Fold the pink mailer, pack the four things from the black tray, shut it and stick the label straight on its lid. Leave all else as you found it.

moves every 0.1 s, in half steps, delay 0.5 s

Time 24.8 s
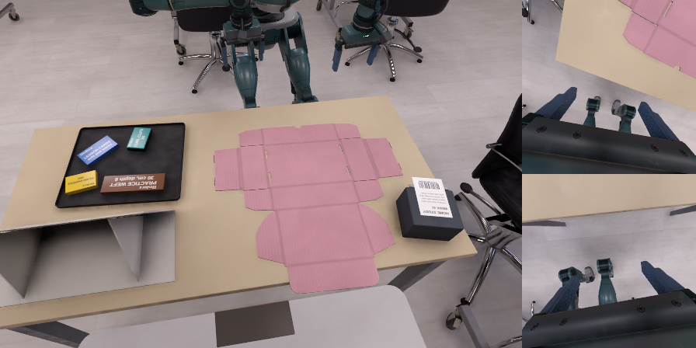C555 R485662479500600500404500471110e412617491 L571653462500600499404500471110e617611522

hold
B503499499
B512495496
B523490491
B535484487
B545480483
B553477480
B558474478
B561473477
B561473477
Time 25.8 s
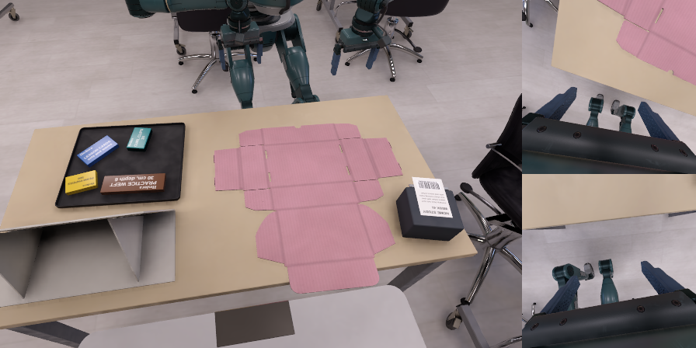C555 R483661473500600499404500472110e410617487 L569653455500600499404499473110e616611516

B559474478
B554475480
B547479482
B538483485
B528488489
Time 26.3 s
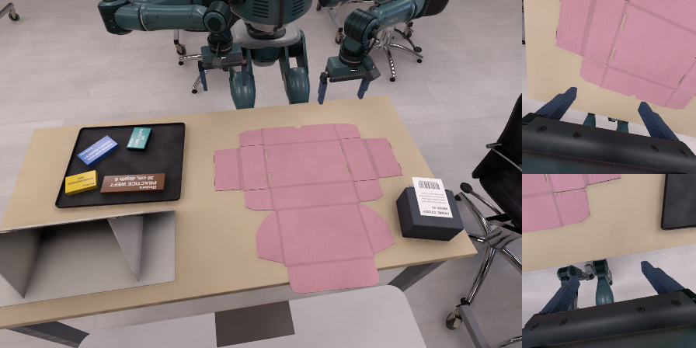C555 R470662444500600499402500480110e400617466 L555653420500600499402500480110e607611479

B517493494
hold
hold
hold
hold
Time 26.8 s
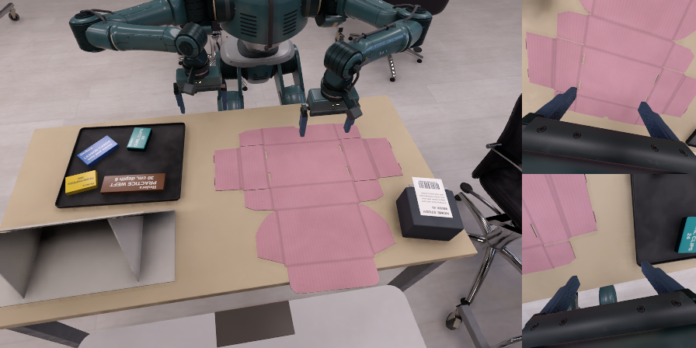C555 R458662420500600500401500486110e388617445 L540654390500600499401500487110e595611443

hold
hold
R519506485500500500460 L520508499500500500460
R541512467500500500460 L541518496500500500460
R566520445500500500460 L569530493502500499460
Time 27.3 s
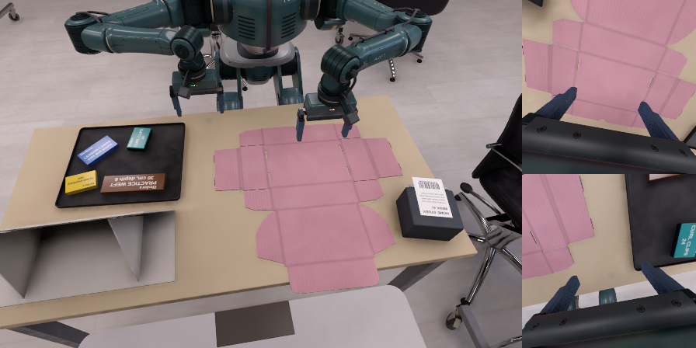C555 R456662418500600499401500487110e386617442 L539653387500600499401500487110e594611438

R581522432500502500460 L584536492502502499460
R591526424500502500460 L596540489500502500460
R593526423500502500460 L599542490500500500460
R593526423498500501460 L599540490501500497460e542514532
R593526423498500501461 L597540491501502497461e536510529
R593526423 L599540490
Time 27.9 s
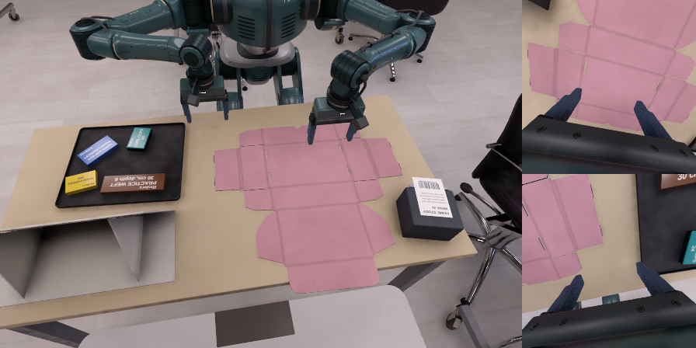C555 R464664411500600500401500487089e393618434 L546657387500600499401500488089e598613440

R590526422497502499500 L598544488
R586530420 L591550479
R581536418 L578556468502500499500
R562550417 L552560457
R542562421 L526560450
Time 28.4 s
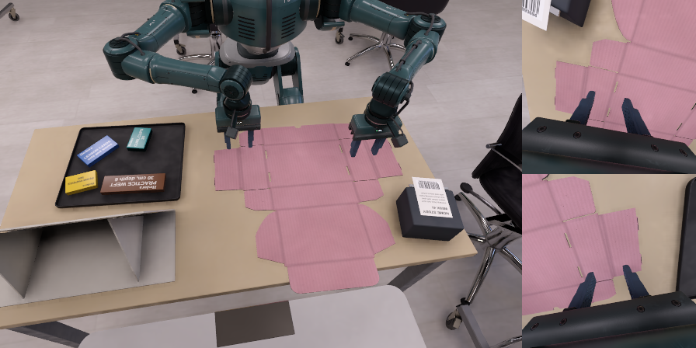C555 R488670392499600501401500488044e418620419 L571667384501600500401501489044e610618448

R520560444 L507552462
R507548471 L501540481
R501526488 L500522496
L499510498499500498500
hold
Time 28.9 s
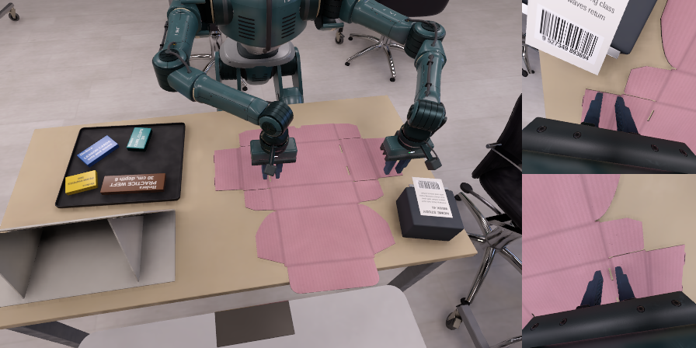C555 R509679372500600501401500489023e447624414 L593680377501600501401501489023e611624449

hold
R502518495 L489508497
R505518493 L481504494
L473504492
R504518495 L474502494
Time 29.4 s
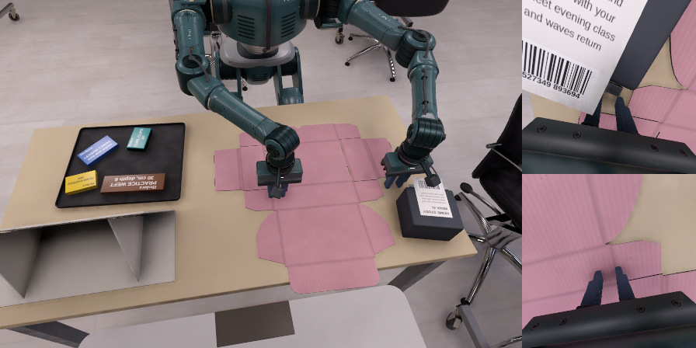C555 R512687364501600500401501489023e457629415 L594688372501600500401501489023e607628446

L482494496e494488494
L487482498
L486466496
L486460496
L499476498
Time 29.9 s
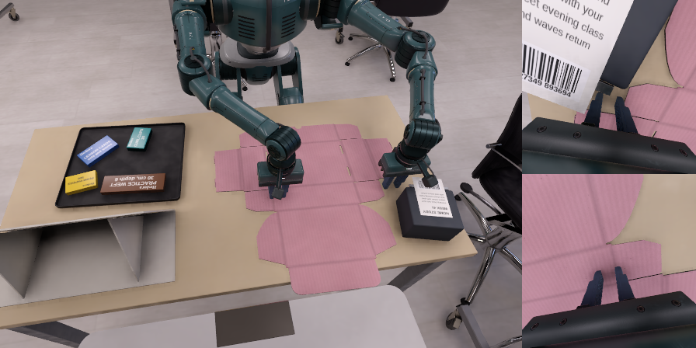C555 R513687364501600500401501489023e458629415 L592688372502600500401502489023e606628445

L513500500
L513528500
L504544500
L490534498
L485508497
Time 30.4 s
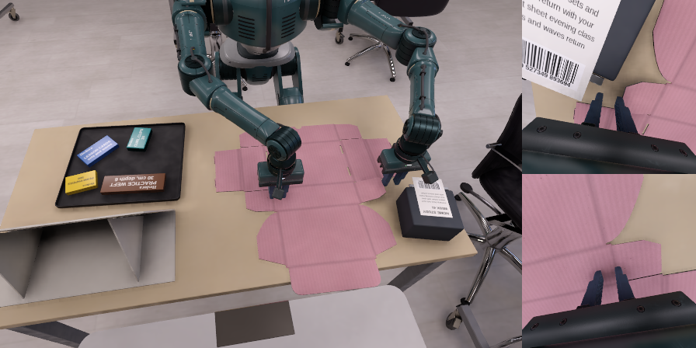C555 R513687364500600500401500489023e459629415 L590682371503600500401503489023e605625444

L484482495
L478464493
L465450494
L452444491
L438452490500500504500e479474486
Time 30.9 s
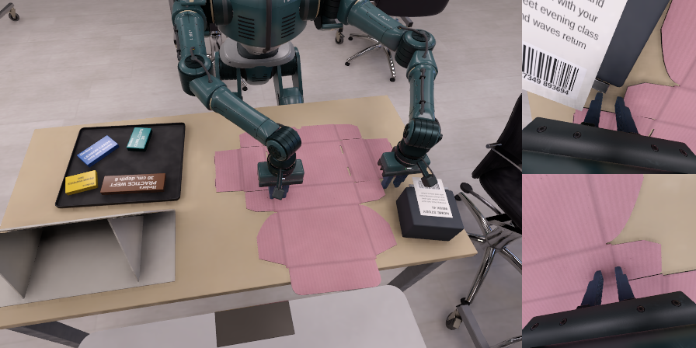C555 R513687364500600500401500489023e459629415 L591687372502600500401502489023e606627444

L428466488e474476485
L414490487498500505500
L411508486
L415530489
R499516498 L425550490
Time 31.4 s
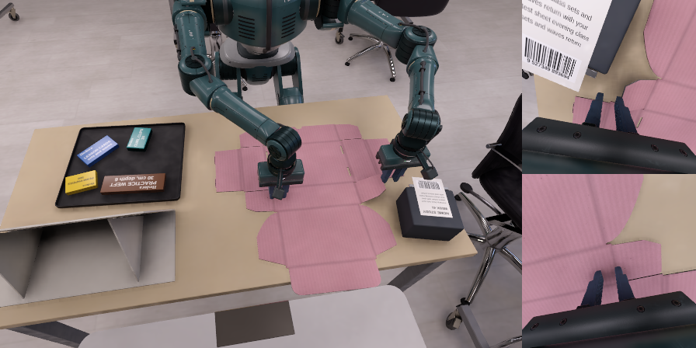C555 R513687364500600500401500489023e459629415 L587677371503600500401503489021e604623443

R499502498 L447560494
R489486497 L468558495
R451478492 L486542499
R410478489501500502500 L496524500
R386490486
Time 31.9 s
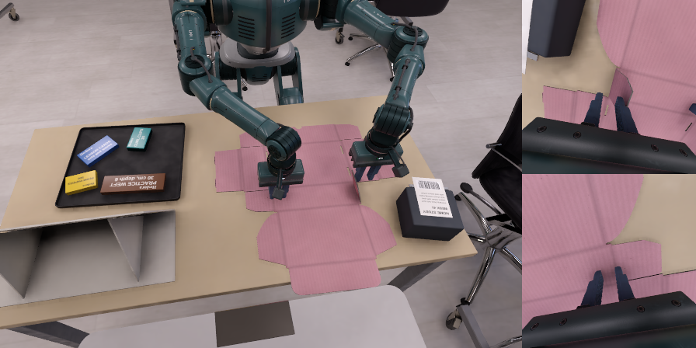C555 R513687364500600500401500489023e459629415 L566675369500600499401500489023e595622438

R387500488499500503500
R401508489499500503500
R423514491
R456524494
R480530497
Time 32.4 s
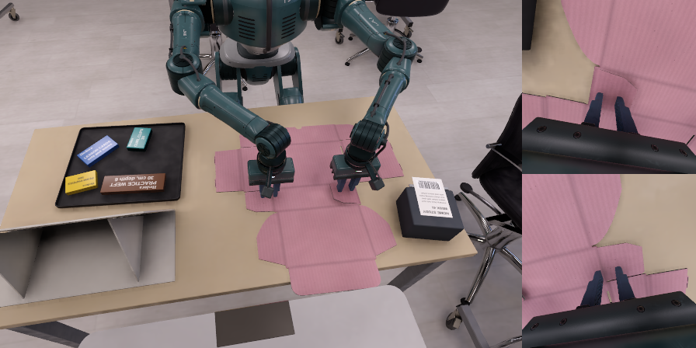C555 R504683362500600500401500489023e450627414 L559685368500600499401500488023e591627436

R497522499
hold
hold
R513506495
R526504493
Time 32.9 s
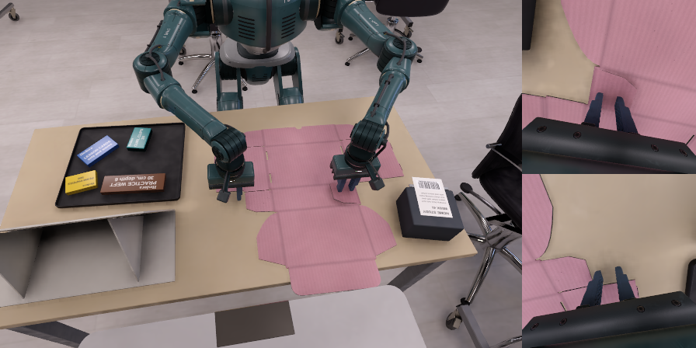C555 R481685360499600499401499489023e431627415 L559685368500600499401500488023e591627436

R531504495
R526502498
R515494499
R509482500
R511466499
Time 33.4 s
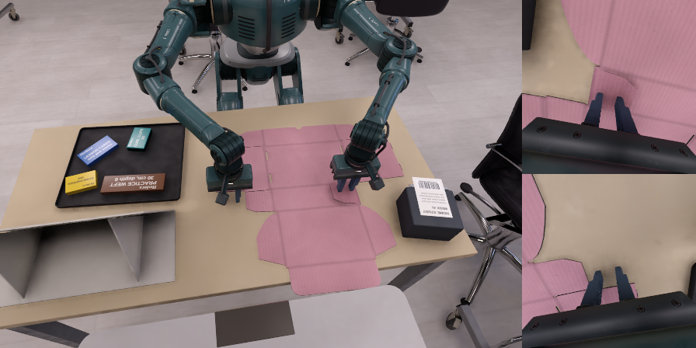C555 R481687360499600500401499489023e432628415 L559685368500600499401500488023e591627436

R509460500
R499476498
R485500497 L498514501502502499500
R482528496
R495542498
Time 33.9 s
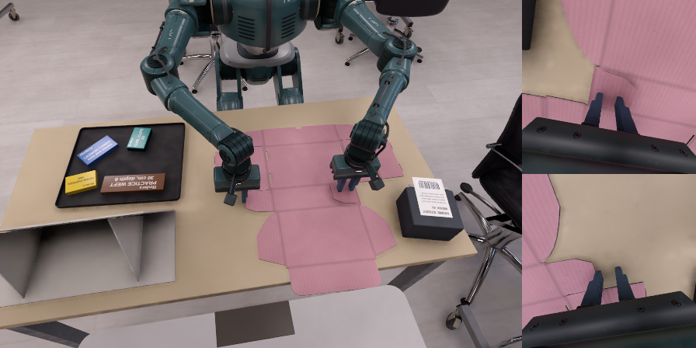C555 R485686359498600500401498489022e436628415 L559685368500600499401500488023e591627436

R509534500
R518508500
R518482500
R518464500
R530448502
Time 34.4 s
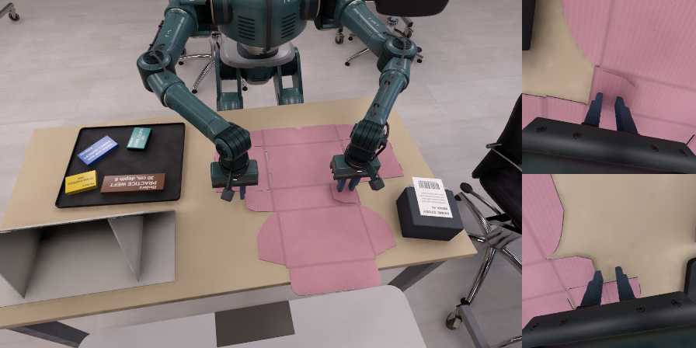C555 R484683359498600499401498489023e434626415 L559685368500600499401500489023e591627436

R545444503
R559450505500500496500
R571464505
R585488507
R592508507501500497500
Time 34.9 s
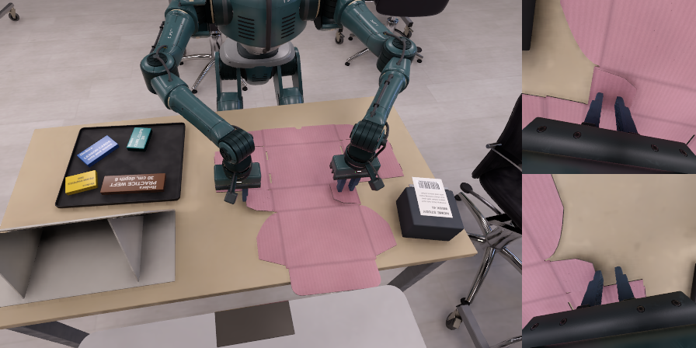C555 R486683359498600500401498489022e437626414 L559685368500600499401500489022e591627436

R586528508
R574548508
R553560506
R533560503
R515542499
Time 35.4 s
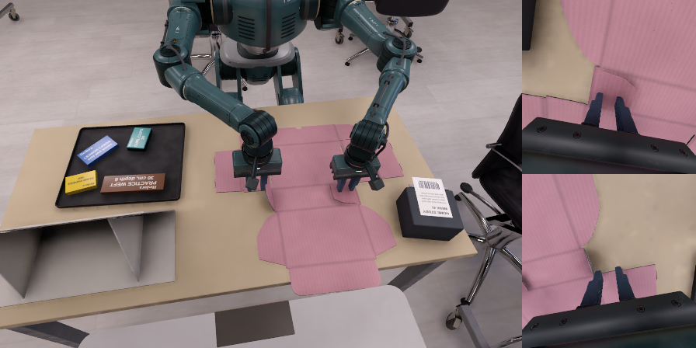C555 R500672361499600500401499489023e448621414 L559685368500600499401500489023e591627436

R506524499
R501514497
hold
hold
R497490499 L504488500
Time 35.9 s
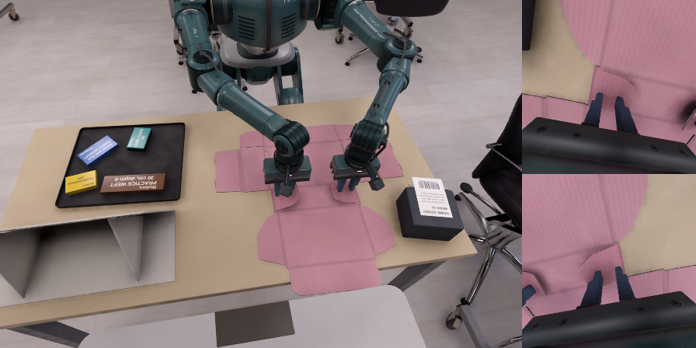C555 R517683363500600500401500489023e465627417 L559685368500600499401500489023e591627436

R493468504 L512462505
R491446525 L521440523e535464515
R490440549 L528436544
R491456555 L531452558
R492476554 L530472565
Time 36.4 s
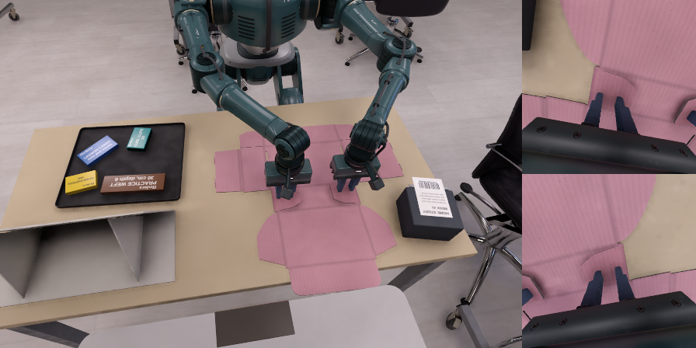C555 R517685363500600500401500489023e466628417 L559685368500600499401500489023e591627436

R493486572 L540484583
R492490595 L551490600
R489498610 L559500611e585494586
R488508613502500499500e451500501 L560510613502500499500
R488518613e456502503 L560520613
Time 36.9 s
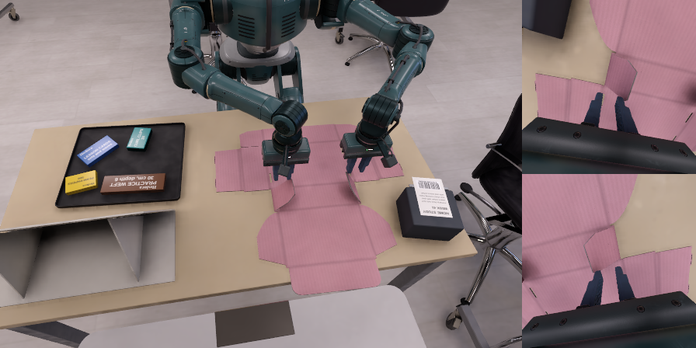C555 R515674372500600500401500489023e454622415 L565673377500600500401500489023e601621441

R486526610e465508503 L558526609502500499500
R482548594e471520502 L551550600
R479562570 L542566584
R484560542 L526566554502500499500
R492546520 L514552526
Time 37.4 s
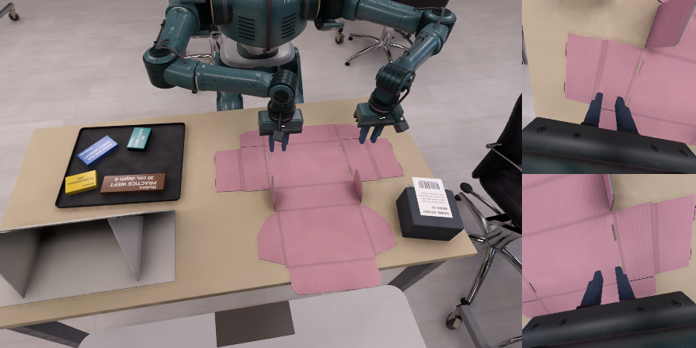C555 R512673397500600499401500489023e440621414 L578672403501600499401501489023e622620461

R498526505 L504530507
hold
hold
R497512504 L490504503
R497516506 L480504504
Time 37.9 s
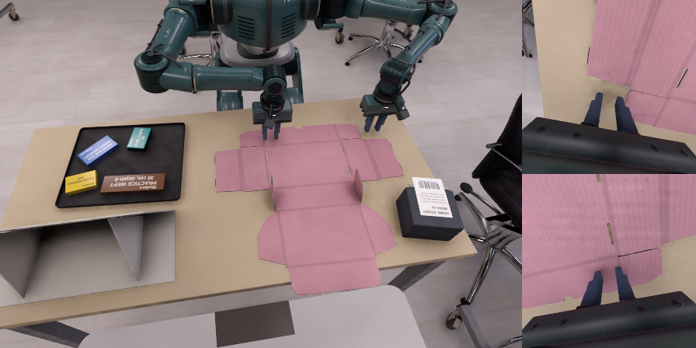C555 R508686416500600500401500489023e433626415 L589686424501600500401501489023e633624483

R497518506 L473504505
L476502502
L482492500
L490482498
L490466498501500502500
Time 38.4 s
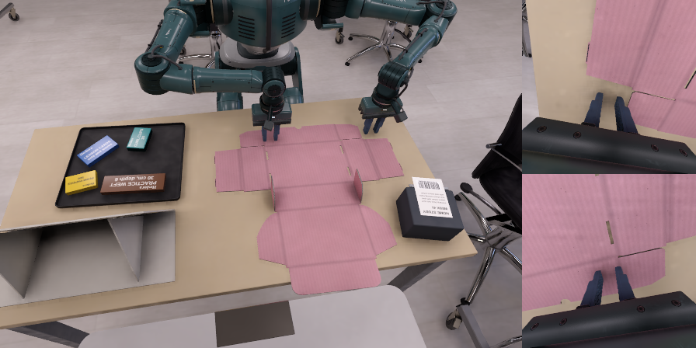C555 R508687416500600499401500489023e432627415 L588688425502600499401502489023e633625484

L491460496
L504474498
L516498500
L516524500
L504542500
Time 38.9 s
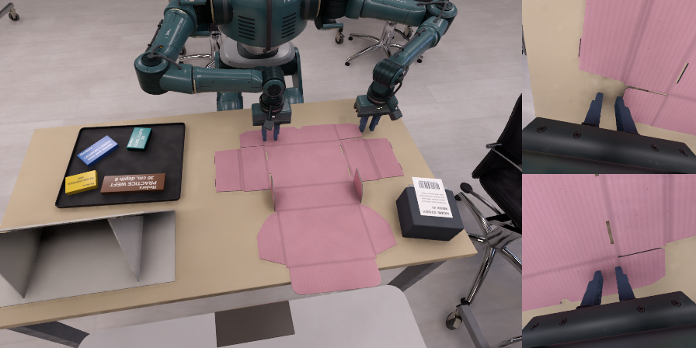C555 R507687416500600499401500489023e432627415 L585686425502600500401502489023e632625482

L492532498
L482508496
L482480496
L483462498
L470448495
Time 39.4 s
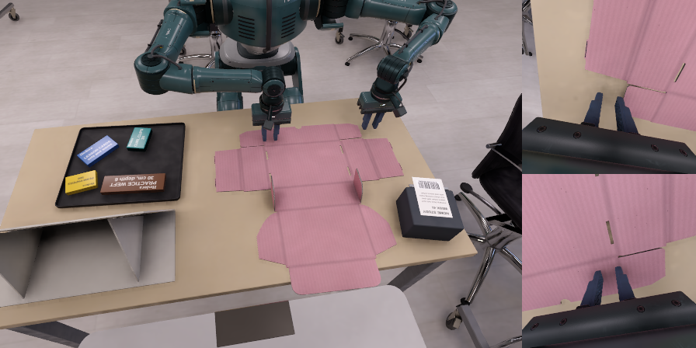C555 R507687416500600499401500489023e432627415 L587685425502600500401502489023e633624484

L456442494
L443450492
L432464491500500504500e480482454
L416488488498500505500e471484441
L409506487e463498431
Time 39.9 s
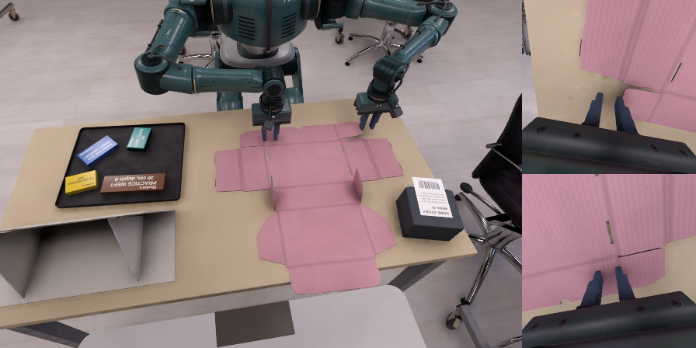C555 R507687416500600499401500489023e432627415 L584683425502600500401502488022e632625481

L415528489499500503500e460512433
R497516504 L426548492e463518443
R496500505 L447558494
R488484502 L468556495
R450478495 L486540499
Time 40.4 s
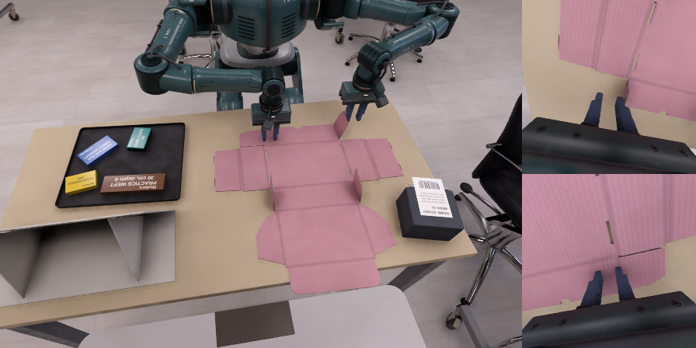C555 R507687416500600499401500489023e432627415 L568673423501600500401501489023e628621471

R410478489 L496524500
R387490488501500502500
R389500487
R403508488
R422514490499500503500
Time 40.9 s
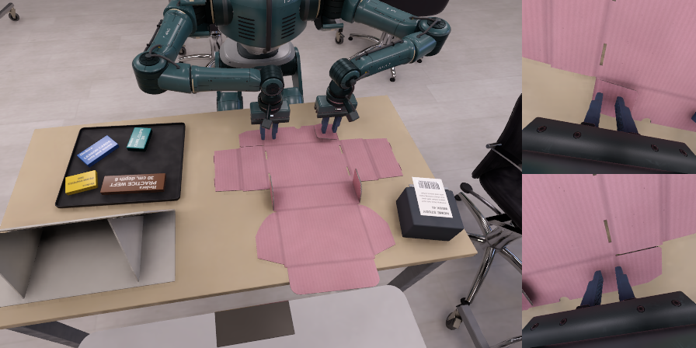C555 R505685417500600500401500489023e431627415 L553685421500600500401500489023e619625458

R455524492
R483530498
R497520499
hold
R499506498
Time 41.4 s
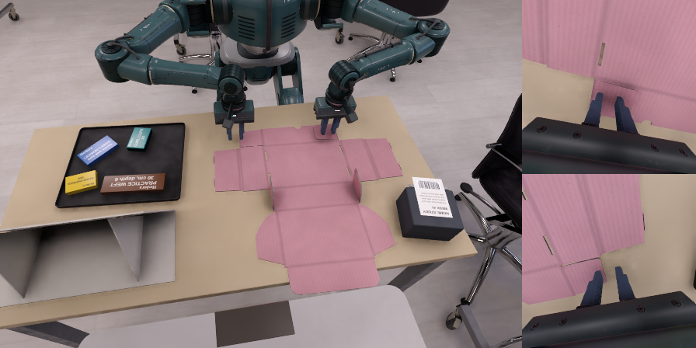C555 R479684414499600500401499489023e407625424 L553686421499600500401499489023e619626458

hold
R502506499
R508506502
R516504505
R523504506
R522502504
R517494502
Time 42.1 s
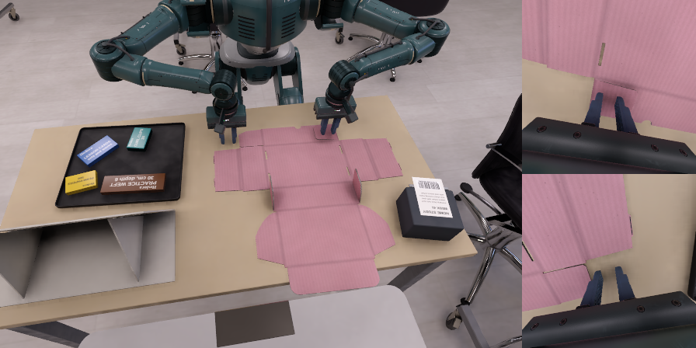C555 R475688413499600499401499489023e402627427 L553686421499600499401499489023e619626458

R509482500
R512466501
R511460499501500497500
R499474498
R485498497
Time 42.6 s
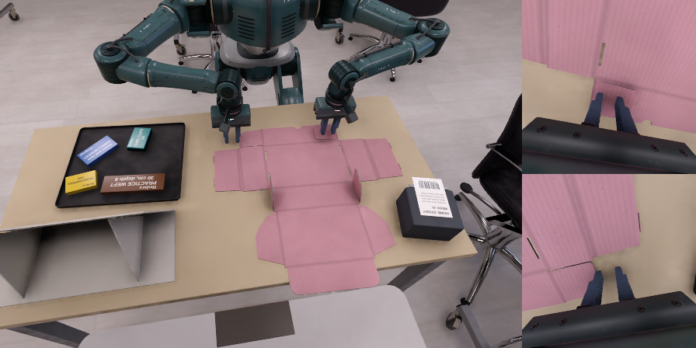C555 R478688414498600499401498489022e405627425 L553686421499600500401499489023e619626458

R486526499
R496544500e496510502
R509532500e511508494
R518508500
R518482500
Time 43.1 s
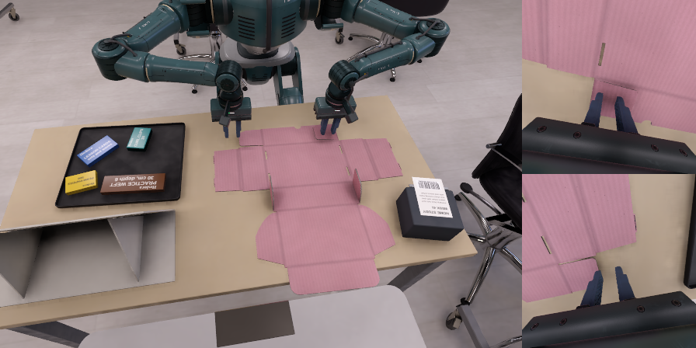C555 R478681414498600500401498489023e405624425 L553686421499600500401499489023e619626458

R519464501
R532446501
R545442503
R559450505500500496500
R571464505
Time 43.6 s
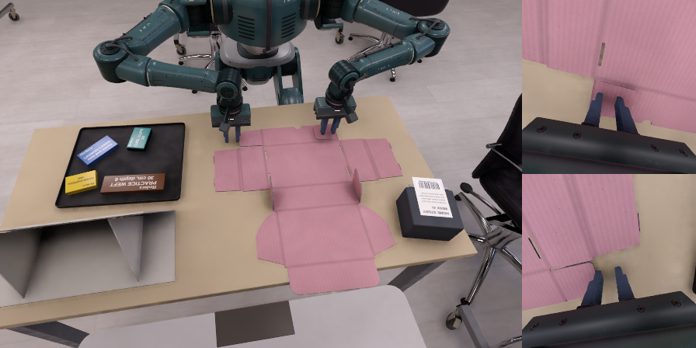C555 R478687414498600500401498489022e405626425 L553686421499600500401499489022e619626458

R585488507500500496500
R591508508500500496500
R586528508
R574548508e575518483
R553560506
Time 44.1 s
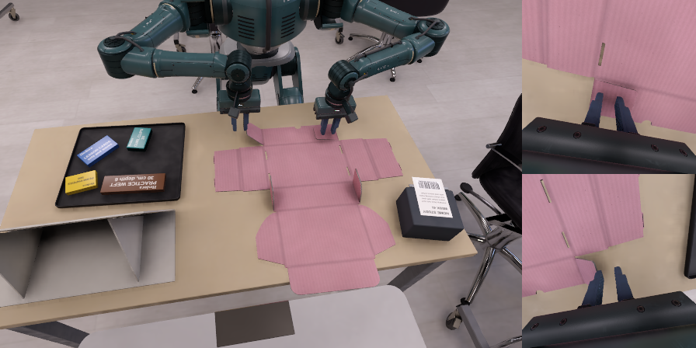C555 R486673415498600500401498489022e411621422 L553686421500600499401500489022e619626458

R533558503
R514542501
R504524500
hold
hold
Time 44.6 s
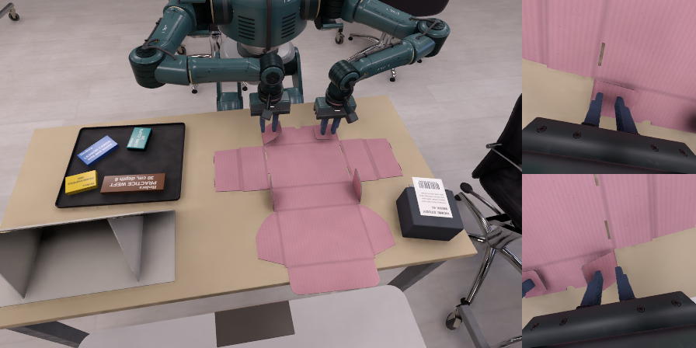C555 R507679417500600500401500489023e431622415 L553686421499600500401499489023e619626458

R503490496501500502540 L498502501502500499477
R507464492501500502540 L496488502
R522444473500500500540 L497470506
R534442457500500500540 L492456515
R535460452501500502540 L490458532
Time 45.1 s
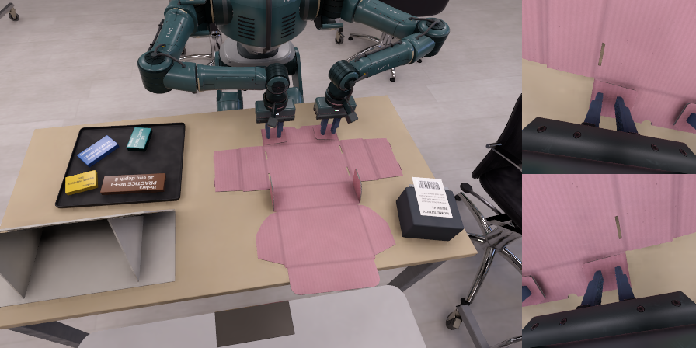C555 R510685417501600500401501489023e435626415 L553686421499600499401499489023e619626458

R534480450498500501540 L489468547500502500500
R539506434498500501538 L492480554502502499500
R546528416 L499490553504500500500
R543550411 L514498543508500502500
R535562420 L527504529513500502500e523496531
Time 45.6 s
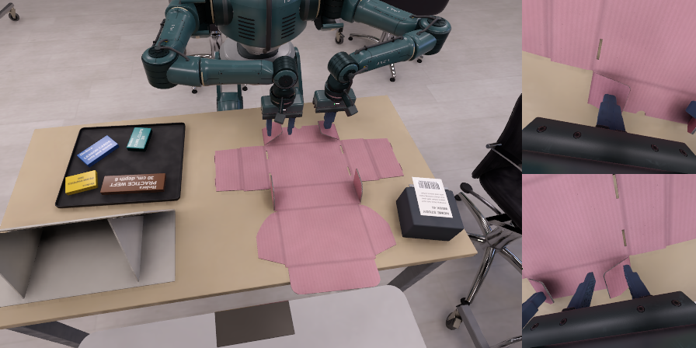C555 R515675411500600501401500489056e439622414 L552680424500600500401500489000e619624457

R522560448 L533508514514500501500
R511550474 L530508505512500501500
R504530491 L519506501507500501500
hold
hold
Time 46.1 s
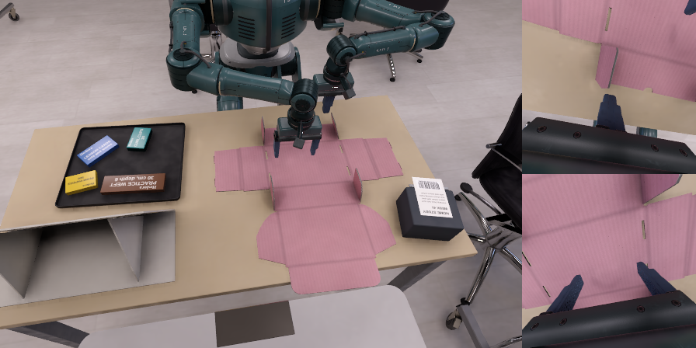C555 R526680393500600501401500489098e453623414 L552676436499600503401500489000e622622461

hold
hold
hold
R503524496 L505502488
R507532496 L507500478
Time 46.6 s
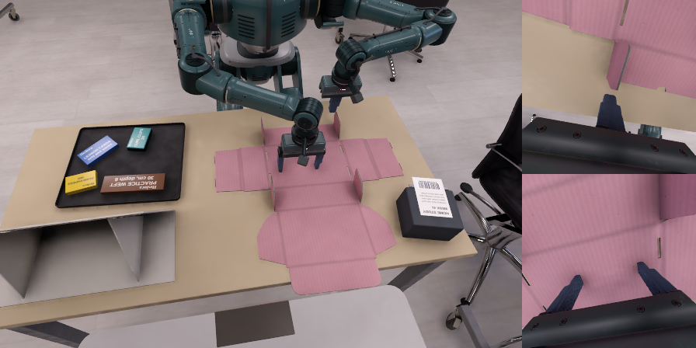C555 R528687388501600501401501489097e459627415 L557677437499599510401500489000e625622466

R506534499 L506494474
L505488475
L504482473
L505476468
L508472455500498500500
R503536501 L507472444
L508480434
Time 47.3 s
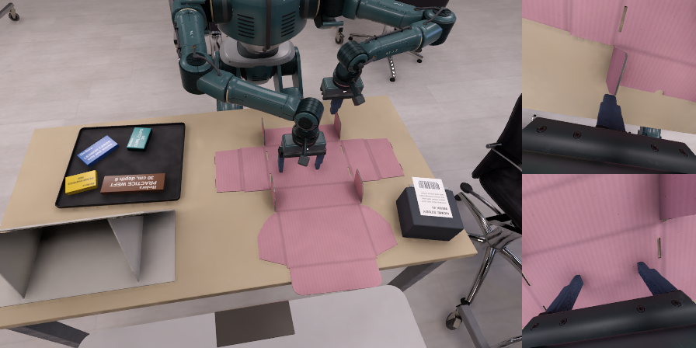C555 R529687387501600500401501489098e460628416 L558676434499599510401500489000e624622465

R501534502501498502500 L512494428
L512508428
L510520434
L510530442
R501534502 L510536451
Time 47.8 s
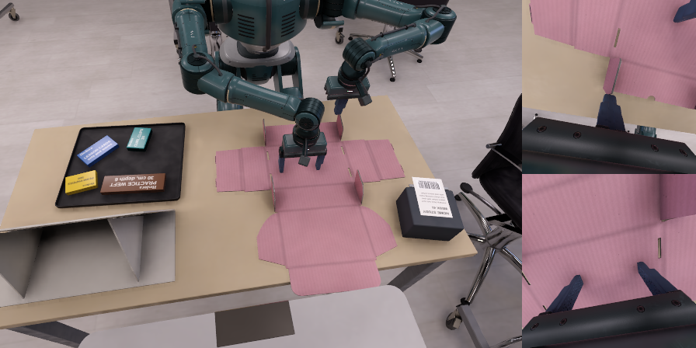C555 R529687387501600500401501489098e460628416 L559669427498599511401500489000e622620462

L510536459e484504483
L508534464
L505528479
hold
hold
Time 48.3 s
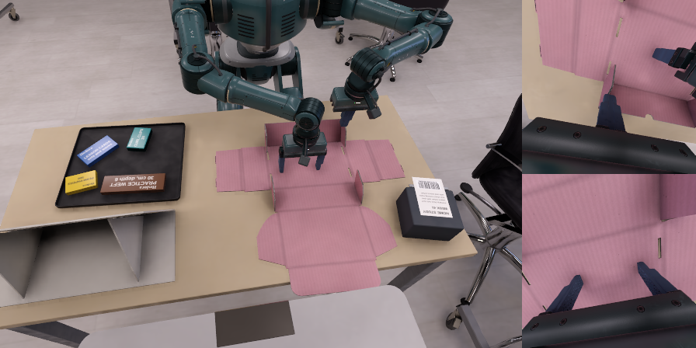C555 R529687387501600500401501489098e460628416 L560667411498600510401500489000e617619455

hold
L506484499495500498500
L511458494487500498500
L516444462481500499500
L517452425478500498500
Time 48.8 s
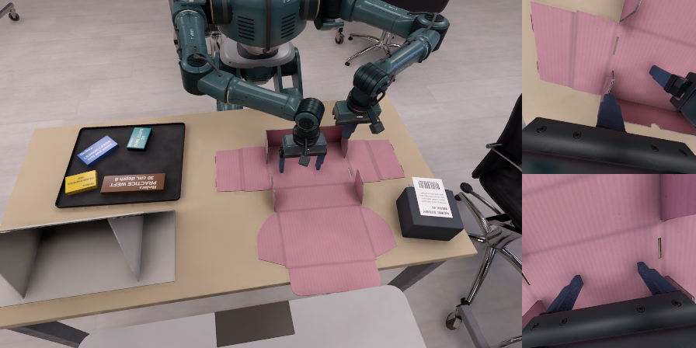C555 R529687387501600500401501489098e460628416 L561671404499600510401500489000e614620452

L517474391480500497500
L516494373481500499500
L516508364483500498500e446500454
L517516366483500498500e438502452
L513540375486500499500e432510453
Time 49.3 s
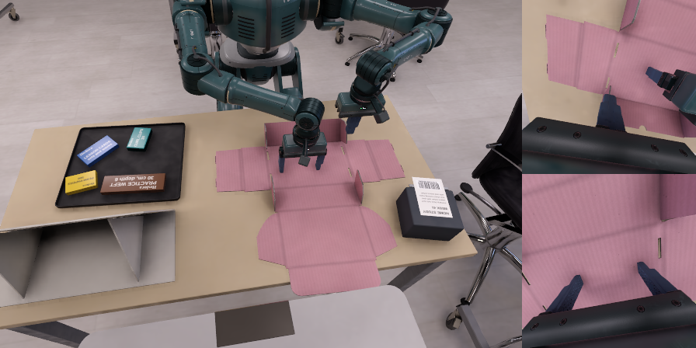C555 R529687387501600500401501489098e460628416 L563663401500600502401500488000e615617454

L508566392488500499500
L502584422492500498500
L498584454
L498560479
hold
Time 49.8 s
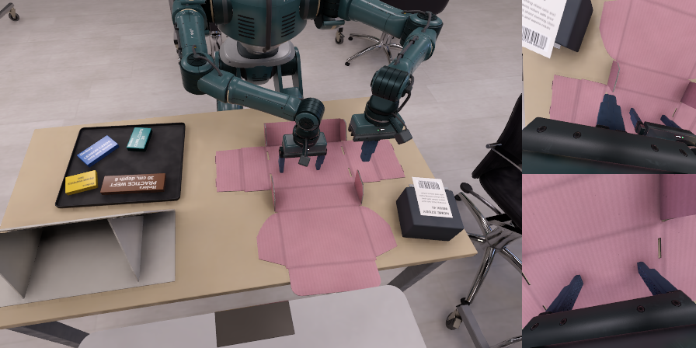C555 R529687387501600500401501489098e460628416 L567660371502599485401500488000e603615443

hold
hold
hold
hold
L501506497
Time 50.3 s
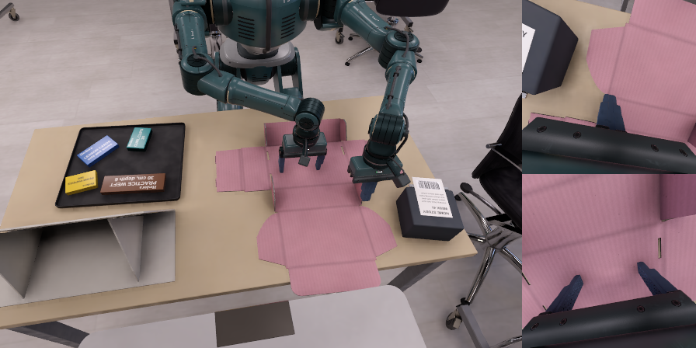C555 R529687387501600500401501489098e460628416 L567676354503598480401500488000e590624435

L503510496
hold
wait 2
L501502497500502500500
L501502502500504500500
L500496509
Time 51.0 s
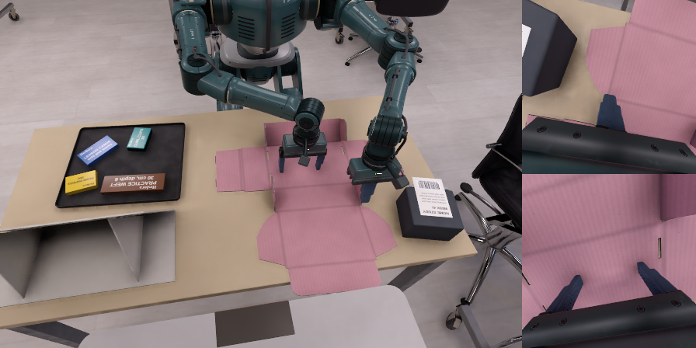C555 R529687387501600500401501489098e460628416 L567677354503598479401500488000e590624435

L499492514
L497484520501500502500
L499478528
L498474539
L497478549
L495486559e542482528
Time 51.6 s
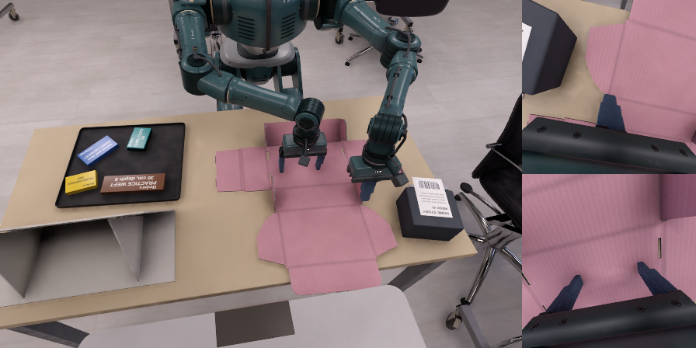C555 R529687387501600500401501489098e460628416 L567676355503598479401500490000e592624436

L494496565e544488531
L495508566
L494518562
L497528554
L498534547
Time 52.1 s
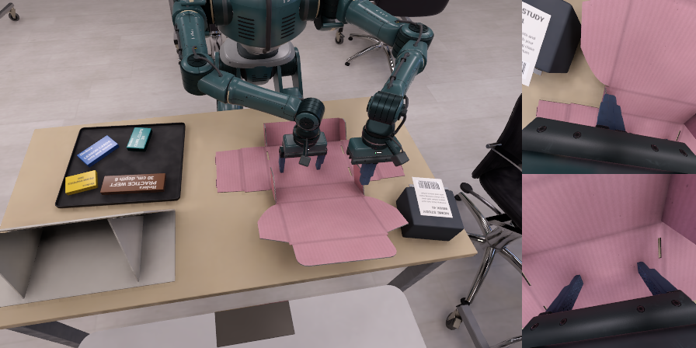C555 R529687387501600500401501489098e460628416 L566668364502597477401500490000e600621441

L499534541
L500532538
L500528525
L499522512
L501524506
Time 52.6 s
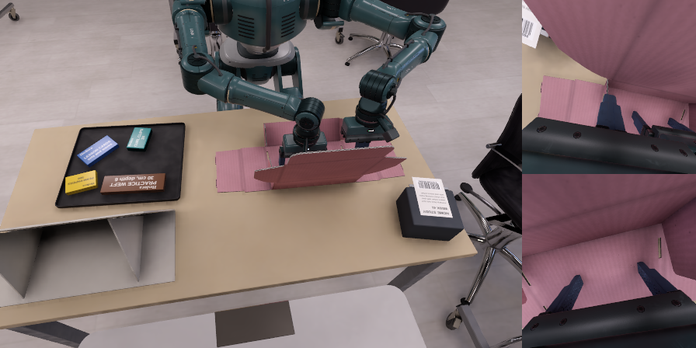C555 R529687387501600500401501489098e460628416 L564668379502597478400500490000e610619448

hold
hold
R496506500501500502460
R492472502501502502500
R485424506500510500500
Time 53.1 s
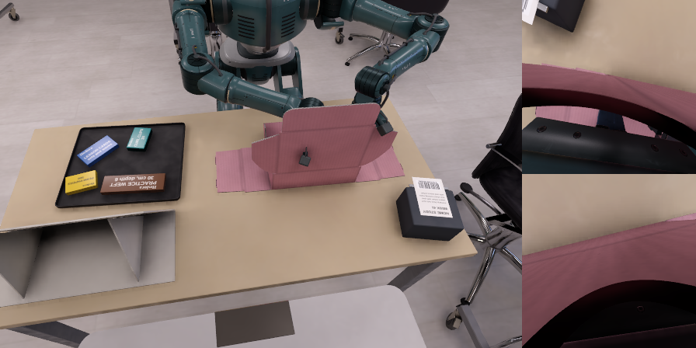C555 R529687387501600500401501489098e460628416 L564670385502597477401500490000e614621452

R481386508500522500500
R477394512500536500500
R475418518500546500500
R475442520500552500500
R475458520501556502500
R471472522501562502500
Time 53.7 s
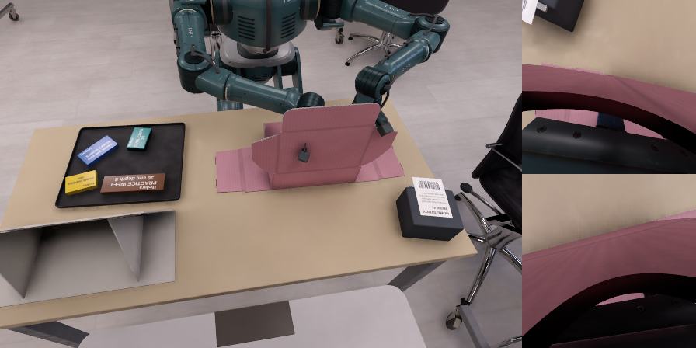C555 R528680388500600500400500491074e458624415 L564670385502597478401499490000e614621452

R468482526502568499500
R465494528502570499500
R465502528500570500500
R465506528501570502500
R467508527500570500500e462490505
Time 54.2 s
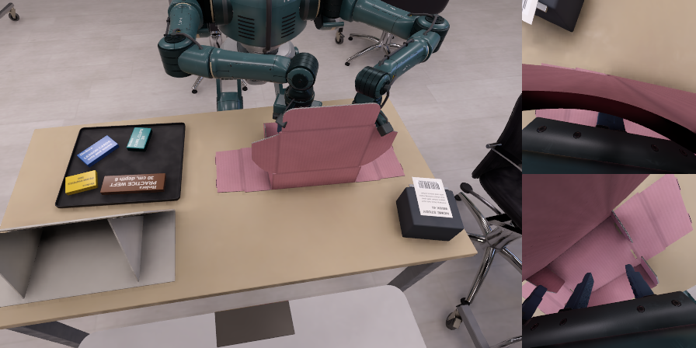C555 R521660392500600499405500531058e450613415 L564670385502597477401499490000e614621452

R467510527500570500500
R468514529502566499500
R476528522503550501500
R484538513501530502500
R494530506500514500500
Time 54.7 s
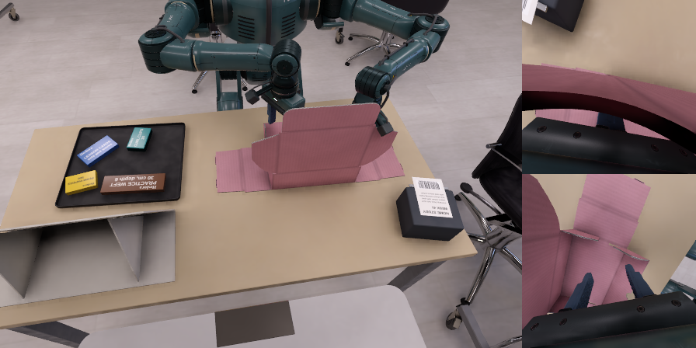C555 R512657400500600500441500580058e439611415 L564670385502597477401499490000e614621452

hold
R501502497
hold
R501502497
R495512496
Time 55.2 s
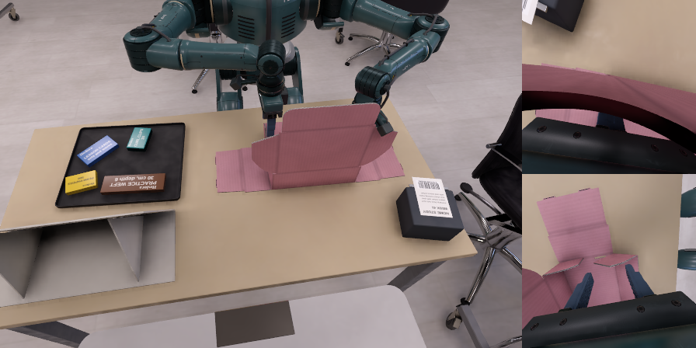C555 R505663406500600500485500599058e431612416 L564670385502597478401499490000e614621452

R492520493
R493518483
R501510472
R504508461
R504512457
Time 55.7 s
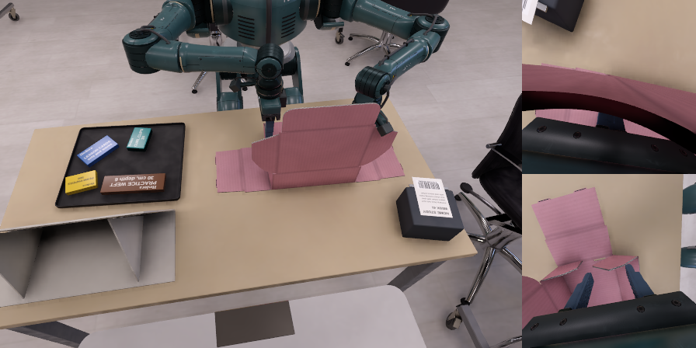C555 R505664406500600500487500599058e430613416 L564670385502597478401499490000e614621452

R503518455
R504522457
R504526461
R503528467
R503530476
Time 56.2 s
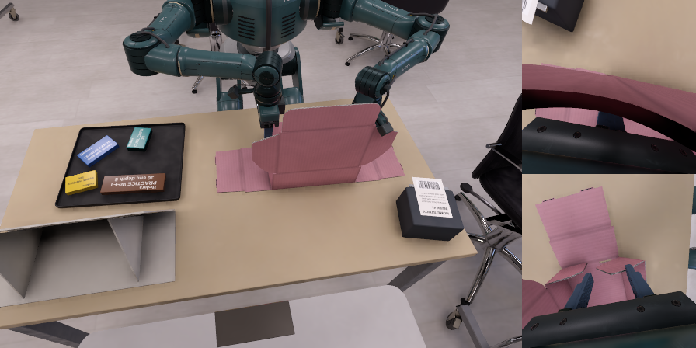C555 R504666401501600500487500599058e430614416 L564670385502597477401499490000e614621452

R502532483499498503500
R501534493
R500536500
R499536503
R499536503
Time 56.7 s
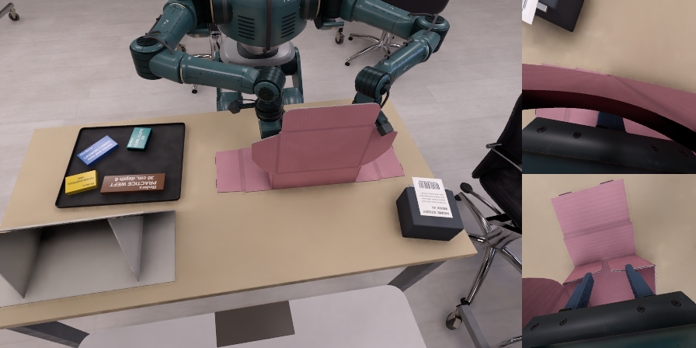C555 R505669391501600501487500599057e434616415 L564670385502597477401499490000e614621452

hold
hold
L511498512506500499540
L527476517506500499540
L554462516505500502540e525476530
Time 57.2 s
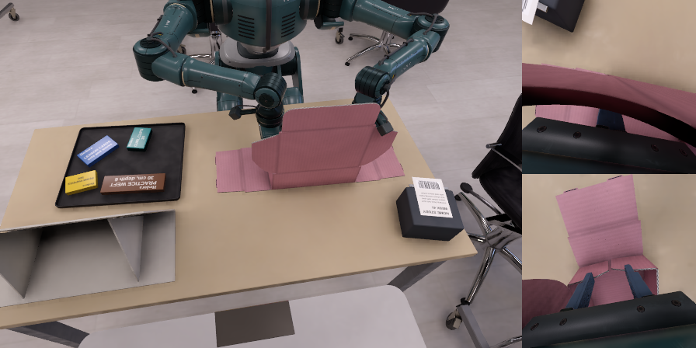C555 R505671388501600499487501599055e435617415 L564670385502597477401499490000e614621452

L578466519510500502536
L604486521513500500500
L619504523516498500500
L625514522519498501500
L625518522518498500500
L618534521516500500500
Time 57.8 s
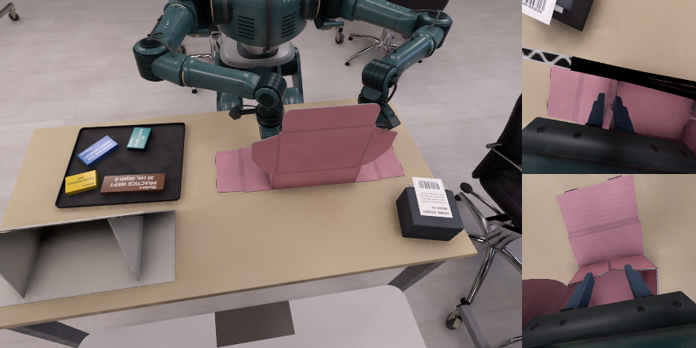C555 R505671388501600499487501599055e435617415 L570666388502598480400500490021e617619456

L603554520513498500500e514512522
L570582512509498500500e508516514
L534598504504500498500
L512592501
L503564496
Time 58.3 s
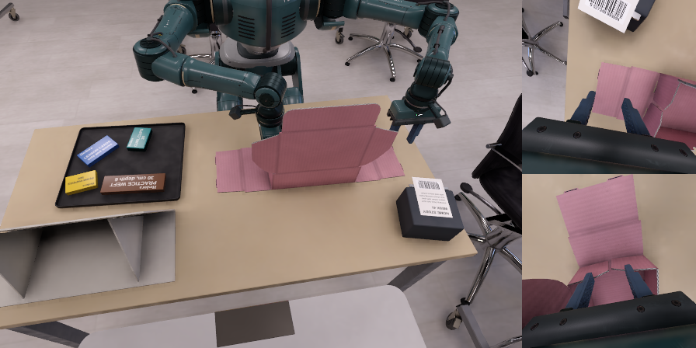C555 R505671388501600499487501599055e435617415 L599666394502600493401501489048e626619467

L501534497
hold
hold
L493510495
L486508494
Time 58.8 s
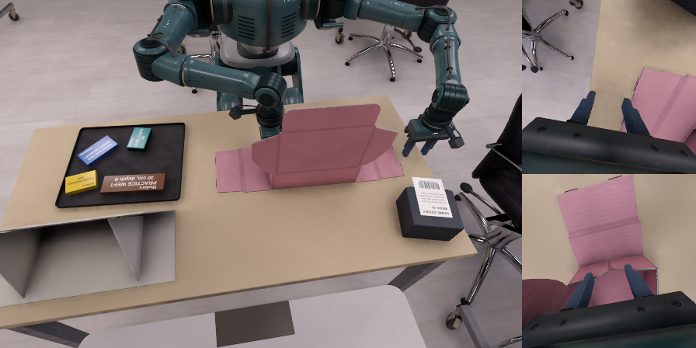C555 R505671388501600499487501599055e435617415 L615685398502600500401502489048e628625471

L478508493502500499500
L474506494
L478498493
L488486495
L491470496
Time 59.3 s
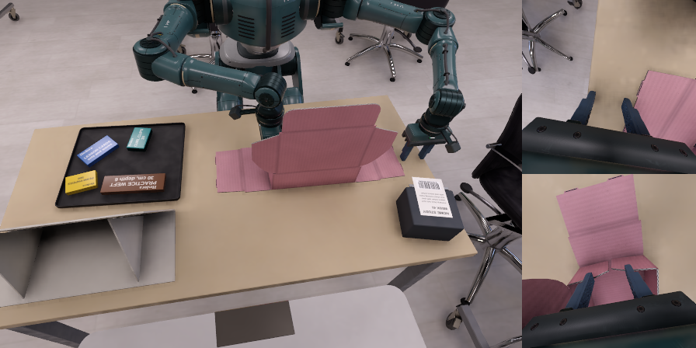C555 R505671388501600499487501599055e435617415 L615688398501600499401501489047e628626471

R499536503503500501500 L491460496
L503476496
L515500499
L515528499
L505542497
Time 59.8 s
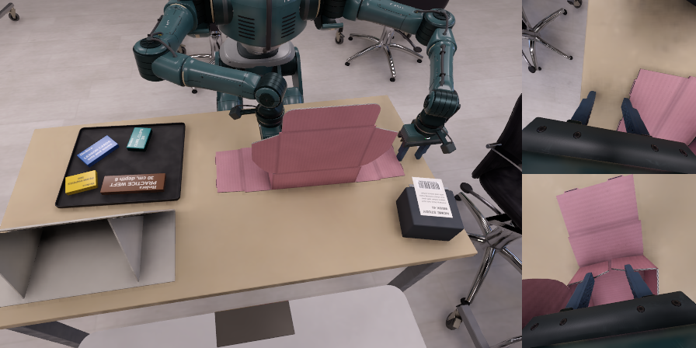C555 R505671388500600499487501599055e435617415 L612687397502600500401502489047e627626470

L492534498501500502500
L484512495501500506500
L482488496499500514500
L484472495497500524500
L471462493495500532500
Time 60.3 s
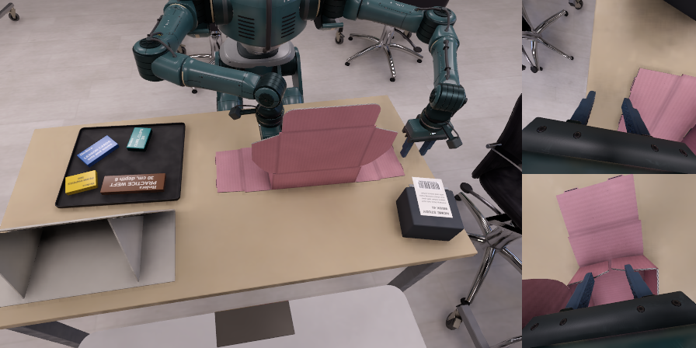C555 R505671388501600499487501599055e435617415 L613684397502600500401502489048e627625470

L460464492493500533500e507494512
L450482491493500524500e504496507
L440504489493500513500e500502500
L431528489494500501500e497508495
L434538490494502497500
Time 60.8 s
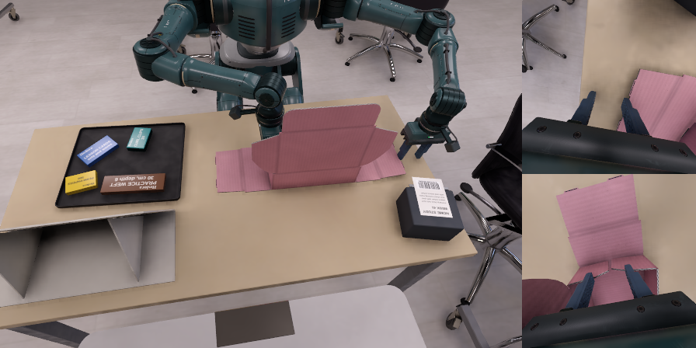C555 R505671388501600499487501599055e435617415 L611685397493600499401493488047e628626471

L440520494496502502500
L469478494496498509500
R501536502 L469454494493498513500
L459450490491498514500
L447454490490498512500
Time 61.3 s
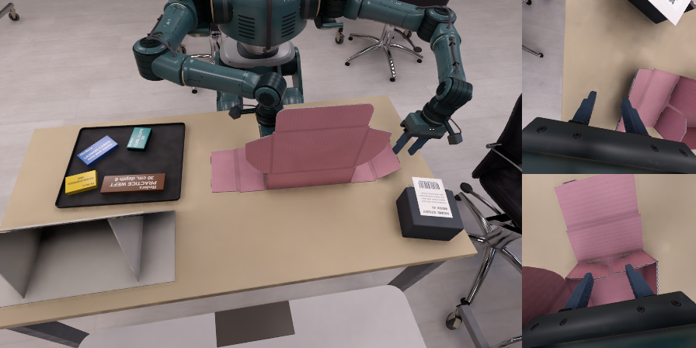C555 R505670388500600499487501599059e435617415 L603680396479597492403478488046e629625473

L437462488490498510500
L428472488489496508500
L424484489489496506500e494490485
L428496488490496503500e490492485
L437504488491496500500
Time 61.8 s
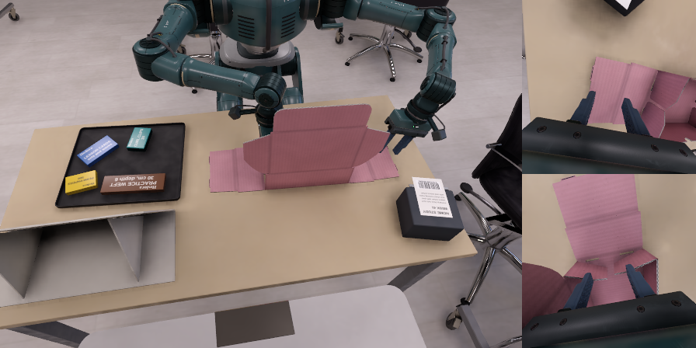C555 R505671388501600499487501599059e435617415 L590675394472595486405471489048e629625473

L448516492494498497500
L458522493495498496500
L477518494
hold
hold
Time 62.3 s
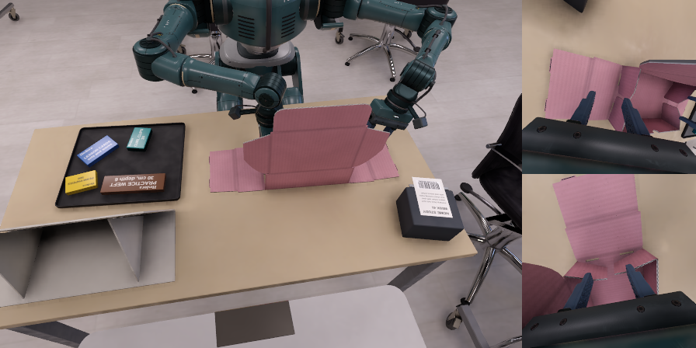C555 R505671388500600499487501599059e435617415 L572668392467592476407464489048e627624470

L501502497500500500500
hold
hold
hold
hold
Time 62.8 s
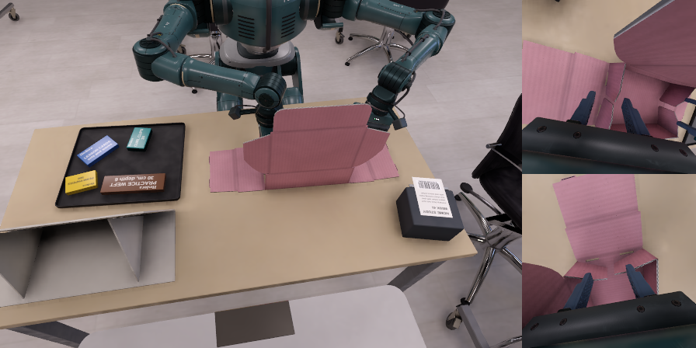C555 R505671388500600499487501599059e435617415 L563671391470591472407466489048e625624466

L520494499507502496532
L545488503513504491500
L586498508527508483500
L617520515537510476500
L611558513532508471500
L585588511522504473500e494510489
L551590507512502480500
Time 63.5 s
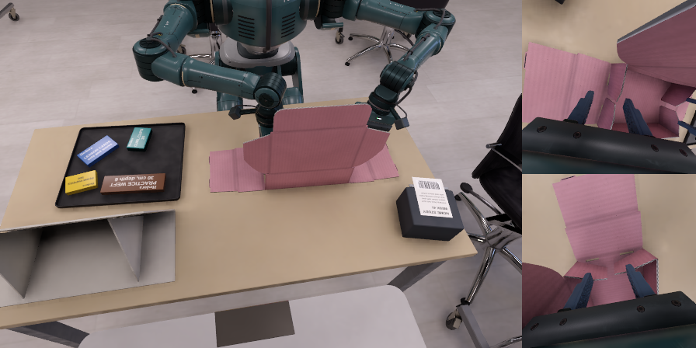C555 R505671388500600499487501599059e435617415 L566670392471592475406468489058e625624466

L525568500505502488500
L508540498
L504518498
hold
hold
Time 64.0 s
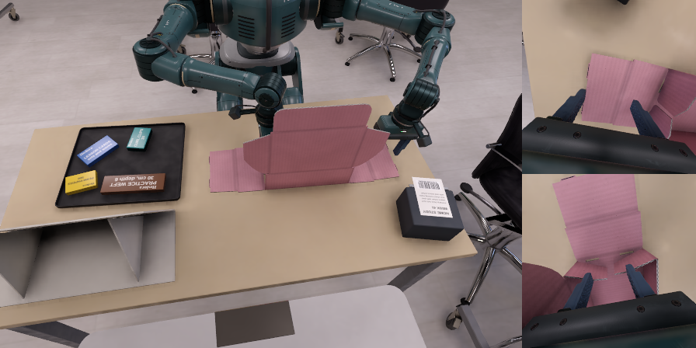C555 R505671388500600499487501599059e435617415 L590682395491600499401491489080e624624465

L499510498501500502481
L498508496
L493508495
L491508496
hold
L494508497
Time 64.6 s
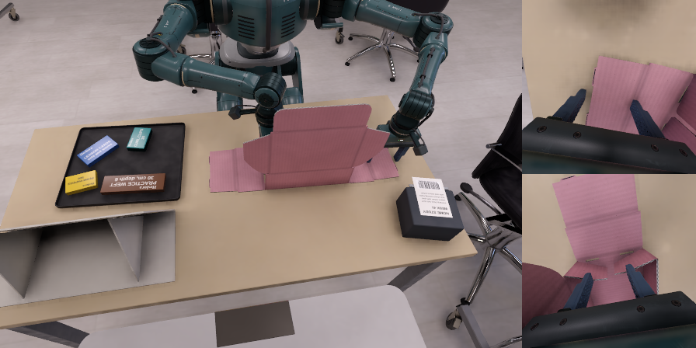C555 R505671388501600499487501599059e435617415 L591687395495600499401495490080e624626464

L494508497500500496500
L494508497501500488500
L494506497504500478500
L494502497506500469500
L494500497505500463500
L491500496504500461500
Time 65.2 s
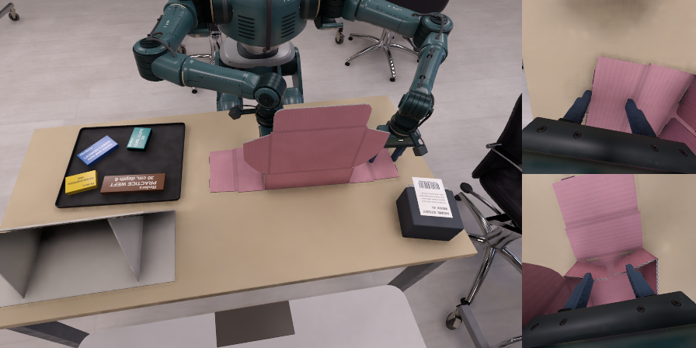C555 R505671388500600499487501599059e435617415 L591687395495600499401495490061e623626464

L491500496505502459500
L489500497505502459500e459486456
L488500495506502460500
L488502495504500466500
L491506496502502478500
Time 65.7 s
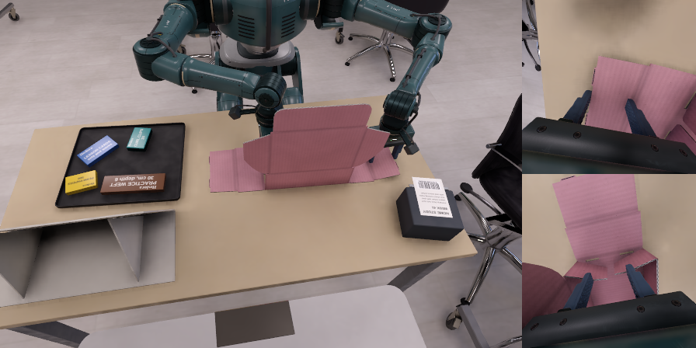C555 R505671388500600499487501599059e435617415 L591685395517599502402517489061e620624458

hold
hold
hold
L512498493500500509500
L534482491501500520500
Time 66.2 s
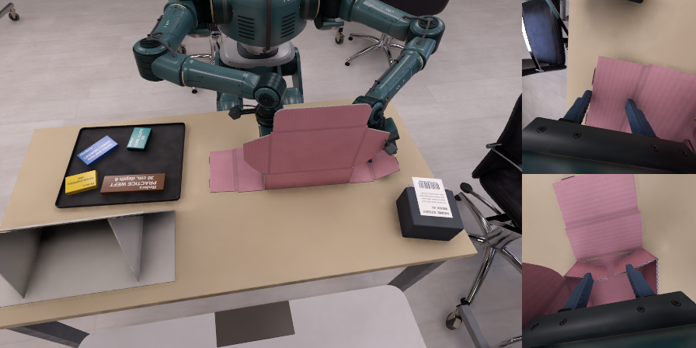C555 R505671388501600499487501599059e435617415 L590682395550587505414550490061e610620448

L568470496498500535500
L589474505495500550500
L592496507493500556500
L578524506495500550500
L547554502497500538500e525518543
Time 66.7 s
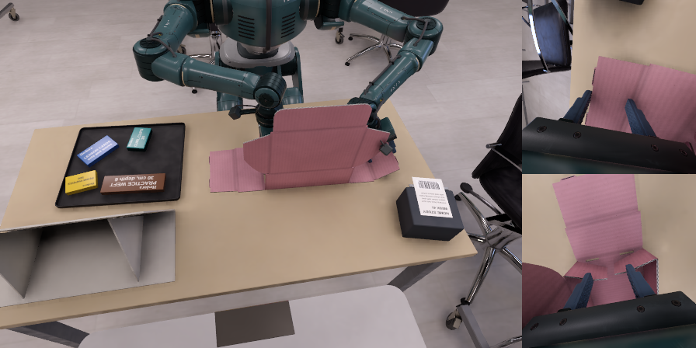C555 R505671388501600499487501599059e435617415 L590682395552586505415552491061e609620448

L516568500498500526500
L501550497499500514500
hold
hold
L499502498
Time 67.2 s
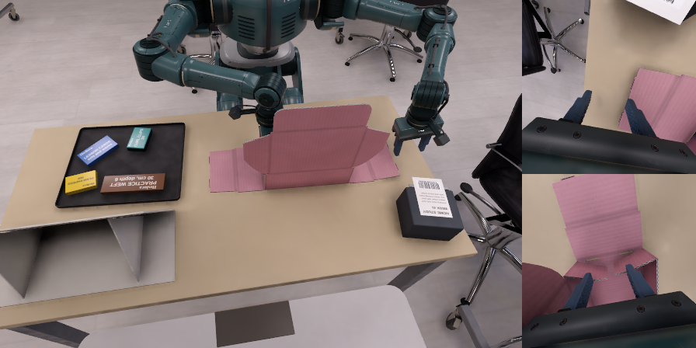C555 R505671388501600499487501599059e435617415 L610678396514599501402514490061e625621466

L499504498500500500487
L492506498
L482506496
L477504494501500502500
L479502495500500504500
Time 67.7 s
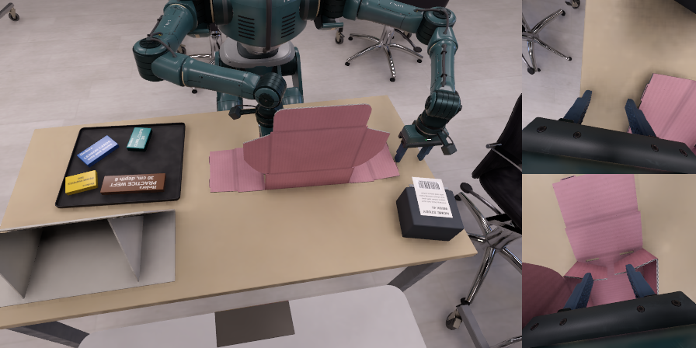C555 R505671388501600499487501599059e435617415 L612687396501600500401501490061e626624469

L485490497499500512500
L488478495500500521500
L484468495497500529500
L477464494496500531500
L469466494496500534500
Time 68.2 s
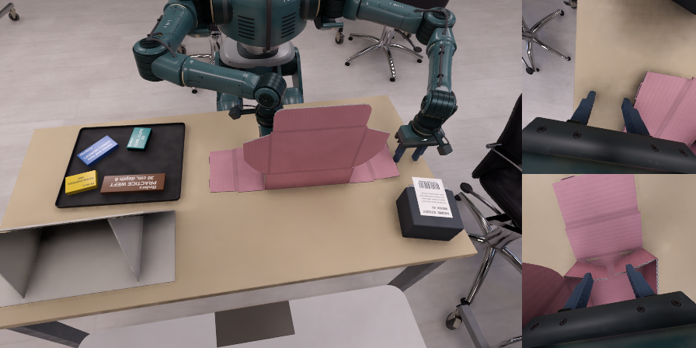C555 R505671388501600499487501599059e435617415 L609687396501600500401501490048e626624468

L464474492493498533500
L460492492493498524500
L457510491494498510500
L455534492495498491500
L458544493497498477500
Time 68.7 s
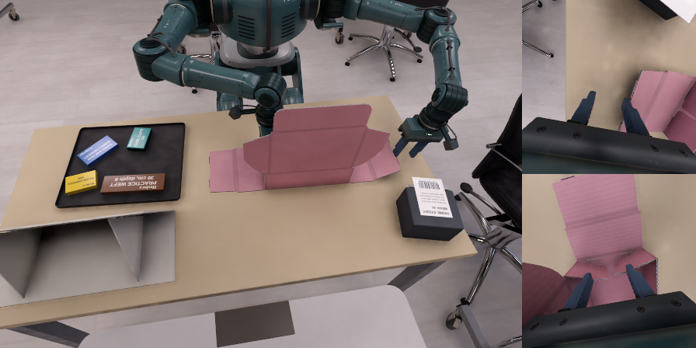C555 R505671388500600499487501599059e435617415 L605681395483599498402483490047e627624470

L465522494498498483500
L468500495498500496500
L463484495497500506500e502488499
L449464493493500513500
L436456491489498513500
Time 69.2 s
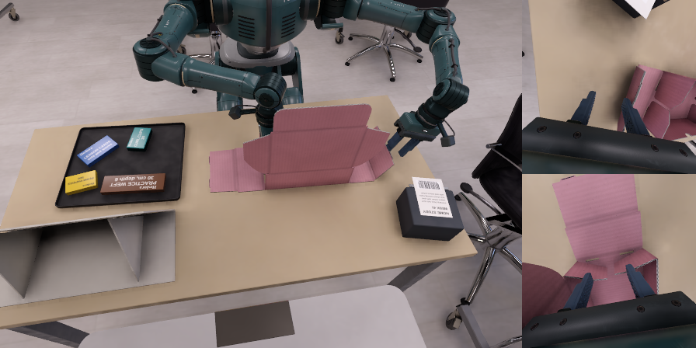C555 R505671388500600499487501599059e435617415 L595679394470595492405469490047e628626472

L434462490490498510500
L426472489489498508500
L423482487489496506500
L428494488490496503500
L435504489491496500500
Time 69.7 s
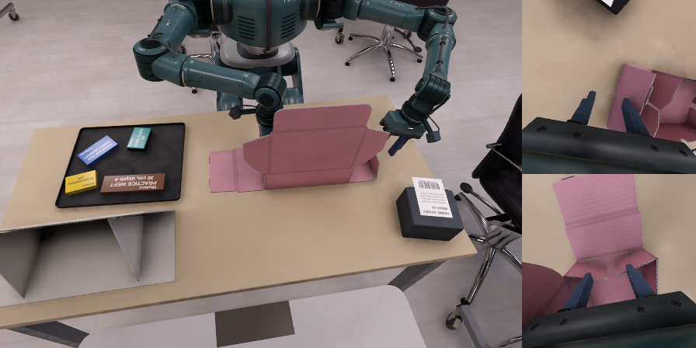C555 R505671388501600499487501599059e435618415 L586675393472595487405471490047e627624470

L448518492492498498500
L458526493495498496500
L475522495
hold
hold
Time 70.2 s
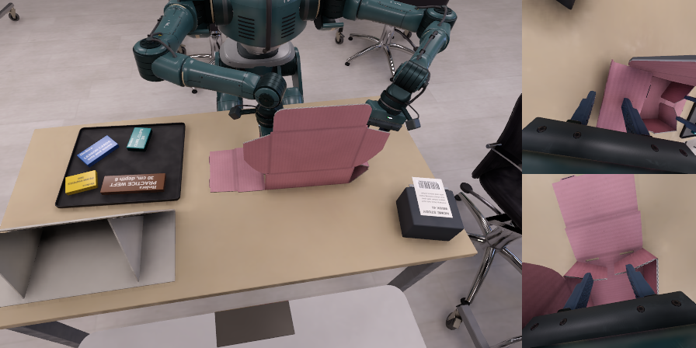C555 R505671388501600499487501599059e435618415 L568668391467592477407464490047e626623467

hold
L494518494495498487500e491490487
R501534502 L488530490489496474500
R501524502 L489538488485496467500
R500514500 L492546486486498465500
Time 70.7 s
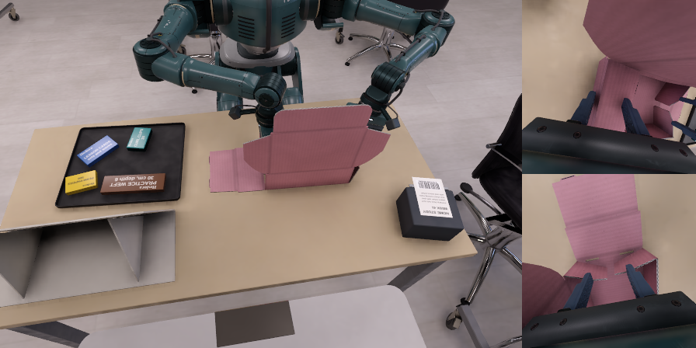C555 R505671388501600499487501599059e435618415 L558670390469591472407465490048e623623463

R500506500500500500500 L499548485486498465500
R500498500 L504542486486498465500
R502498499 L513538491489500467500
L520530494491500471500
L516518496495500482500
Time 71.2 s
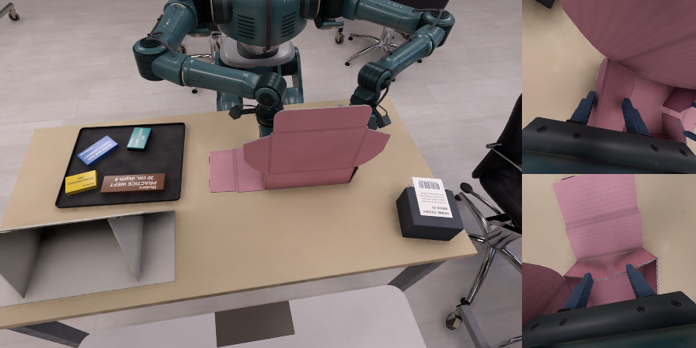C555 R505671388500600499487501599060e435617415 L557674390484592465403479490048e621622460

L506508499498500492500
hold
hold
L502502499500500500461
L506502499501500502500
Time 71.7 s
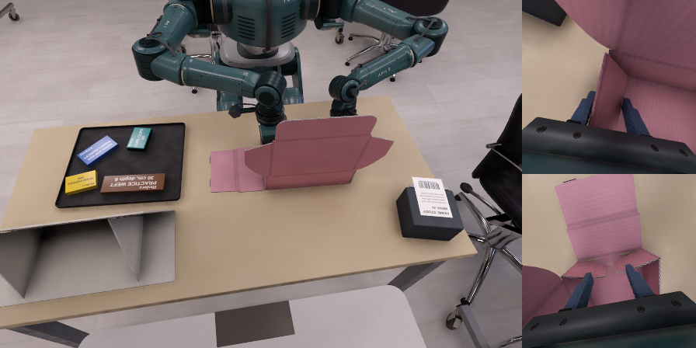C555 R505669388500600499487501599058e435616415 L558683387511589455401507490048e614623452

L512502501500500504500
L512502501498500505500
L511502499498498505500
L506504499499498507500
L502508499499498507500
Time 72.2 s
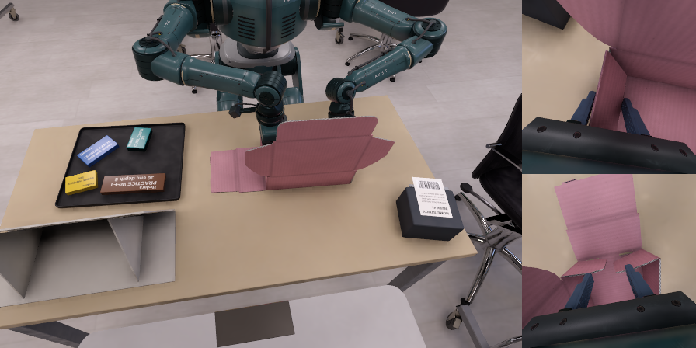C555 R505669388501600499487501599057e435616415 L559684387514588454401510490044e614623452

L500512500499500503500
L500518500500500500496
L500526500e494504494
L500534500e494508494
L498540501e494512494
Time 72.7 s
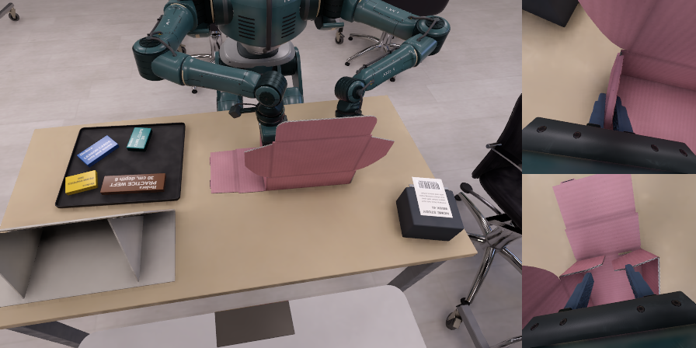C555 R505669388500600500487500599057e435616415 L561684387506588454401502490013e618624456

L498542501
L498542501
L498540501
L498528501
L497516499
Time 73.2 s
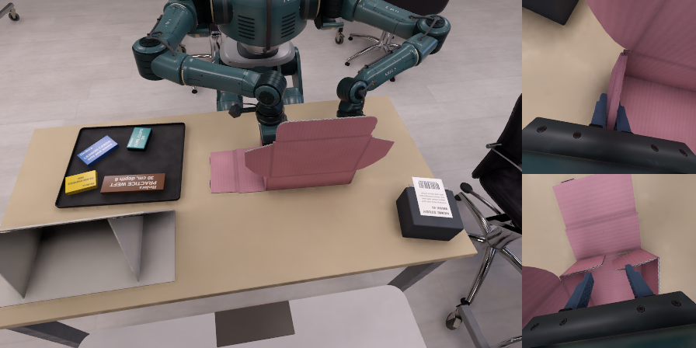C555 R505669388501600499487501599057e435617415 L561684387505588452401500490009e618624457

L497512499
hold
hold
L497510499
L497512499
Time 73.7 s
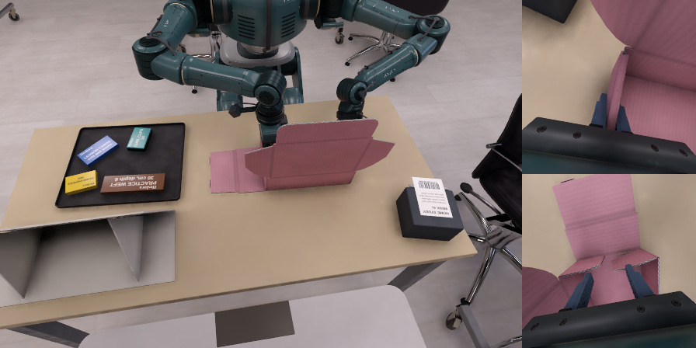C555 R505669389501600499487501599057e435617415 L561685387505588453401500489009e618624457

L497518499
L497528499
L497536499
L497544499
L497546499
L497544499
L497528499
L497514499
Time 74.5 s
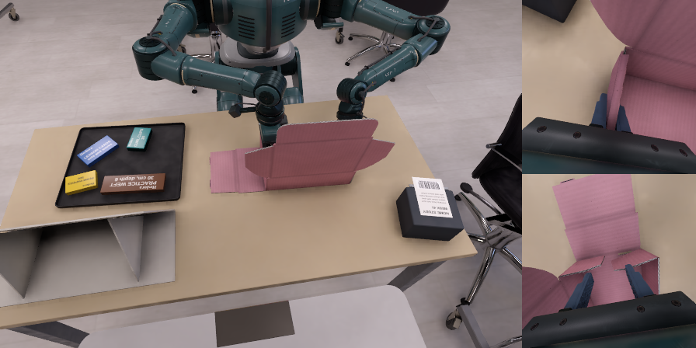C555 R505669389500600499487501599057e435617415 L561685387505588454401500489009e618624457

L497510499
hold
hold
L498502496497500499497
L498496496
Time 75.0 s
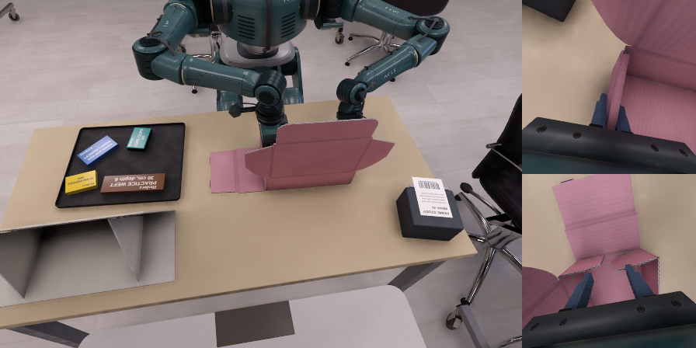C555 R505669389500600499487501599058e435617415 L561685387505589454401500489009e618625456

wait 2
L497502499
L497510499
L498518501e499500498
L500526500
L500534500
L500542500
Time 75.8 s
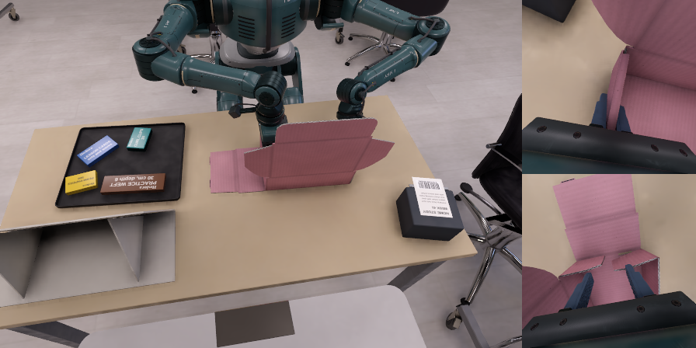C555 R505669388500600500487500599058e435617415 L561685387505589454401500490009e618624456

L500546500
L500544500
L500528500
L500512500
L500510500
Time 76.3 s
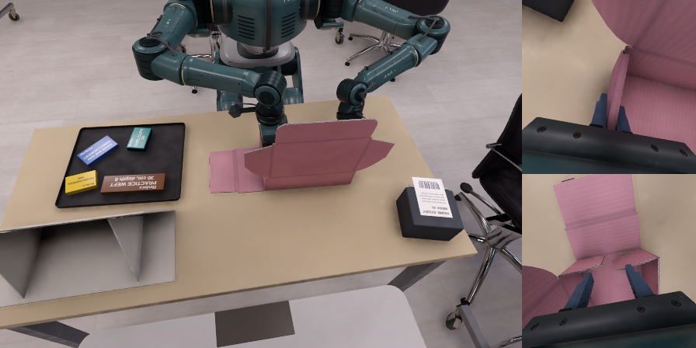C555 R505669388500600499487501599057e435617415 L561685387505589454401500490009e618624456

L500508500
hold
hold
hold
hold
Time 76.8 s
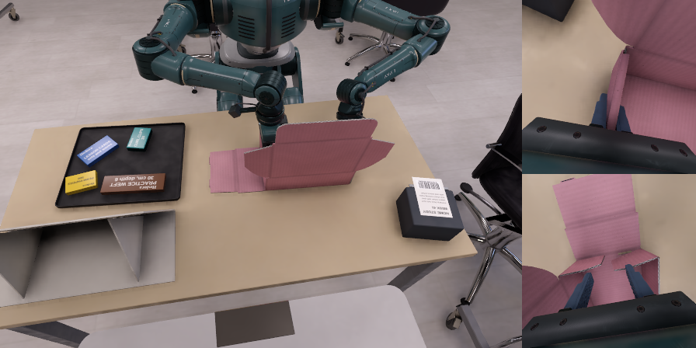C555 R505669388500600500487500599058e435617415 L561685387505589454401500490009e618624456

L500516500
L500524500
L500536500
L500546500
L500550500
L500546500
L501530502
L500512500
L500508500
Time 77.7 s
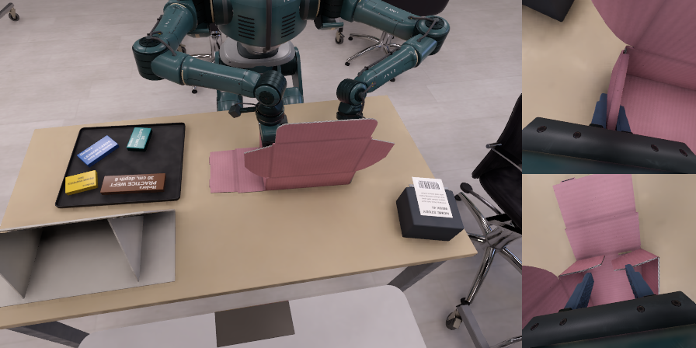C555 R505669389500600499487501599057e435617415 L561685387505589454401500490009e618624456

hold
hold
L502512499496500500504
L502518499493500499500
L503524496492500498500
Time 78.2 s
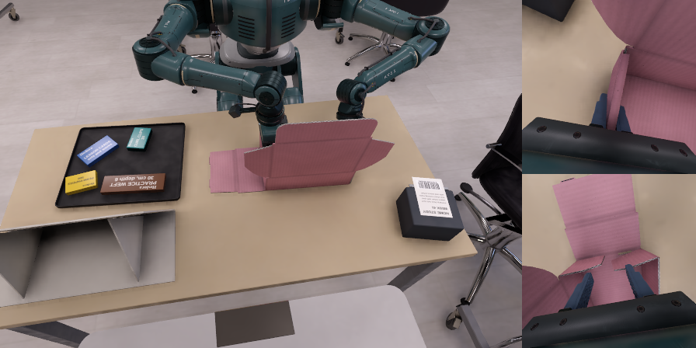C555 R505669388500600500487500599058e435617415 L561685387505589454401500490009e618625456

L504534498492500498500e500506500
L504538498492500498500e501514502
L504542500e501520502
L504546500495498498500e501522502
L506548499494498497500
hold
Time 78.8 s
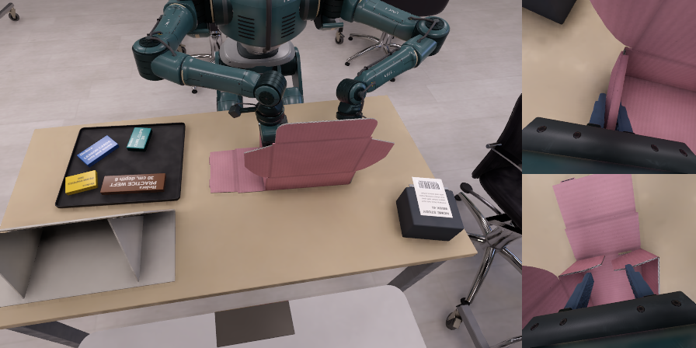C555 R505669389500600499487501599057e435617415 L561685386504587452401499490013e618625457

hold
hold
hold
R487484500500500500523 L505536502498498496496
R475466504500498500500 L504524503501498497500
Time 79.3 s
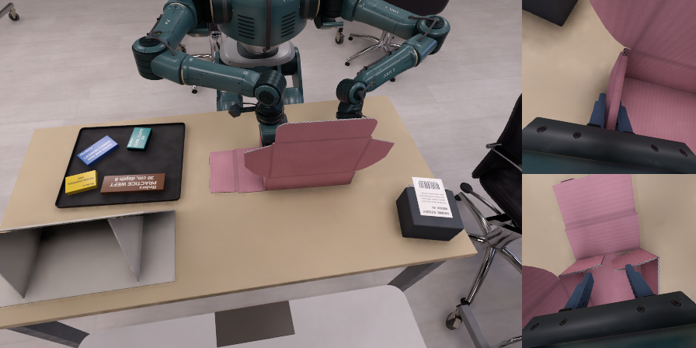C555 R505669389501600499487501599057e435616415 L561685386504586449400499490013e619625457

R467460502500486500500 L502514504501500497500
R466470500500472500500 L501504502502500499500
R466488496499456498500 L501502502
R467502493499442498500 L504502500497500499497
R468510492499436498500 L522502502
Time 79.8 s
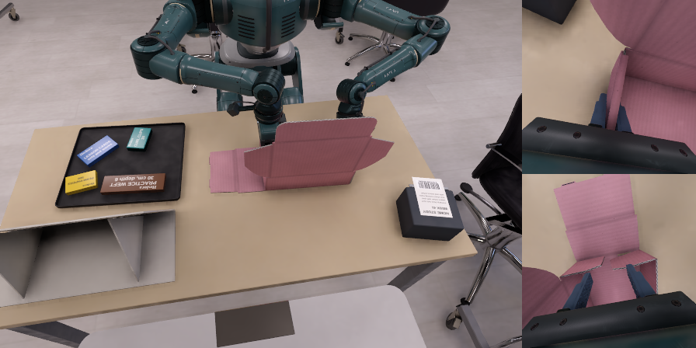C555 R503667389500600499487501599065e434616415 L561685386504588452401499490010e618624457

R468510492499434498500 L536504504
R469510494499434498500 L529506503
R468510492499434498500 L513508500497500499500
R468510492499434498500
R468510492499434498500
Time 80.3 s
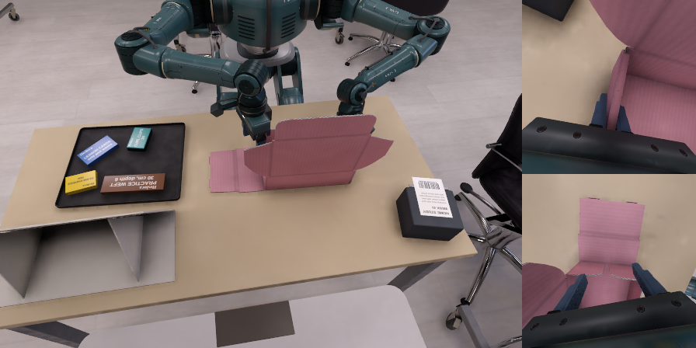C555 R495663388502600499453502588080e425614417 L561685387504589455401500490009e618624456

R468510492499434498500
R468512492499434498500
R468522492497438499500
R468540492497444499500
R472570494500460500500e480528509
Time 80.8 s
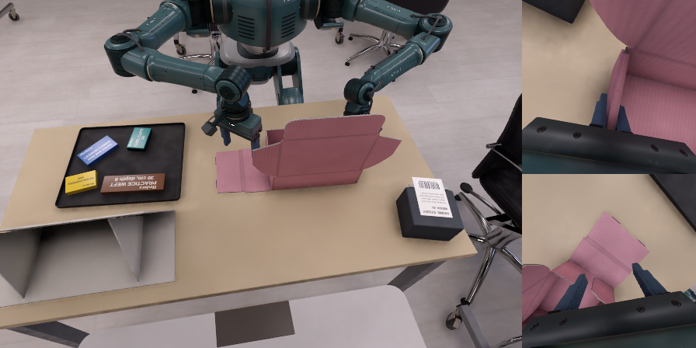C555 R486665386505600499412504548080e417617419 L566685388504589455401499489009e621624460

R478594498500478500500e484536508
R488588499e495530503
R496562500e500522500
R499530498e502512499 Le502496499
R502510499500500500500e502504499
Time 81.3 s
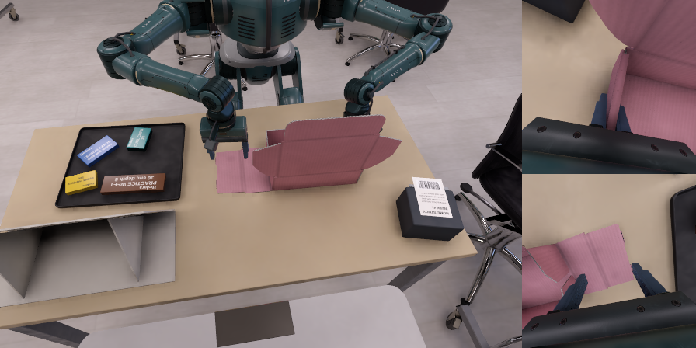C555 R478671384506600500400506495080e411621422 L566685388504589455401499489009e621624460

Re502502499
hold
R502506499501500497481 L502508499
R503506496
R509504495501498497500
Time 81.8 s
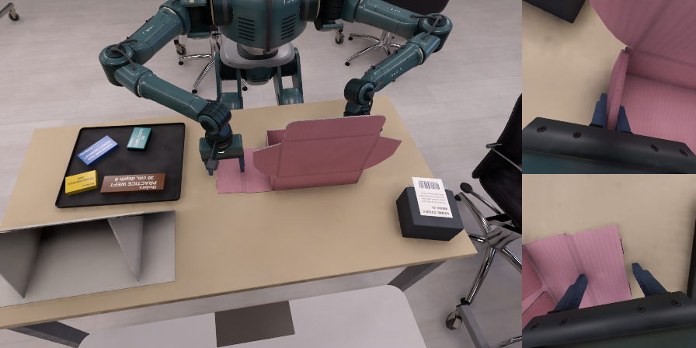C555 R476687384506600500401506490080e409627423 L566685388504589455401499489009e621624460

R514504497
hold
R506506499500500504500
R506506499498500513500
R506502499497500524500
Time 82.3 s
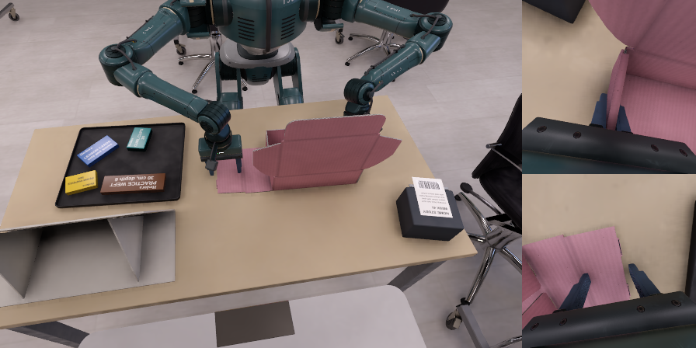C555 R475687384505600501401505490064e409627423 L566685388504589455401499489009e621624460

R505498502497500533500
R507496501497500540500
R507494501495500541500
R509494500497500540500
R510494502497500540500
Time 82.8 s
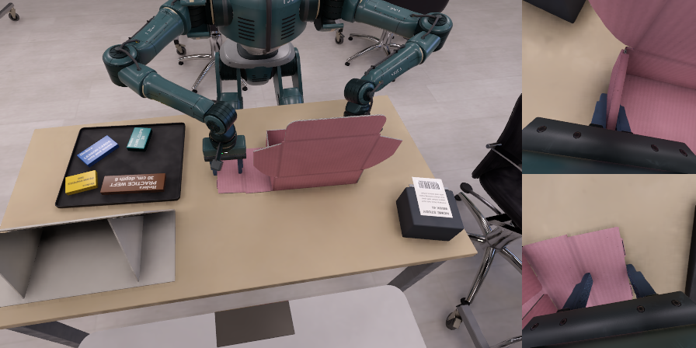C555 R477687383499600500401499489061e412626421 L566685388505589455401500489009e621624460

R512494501497500540500e582472488
R512494501496498539500e587462492
R510496502496500527500e563468498
R504500500e530482500
R493492499501500497500
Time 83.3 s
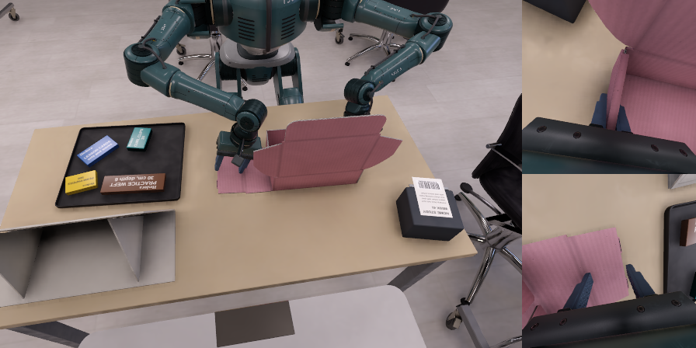C555 R478684383465594496407465490060e427622416 L566685388505589455401500489009e621624460

R480482497502500490500
R480482497500500491500
R492490498500500496500
hold
hold
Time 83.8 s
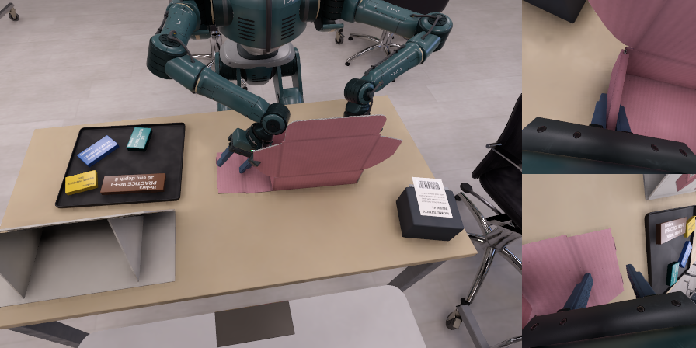C555 R479682384445583494417444491061e443615415 L566685388505589455401500489009e621624460

R478504496501500486487
R455506492504500469500
R436508491504502461500
R434512492506500460500
R441520495506500460500
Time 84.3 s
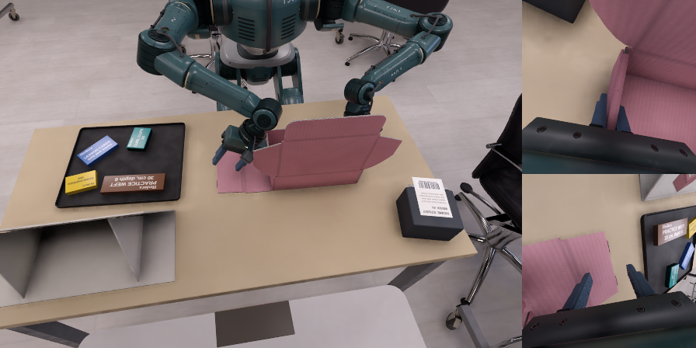C555 R476679383449586494415449490061e437612415 L566685388504589455401500490009e621624460

R452528496504500461500
R474536498503500467500
R492540498504500473500
R504528500502500483500
R512510501
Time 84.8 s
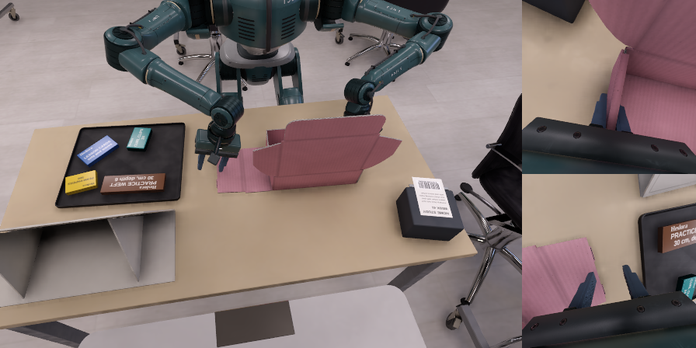C555 R463681381475597497404475489048e417614420 L566685388504589455401499490009e621624460

R517506502
R522502502
R519492501500500509500
R512476501499500519500
R516458500496500527500
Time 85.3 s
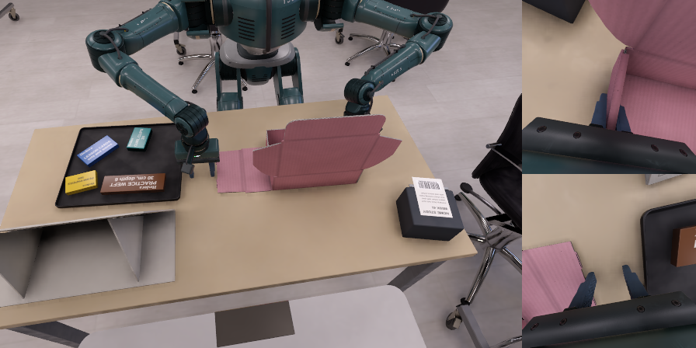C555 R459687381499600500401499489048e402620427 L566685388504589455401500490009e621624460

R519448501496500534500
R526444502495500537500e572452473
R533446503496500536500e577458475
R540452503497500533500e581468477
R540460503497498529500
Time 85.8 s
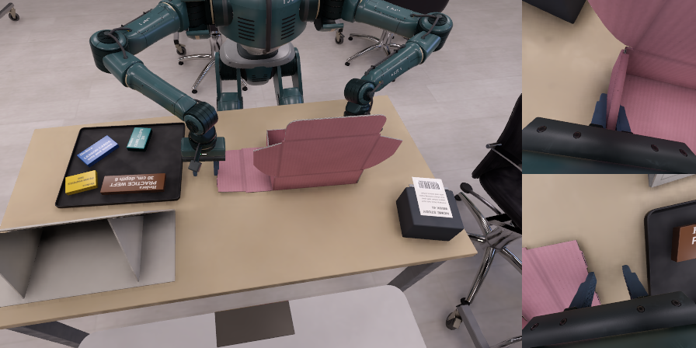C555 R461684381490600499401490489047e405619425 L566685388505589455401500490009e621624460

R529476503496500518500
hold
R507502501500500500500
hold
R502504499501500497500
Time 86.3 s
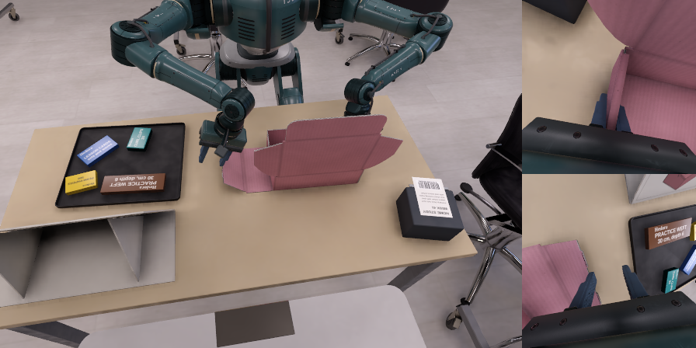C555 R467672382460591496409459490047e422609419 L567685388505589455401500489009e621624460

R481512494502500483500
R460522489504500469500
R451538490504500461500
R456552494503500460500
R470560498503500460500
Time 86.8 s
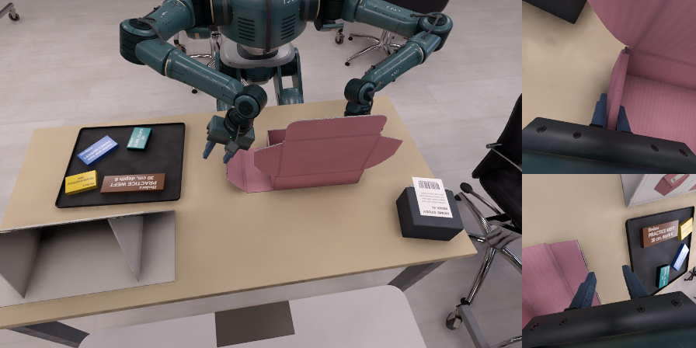C555 R469669382455589495412454490047e428607418 L567685388505589455401500489009e621624460

R483562498504500464500
R497548499503500476500
R503532501501500486500
R510514502501500493500
R514504501501500493500
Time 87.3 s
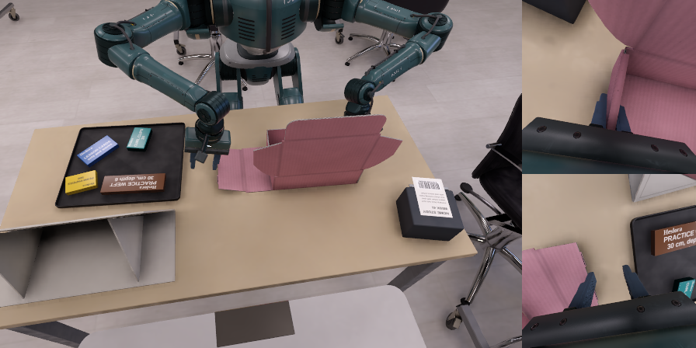C555 R460678380482598498402482489048e411613423 L566685388504589455401500490009e621624460

R516488500502500487500
R513474500503500480500
R515464499504502473500
R522462502504502469500
R529466503500500466500
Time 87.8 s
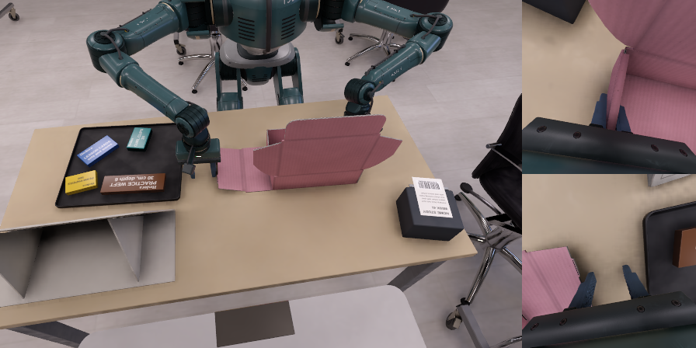C555 R460687380499600500401499489048e402620427 L566685388504589455400500490009e621624460

R535472502498500467500
R540488503497502477500e492500506
R543508504495502491500e508500494
R544530506494500510500e529496478
R541542505493500522500e544500468
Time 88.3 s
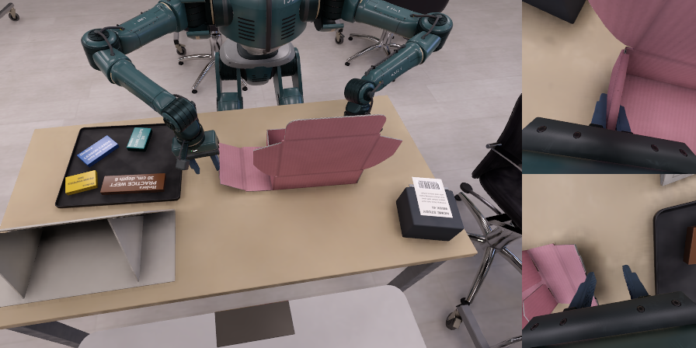C555 R464679381521598502403521490048e398621430 L566685388504589455401500490009e621624460

R534518504494502514500e532492479
R530498505496502502500e517496489
R537480505497500495500
R551460507494500489500
R567452507492500486500
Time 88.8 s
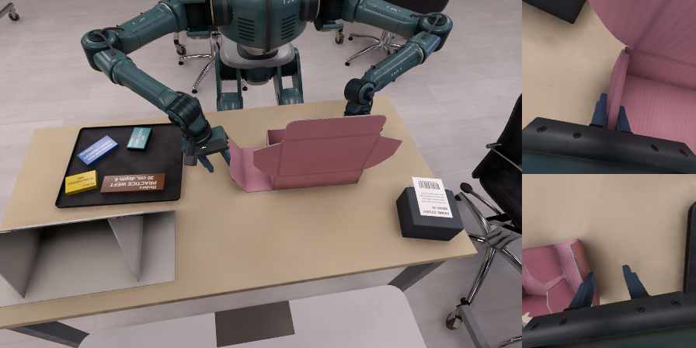C555 R474679382529596498405529489048e398621430 L566685388505589455401500490009e621624460

R566460505492504489500
R576470507490504490500
R579480508489504492500
R574492506489504497500
R564502505490502498500e544486481
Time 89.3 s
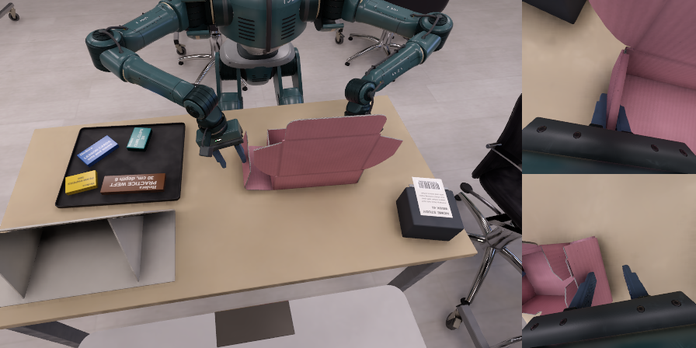C555 R484673383531595493405531489048e403619427 L567685388504589455401500490009e621624460

R553514506491502500500e541492483
R543522504495502503500e537498485
R526518502
R507512501499500503500
hold
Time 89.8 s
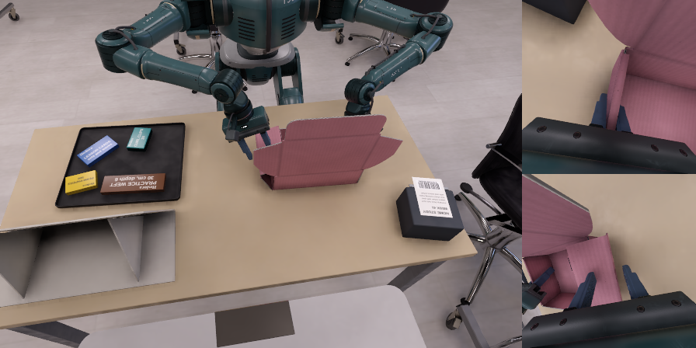C555 R502667385537592484407536490048e411617422 L567685388505589455401500490009e621624460

R497504499500500500500
hold
R499506498499500503500
R506516499493502513500
R512526498484506522500
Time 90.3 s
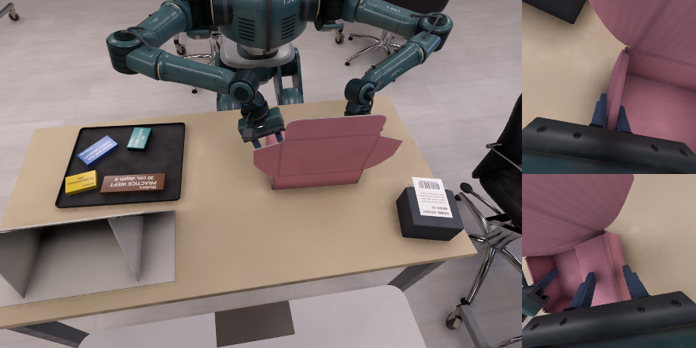C555 R510670386536591480407534489049e419615419 L566685388504589455400500490009e621624460

R512532496479506529500
R505536493477504533500
R499536489477504533500
R496536488477502533500
R489534488481500533500
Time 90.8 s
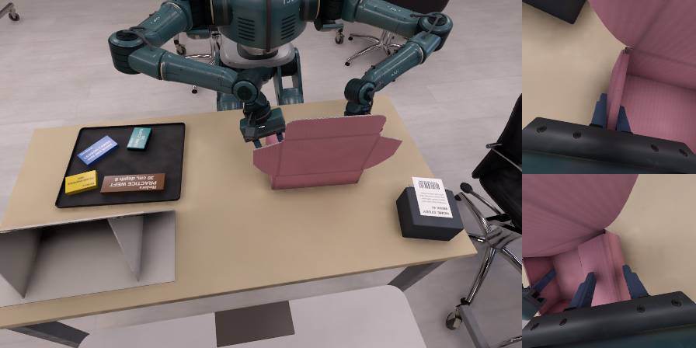C555 R511672386532592476405530489048e420615419 L566685388505589455400500490009e621624460

R485528490486500528500
R487516493493500517500
hold
hold
hold
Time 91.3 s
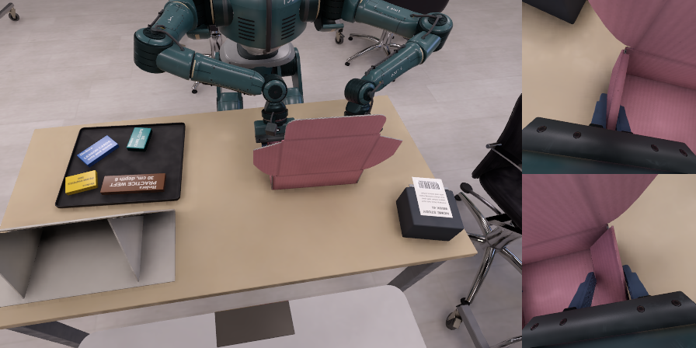C555 R512680384505590456401500490048e435612416 L566685388504589455400500490009e621624460

R495502498499500498460
R487502498500500496500
R487500498501502493500
R490498498501502493500
R492500498502500490500
R492506498501500488500
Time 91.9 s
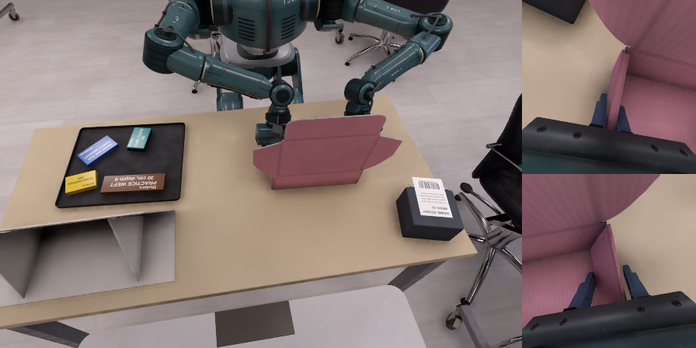C555 R510683383496588453401490489049e441611415 L566685388504589455401500490009e621624460

R497514499
R502520499497500499500
R502528499496500502500
R502538499496500502497
R502546499496500502500
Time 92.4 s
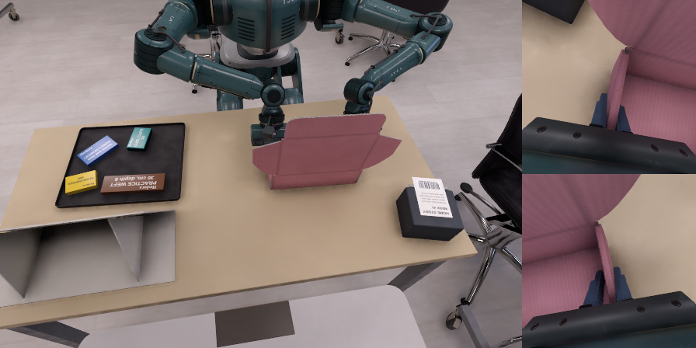C555 R508683383504589454401499490014e436612416 L566685387504589454401499490009e621624460

R502550499
R502550499
hold
R502538499
R503528501500500500500
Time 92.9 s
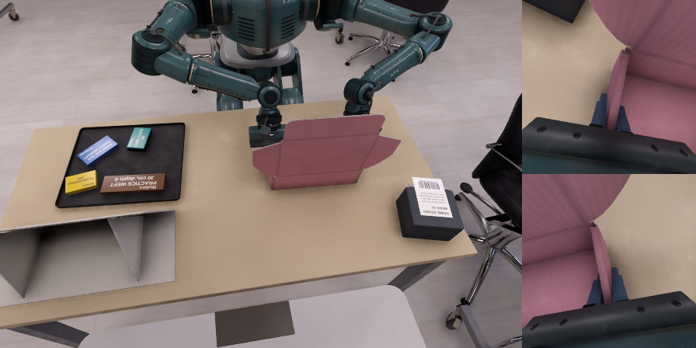C555 R507684382505587452401500490011e434613416 L566685388504589455401499490009e621624460

R503518501501500502500
R503508501503498501500
R503506501
hold
R504506500498500501500
hold
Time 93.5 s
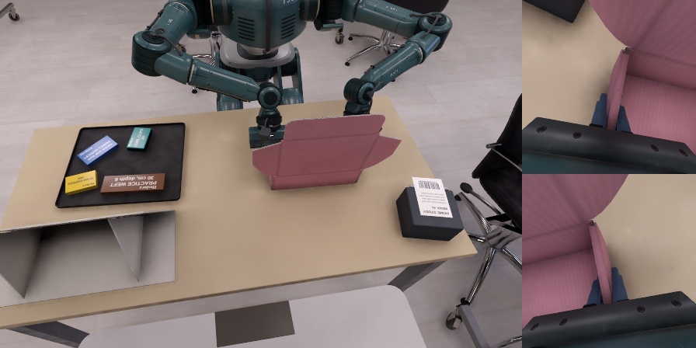C555 R507685383505588452400501490011e434614416 L566685388504589455401499489009e621624460

R504506500498500501505
R504508498496500500504
R501514497
R498520496494500501500
R498526496494500501500
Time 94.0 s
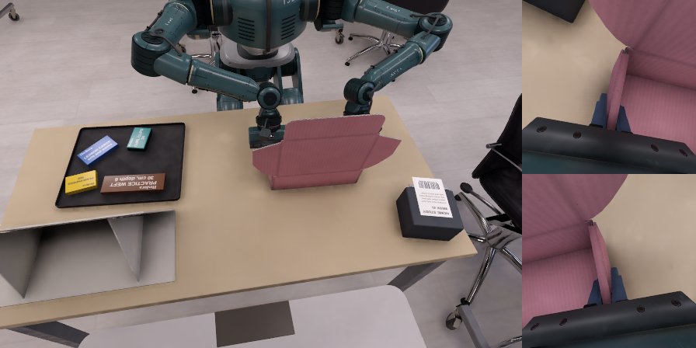C555 R507685383505589454401500490009e434614416 L566685388504589455401499489009e621624460

R498530496491500500500
R496536497
R496540497494500501500
R496542497
hold
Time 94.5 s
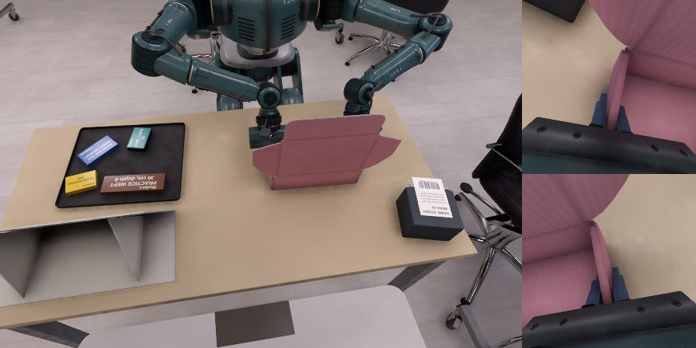C555 R508685382506588453401501489013e433614416 L566685388504589455401499489009e621624460

R495542496493502504500
R495542496
hold
hold
hold
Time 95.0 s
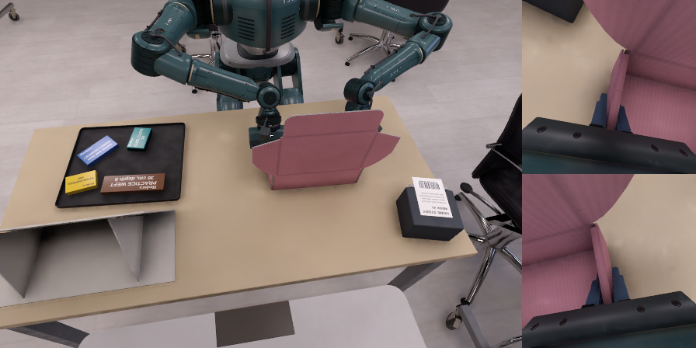C555 R508685382507587451401502489013e433614416 L566685388504589455401499490009e621624460

R496530497495502503495
R497520499499502503500
R498512501501500502500
R500502500500500500500 L503506496
R494488497498500501500 L494492494
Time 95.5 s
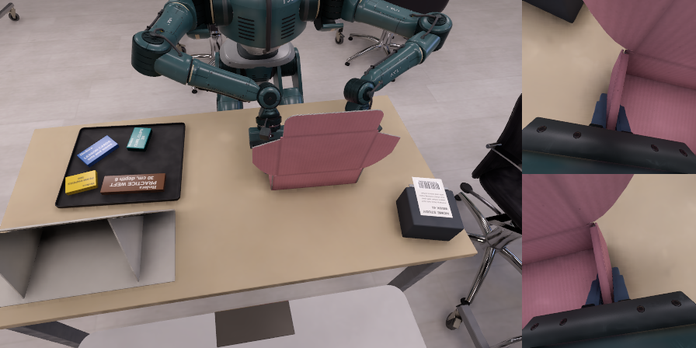C555 R508685382506587451401501489013e434614415 L566685388504589455401499490009e621624460

R480474492 L483480489
R448476483496502500500e456480512 L450478479
R419490475e431484519 L421490472499502498500
R404502472 L407502466
R409506474498502501500 L413508469500502500500
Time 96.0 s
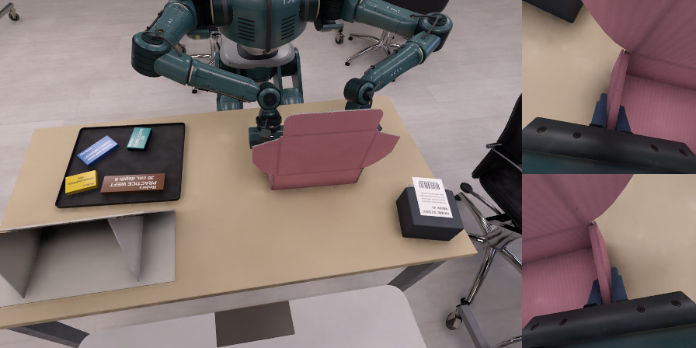C555 R507685383505589455401501490010e433614416 L566685388504589455401499490009e621624460

R439518483 L442520481500502500500
R471528493 L474530489
R492522498 L494524497
R497510499
hold
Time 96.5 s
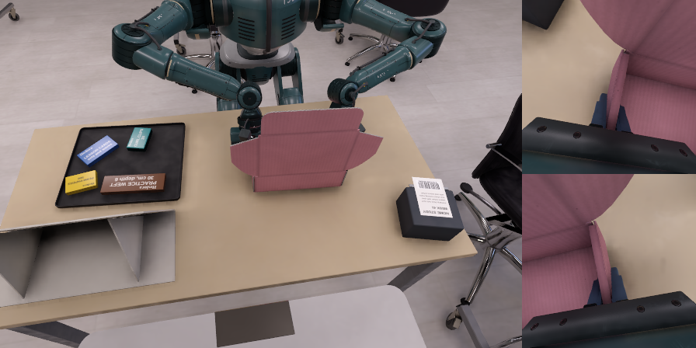C555 R493682378505589454400501491009e420611419 L551682382504588453400500491009e611623449

hold
R500500500500500500500 L500500500500500500500
hold
hold
hold
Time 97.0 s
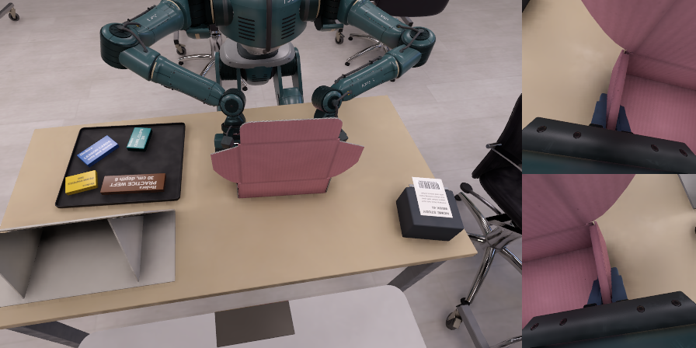C555 R485685376505589454400501491009e414613421 L543685379503589454400499492009e605625444

hold
R502500499500500500540 L500500500500500500521
R500502500500500500540
R500500500498500501540
R500502500498500501540 L502504499
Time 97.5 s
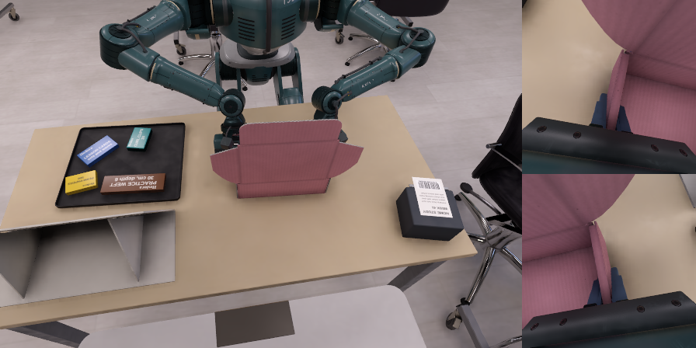C555 R484685376505589455400501492009e414613421 L543685379503589455400499492009e604625444

R500502500500500500540
R500502500500500500539
hold
hold
hold
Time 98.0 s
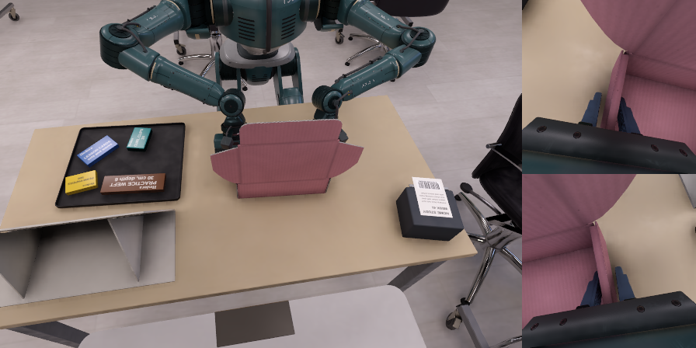C555 R485685376505589454400501492028e414613421 L543685379503589454400499492030e605625444

hold
R499496503 L500502500
R499476514498500501500 L500498504497500499500
R499448523 L499490512
R498412526497502499500 L500474518497500499500
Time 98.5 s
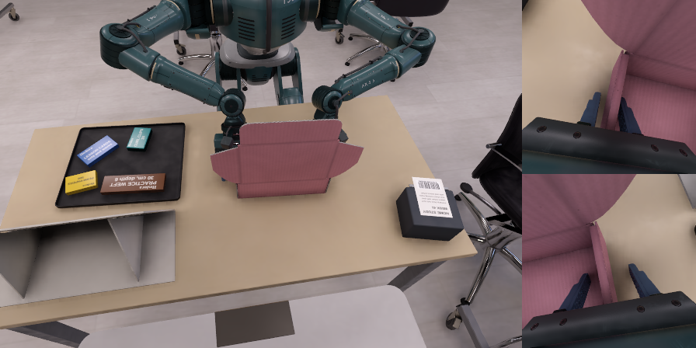C555 R485685376504589455400501492073e414613421 L543685379503589455400499492030e605625444

R491398521499506498500 L499456519
R470416512504518495500 L498444517
R447448503510532493500 L499438514
R422472498514548488500e457490530 L498438510e504464507
R406486498516560487500 L506442506
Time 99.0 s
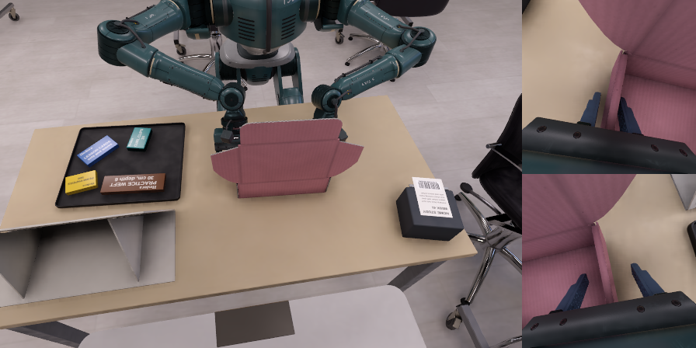C555 R484680379504589454400500492076e413610422 L543684380504589454400500492030e605625444

R396494496518564486500 L516452505503500501500
R394498493518564486500 L531466506504500500500
R393498487518564486500 L545478508506500499500
R393502482516564487500 L557484508507500501500
R394504480516564487500e469508528 L566488508507500501500
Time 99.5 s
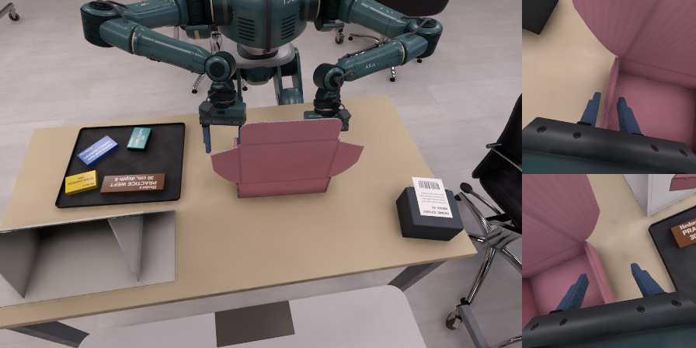C555 R474662382499591458401505513076e404603429 L543671385504588453400500492030e607618446

R397504480518564486500 L567488507507500501500
R397502480518564486500 L566488508509500500500
R397508480516564487500 L566488508509500500500
R398516479517562489500 L563488507507500501500
R408528481515554490500 L558488507507500501500
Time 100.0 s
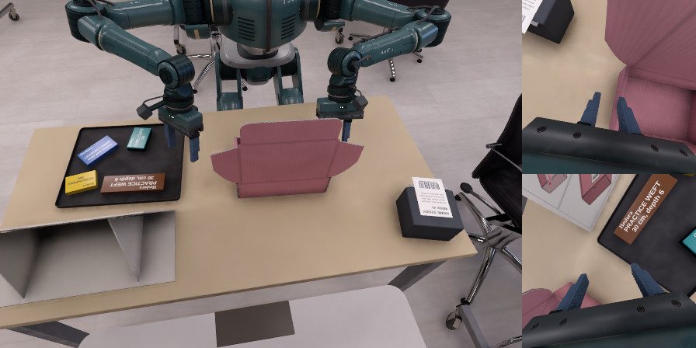C555 R447661379492597476426511566076e392606438 L552662386504590456400500492030e613614452

R439550487510536493500 L548492506507500501500e515492524
R468558495503520496500 L536494504
R490538498 L520496503
hold
R502500499
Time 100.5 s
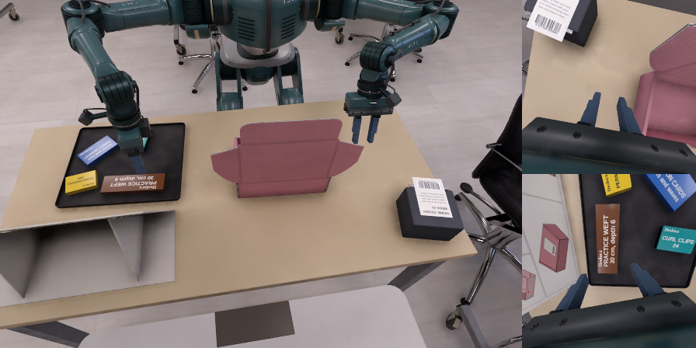C555 R420663373497600495475504597076e387609442 L569659389503593463400500492030e621615461

hold
hold
hold
L498498501
R502500499 L498496501
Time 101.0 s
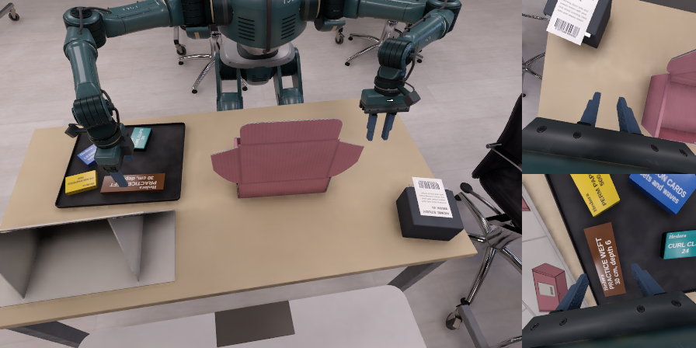C555 R412672371500600500493500600076e386614442 L577657390502594466400500492030e624614465

hold
hold
hold
R499530498500500500494
R499558498
R499570498
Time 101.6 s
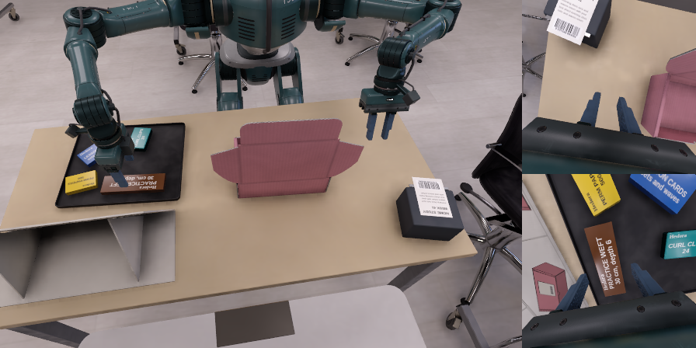C555 R412672371500600500493500600076e386614442 L576657390503594466400500492030e624614465

R499558498e503514494
R500534500e503506496
R500512500e503498496
Re500500500
hold
hold
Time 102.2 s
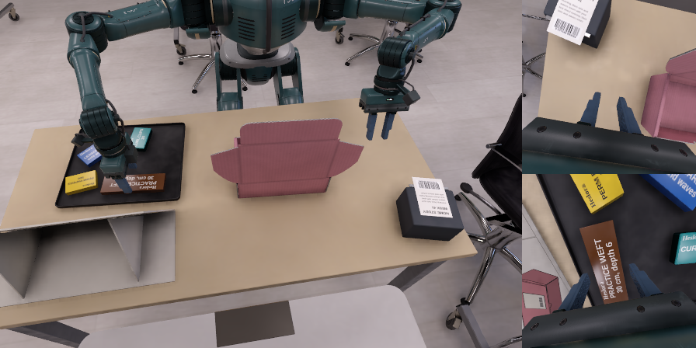C555 R412681371500600500493500600070e387617441 L576657390503594466400500492030e624614465

R500500500501500502482
hold
R500500500500500500500
hold
hold
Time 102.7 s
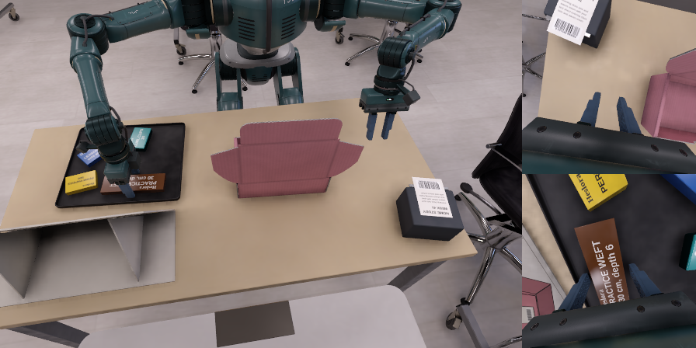C555 R412686371500600500493500600070e387617441 L577657390503594466400500492030e624614465

hold
R500496500500500500497
R500472500
R502442499
R513414500
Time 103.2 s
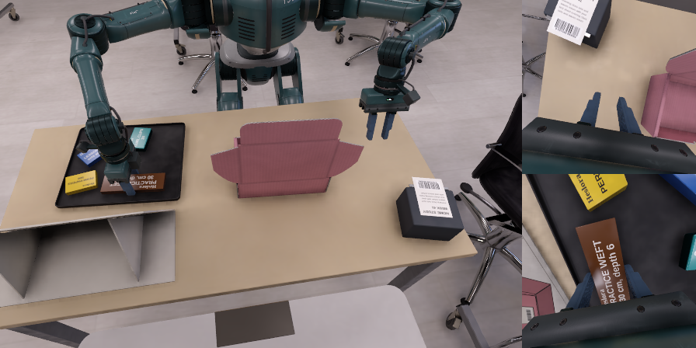C555 R412686371500600500493500600054e387617440 L577657390503594466400500492030e624614465

R530402505
R568420513
R603448522e521472484
R622474525e532472474
R630484526e539476468
R631490525501498497500e546480464
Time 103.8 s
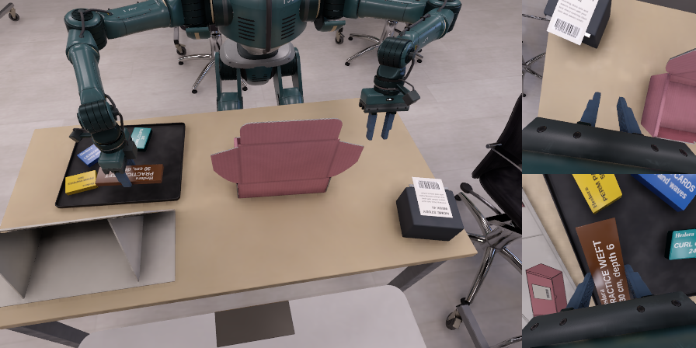C555 R413673371500600500493500600054e387614441 L576657390503594466400500492030e624614465

R631490525
R629492522
R630496519
R632500513
R633500511e593486457
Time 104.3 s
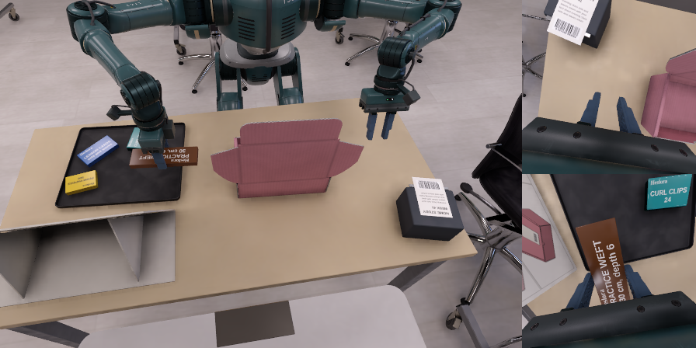C555 R441662377499600500493500600054e393607437 L576657390503594466400500492030e624614465

R632502509e600486462
R631502507
R631504507
R626504507
R599514506497500499500
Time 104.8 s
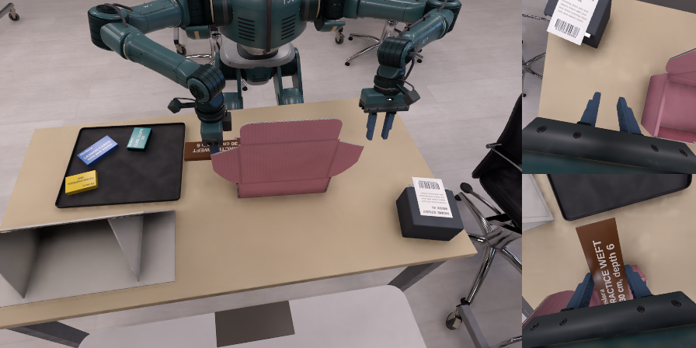C555 R475661382500600500492500600054e410603425 L576657390503594466400500492030e624614465

R564522505
R530518502
hold
hold
hold
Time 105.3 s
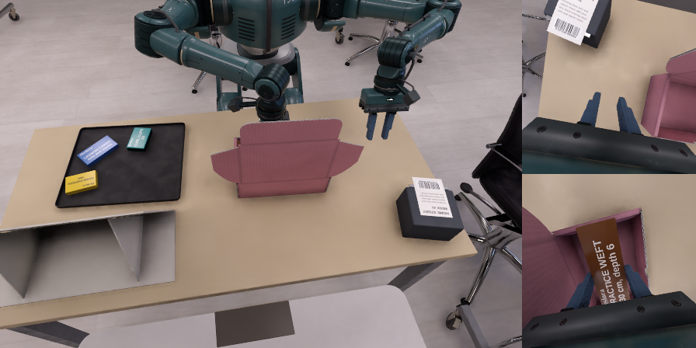C555 R508662385500600501492499600054e438602417 L577657390503594466400500492030e624614465

hold
hold
R497498499
hold
hold
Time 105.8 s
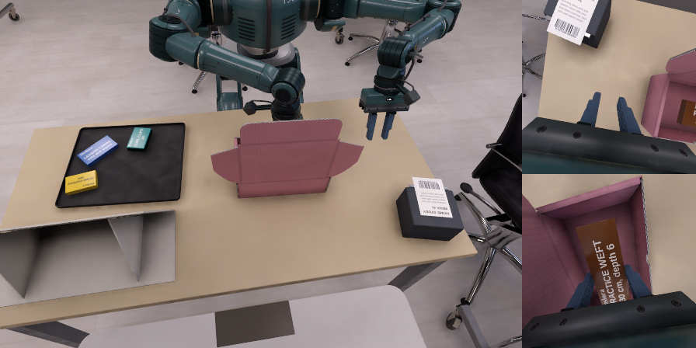C555 R514665385500600500492500600054e446604417 L576657390503594466400500492030e624614465

hold
R497526504500498500500
R496554505
R495582503500498500500
R498590501
R499576503
R501550502e507520496
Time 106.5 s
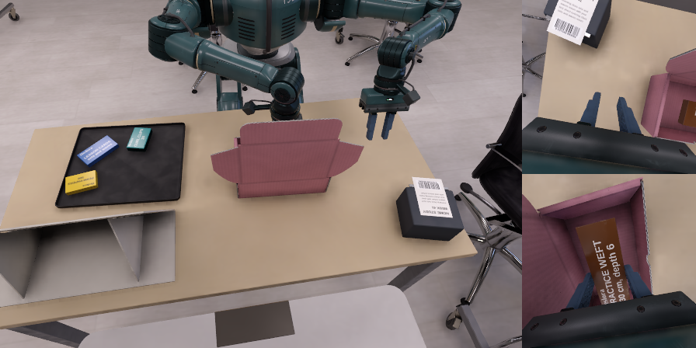C555 R514665385500600500492500600054e446604417 L577657390503594466400500492030e624614465

R500522500e506502499
R500508500e504498500
Re500500500
hold
R500500500500500500523
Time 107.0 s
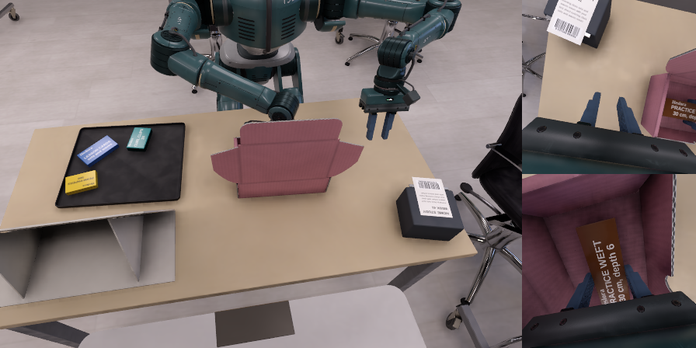C555 R513683386500600500491500600054e445613415 L577657390503594466400500492030e624614465

hold
hold
hold
hold
hold
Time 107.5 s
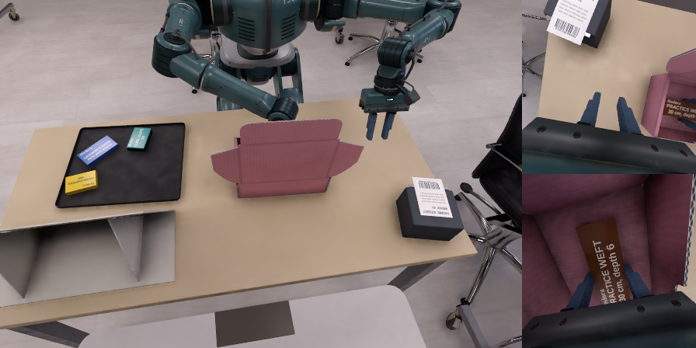C555 R513686386500600500491500600054e446614415 L577657390503594466400500492030e624614465

R500494500
R499470498
R499438498
R499404498
R493390499502498499500
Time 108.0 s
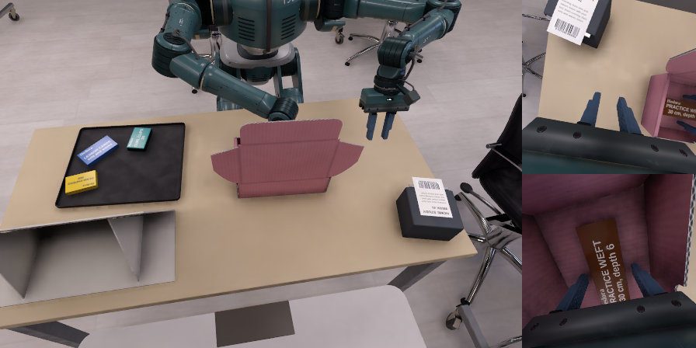C555 R513686386500600500491500600077e446614415 L577657390503594466400500492030e624614465

R462410497502494499500
R425446495500490500500
R392478492500486500500
R374492490501482502500
R367498489501480502500e393500530
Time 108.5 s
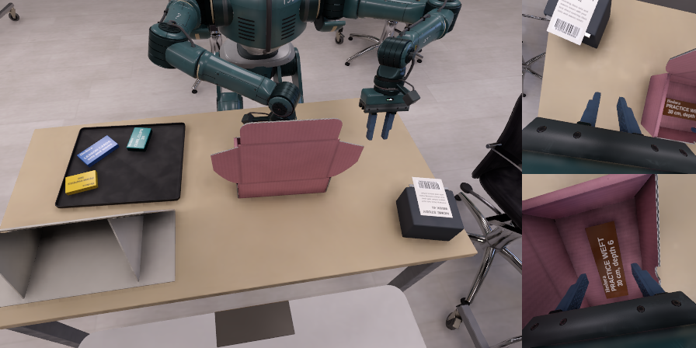C555 R513671386500600500490500600077e445608416 L576657390503594466400500492030e624614465

R366498490501480502500
R365498493500480500500
R365500497503480501500
R367500505503480501500
R368500516501478502500
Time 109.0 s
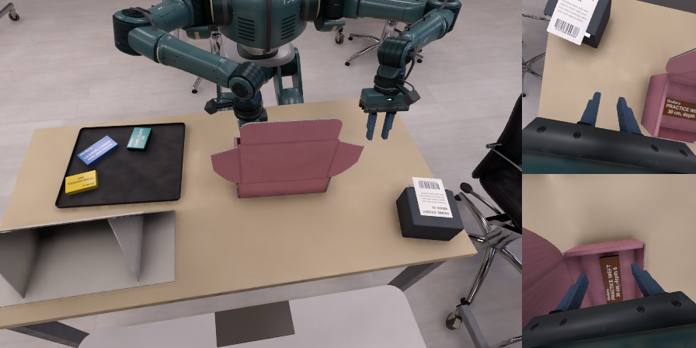C555 R489661384500600500479500598077e426603420 L576657390503594466400500492030e624614465

R368500525500476500500e415516570
R368502529500476500500e422516575
R369502531501476502500
R369502531501476502500
R370502533501476502500
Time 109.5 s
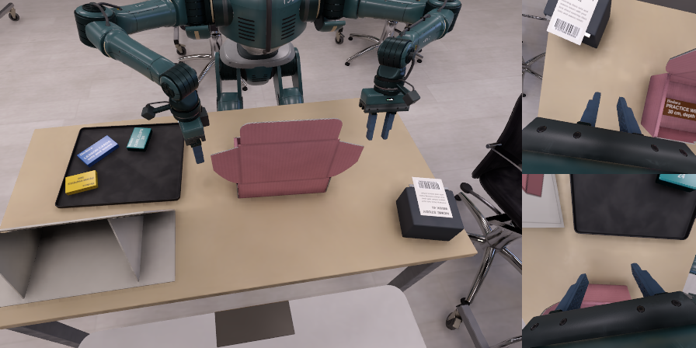C555 R454661383500600500461500592077e400606431 L577657390503594466400500492030e624614465

R370502533501476502500
R372502532501476502500
R370504533502476499500
R372512532502476499500
R380524530501478502500
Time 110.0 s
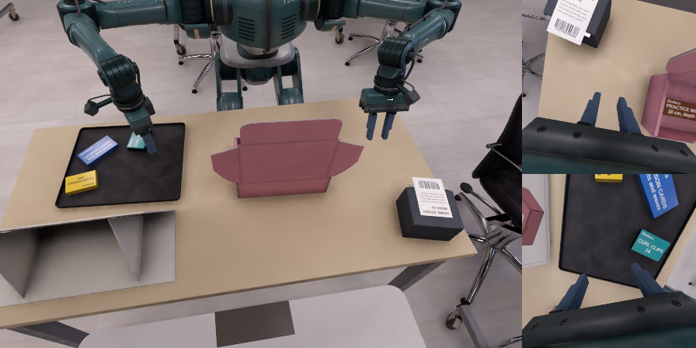C555 R420661391500600500442500582077e380612451 L577657390503594466400500492030e624614465

R416544522501484502500
R455558513501492502500
R484544504
hold
hold
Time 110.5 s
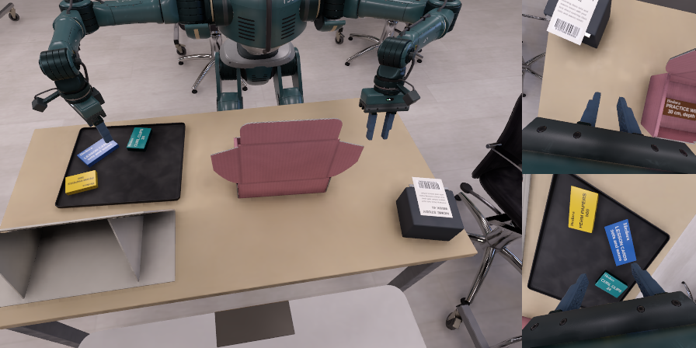C555 R387663399501600500426501567077e371620470 L576657390503594466400500492030e624614465

hold
hold
hold
R502500499
hold
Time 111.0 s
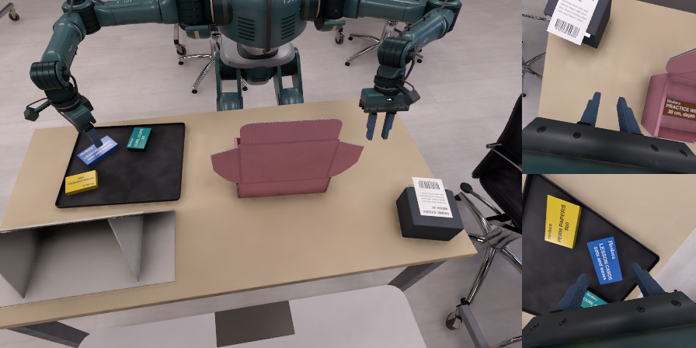C555 R378672401500600500423500564077e369623475 L577657390503594466400500492030e624614465

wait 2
R501530497
R501560493
R499570494
R501558497
R500534500 L500500500
R500512500
R500500500
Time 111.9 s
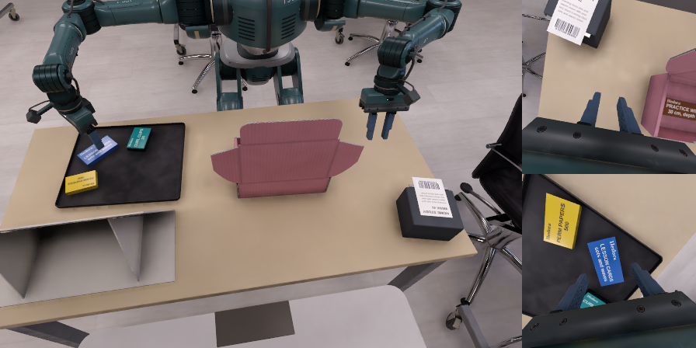C555 R378676400500600501423500564077e369623475 L577657390503594466400500492030e624614465

hold
hold
hold
R500500500500500500476
hold
hold
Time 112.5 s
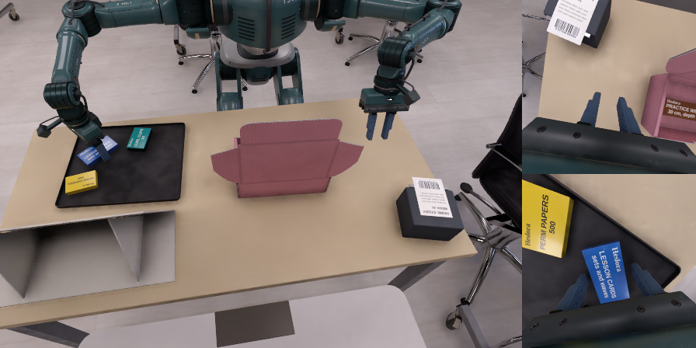C555 R378686400500600500423500564077e369624474 L576657390503594466400500492030e624614465

hold
hold
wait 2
R500500500500500500497
R500484500500500500497
R500456500500500500497
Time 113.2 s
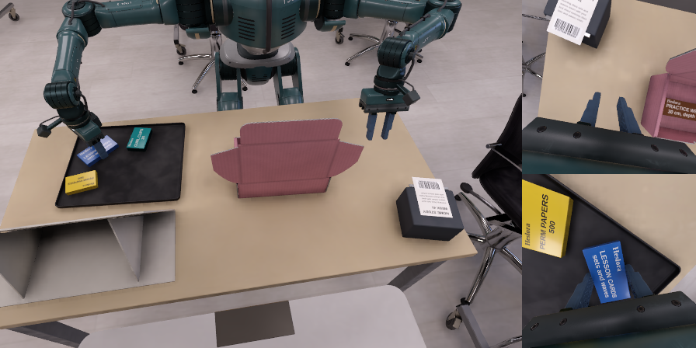C555 R378686400500600500423500564056e369624474 L576657390503594466400500492030e624614465

R507426496498502501497
R520404494500504500500
R549410485500510500500
R590438477500520500500e514474458
R618468471500528500500e519468447
R629484470500532500500e525466437
R629492470500532500500e530468434
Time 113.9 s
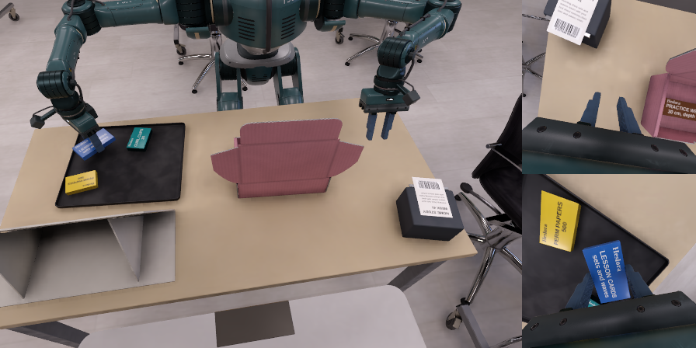C555 R379675400500600500423500564055e369623474 L576657390503594466400500492030e624614465

R631494469500532500500e541466424
R631494469499532498500e547470423
R632494468499532498500e554470423
R631494469499532498500e563470423
R631494469500530500500e574472422
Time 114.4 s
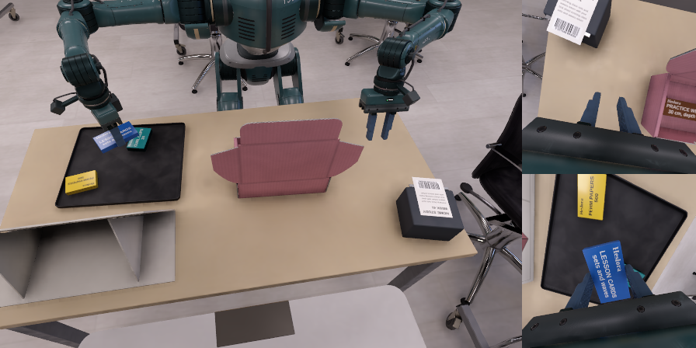C555 R405663394500600500438500579055e373617463 L576657390503594466400500492030e624614465

R631494473499528498500e580474428
R632494479497526499500
R631496487497522499500
R634500496499516498500
R633502504499510498500
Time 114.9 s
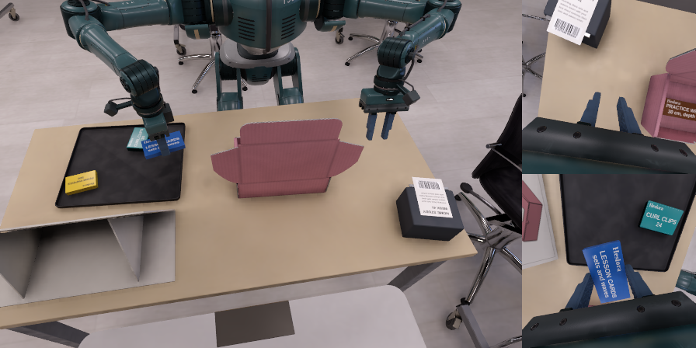C555 R439662386500600501463499593055e386609443 L576657390503594466400500492030e624614465

R634502508500508500500e601486460
R634500508500508500500
R634500508499506498500
R633502511499506498500
R633502511497506499500
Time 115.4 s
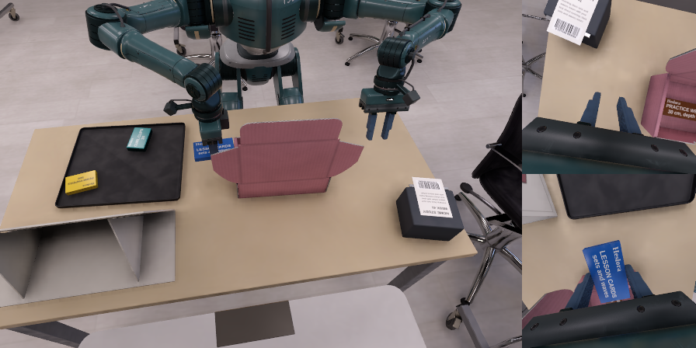C555 R473661383500600500481500598055e409604426 L576657390503594466400500492030e624614465

R616508509497506499500
R584518505499504498500
R547520502
R519512501
hold
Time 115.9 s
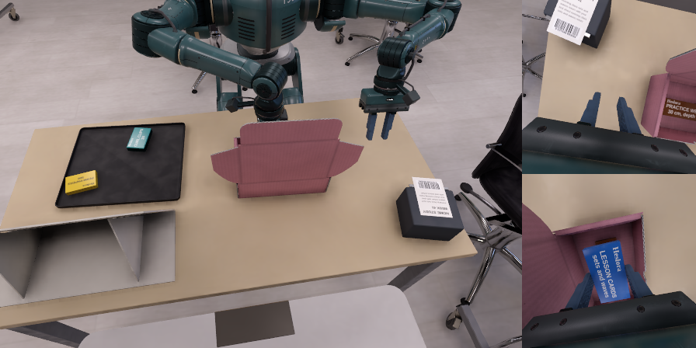C555 R508661385500600501488499599055e437602418 L576657390503594466400500492030e624614465

hold
hold
hold
hold
R498500501
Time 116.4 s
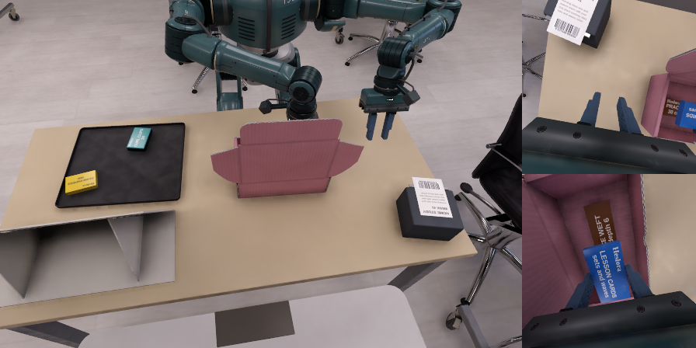C555 R523665387500600500490500600055e455605417 L576657390503594466400500492030e624614465

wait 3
R500522500500502500500
R499546498
R498568501
R500572500
R500562500e507522496
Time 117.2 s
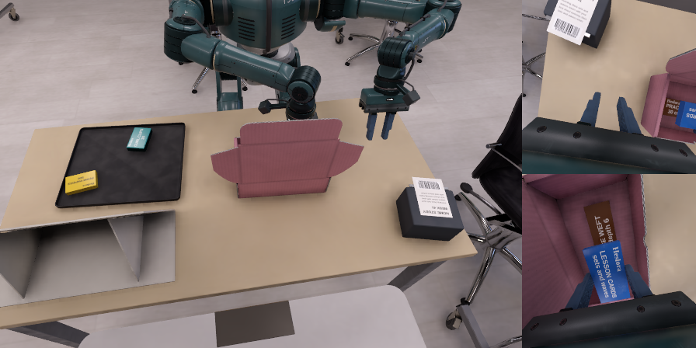C555 R523665387500600500490500600055e454605417 L576657390503594466400500492030e624614465

R500542500e504514498
R500518500
hold
hold
R500500500
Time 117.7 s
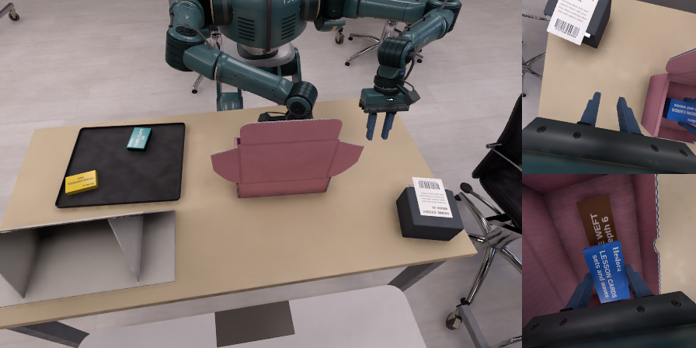C555 R523677387500600500491500600055e454611416 L576657390503594466400500492030e624614465

R500500500500500500520
hold
hold
hold
R498496501
R500472500
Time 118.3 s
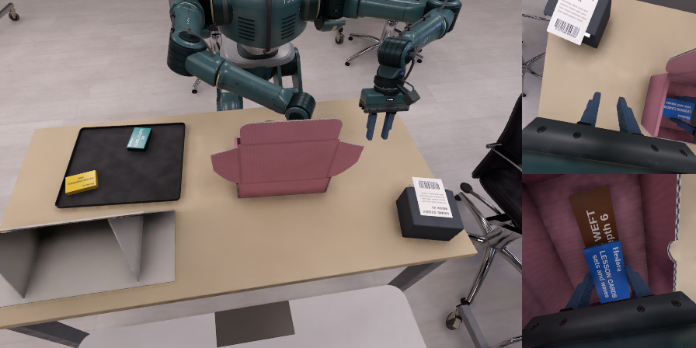C555 R523682387501600500491500600055e455613415 L576657390503594466400500492030e624614465

R500442500
R495412498
R483402498501496502500
R448424496501488502500
R410460493500480500500
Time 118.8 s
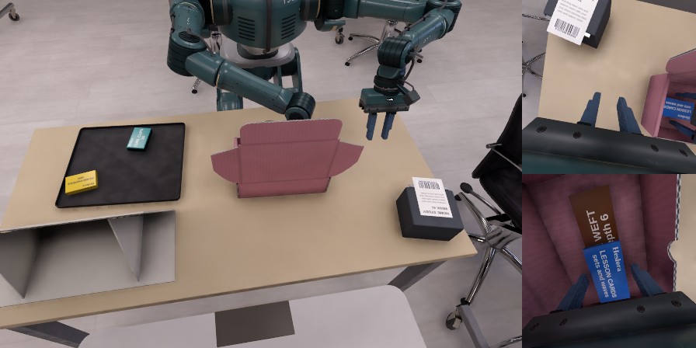C555 R523682387501600500491500600075e455613415 L576657390503594466400500492030e624614465

R382486491500476500500
R373496491500472500500
R370500490503470501500
R368500491503470501500e393500530
R368498491501472502500
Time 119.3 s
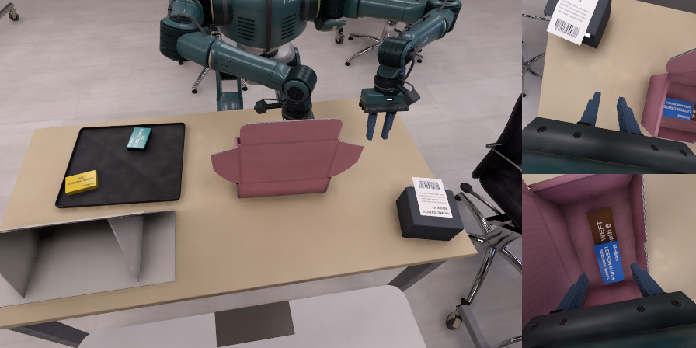C555 R518663386500600500487500599075e450604417 L577657390503594466400500492030e624614465

R368496495501470502500
R369498504501466502500
R371500517500460500500
R376502535500454500500
R380502551501448502500
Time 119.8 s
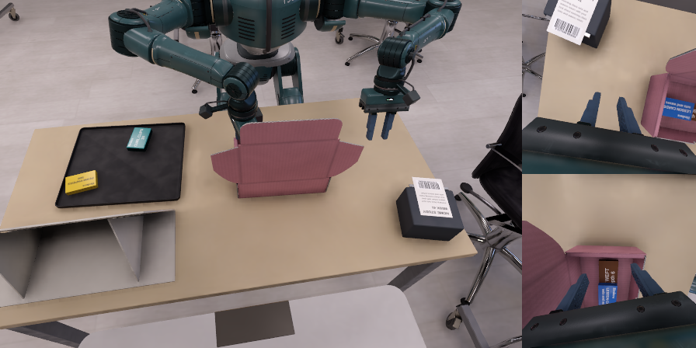C555 R486661384500600500463500593075e421603421 L576657390503594466400500492030e624614465

R384502562503444501500
R385502566503442501500
R386502567501442502500
R389502568500442500500
R391510567502442499500
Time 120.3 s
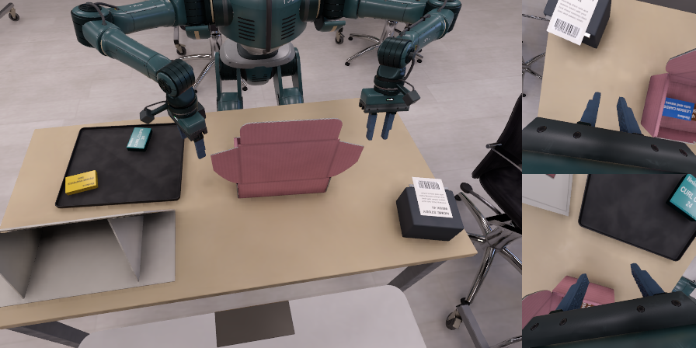C555 R453661386501600499435501576075e395607435 L576657390503594466400500492030e624614465

R397524562503446501500
R426546544501462502500
R460558523501480502500
R487542509501492502500
R496516502
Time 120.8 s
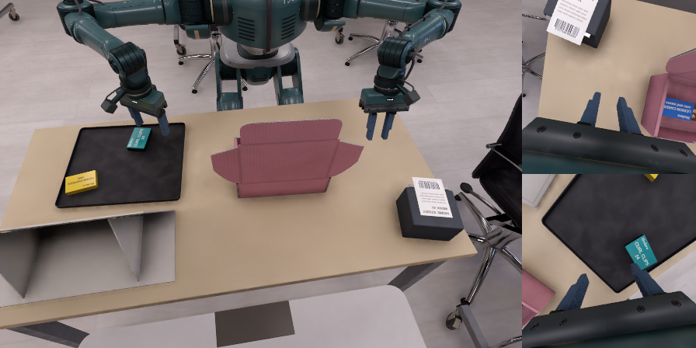C555 R423661403500600499406501534075e374616460 L576657390503594466400500492030e624614465

R500502500
hold
R500500500500504500524
R500502500500518500500
R499506498500536500500
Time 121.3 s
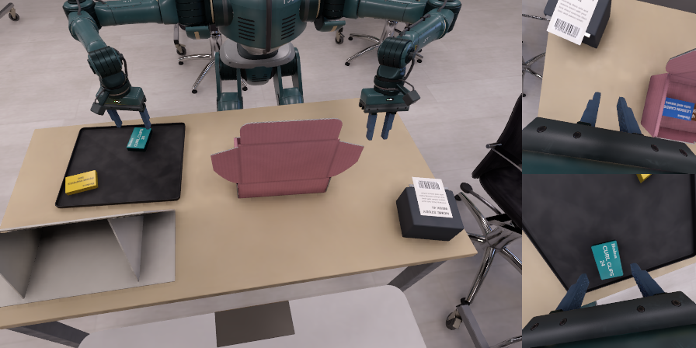C555 R407671413500600500400500506075e369624477 L576657390503594466400500492030e624614465

R501510497500552500500
R501512497500562500500
R501512497500566500500
R500512500500568500500
R500510500498568501500
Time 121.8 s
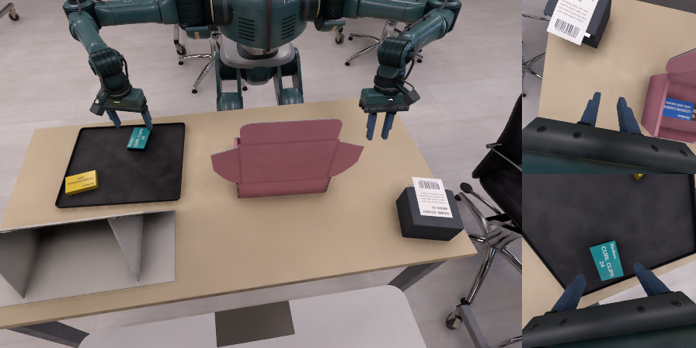C555 R407672413500600500401500514091e369624477 L576657390503594466400500492030e624614465

R499510498498568501500
R501510497500568500500
R501510497500568500500
R502512499500568500500
R500512500500568500500
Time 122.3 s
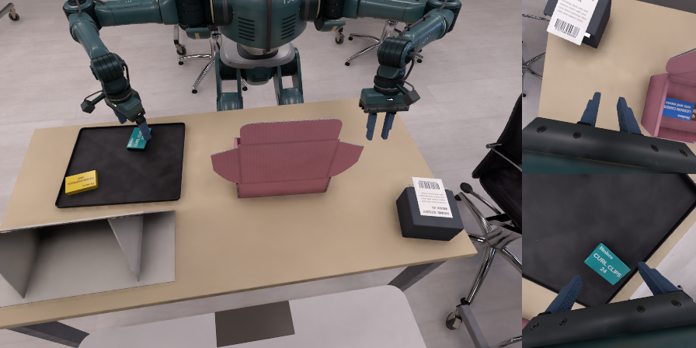C555 R407675412500600500424500565099e369624477 L576657390503594466400500492030e624614465

R499512498500560500500
R499516498500550500500
R500530500498532501500
R501542502501514502500
R499532503
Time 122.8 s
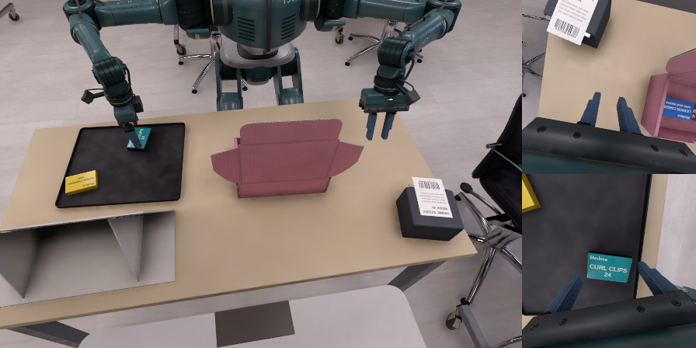C555 R407678412500600500475500597099e369624476 L576657390503594466400500492030e624614465

R500512500500500500500
hold
hold
R499500498500500500483
hold
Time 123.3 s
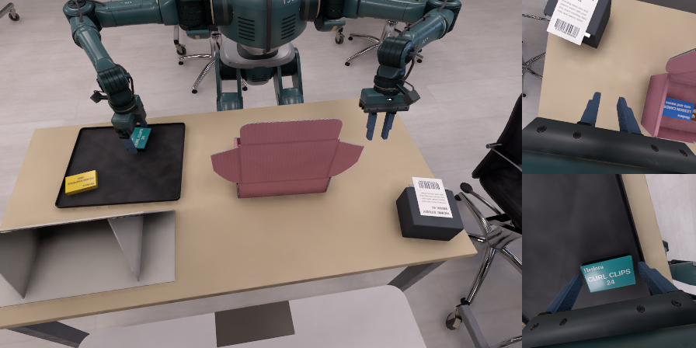C555 R407685412500600501507499600099e369625476 L576657390503594466400500492030e624614465

R500500500
hold
R500500500500500500496
hold
R500494500
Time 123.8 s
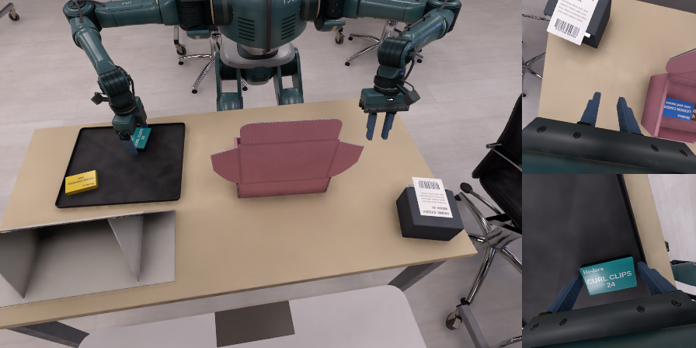C555 R407685411500600500507500600093e369625476 L576657390503594466400500492030e624614465

R502472499
R504442498
R511414494
R524402485500498500500
R558422464500496500500
R589452446500494500500
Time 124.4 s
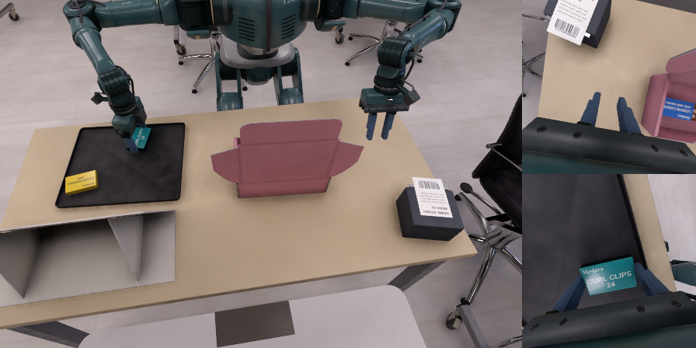C555 R407685411500600500507500600084e369625476 L576657390503594466400500492030e624614465

R608476435500492500500
R613486435500492500500e554472394
R613492435499492498500e567470396
R614492433497492499500e574474404
R616494438497492499500e584480407
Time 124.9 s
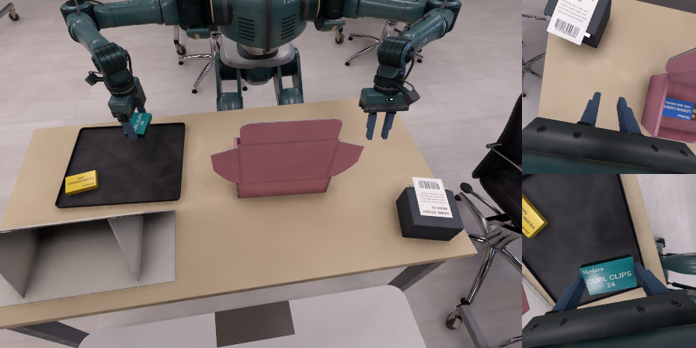C555 R415665407500600500505500600084e371622469 L576657390503594466400500492030e624614465

R618494446500492500500
R622496460500492500500
R626500473
R630500489497496499500
R631502503
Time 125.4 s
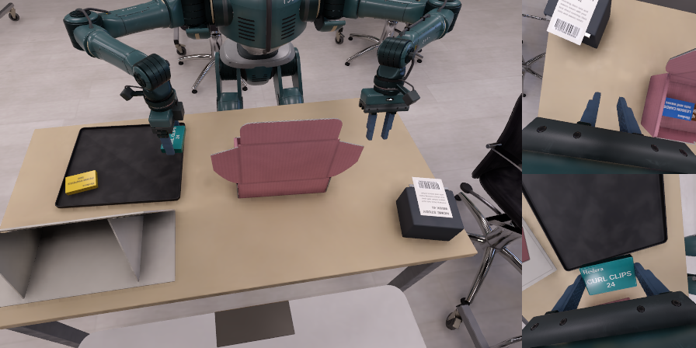C555 R444661390500600500497500600084e386615442 L576657390503594466400500492030e624614465

R629502508499498498500e598488463
R625504508499498498500
R599512506
R564522505
R528518501
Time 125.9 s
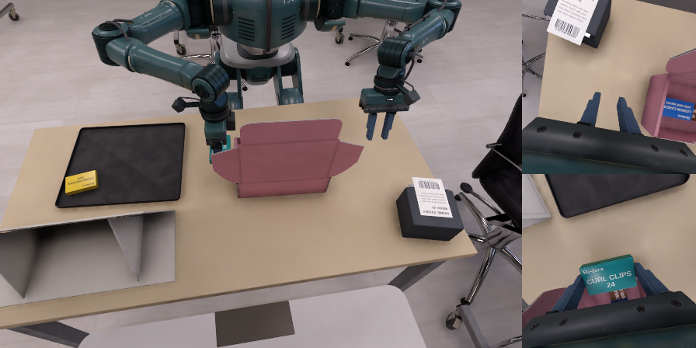C555 R477661383499600500492500600084e411612423 L576657390503594466400500492030e624614465

R509508500
hold
hold
R500520500500498500500
R503546501
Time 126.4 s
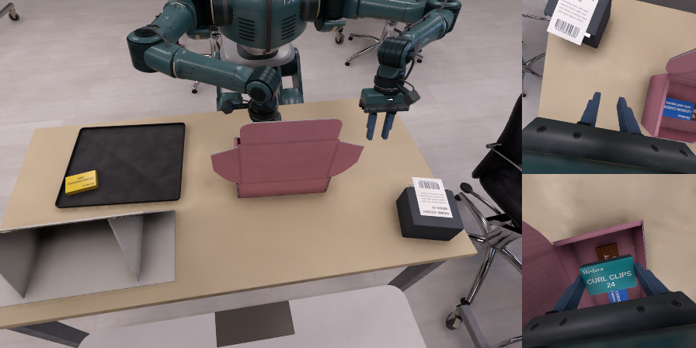C555 R501664385500600500491500600084e433612416 L576657390503594466400500492030e624614465

R503568501500498500500
R500574500
R498562501
R500542500
R500518500
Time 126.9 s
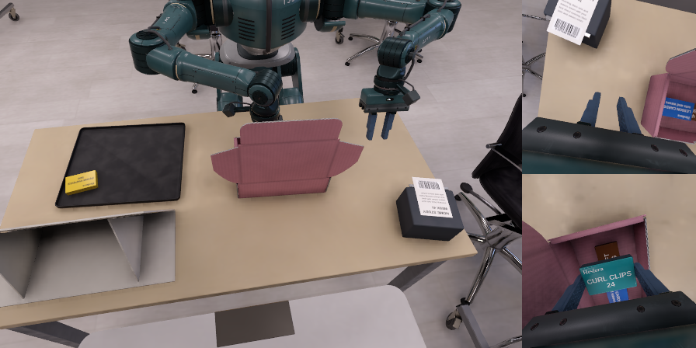C555 R502667385500600500491500600084e434613416 L576657390503594466400500492030e624614465

R500506500
hold
hold
hold
hold
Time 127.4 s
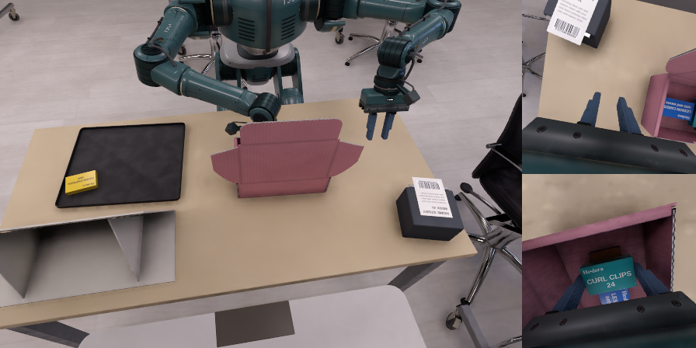C555 R502682385500600500490500600084e434621415 L576657390503594466400500492030e624614465

hold
hold
R500500500500500500515
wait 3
R500490500
R500462500
R497432499
R492406498
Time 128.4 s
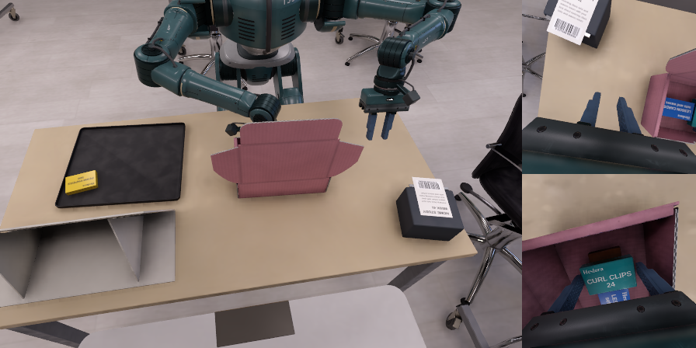C555 R502682385500600500490500600098e434621415 L576657390503594466400500492030e624614465

R473408496499498503500
R434436495498496505500
R396472492499494507500
R373490491498492508500
R366496490498492508500
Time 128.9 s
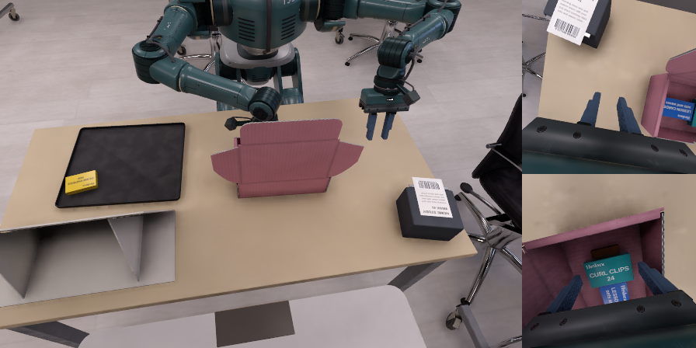C555 R502675385500600500490500600099e433618415 L576657390503594466400500492030e624614465

R365498488496492509500
R365498488496492509500
R365498488498494508500e419498552
R365498488498494508500
R365500488498492508500
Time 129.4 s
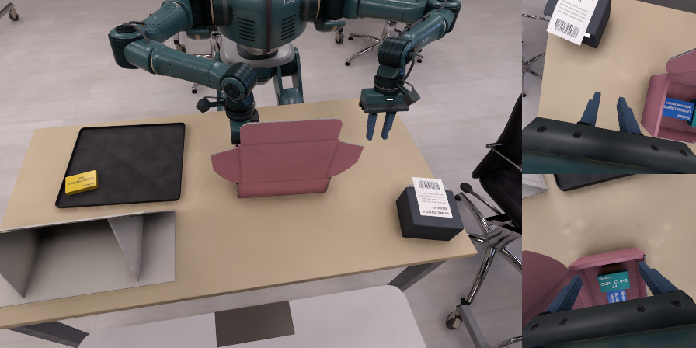C555 R483661383496600498486501599099e419611420 L576657390503594466400500492030e624614465

R365500488496492509500
R364500487496494509500
R365500486496494509500
R366500487498492508500
R365500488498492508500
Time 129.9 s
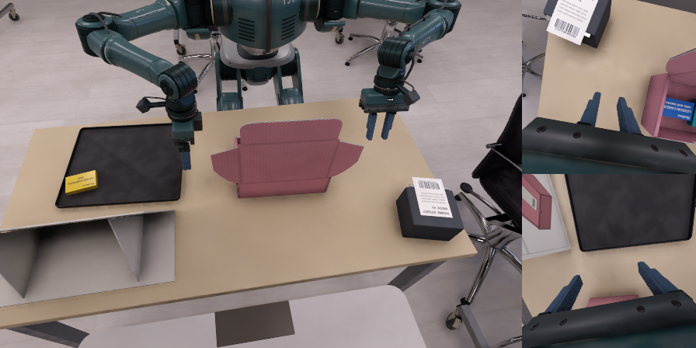C555 R448660380490599494480504598099e397612432 L576657390503594466400500492030e624614465

R365500488496494509500
R366504487496494509500e478502535
R370512486496492509500
R387526488498492508500
R426550494498496505500
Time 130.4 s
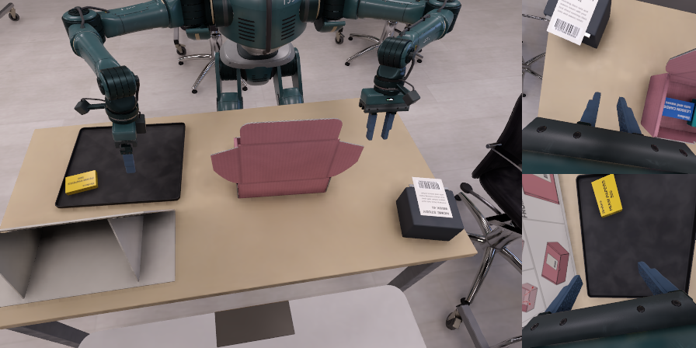C555 R413660376483598490473506596099e383615446 L576657390503594466400500492030e624614465

R464556496
R488534499499500503500
hold
hold
R502500499
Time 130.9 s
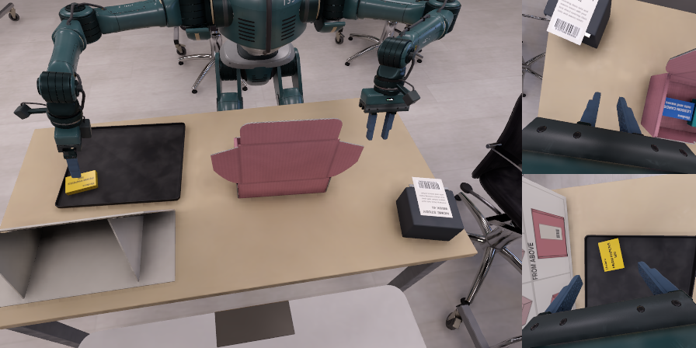C555 R380663373478596485466506594099e377618454 L576657390503594466400500492030e624614465

hold
hold
R502502499
hold
hold
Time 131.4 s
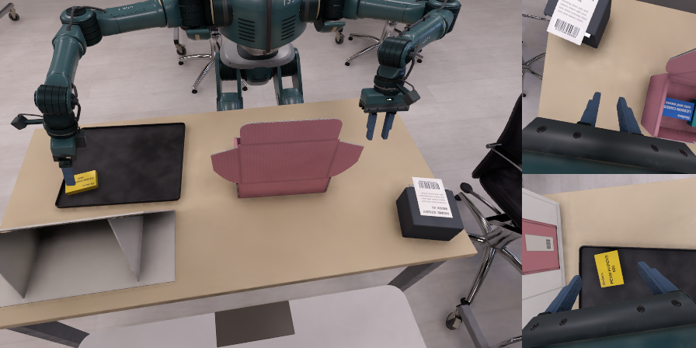C555 R375671372476596485466506594099e377620455 L576657390503594466400500492030e624614465

hold
R500528496500498500477
R501558493
R500570496
R501558497
R500534500
hold
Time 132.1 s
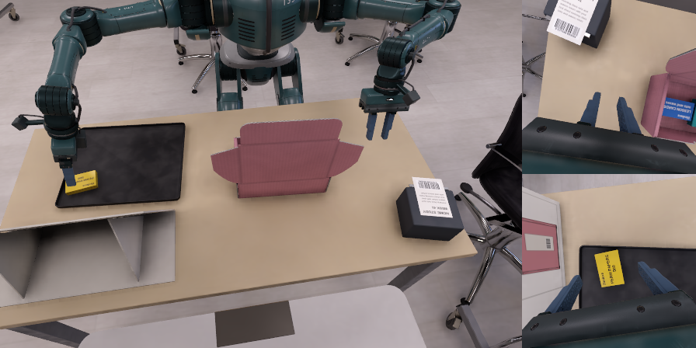C555 R375671372476596485466506594099e377620455 L576657390503594466400500492030e624614465

hold
hold
hold
R500500500
hold
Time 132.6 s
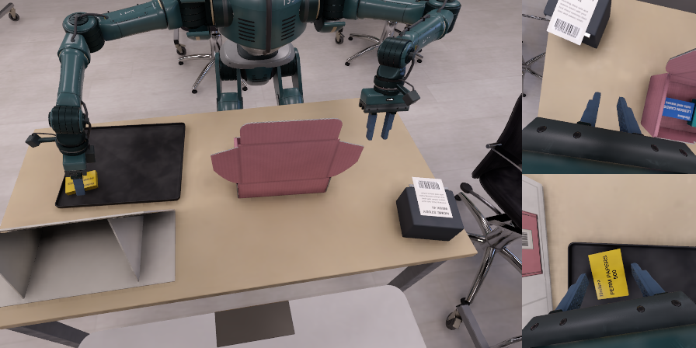C555 R375685371476596485465506594076e378623453 L576657390503594466400500492030e624614465

R498500501
hold
hold
hold
R500500500500500500476
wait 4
R500500500500500500496
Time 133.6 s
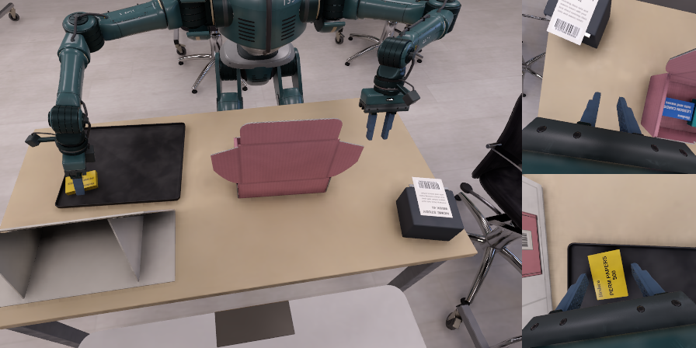C555 R375684371476596485465506594076e377623453 L576657390503594466400500492030e624614465

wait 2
R500484500
R502456499
R508424498
R521404500500502500500
R552412504500504500500
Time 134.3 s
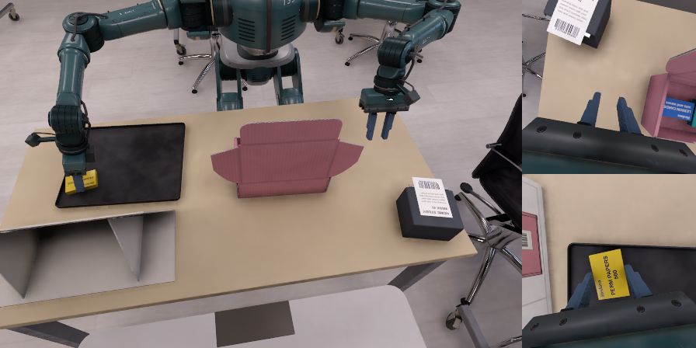C555 R375684371476596485465506593054e377623453 L576657390503594466400500492030e624614465

R592440507500506500500e510476485
R620470513500508500500e516478475
R632488513500510500500
R635496514500510500500
R635496514501510497500
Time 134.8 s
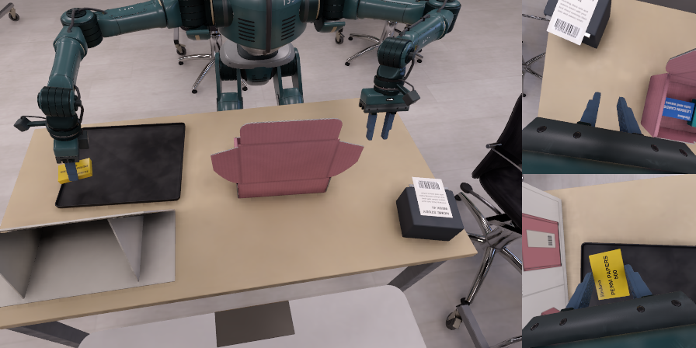C555 R378668371476596484466507594054e377620454 L576657390503594466400500492030e624614465

R635496514501510497500
R635496514500510500500e550482446
R635498514500508500500e560478443
R635496514499508498500
R635496514499508498500
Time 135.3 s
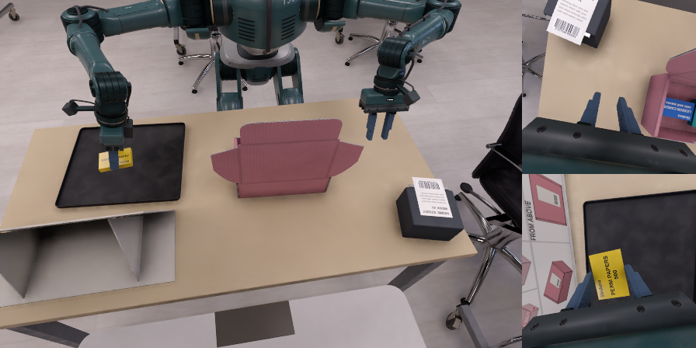C555 R409662375474596486473507596054e382616447 L576657390503594466400500492030e624614465

R635496514500508500500
R634498513500508500500
R635498512
R635498512499504498500
R635498512
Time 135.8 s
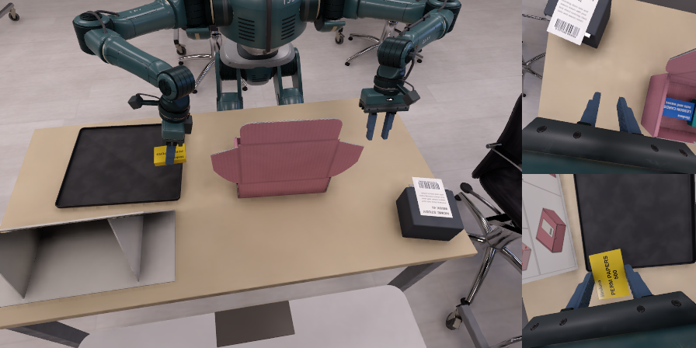C555 R444661379474596488481507598054e396611432 L576657390503594466400500492030e624614465

R633500511
R634500510500502500500
R634500510
R634500510499502498500
R614506510
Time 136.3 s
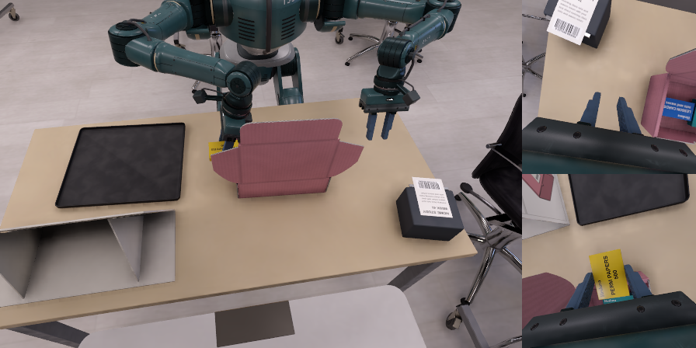C555 R479660383473596490486507599054e422610419 L576657390503594466400500492030e624614465

R583516508
R548518504
R521510500
hold
hold
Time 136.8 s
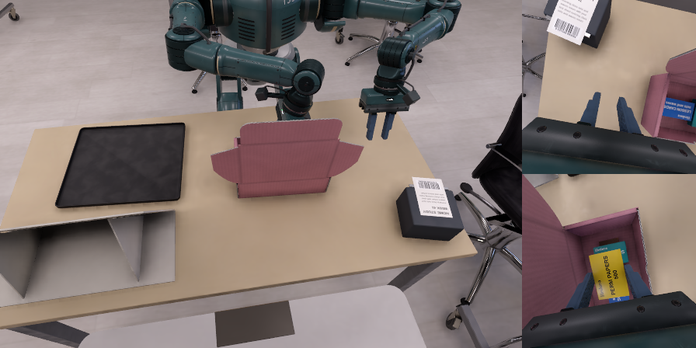C555 R514660386473596491488506599054e455610416 L576657390503594466400500492030e624614465

hold
R497534499500502500500
R496566500
R496574500
R498556501
R500532500
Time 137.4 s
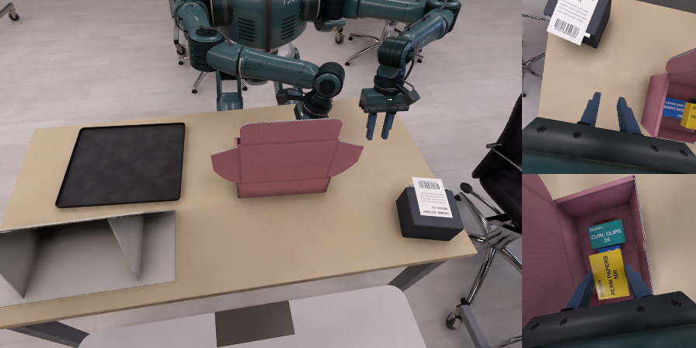C555 R523663387473596491488506599054e467612418 L576657390503594466400500492030e624614465

hold
R500500500
hold
R500500500500500500515 L500500500500500500508
hold
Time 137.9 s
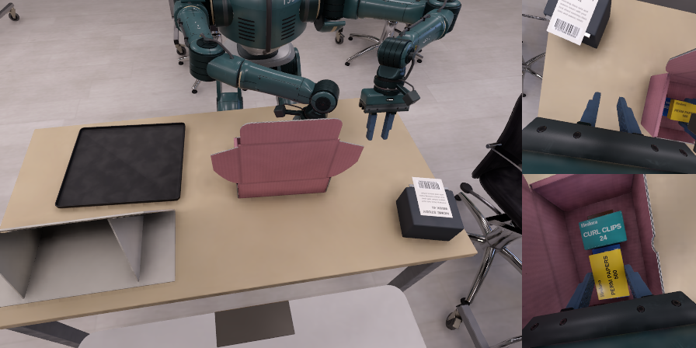C555 R522676387473596491489506599054e466619417 L576657390503594466400500492030e624614465

hold
hold
R501496502 L498498501
R500474504 L495490498502510499500
R497446511 L491478496502522499500
R483416511500500496500 L486464494502538499500
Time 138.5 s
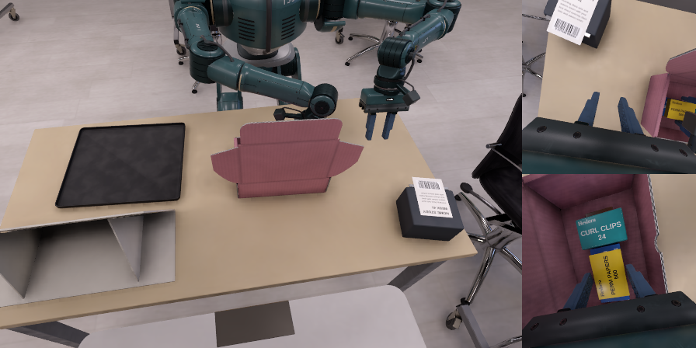C555 R522678387473596491489506599065e466620417 L576657390503594466400500492038e624614465

R468402508502500490500 L480454492502550499500
R440410498504502482500 L477448492502556499500
R418426487506500474500e377468495 L476448490503556501500
R403436479506500469500 L477448492503556501500
R402438478506500469500 L477448492502558499500
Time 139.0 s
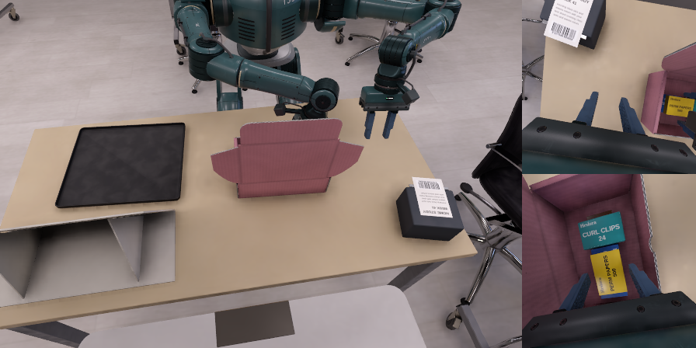C555 R522672388473596491489506599069e465617417 L575655389501594466400500499038e623613465

R402438478506500469500 L476452485502558499500
R404438477506500469500 L474456477504558498500e463476465
R406440468507500467500 L471460468504558498500
R412444458508500464500 L469464460501558497500
R432458445508500460500 L466470450502558499500
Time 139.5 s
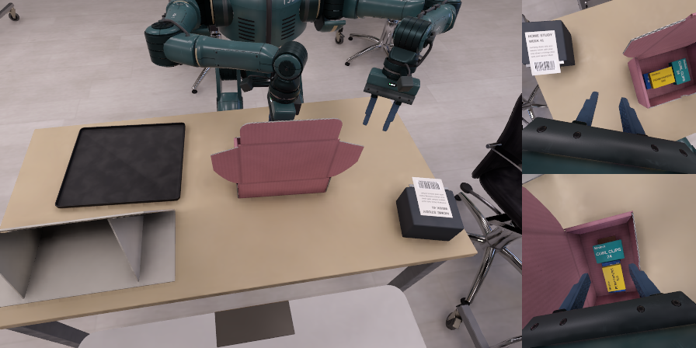C555 R505651386491599493490506599069e441607416 L570642387486595471411500545038e620610461

R454476436508500460500 L465478444502556499500
R476498434508500464500 L466494441502554499500
R488518439505500468500 L471514445502548499500
R496550450505500475500 L479544461500536500500
R496578463504502482500 L488568477499522498500
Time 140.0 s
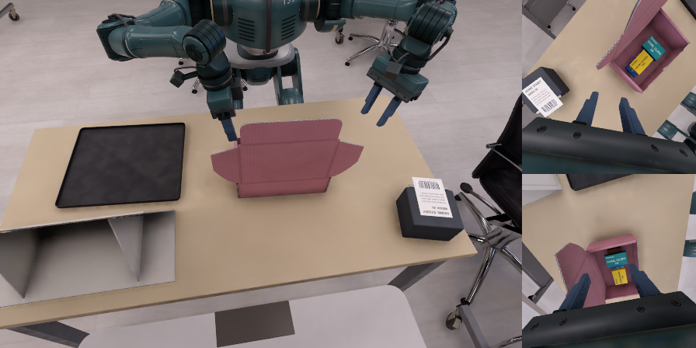C555 R481635379521598499491503600069e414608422 L563630381476596484445500584038e610606451

R499586480502502490500 L498574488
R499576494 L500564496e519528501
R500546500 L500538500498500501500e518512504
Le510504502
L500500500
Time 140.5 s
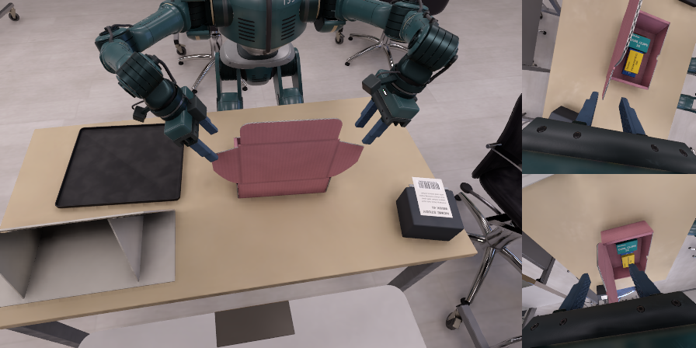C555 R474636363550586505490499600069e413616422 L555631368472596498487498599038e588605437

hold
R500502500500500500460 L503502501500500500462
R502500499500498500460 L503500501
R503498501500498500460 L504498503
R504498500498500501460 L504498503500498500500
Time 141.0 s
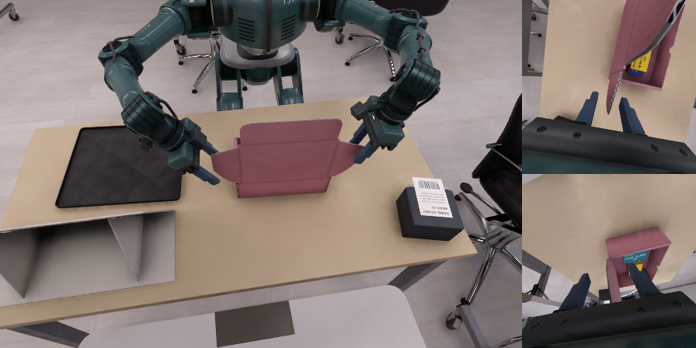C555 R474651361554584506491499600069e411624422 L554644366472596498491499600038e590611437

R504498500498500501460 L505498504
R503498501500500500463
hold
R500500500
hold
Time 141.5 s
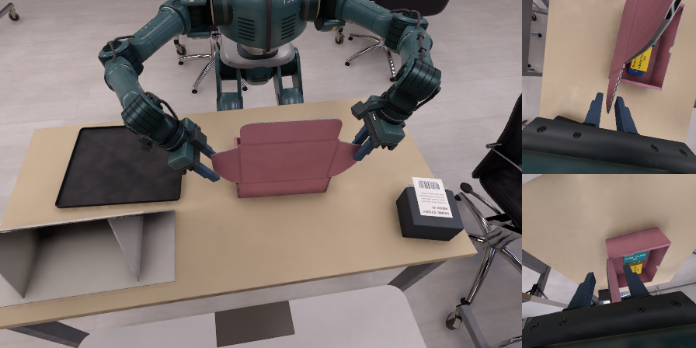C555 R474651361554584506490499600046e411624422 L555644366472596498491499600018e591611437

hold
L500500500500498500500
R500500504498510501500 L499500503500492500500
R502500508497522499500 L500500504499480498500
R506500515497542499500 L500500509499462498500
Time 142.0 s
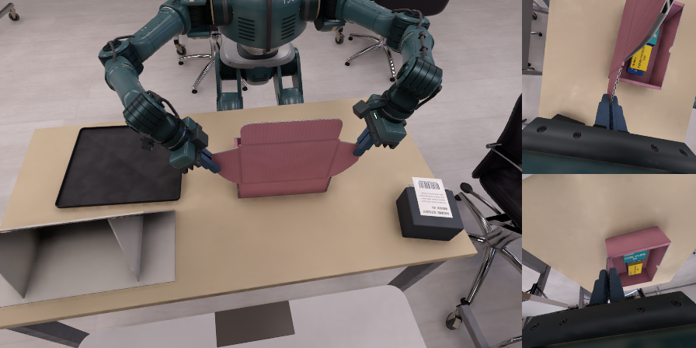C555 R475650361554584506491499600003e411624422 L555644367472596498490499600002e592611437

R510500522500558500500 L499500512500448500500
R517500527500574500500 L496500514502436499500
R522500529500582500500 L494500510502426499500e526488520
R530498527498586501500e482472514 L490500507502424499500e518484517
R536498524498586501500 L488500504502424499500e507484510
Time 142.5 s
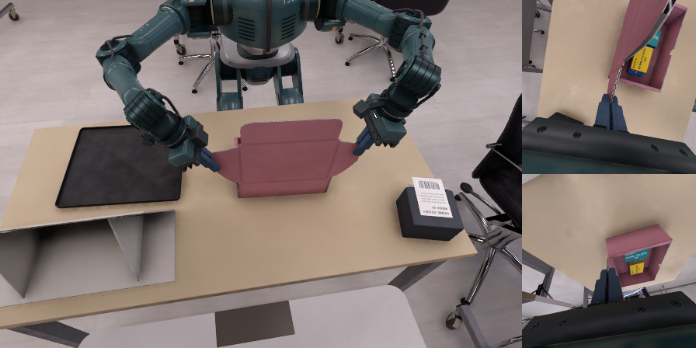C555 R475650361554584501498500600002e408624423 L555644367473596495484500599002e594611438

R542498519500586500500 L486500499502424499500e494482501
R546498514500588500500 L482500496502424499500
R549498508498588501500 L480500492499426498500
R550500505496586502500 L481500490497428499500
R547500502491576500500 L485502490494438501500
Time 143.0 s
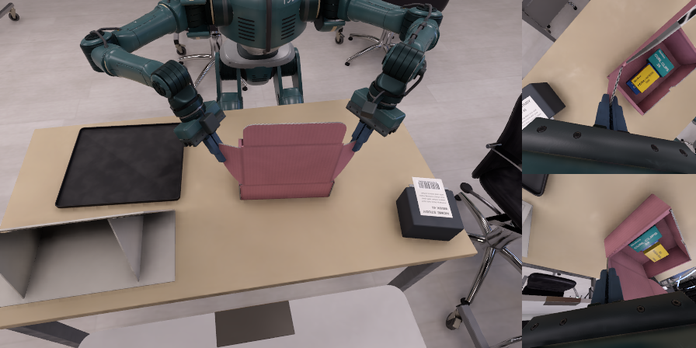C555 R479651368544584468559500581002e397622430 L554644370479596481433500575002e602610444

R541502501487564500500 L490506490488450502500
R532508501479548500500 L497510495481466503500
R526514506472532499500 L504514503474480502500e535502522
R518518513466518500500e535500493 L508520511466492504500e552506534
R514520518461510503500 L511524517461498503500
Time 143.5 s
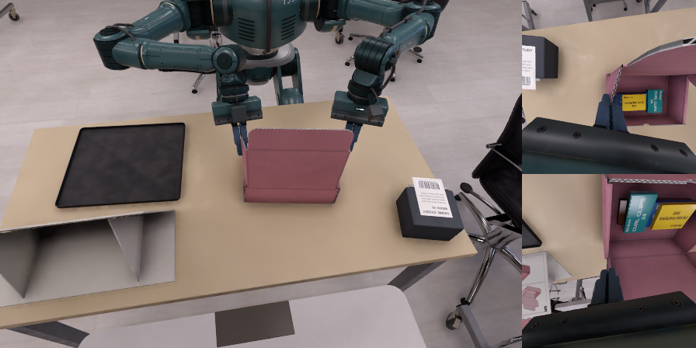C555 R490651372509584446599500515002e414614421 L550644369495596472402500517002e598606442

R509524518457502505500 L513530520458502502500
R505526518457498505500e528498497 L511534521458504502500
R501526515461496507500e531478499 L509534520462508500500
R498522513464492510500e532472501 L508530519466510496500
R494518510473488510500e522478502 L508524514474510494500
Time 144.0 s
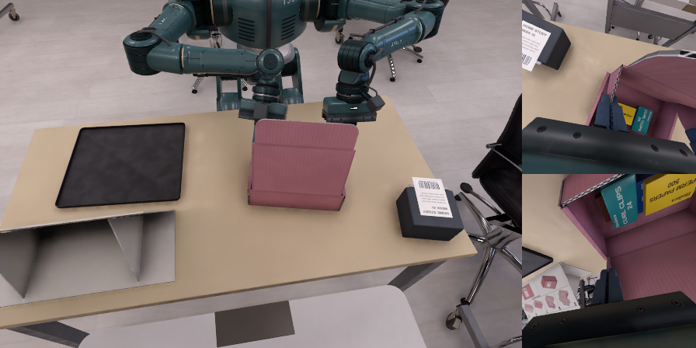C555 R498654373487572432597496477002e431613416 L549647369501589454401497490002e603606445

R494510506484488508500e508480502 L507518510485510492500
R496504505492492506500e508486502 L505510504492508493500
hold
hold
hold
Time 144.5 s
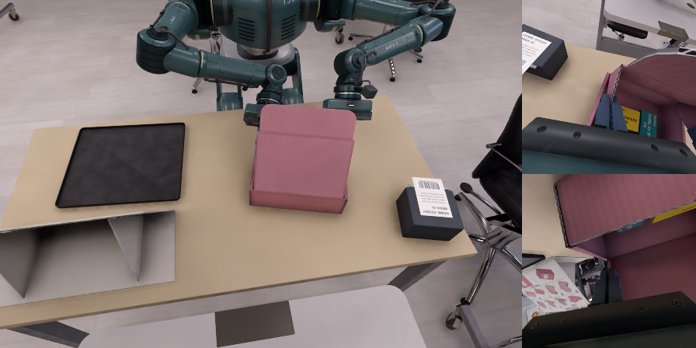C555 R499660377486542410598493481002e438611416 L551654374497566425400493498002e616614456

hold
hold
R500498500
hold
hold
L500500500500500500500
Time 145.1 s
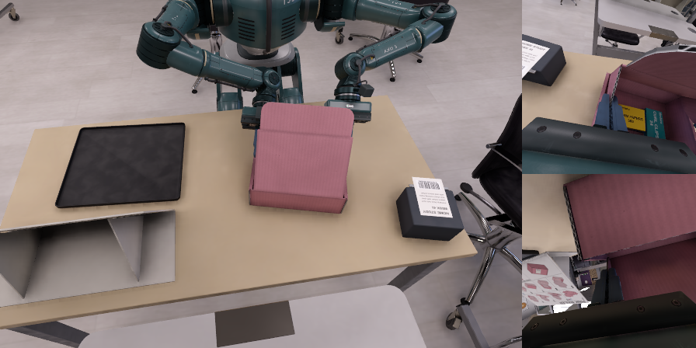C555 R498662378489535407599497488002e439608416 L552656376494560420400496505002e619616459

hold
R500498500
hold
L499502498500500500540
L499502498500500500540
L499500498500500500540
L502500499500500500540
L502500499
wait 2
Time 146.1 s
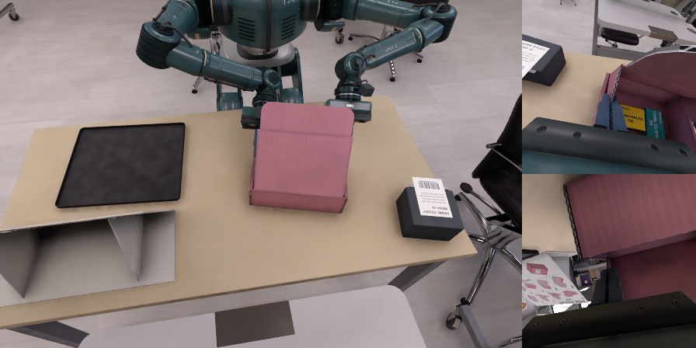C555 R498662378490534407599497488002e439608416 L552656376494559420400496505005e620616459

hold
L501496502501500497500
L508476514502504492500
L513452529502510487500
L513430541503524476500
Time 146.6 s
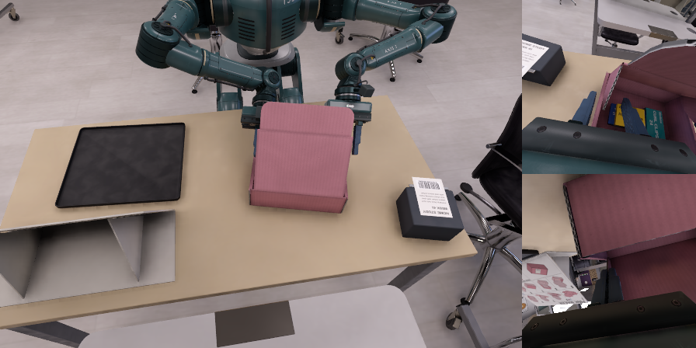C555 R498662378490535407599497488002e439608416 L552656376493559420400496505050e620616459

L506422545504538464500
L496424543506546456500e509448534
L492430540506548452500e500448525
L490434537505550450500e497454520
L488436529506552452500e490458512
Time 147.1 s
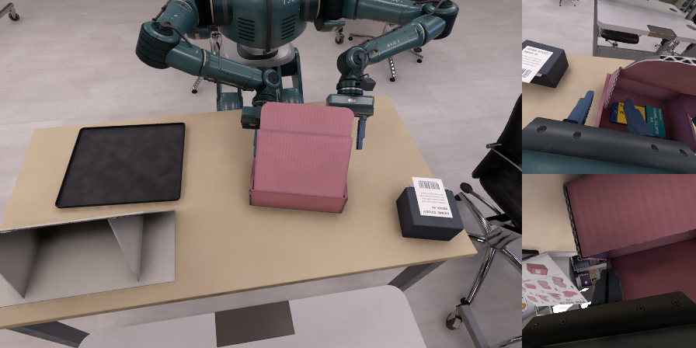C555 R498662378490535407599497488002e439608416 L554651379494561421400501508054e621613461

L478442501506552452500
L465448469505552450500
L458452447505552450500
L456454439505550450500
L456460439504548452500
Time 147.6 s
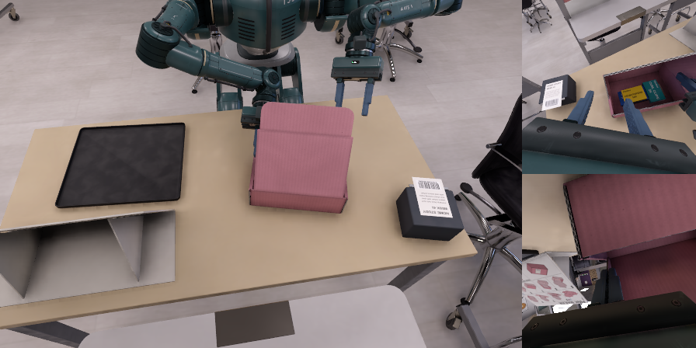C555 R498662378490535407599497488002e439608416 L553633390489567427418536545054e623601470

L458472443504544457500
L459506449504538464500
L461534457501528472500
L475534475500516484500e472504477
Le490496494
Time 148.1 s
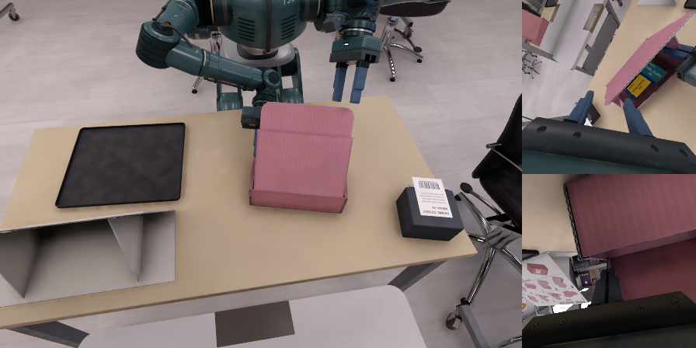C555 R498662378489535407599497488002e439608416 L545619382489576436468559574054e611591460

hold
hold
L500502500504500500500
L502504504509500500500
L502510512
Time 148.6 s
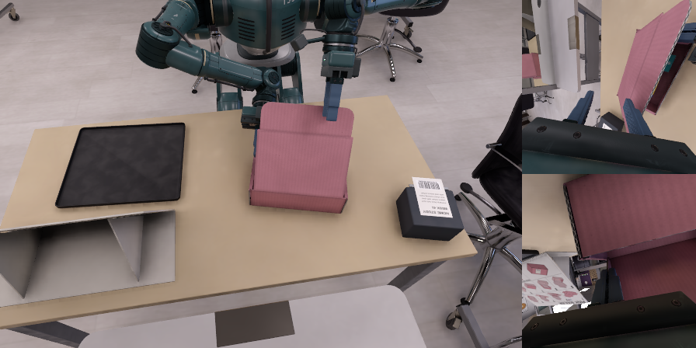C555 R498662378490535407599497488002e439608416 L535621370494580441508560580054e597589449

L503516519
L504526525500498500500
L502536526
L501546520
L501554511
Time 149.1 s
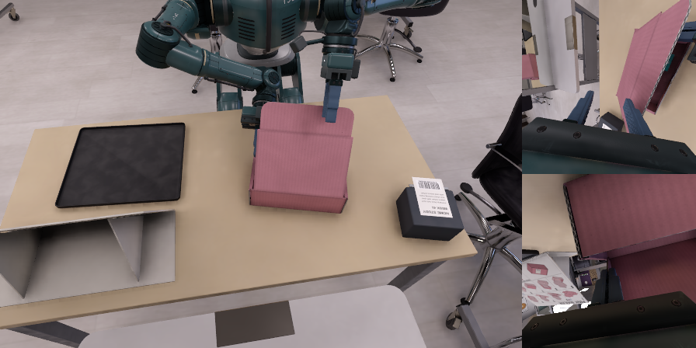C555 R498662378490535407599497488002e439608416 L535621371494582443509557581054e596588449

L499560498
R502496499 L499560485e496518488
L498554474
L496542471
L496532468
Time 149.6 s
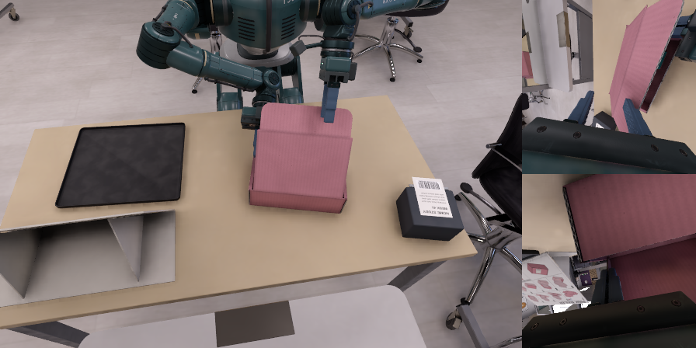C555 R498662378489534407599497487002e439608416 L536627376494582443508557582053e600590450

L497526470
L498520479
hold
L499504494
hold
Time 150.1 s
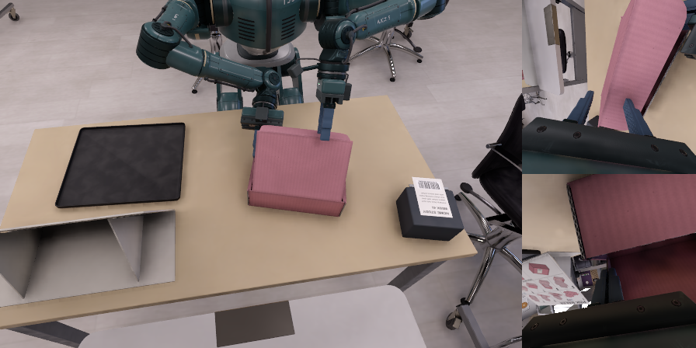C555 R498662377488536407599498486002e439608416 L535639373494583444508556582054e600594448

L498502496497500499460
L498508496497500499460
L498512496500500500460
L500514496500500500461
L500512496
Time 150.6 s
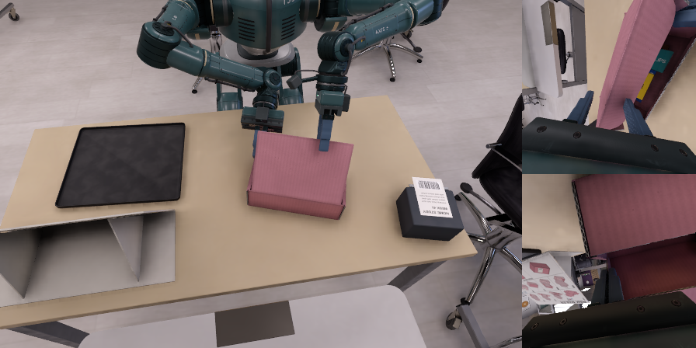C555 R498662377487536408599499486002e439608416 L535642370494583444508556582054e598597446

L498514496
L498518496
L498520496
hold
L500518496
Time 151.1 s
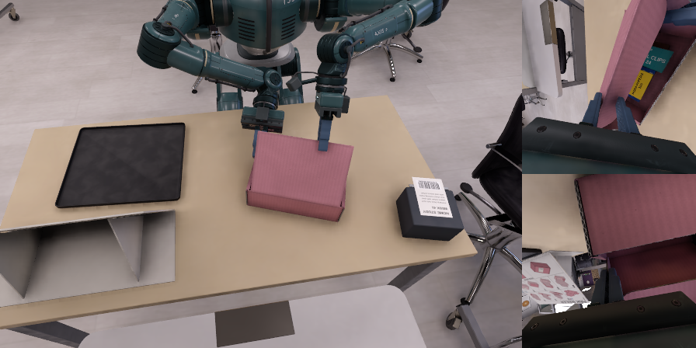C555 R498662377486536408599499485003e440608416 L535643369494582444508557582023e598597445

hold
hold
R500502500500500500500
hold
hold
L500518496
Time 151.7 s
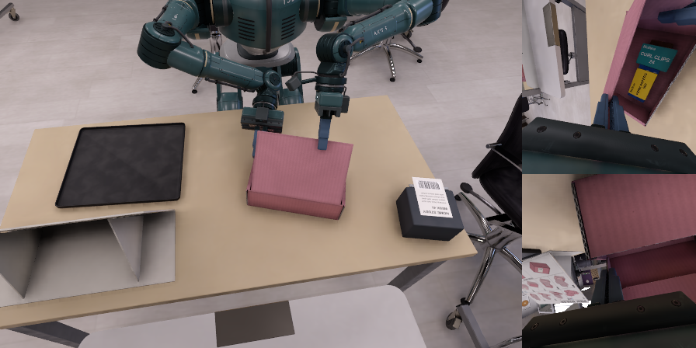C555 R498662377487535407599499486002e440608416 L535642369495582443510558581005e598597445

R501502497500500500500
hold
hold
hold
hold
R501500502502500499524
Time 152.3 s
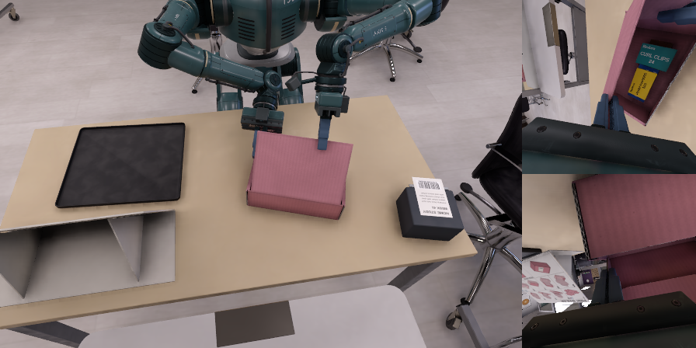C555 R497663377486535407599500485002e440609416 L535643369495582442510558581005e598597445

hold
hold
R499502498
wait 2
R505496513503496496500 L501508497
R511486537510494493500e499470507 L502504499
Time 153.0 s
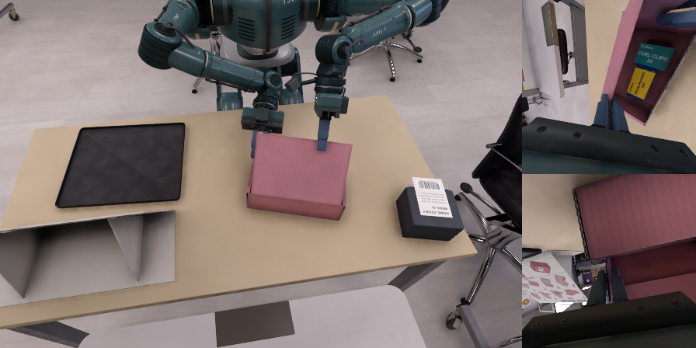C555 R498663377486535407599499485015e440609416 L535643368495582443510557581005e597597445

R510478558515496494500e504454512 L502500499501500502500
R504478568521498498500e497460511 L502498499
R480484560523494501500 L500496500
R444488544523486506500
R423478525526478511500 L498498501498500501500
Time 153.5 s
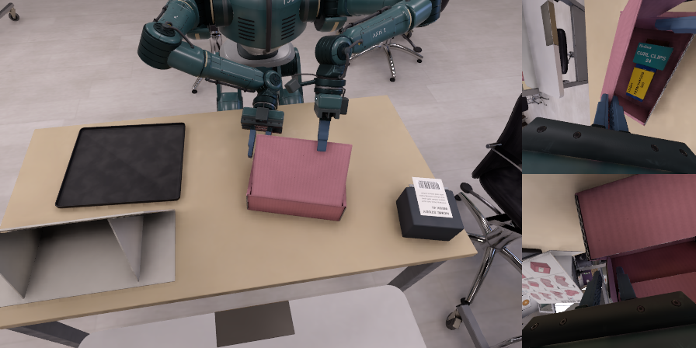C555 R498662378487536407599499486026e439608416 L535644368495582443510557581005e597597445

R425454508533470514500e349472560
R442438497534466513500
R456440494529470512500
R475458495520478508500
R490480498
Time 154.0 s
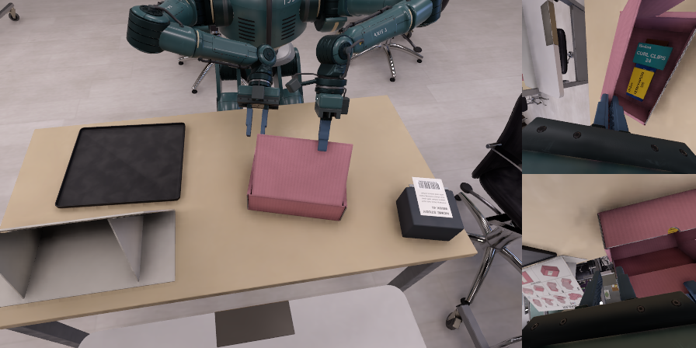C555 R494658393494551414600500493026e432600419 L535643368495582443510557582005e598597445

hold
hold
hold
R500500500501500502500
L502504504496500502500
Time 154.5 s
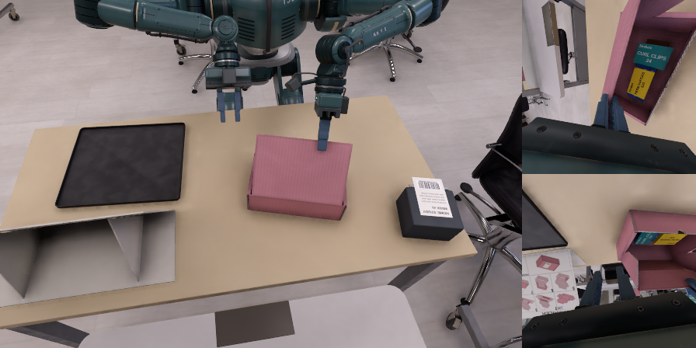C555 R480645393507571430598509519026e402595434 L535643368495582442510558581005e598597445

L501510511488500502500
L503522519477500503500
L504530525469500505500
L504538529466500504500
L505542527464500505500
L503546523463500504500
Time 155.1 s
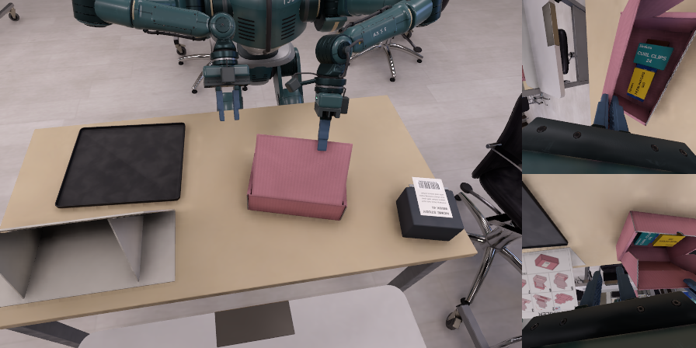C555 R480644393507572431597510520026e402594435 L535643368495581442510559580005e598597445

L504546520465500503500
L503542514470500503500
L503534510477500503500
L500524504485500501500
L501514502494500501500e502510499
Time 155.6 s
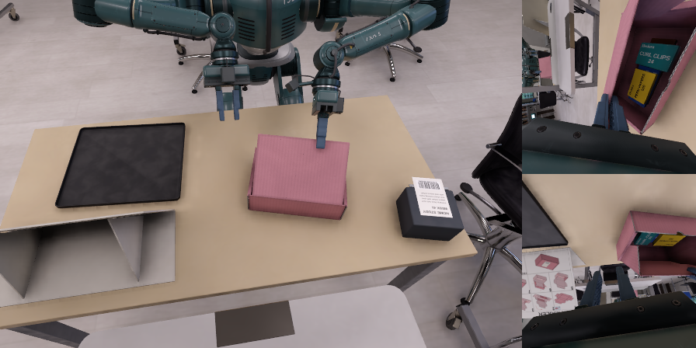C555 R480644393507572431597510520026e402594435 L536650375492561421507579561004e607603449

hold
hold
hold
L501516506513500500531
L502528512526502498500
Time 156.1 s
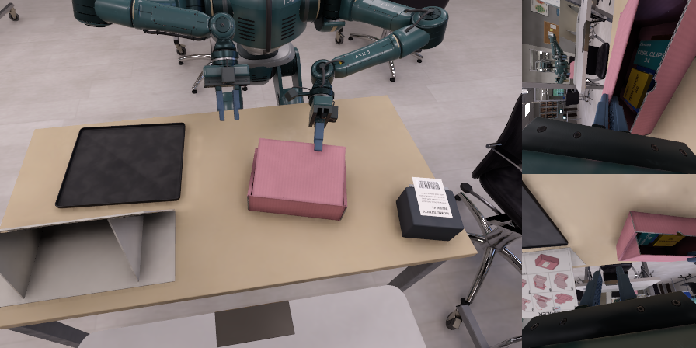C555 R480644393507572431597510520026e402594435 L536658379491540409505592539004e610615449

L502522512545502494500
L503506510558500494500
L501494506567498494500e480462492
L502496508573500493500e474492480
L501504511575500492500e461498469
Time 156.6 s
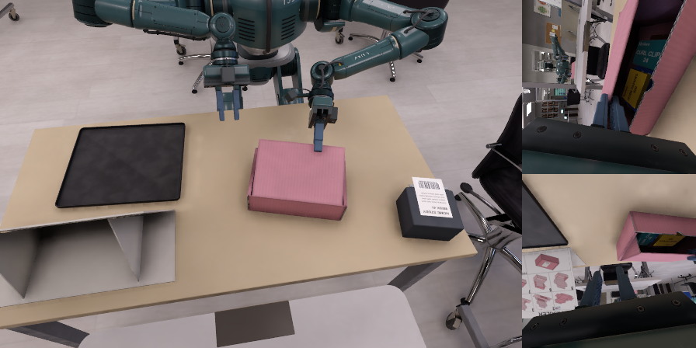C555 R480644393507572431597510520026e402595435 L536660379490541409504591541012e610614449

L500508513575500492500
L498512513569502493500
L498518513561502495500
L498524510547500495500
L499530507532500496500
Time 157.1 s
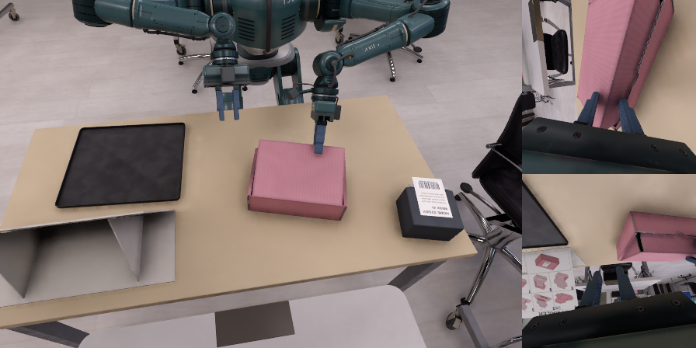C555 R480644393507572431597510520026e402594435 L537661382494580441509560580036e606607448

L500530504517500498500
L499530503
L501522502
L500516500
L500510500
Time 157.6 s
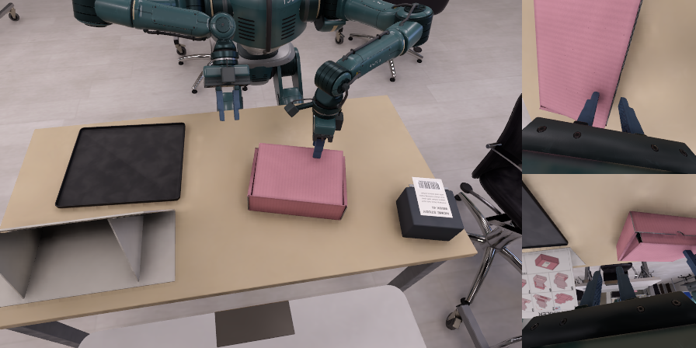C555 R480644393507572431597510520026e402594435 L537664384499600493511507599036e593608439

hold
hold
R503504494501494502500 L504478498496500500500
R507506487505488504500 L508452494489500501500e515470515
R509506479507478505500 L524438481471500504500e542462532
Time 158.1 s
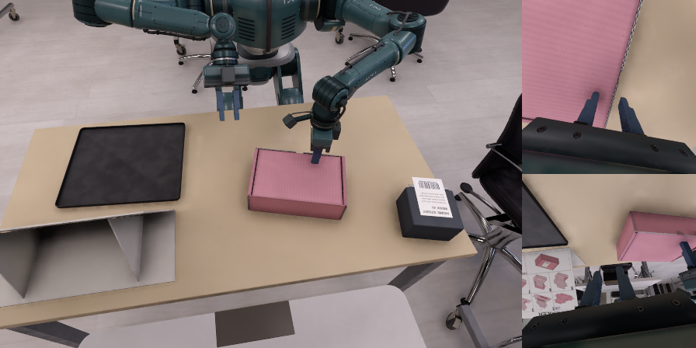C555 R480644393507572431597510520026e402594435 L537670385500600500511500599035e591611437

R514506475511472508500 L537444471451498506500
R517510473512466510500 L549448465438498506500
R519512472513462511500 L555448464433500506500
R516512471514462509500 L569450463431500507500
R516510471514462509500 L586454466436498507500
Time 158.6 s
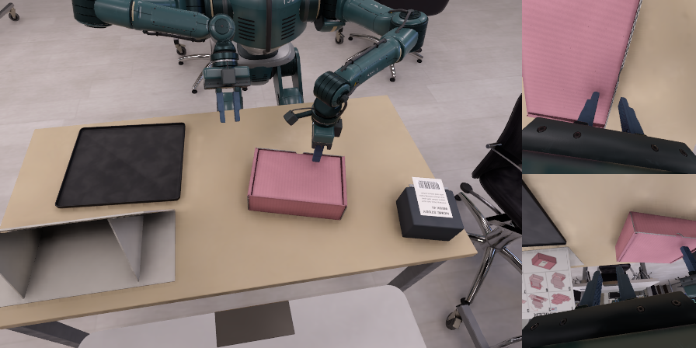C555 R481645392509573432596511524026e401595435 L537666384500600496511504599035e592609438

R517510473515462510500 L602470475451498506500e579526585
R517510473513462511500 L608486486468500504500e567528582
R516510471513462511500 L598500493483500502500e546522566
R514510472513462511500 L588510496
R513510473515462510500 L598516500
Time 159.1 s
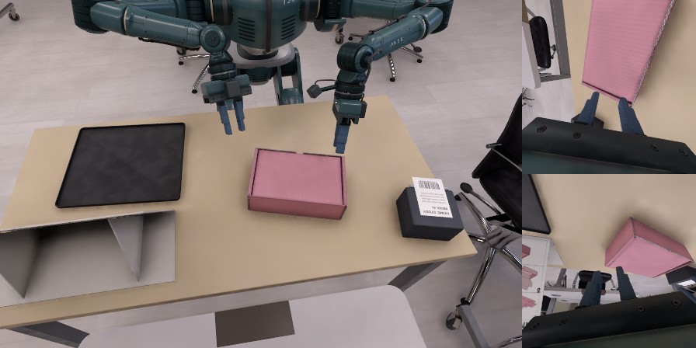C555 R485647385521581445584514553026e400598434 L550652376495584446509554584035e612606453

R513510473514462509500 L614522505
R514510472512462510500 L611524509
R514510472513460511500 L594524511
R514510472513462511500 L583526508
R513510473512464510500 L576530502500498500500
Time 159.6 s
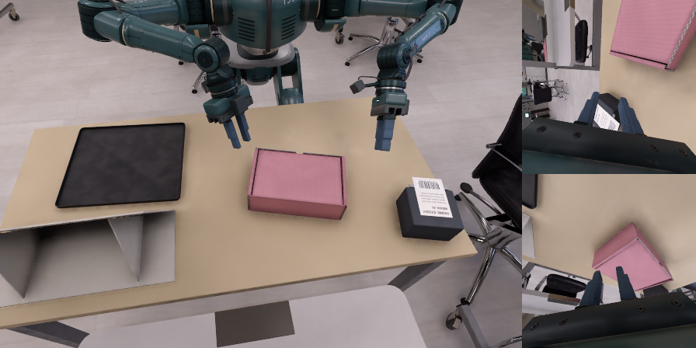C555 R489650378529589465560512579026e405601429 L575648372492567426506575566035e627612471

R510508476511470508500 L555538484
R507506483508476507500 L531542470e493500479
R504504491505486504500e526498493 L512532476e492498477
L504510491
L500500500
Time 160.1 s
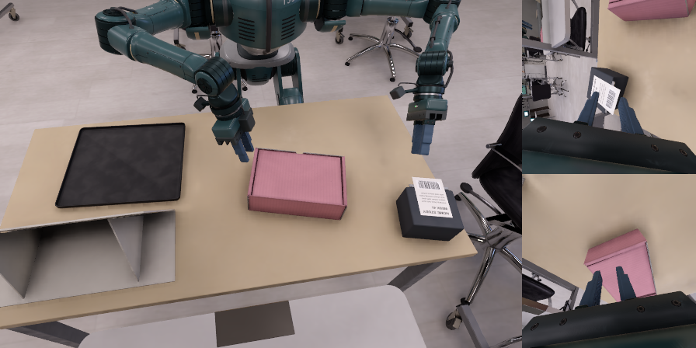C555 R493652371529595487528505596026e416605422 L601654374492567426506575566035e633618485

hold
R499500498
hold
L498508492
L494524476
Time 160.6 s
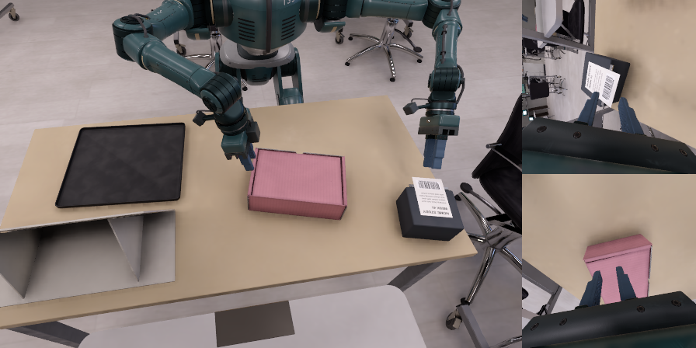C555 R495653367526597498511500599026e425606419 L610662369493567426506574566035e632619483

L494534467
L496532468
L499522478
L499510489
hold
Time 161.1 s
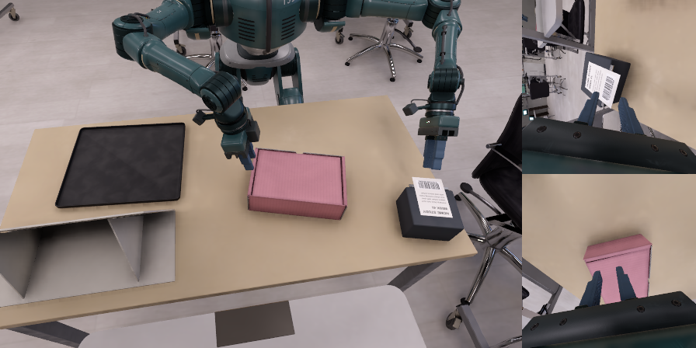C555 R495653367526597497511500599026e425606419 L609663368493567426506575566035e632619482

hold
hold
R500500500500500500508 L500500500500500500465
hold
hold
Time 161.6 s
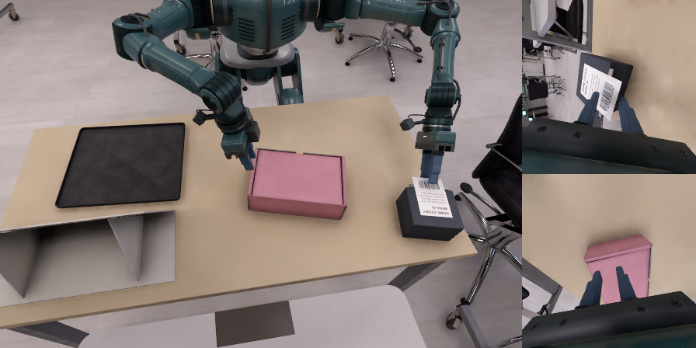C555 R495653367526597497511500599026e425606419 L608669362493567426506574566035e630621475

hold
hold
hold
hold
hold
hold
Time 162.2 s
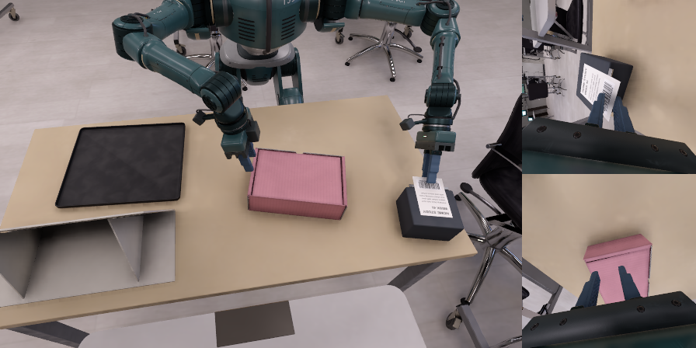C555 R495653367526597497511500599034e425606419 L608669363493567426506574567011e630621475

hold
R503502496 L502516508
R504502495 L500500504
R505502497 L498474501
R505500497 L494442497
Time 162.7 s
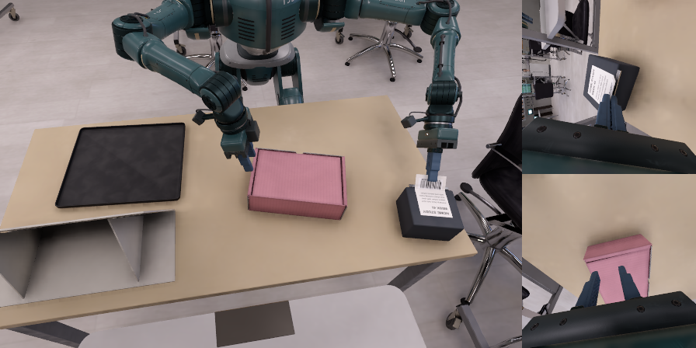C555 R494653367526597497511500599034e425606419 L608665361493563423506577563000e630620476

R504500498 L472428506
R505502497 L440444528
R506504494 L409462546502500499500e502474512
R508504494 L390474549
R508504494 L383480540
R510504493 L384484525
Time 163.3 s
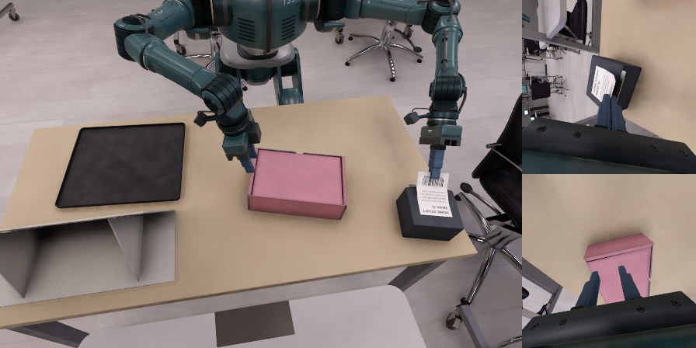C555 R495654366526597497511500599034e426606419 L608660361493566425506575566000e629619475

R510504493 L393484512
R510506493 L407486504500502500500
R510506493 L408484497e464474449
R511506492 L392480494e451468438
R511504492 L376474489e433466425
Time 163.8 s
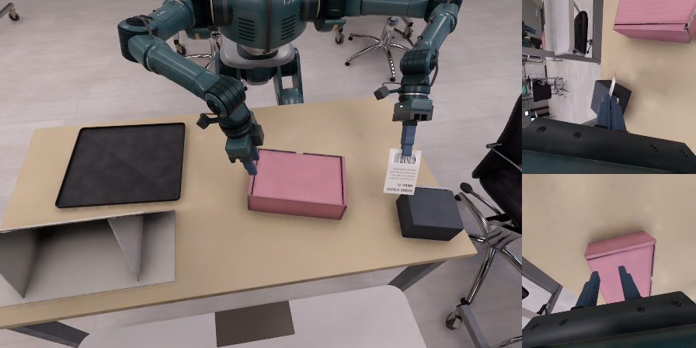C555 R497654365526597497511500599034e429607418 L585650371493567426506574567000e629613475

R510504493 L373470484501502502500e421468424
R509504495 L376470480e415470430
R508504494 L380476478e408476434
R506502494 L399496481e422488447
R507502496 L437528488
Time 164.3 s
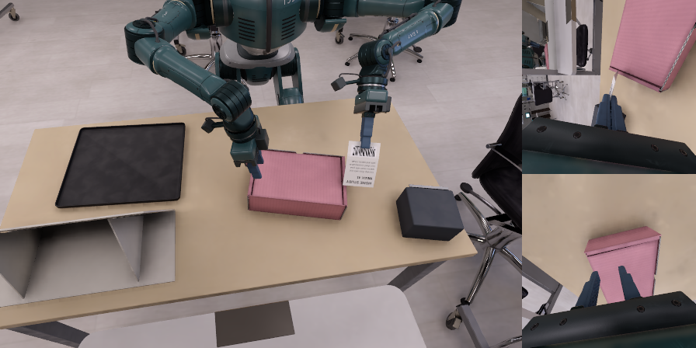C555 R500656363526597498511500599034e432607417 L559645372493567426507574566000e620607461

R505502497 L472538494
L492524498
hold
R500500500
hold
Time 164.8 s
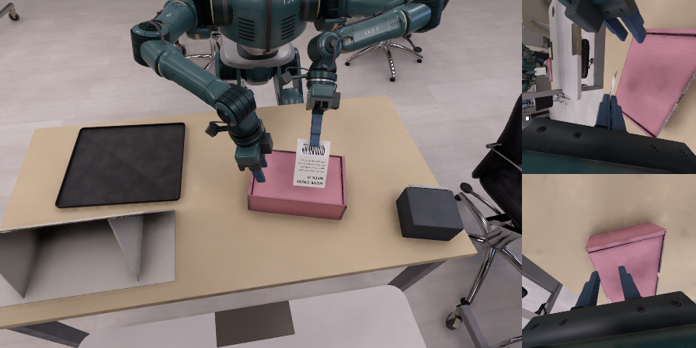C555 R502657361526597498511500599034e435608416 L528639367492567427507574567000e598601444

hold
hold
R500502500
hold
hold
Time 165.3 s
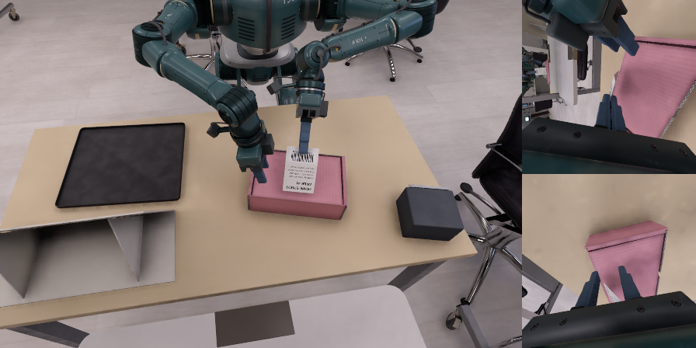C555 R503657361526597497511500599034e436608416 L524645366492567426507574567000e595603441

hold
L501512502
L501522506
L501530511
L500528518
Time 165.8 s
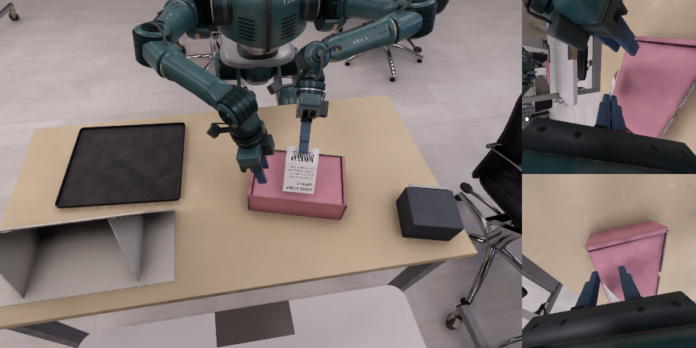C555 R503657361526597497511500599034e436608416 L524645366492567426507574567000e595603441

L502532526
R504500500 L504538534
R524504503 L504544534
R550510505 L502546529
R580518505 L502546521
R593524505 L503542514e504514500
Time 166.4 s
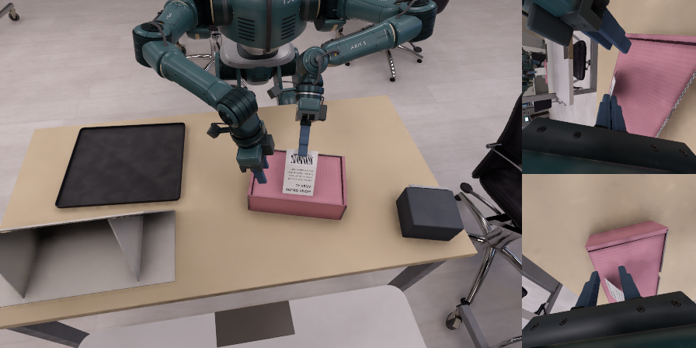C555 R503657361526597497511500599034e436608416 L524650368492567426507574567000e596605441

R580530505 L503532510
R550536505 L500522504
R522538502 L499512503
R507538501 L499506503500502500500
R499524498
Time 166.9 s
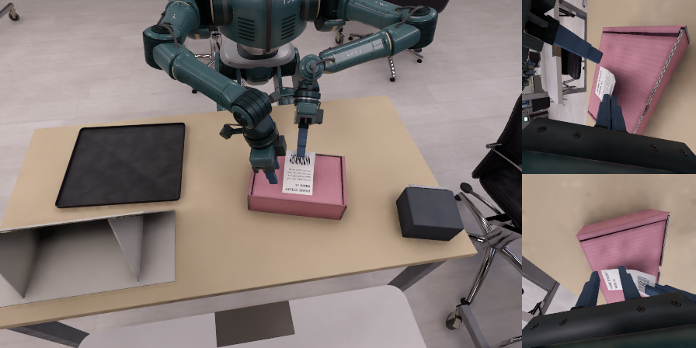C555 R512659362526597498511499599034e444610415 L525661376492567426507574567000e599610441

R499510498
hold
hold
L498502501502500499514
hold
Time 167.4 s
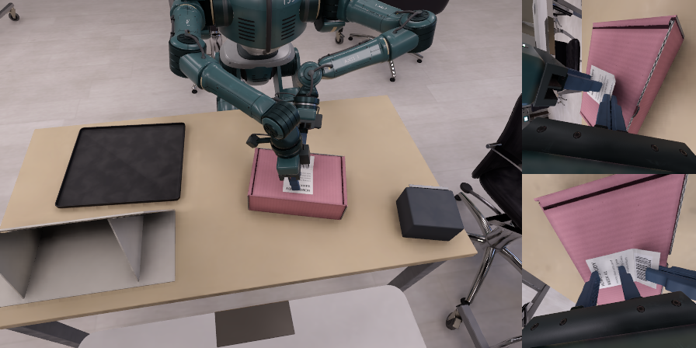C555 R524668363526597498511499599034e455615415 L525665377491567426507575566000e599612441

L498500501
hold
L500492513
L505484536
L526472545502500504500
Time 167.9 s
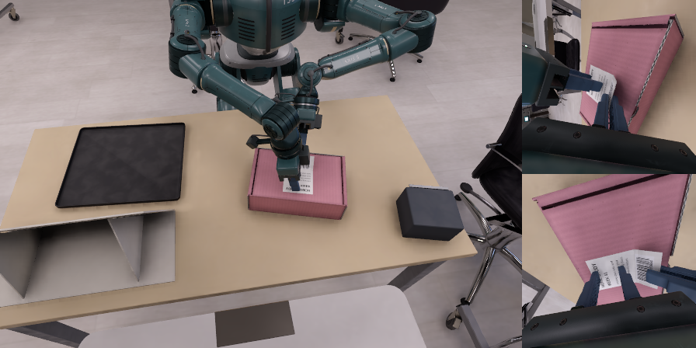C555 R524668363526597497511500599033e455615415 L525666377492567426507574566009e599612441

L554458537509500509500
L584448526514500513500
L603440515517502516500e590480597
R500502500 L603442511518502517500e580486598
R500488504 L587448506515500515500
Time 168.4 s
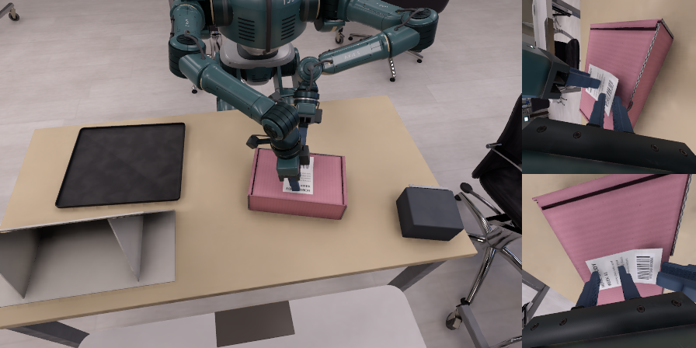C555 R524668363526597497511500599034e455615415 L526664382491567426507574567014e600611442

R502478521 L557466506510500510500
R507478551 L526482502
R508492566
R507508560
R505516538
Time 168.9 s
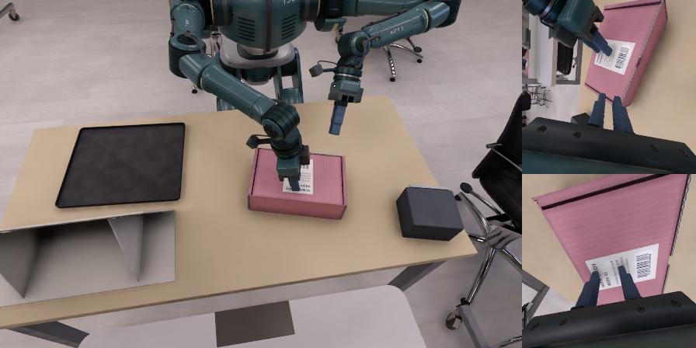C555 R524668363526597497511500599034e455615415 L548650388482574435499566575014e620607462

R500526518
R500524504
hold
R500506500
hold
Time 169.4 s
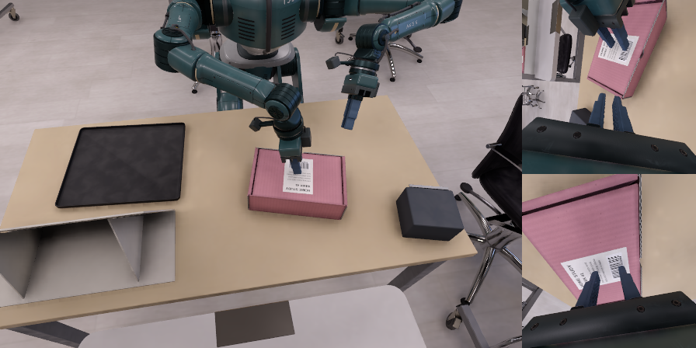C555 R525666375526597497511500599034e448611415 L554646388480575438497563577014e624607469

hold
R498482501
R492458502
R465432507
R436426516e433452515
R412434522e409456521 L500500500
R400446526
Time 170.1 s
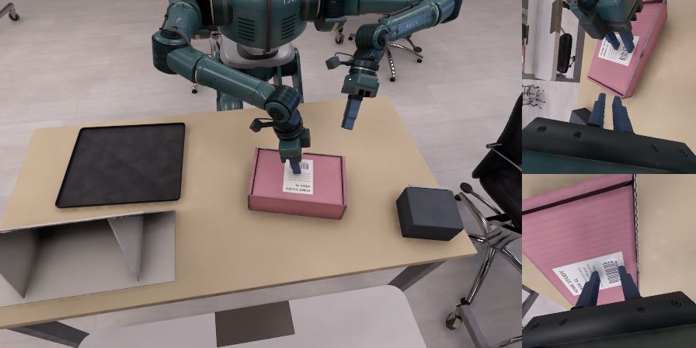C555 R525669376526597497511500599034e446612415 L554646389480575437497563577014e624607469

R394454527
R397458528
R413466524
R434474517
R464486510
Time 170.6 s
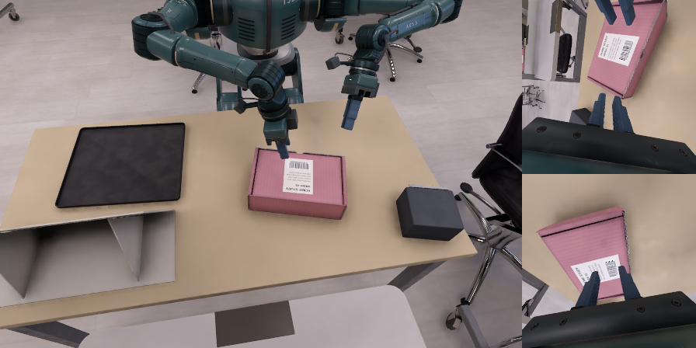C555 R514654379526597497511500599034e434603418 L554646388480575437497563577014e624608469

hold
hold
hold
hold
hold
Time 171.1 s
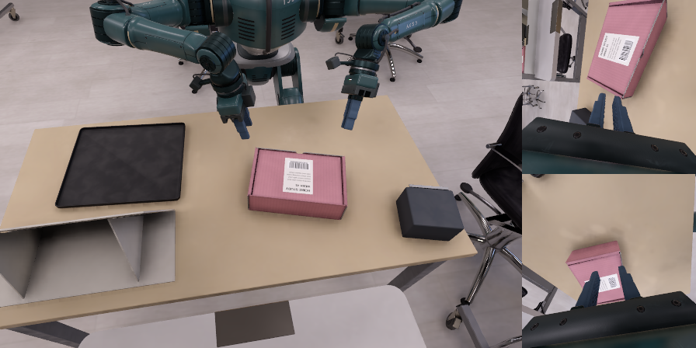C555 R490644385526597497511500599034e412600426 L554646388480575437497563577014e624608469

hold
hold
hold
hold
hold
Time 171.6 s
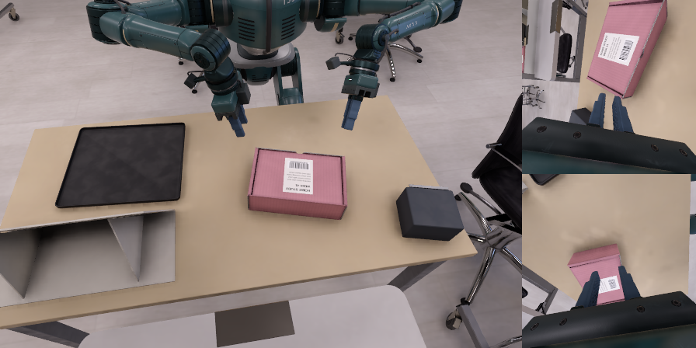C555 R489644386525597497511500599034e411600426 L554646388480575437497563577014e624608469

hold
hold
hold
hold
hold
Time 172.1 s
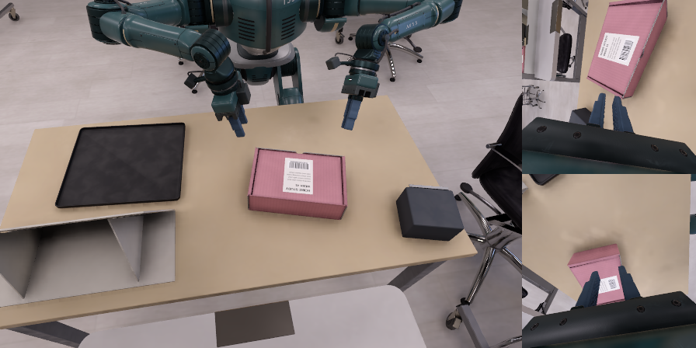C555 R489644386525597497511500599034e411600426 L554646388480575437497563577014e624608469

done
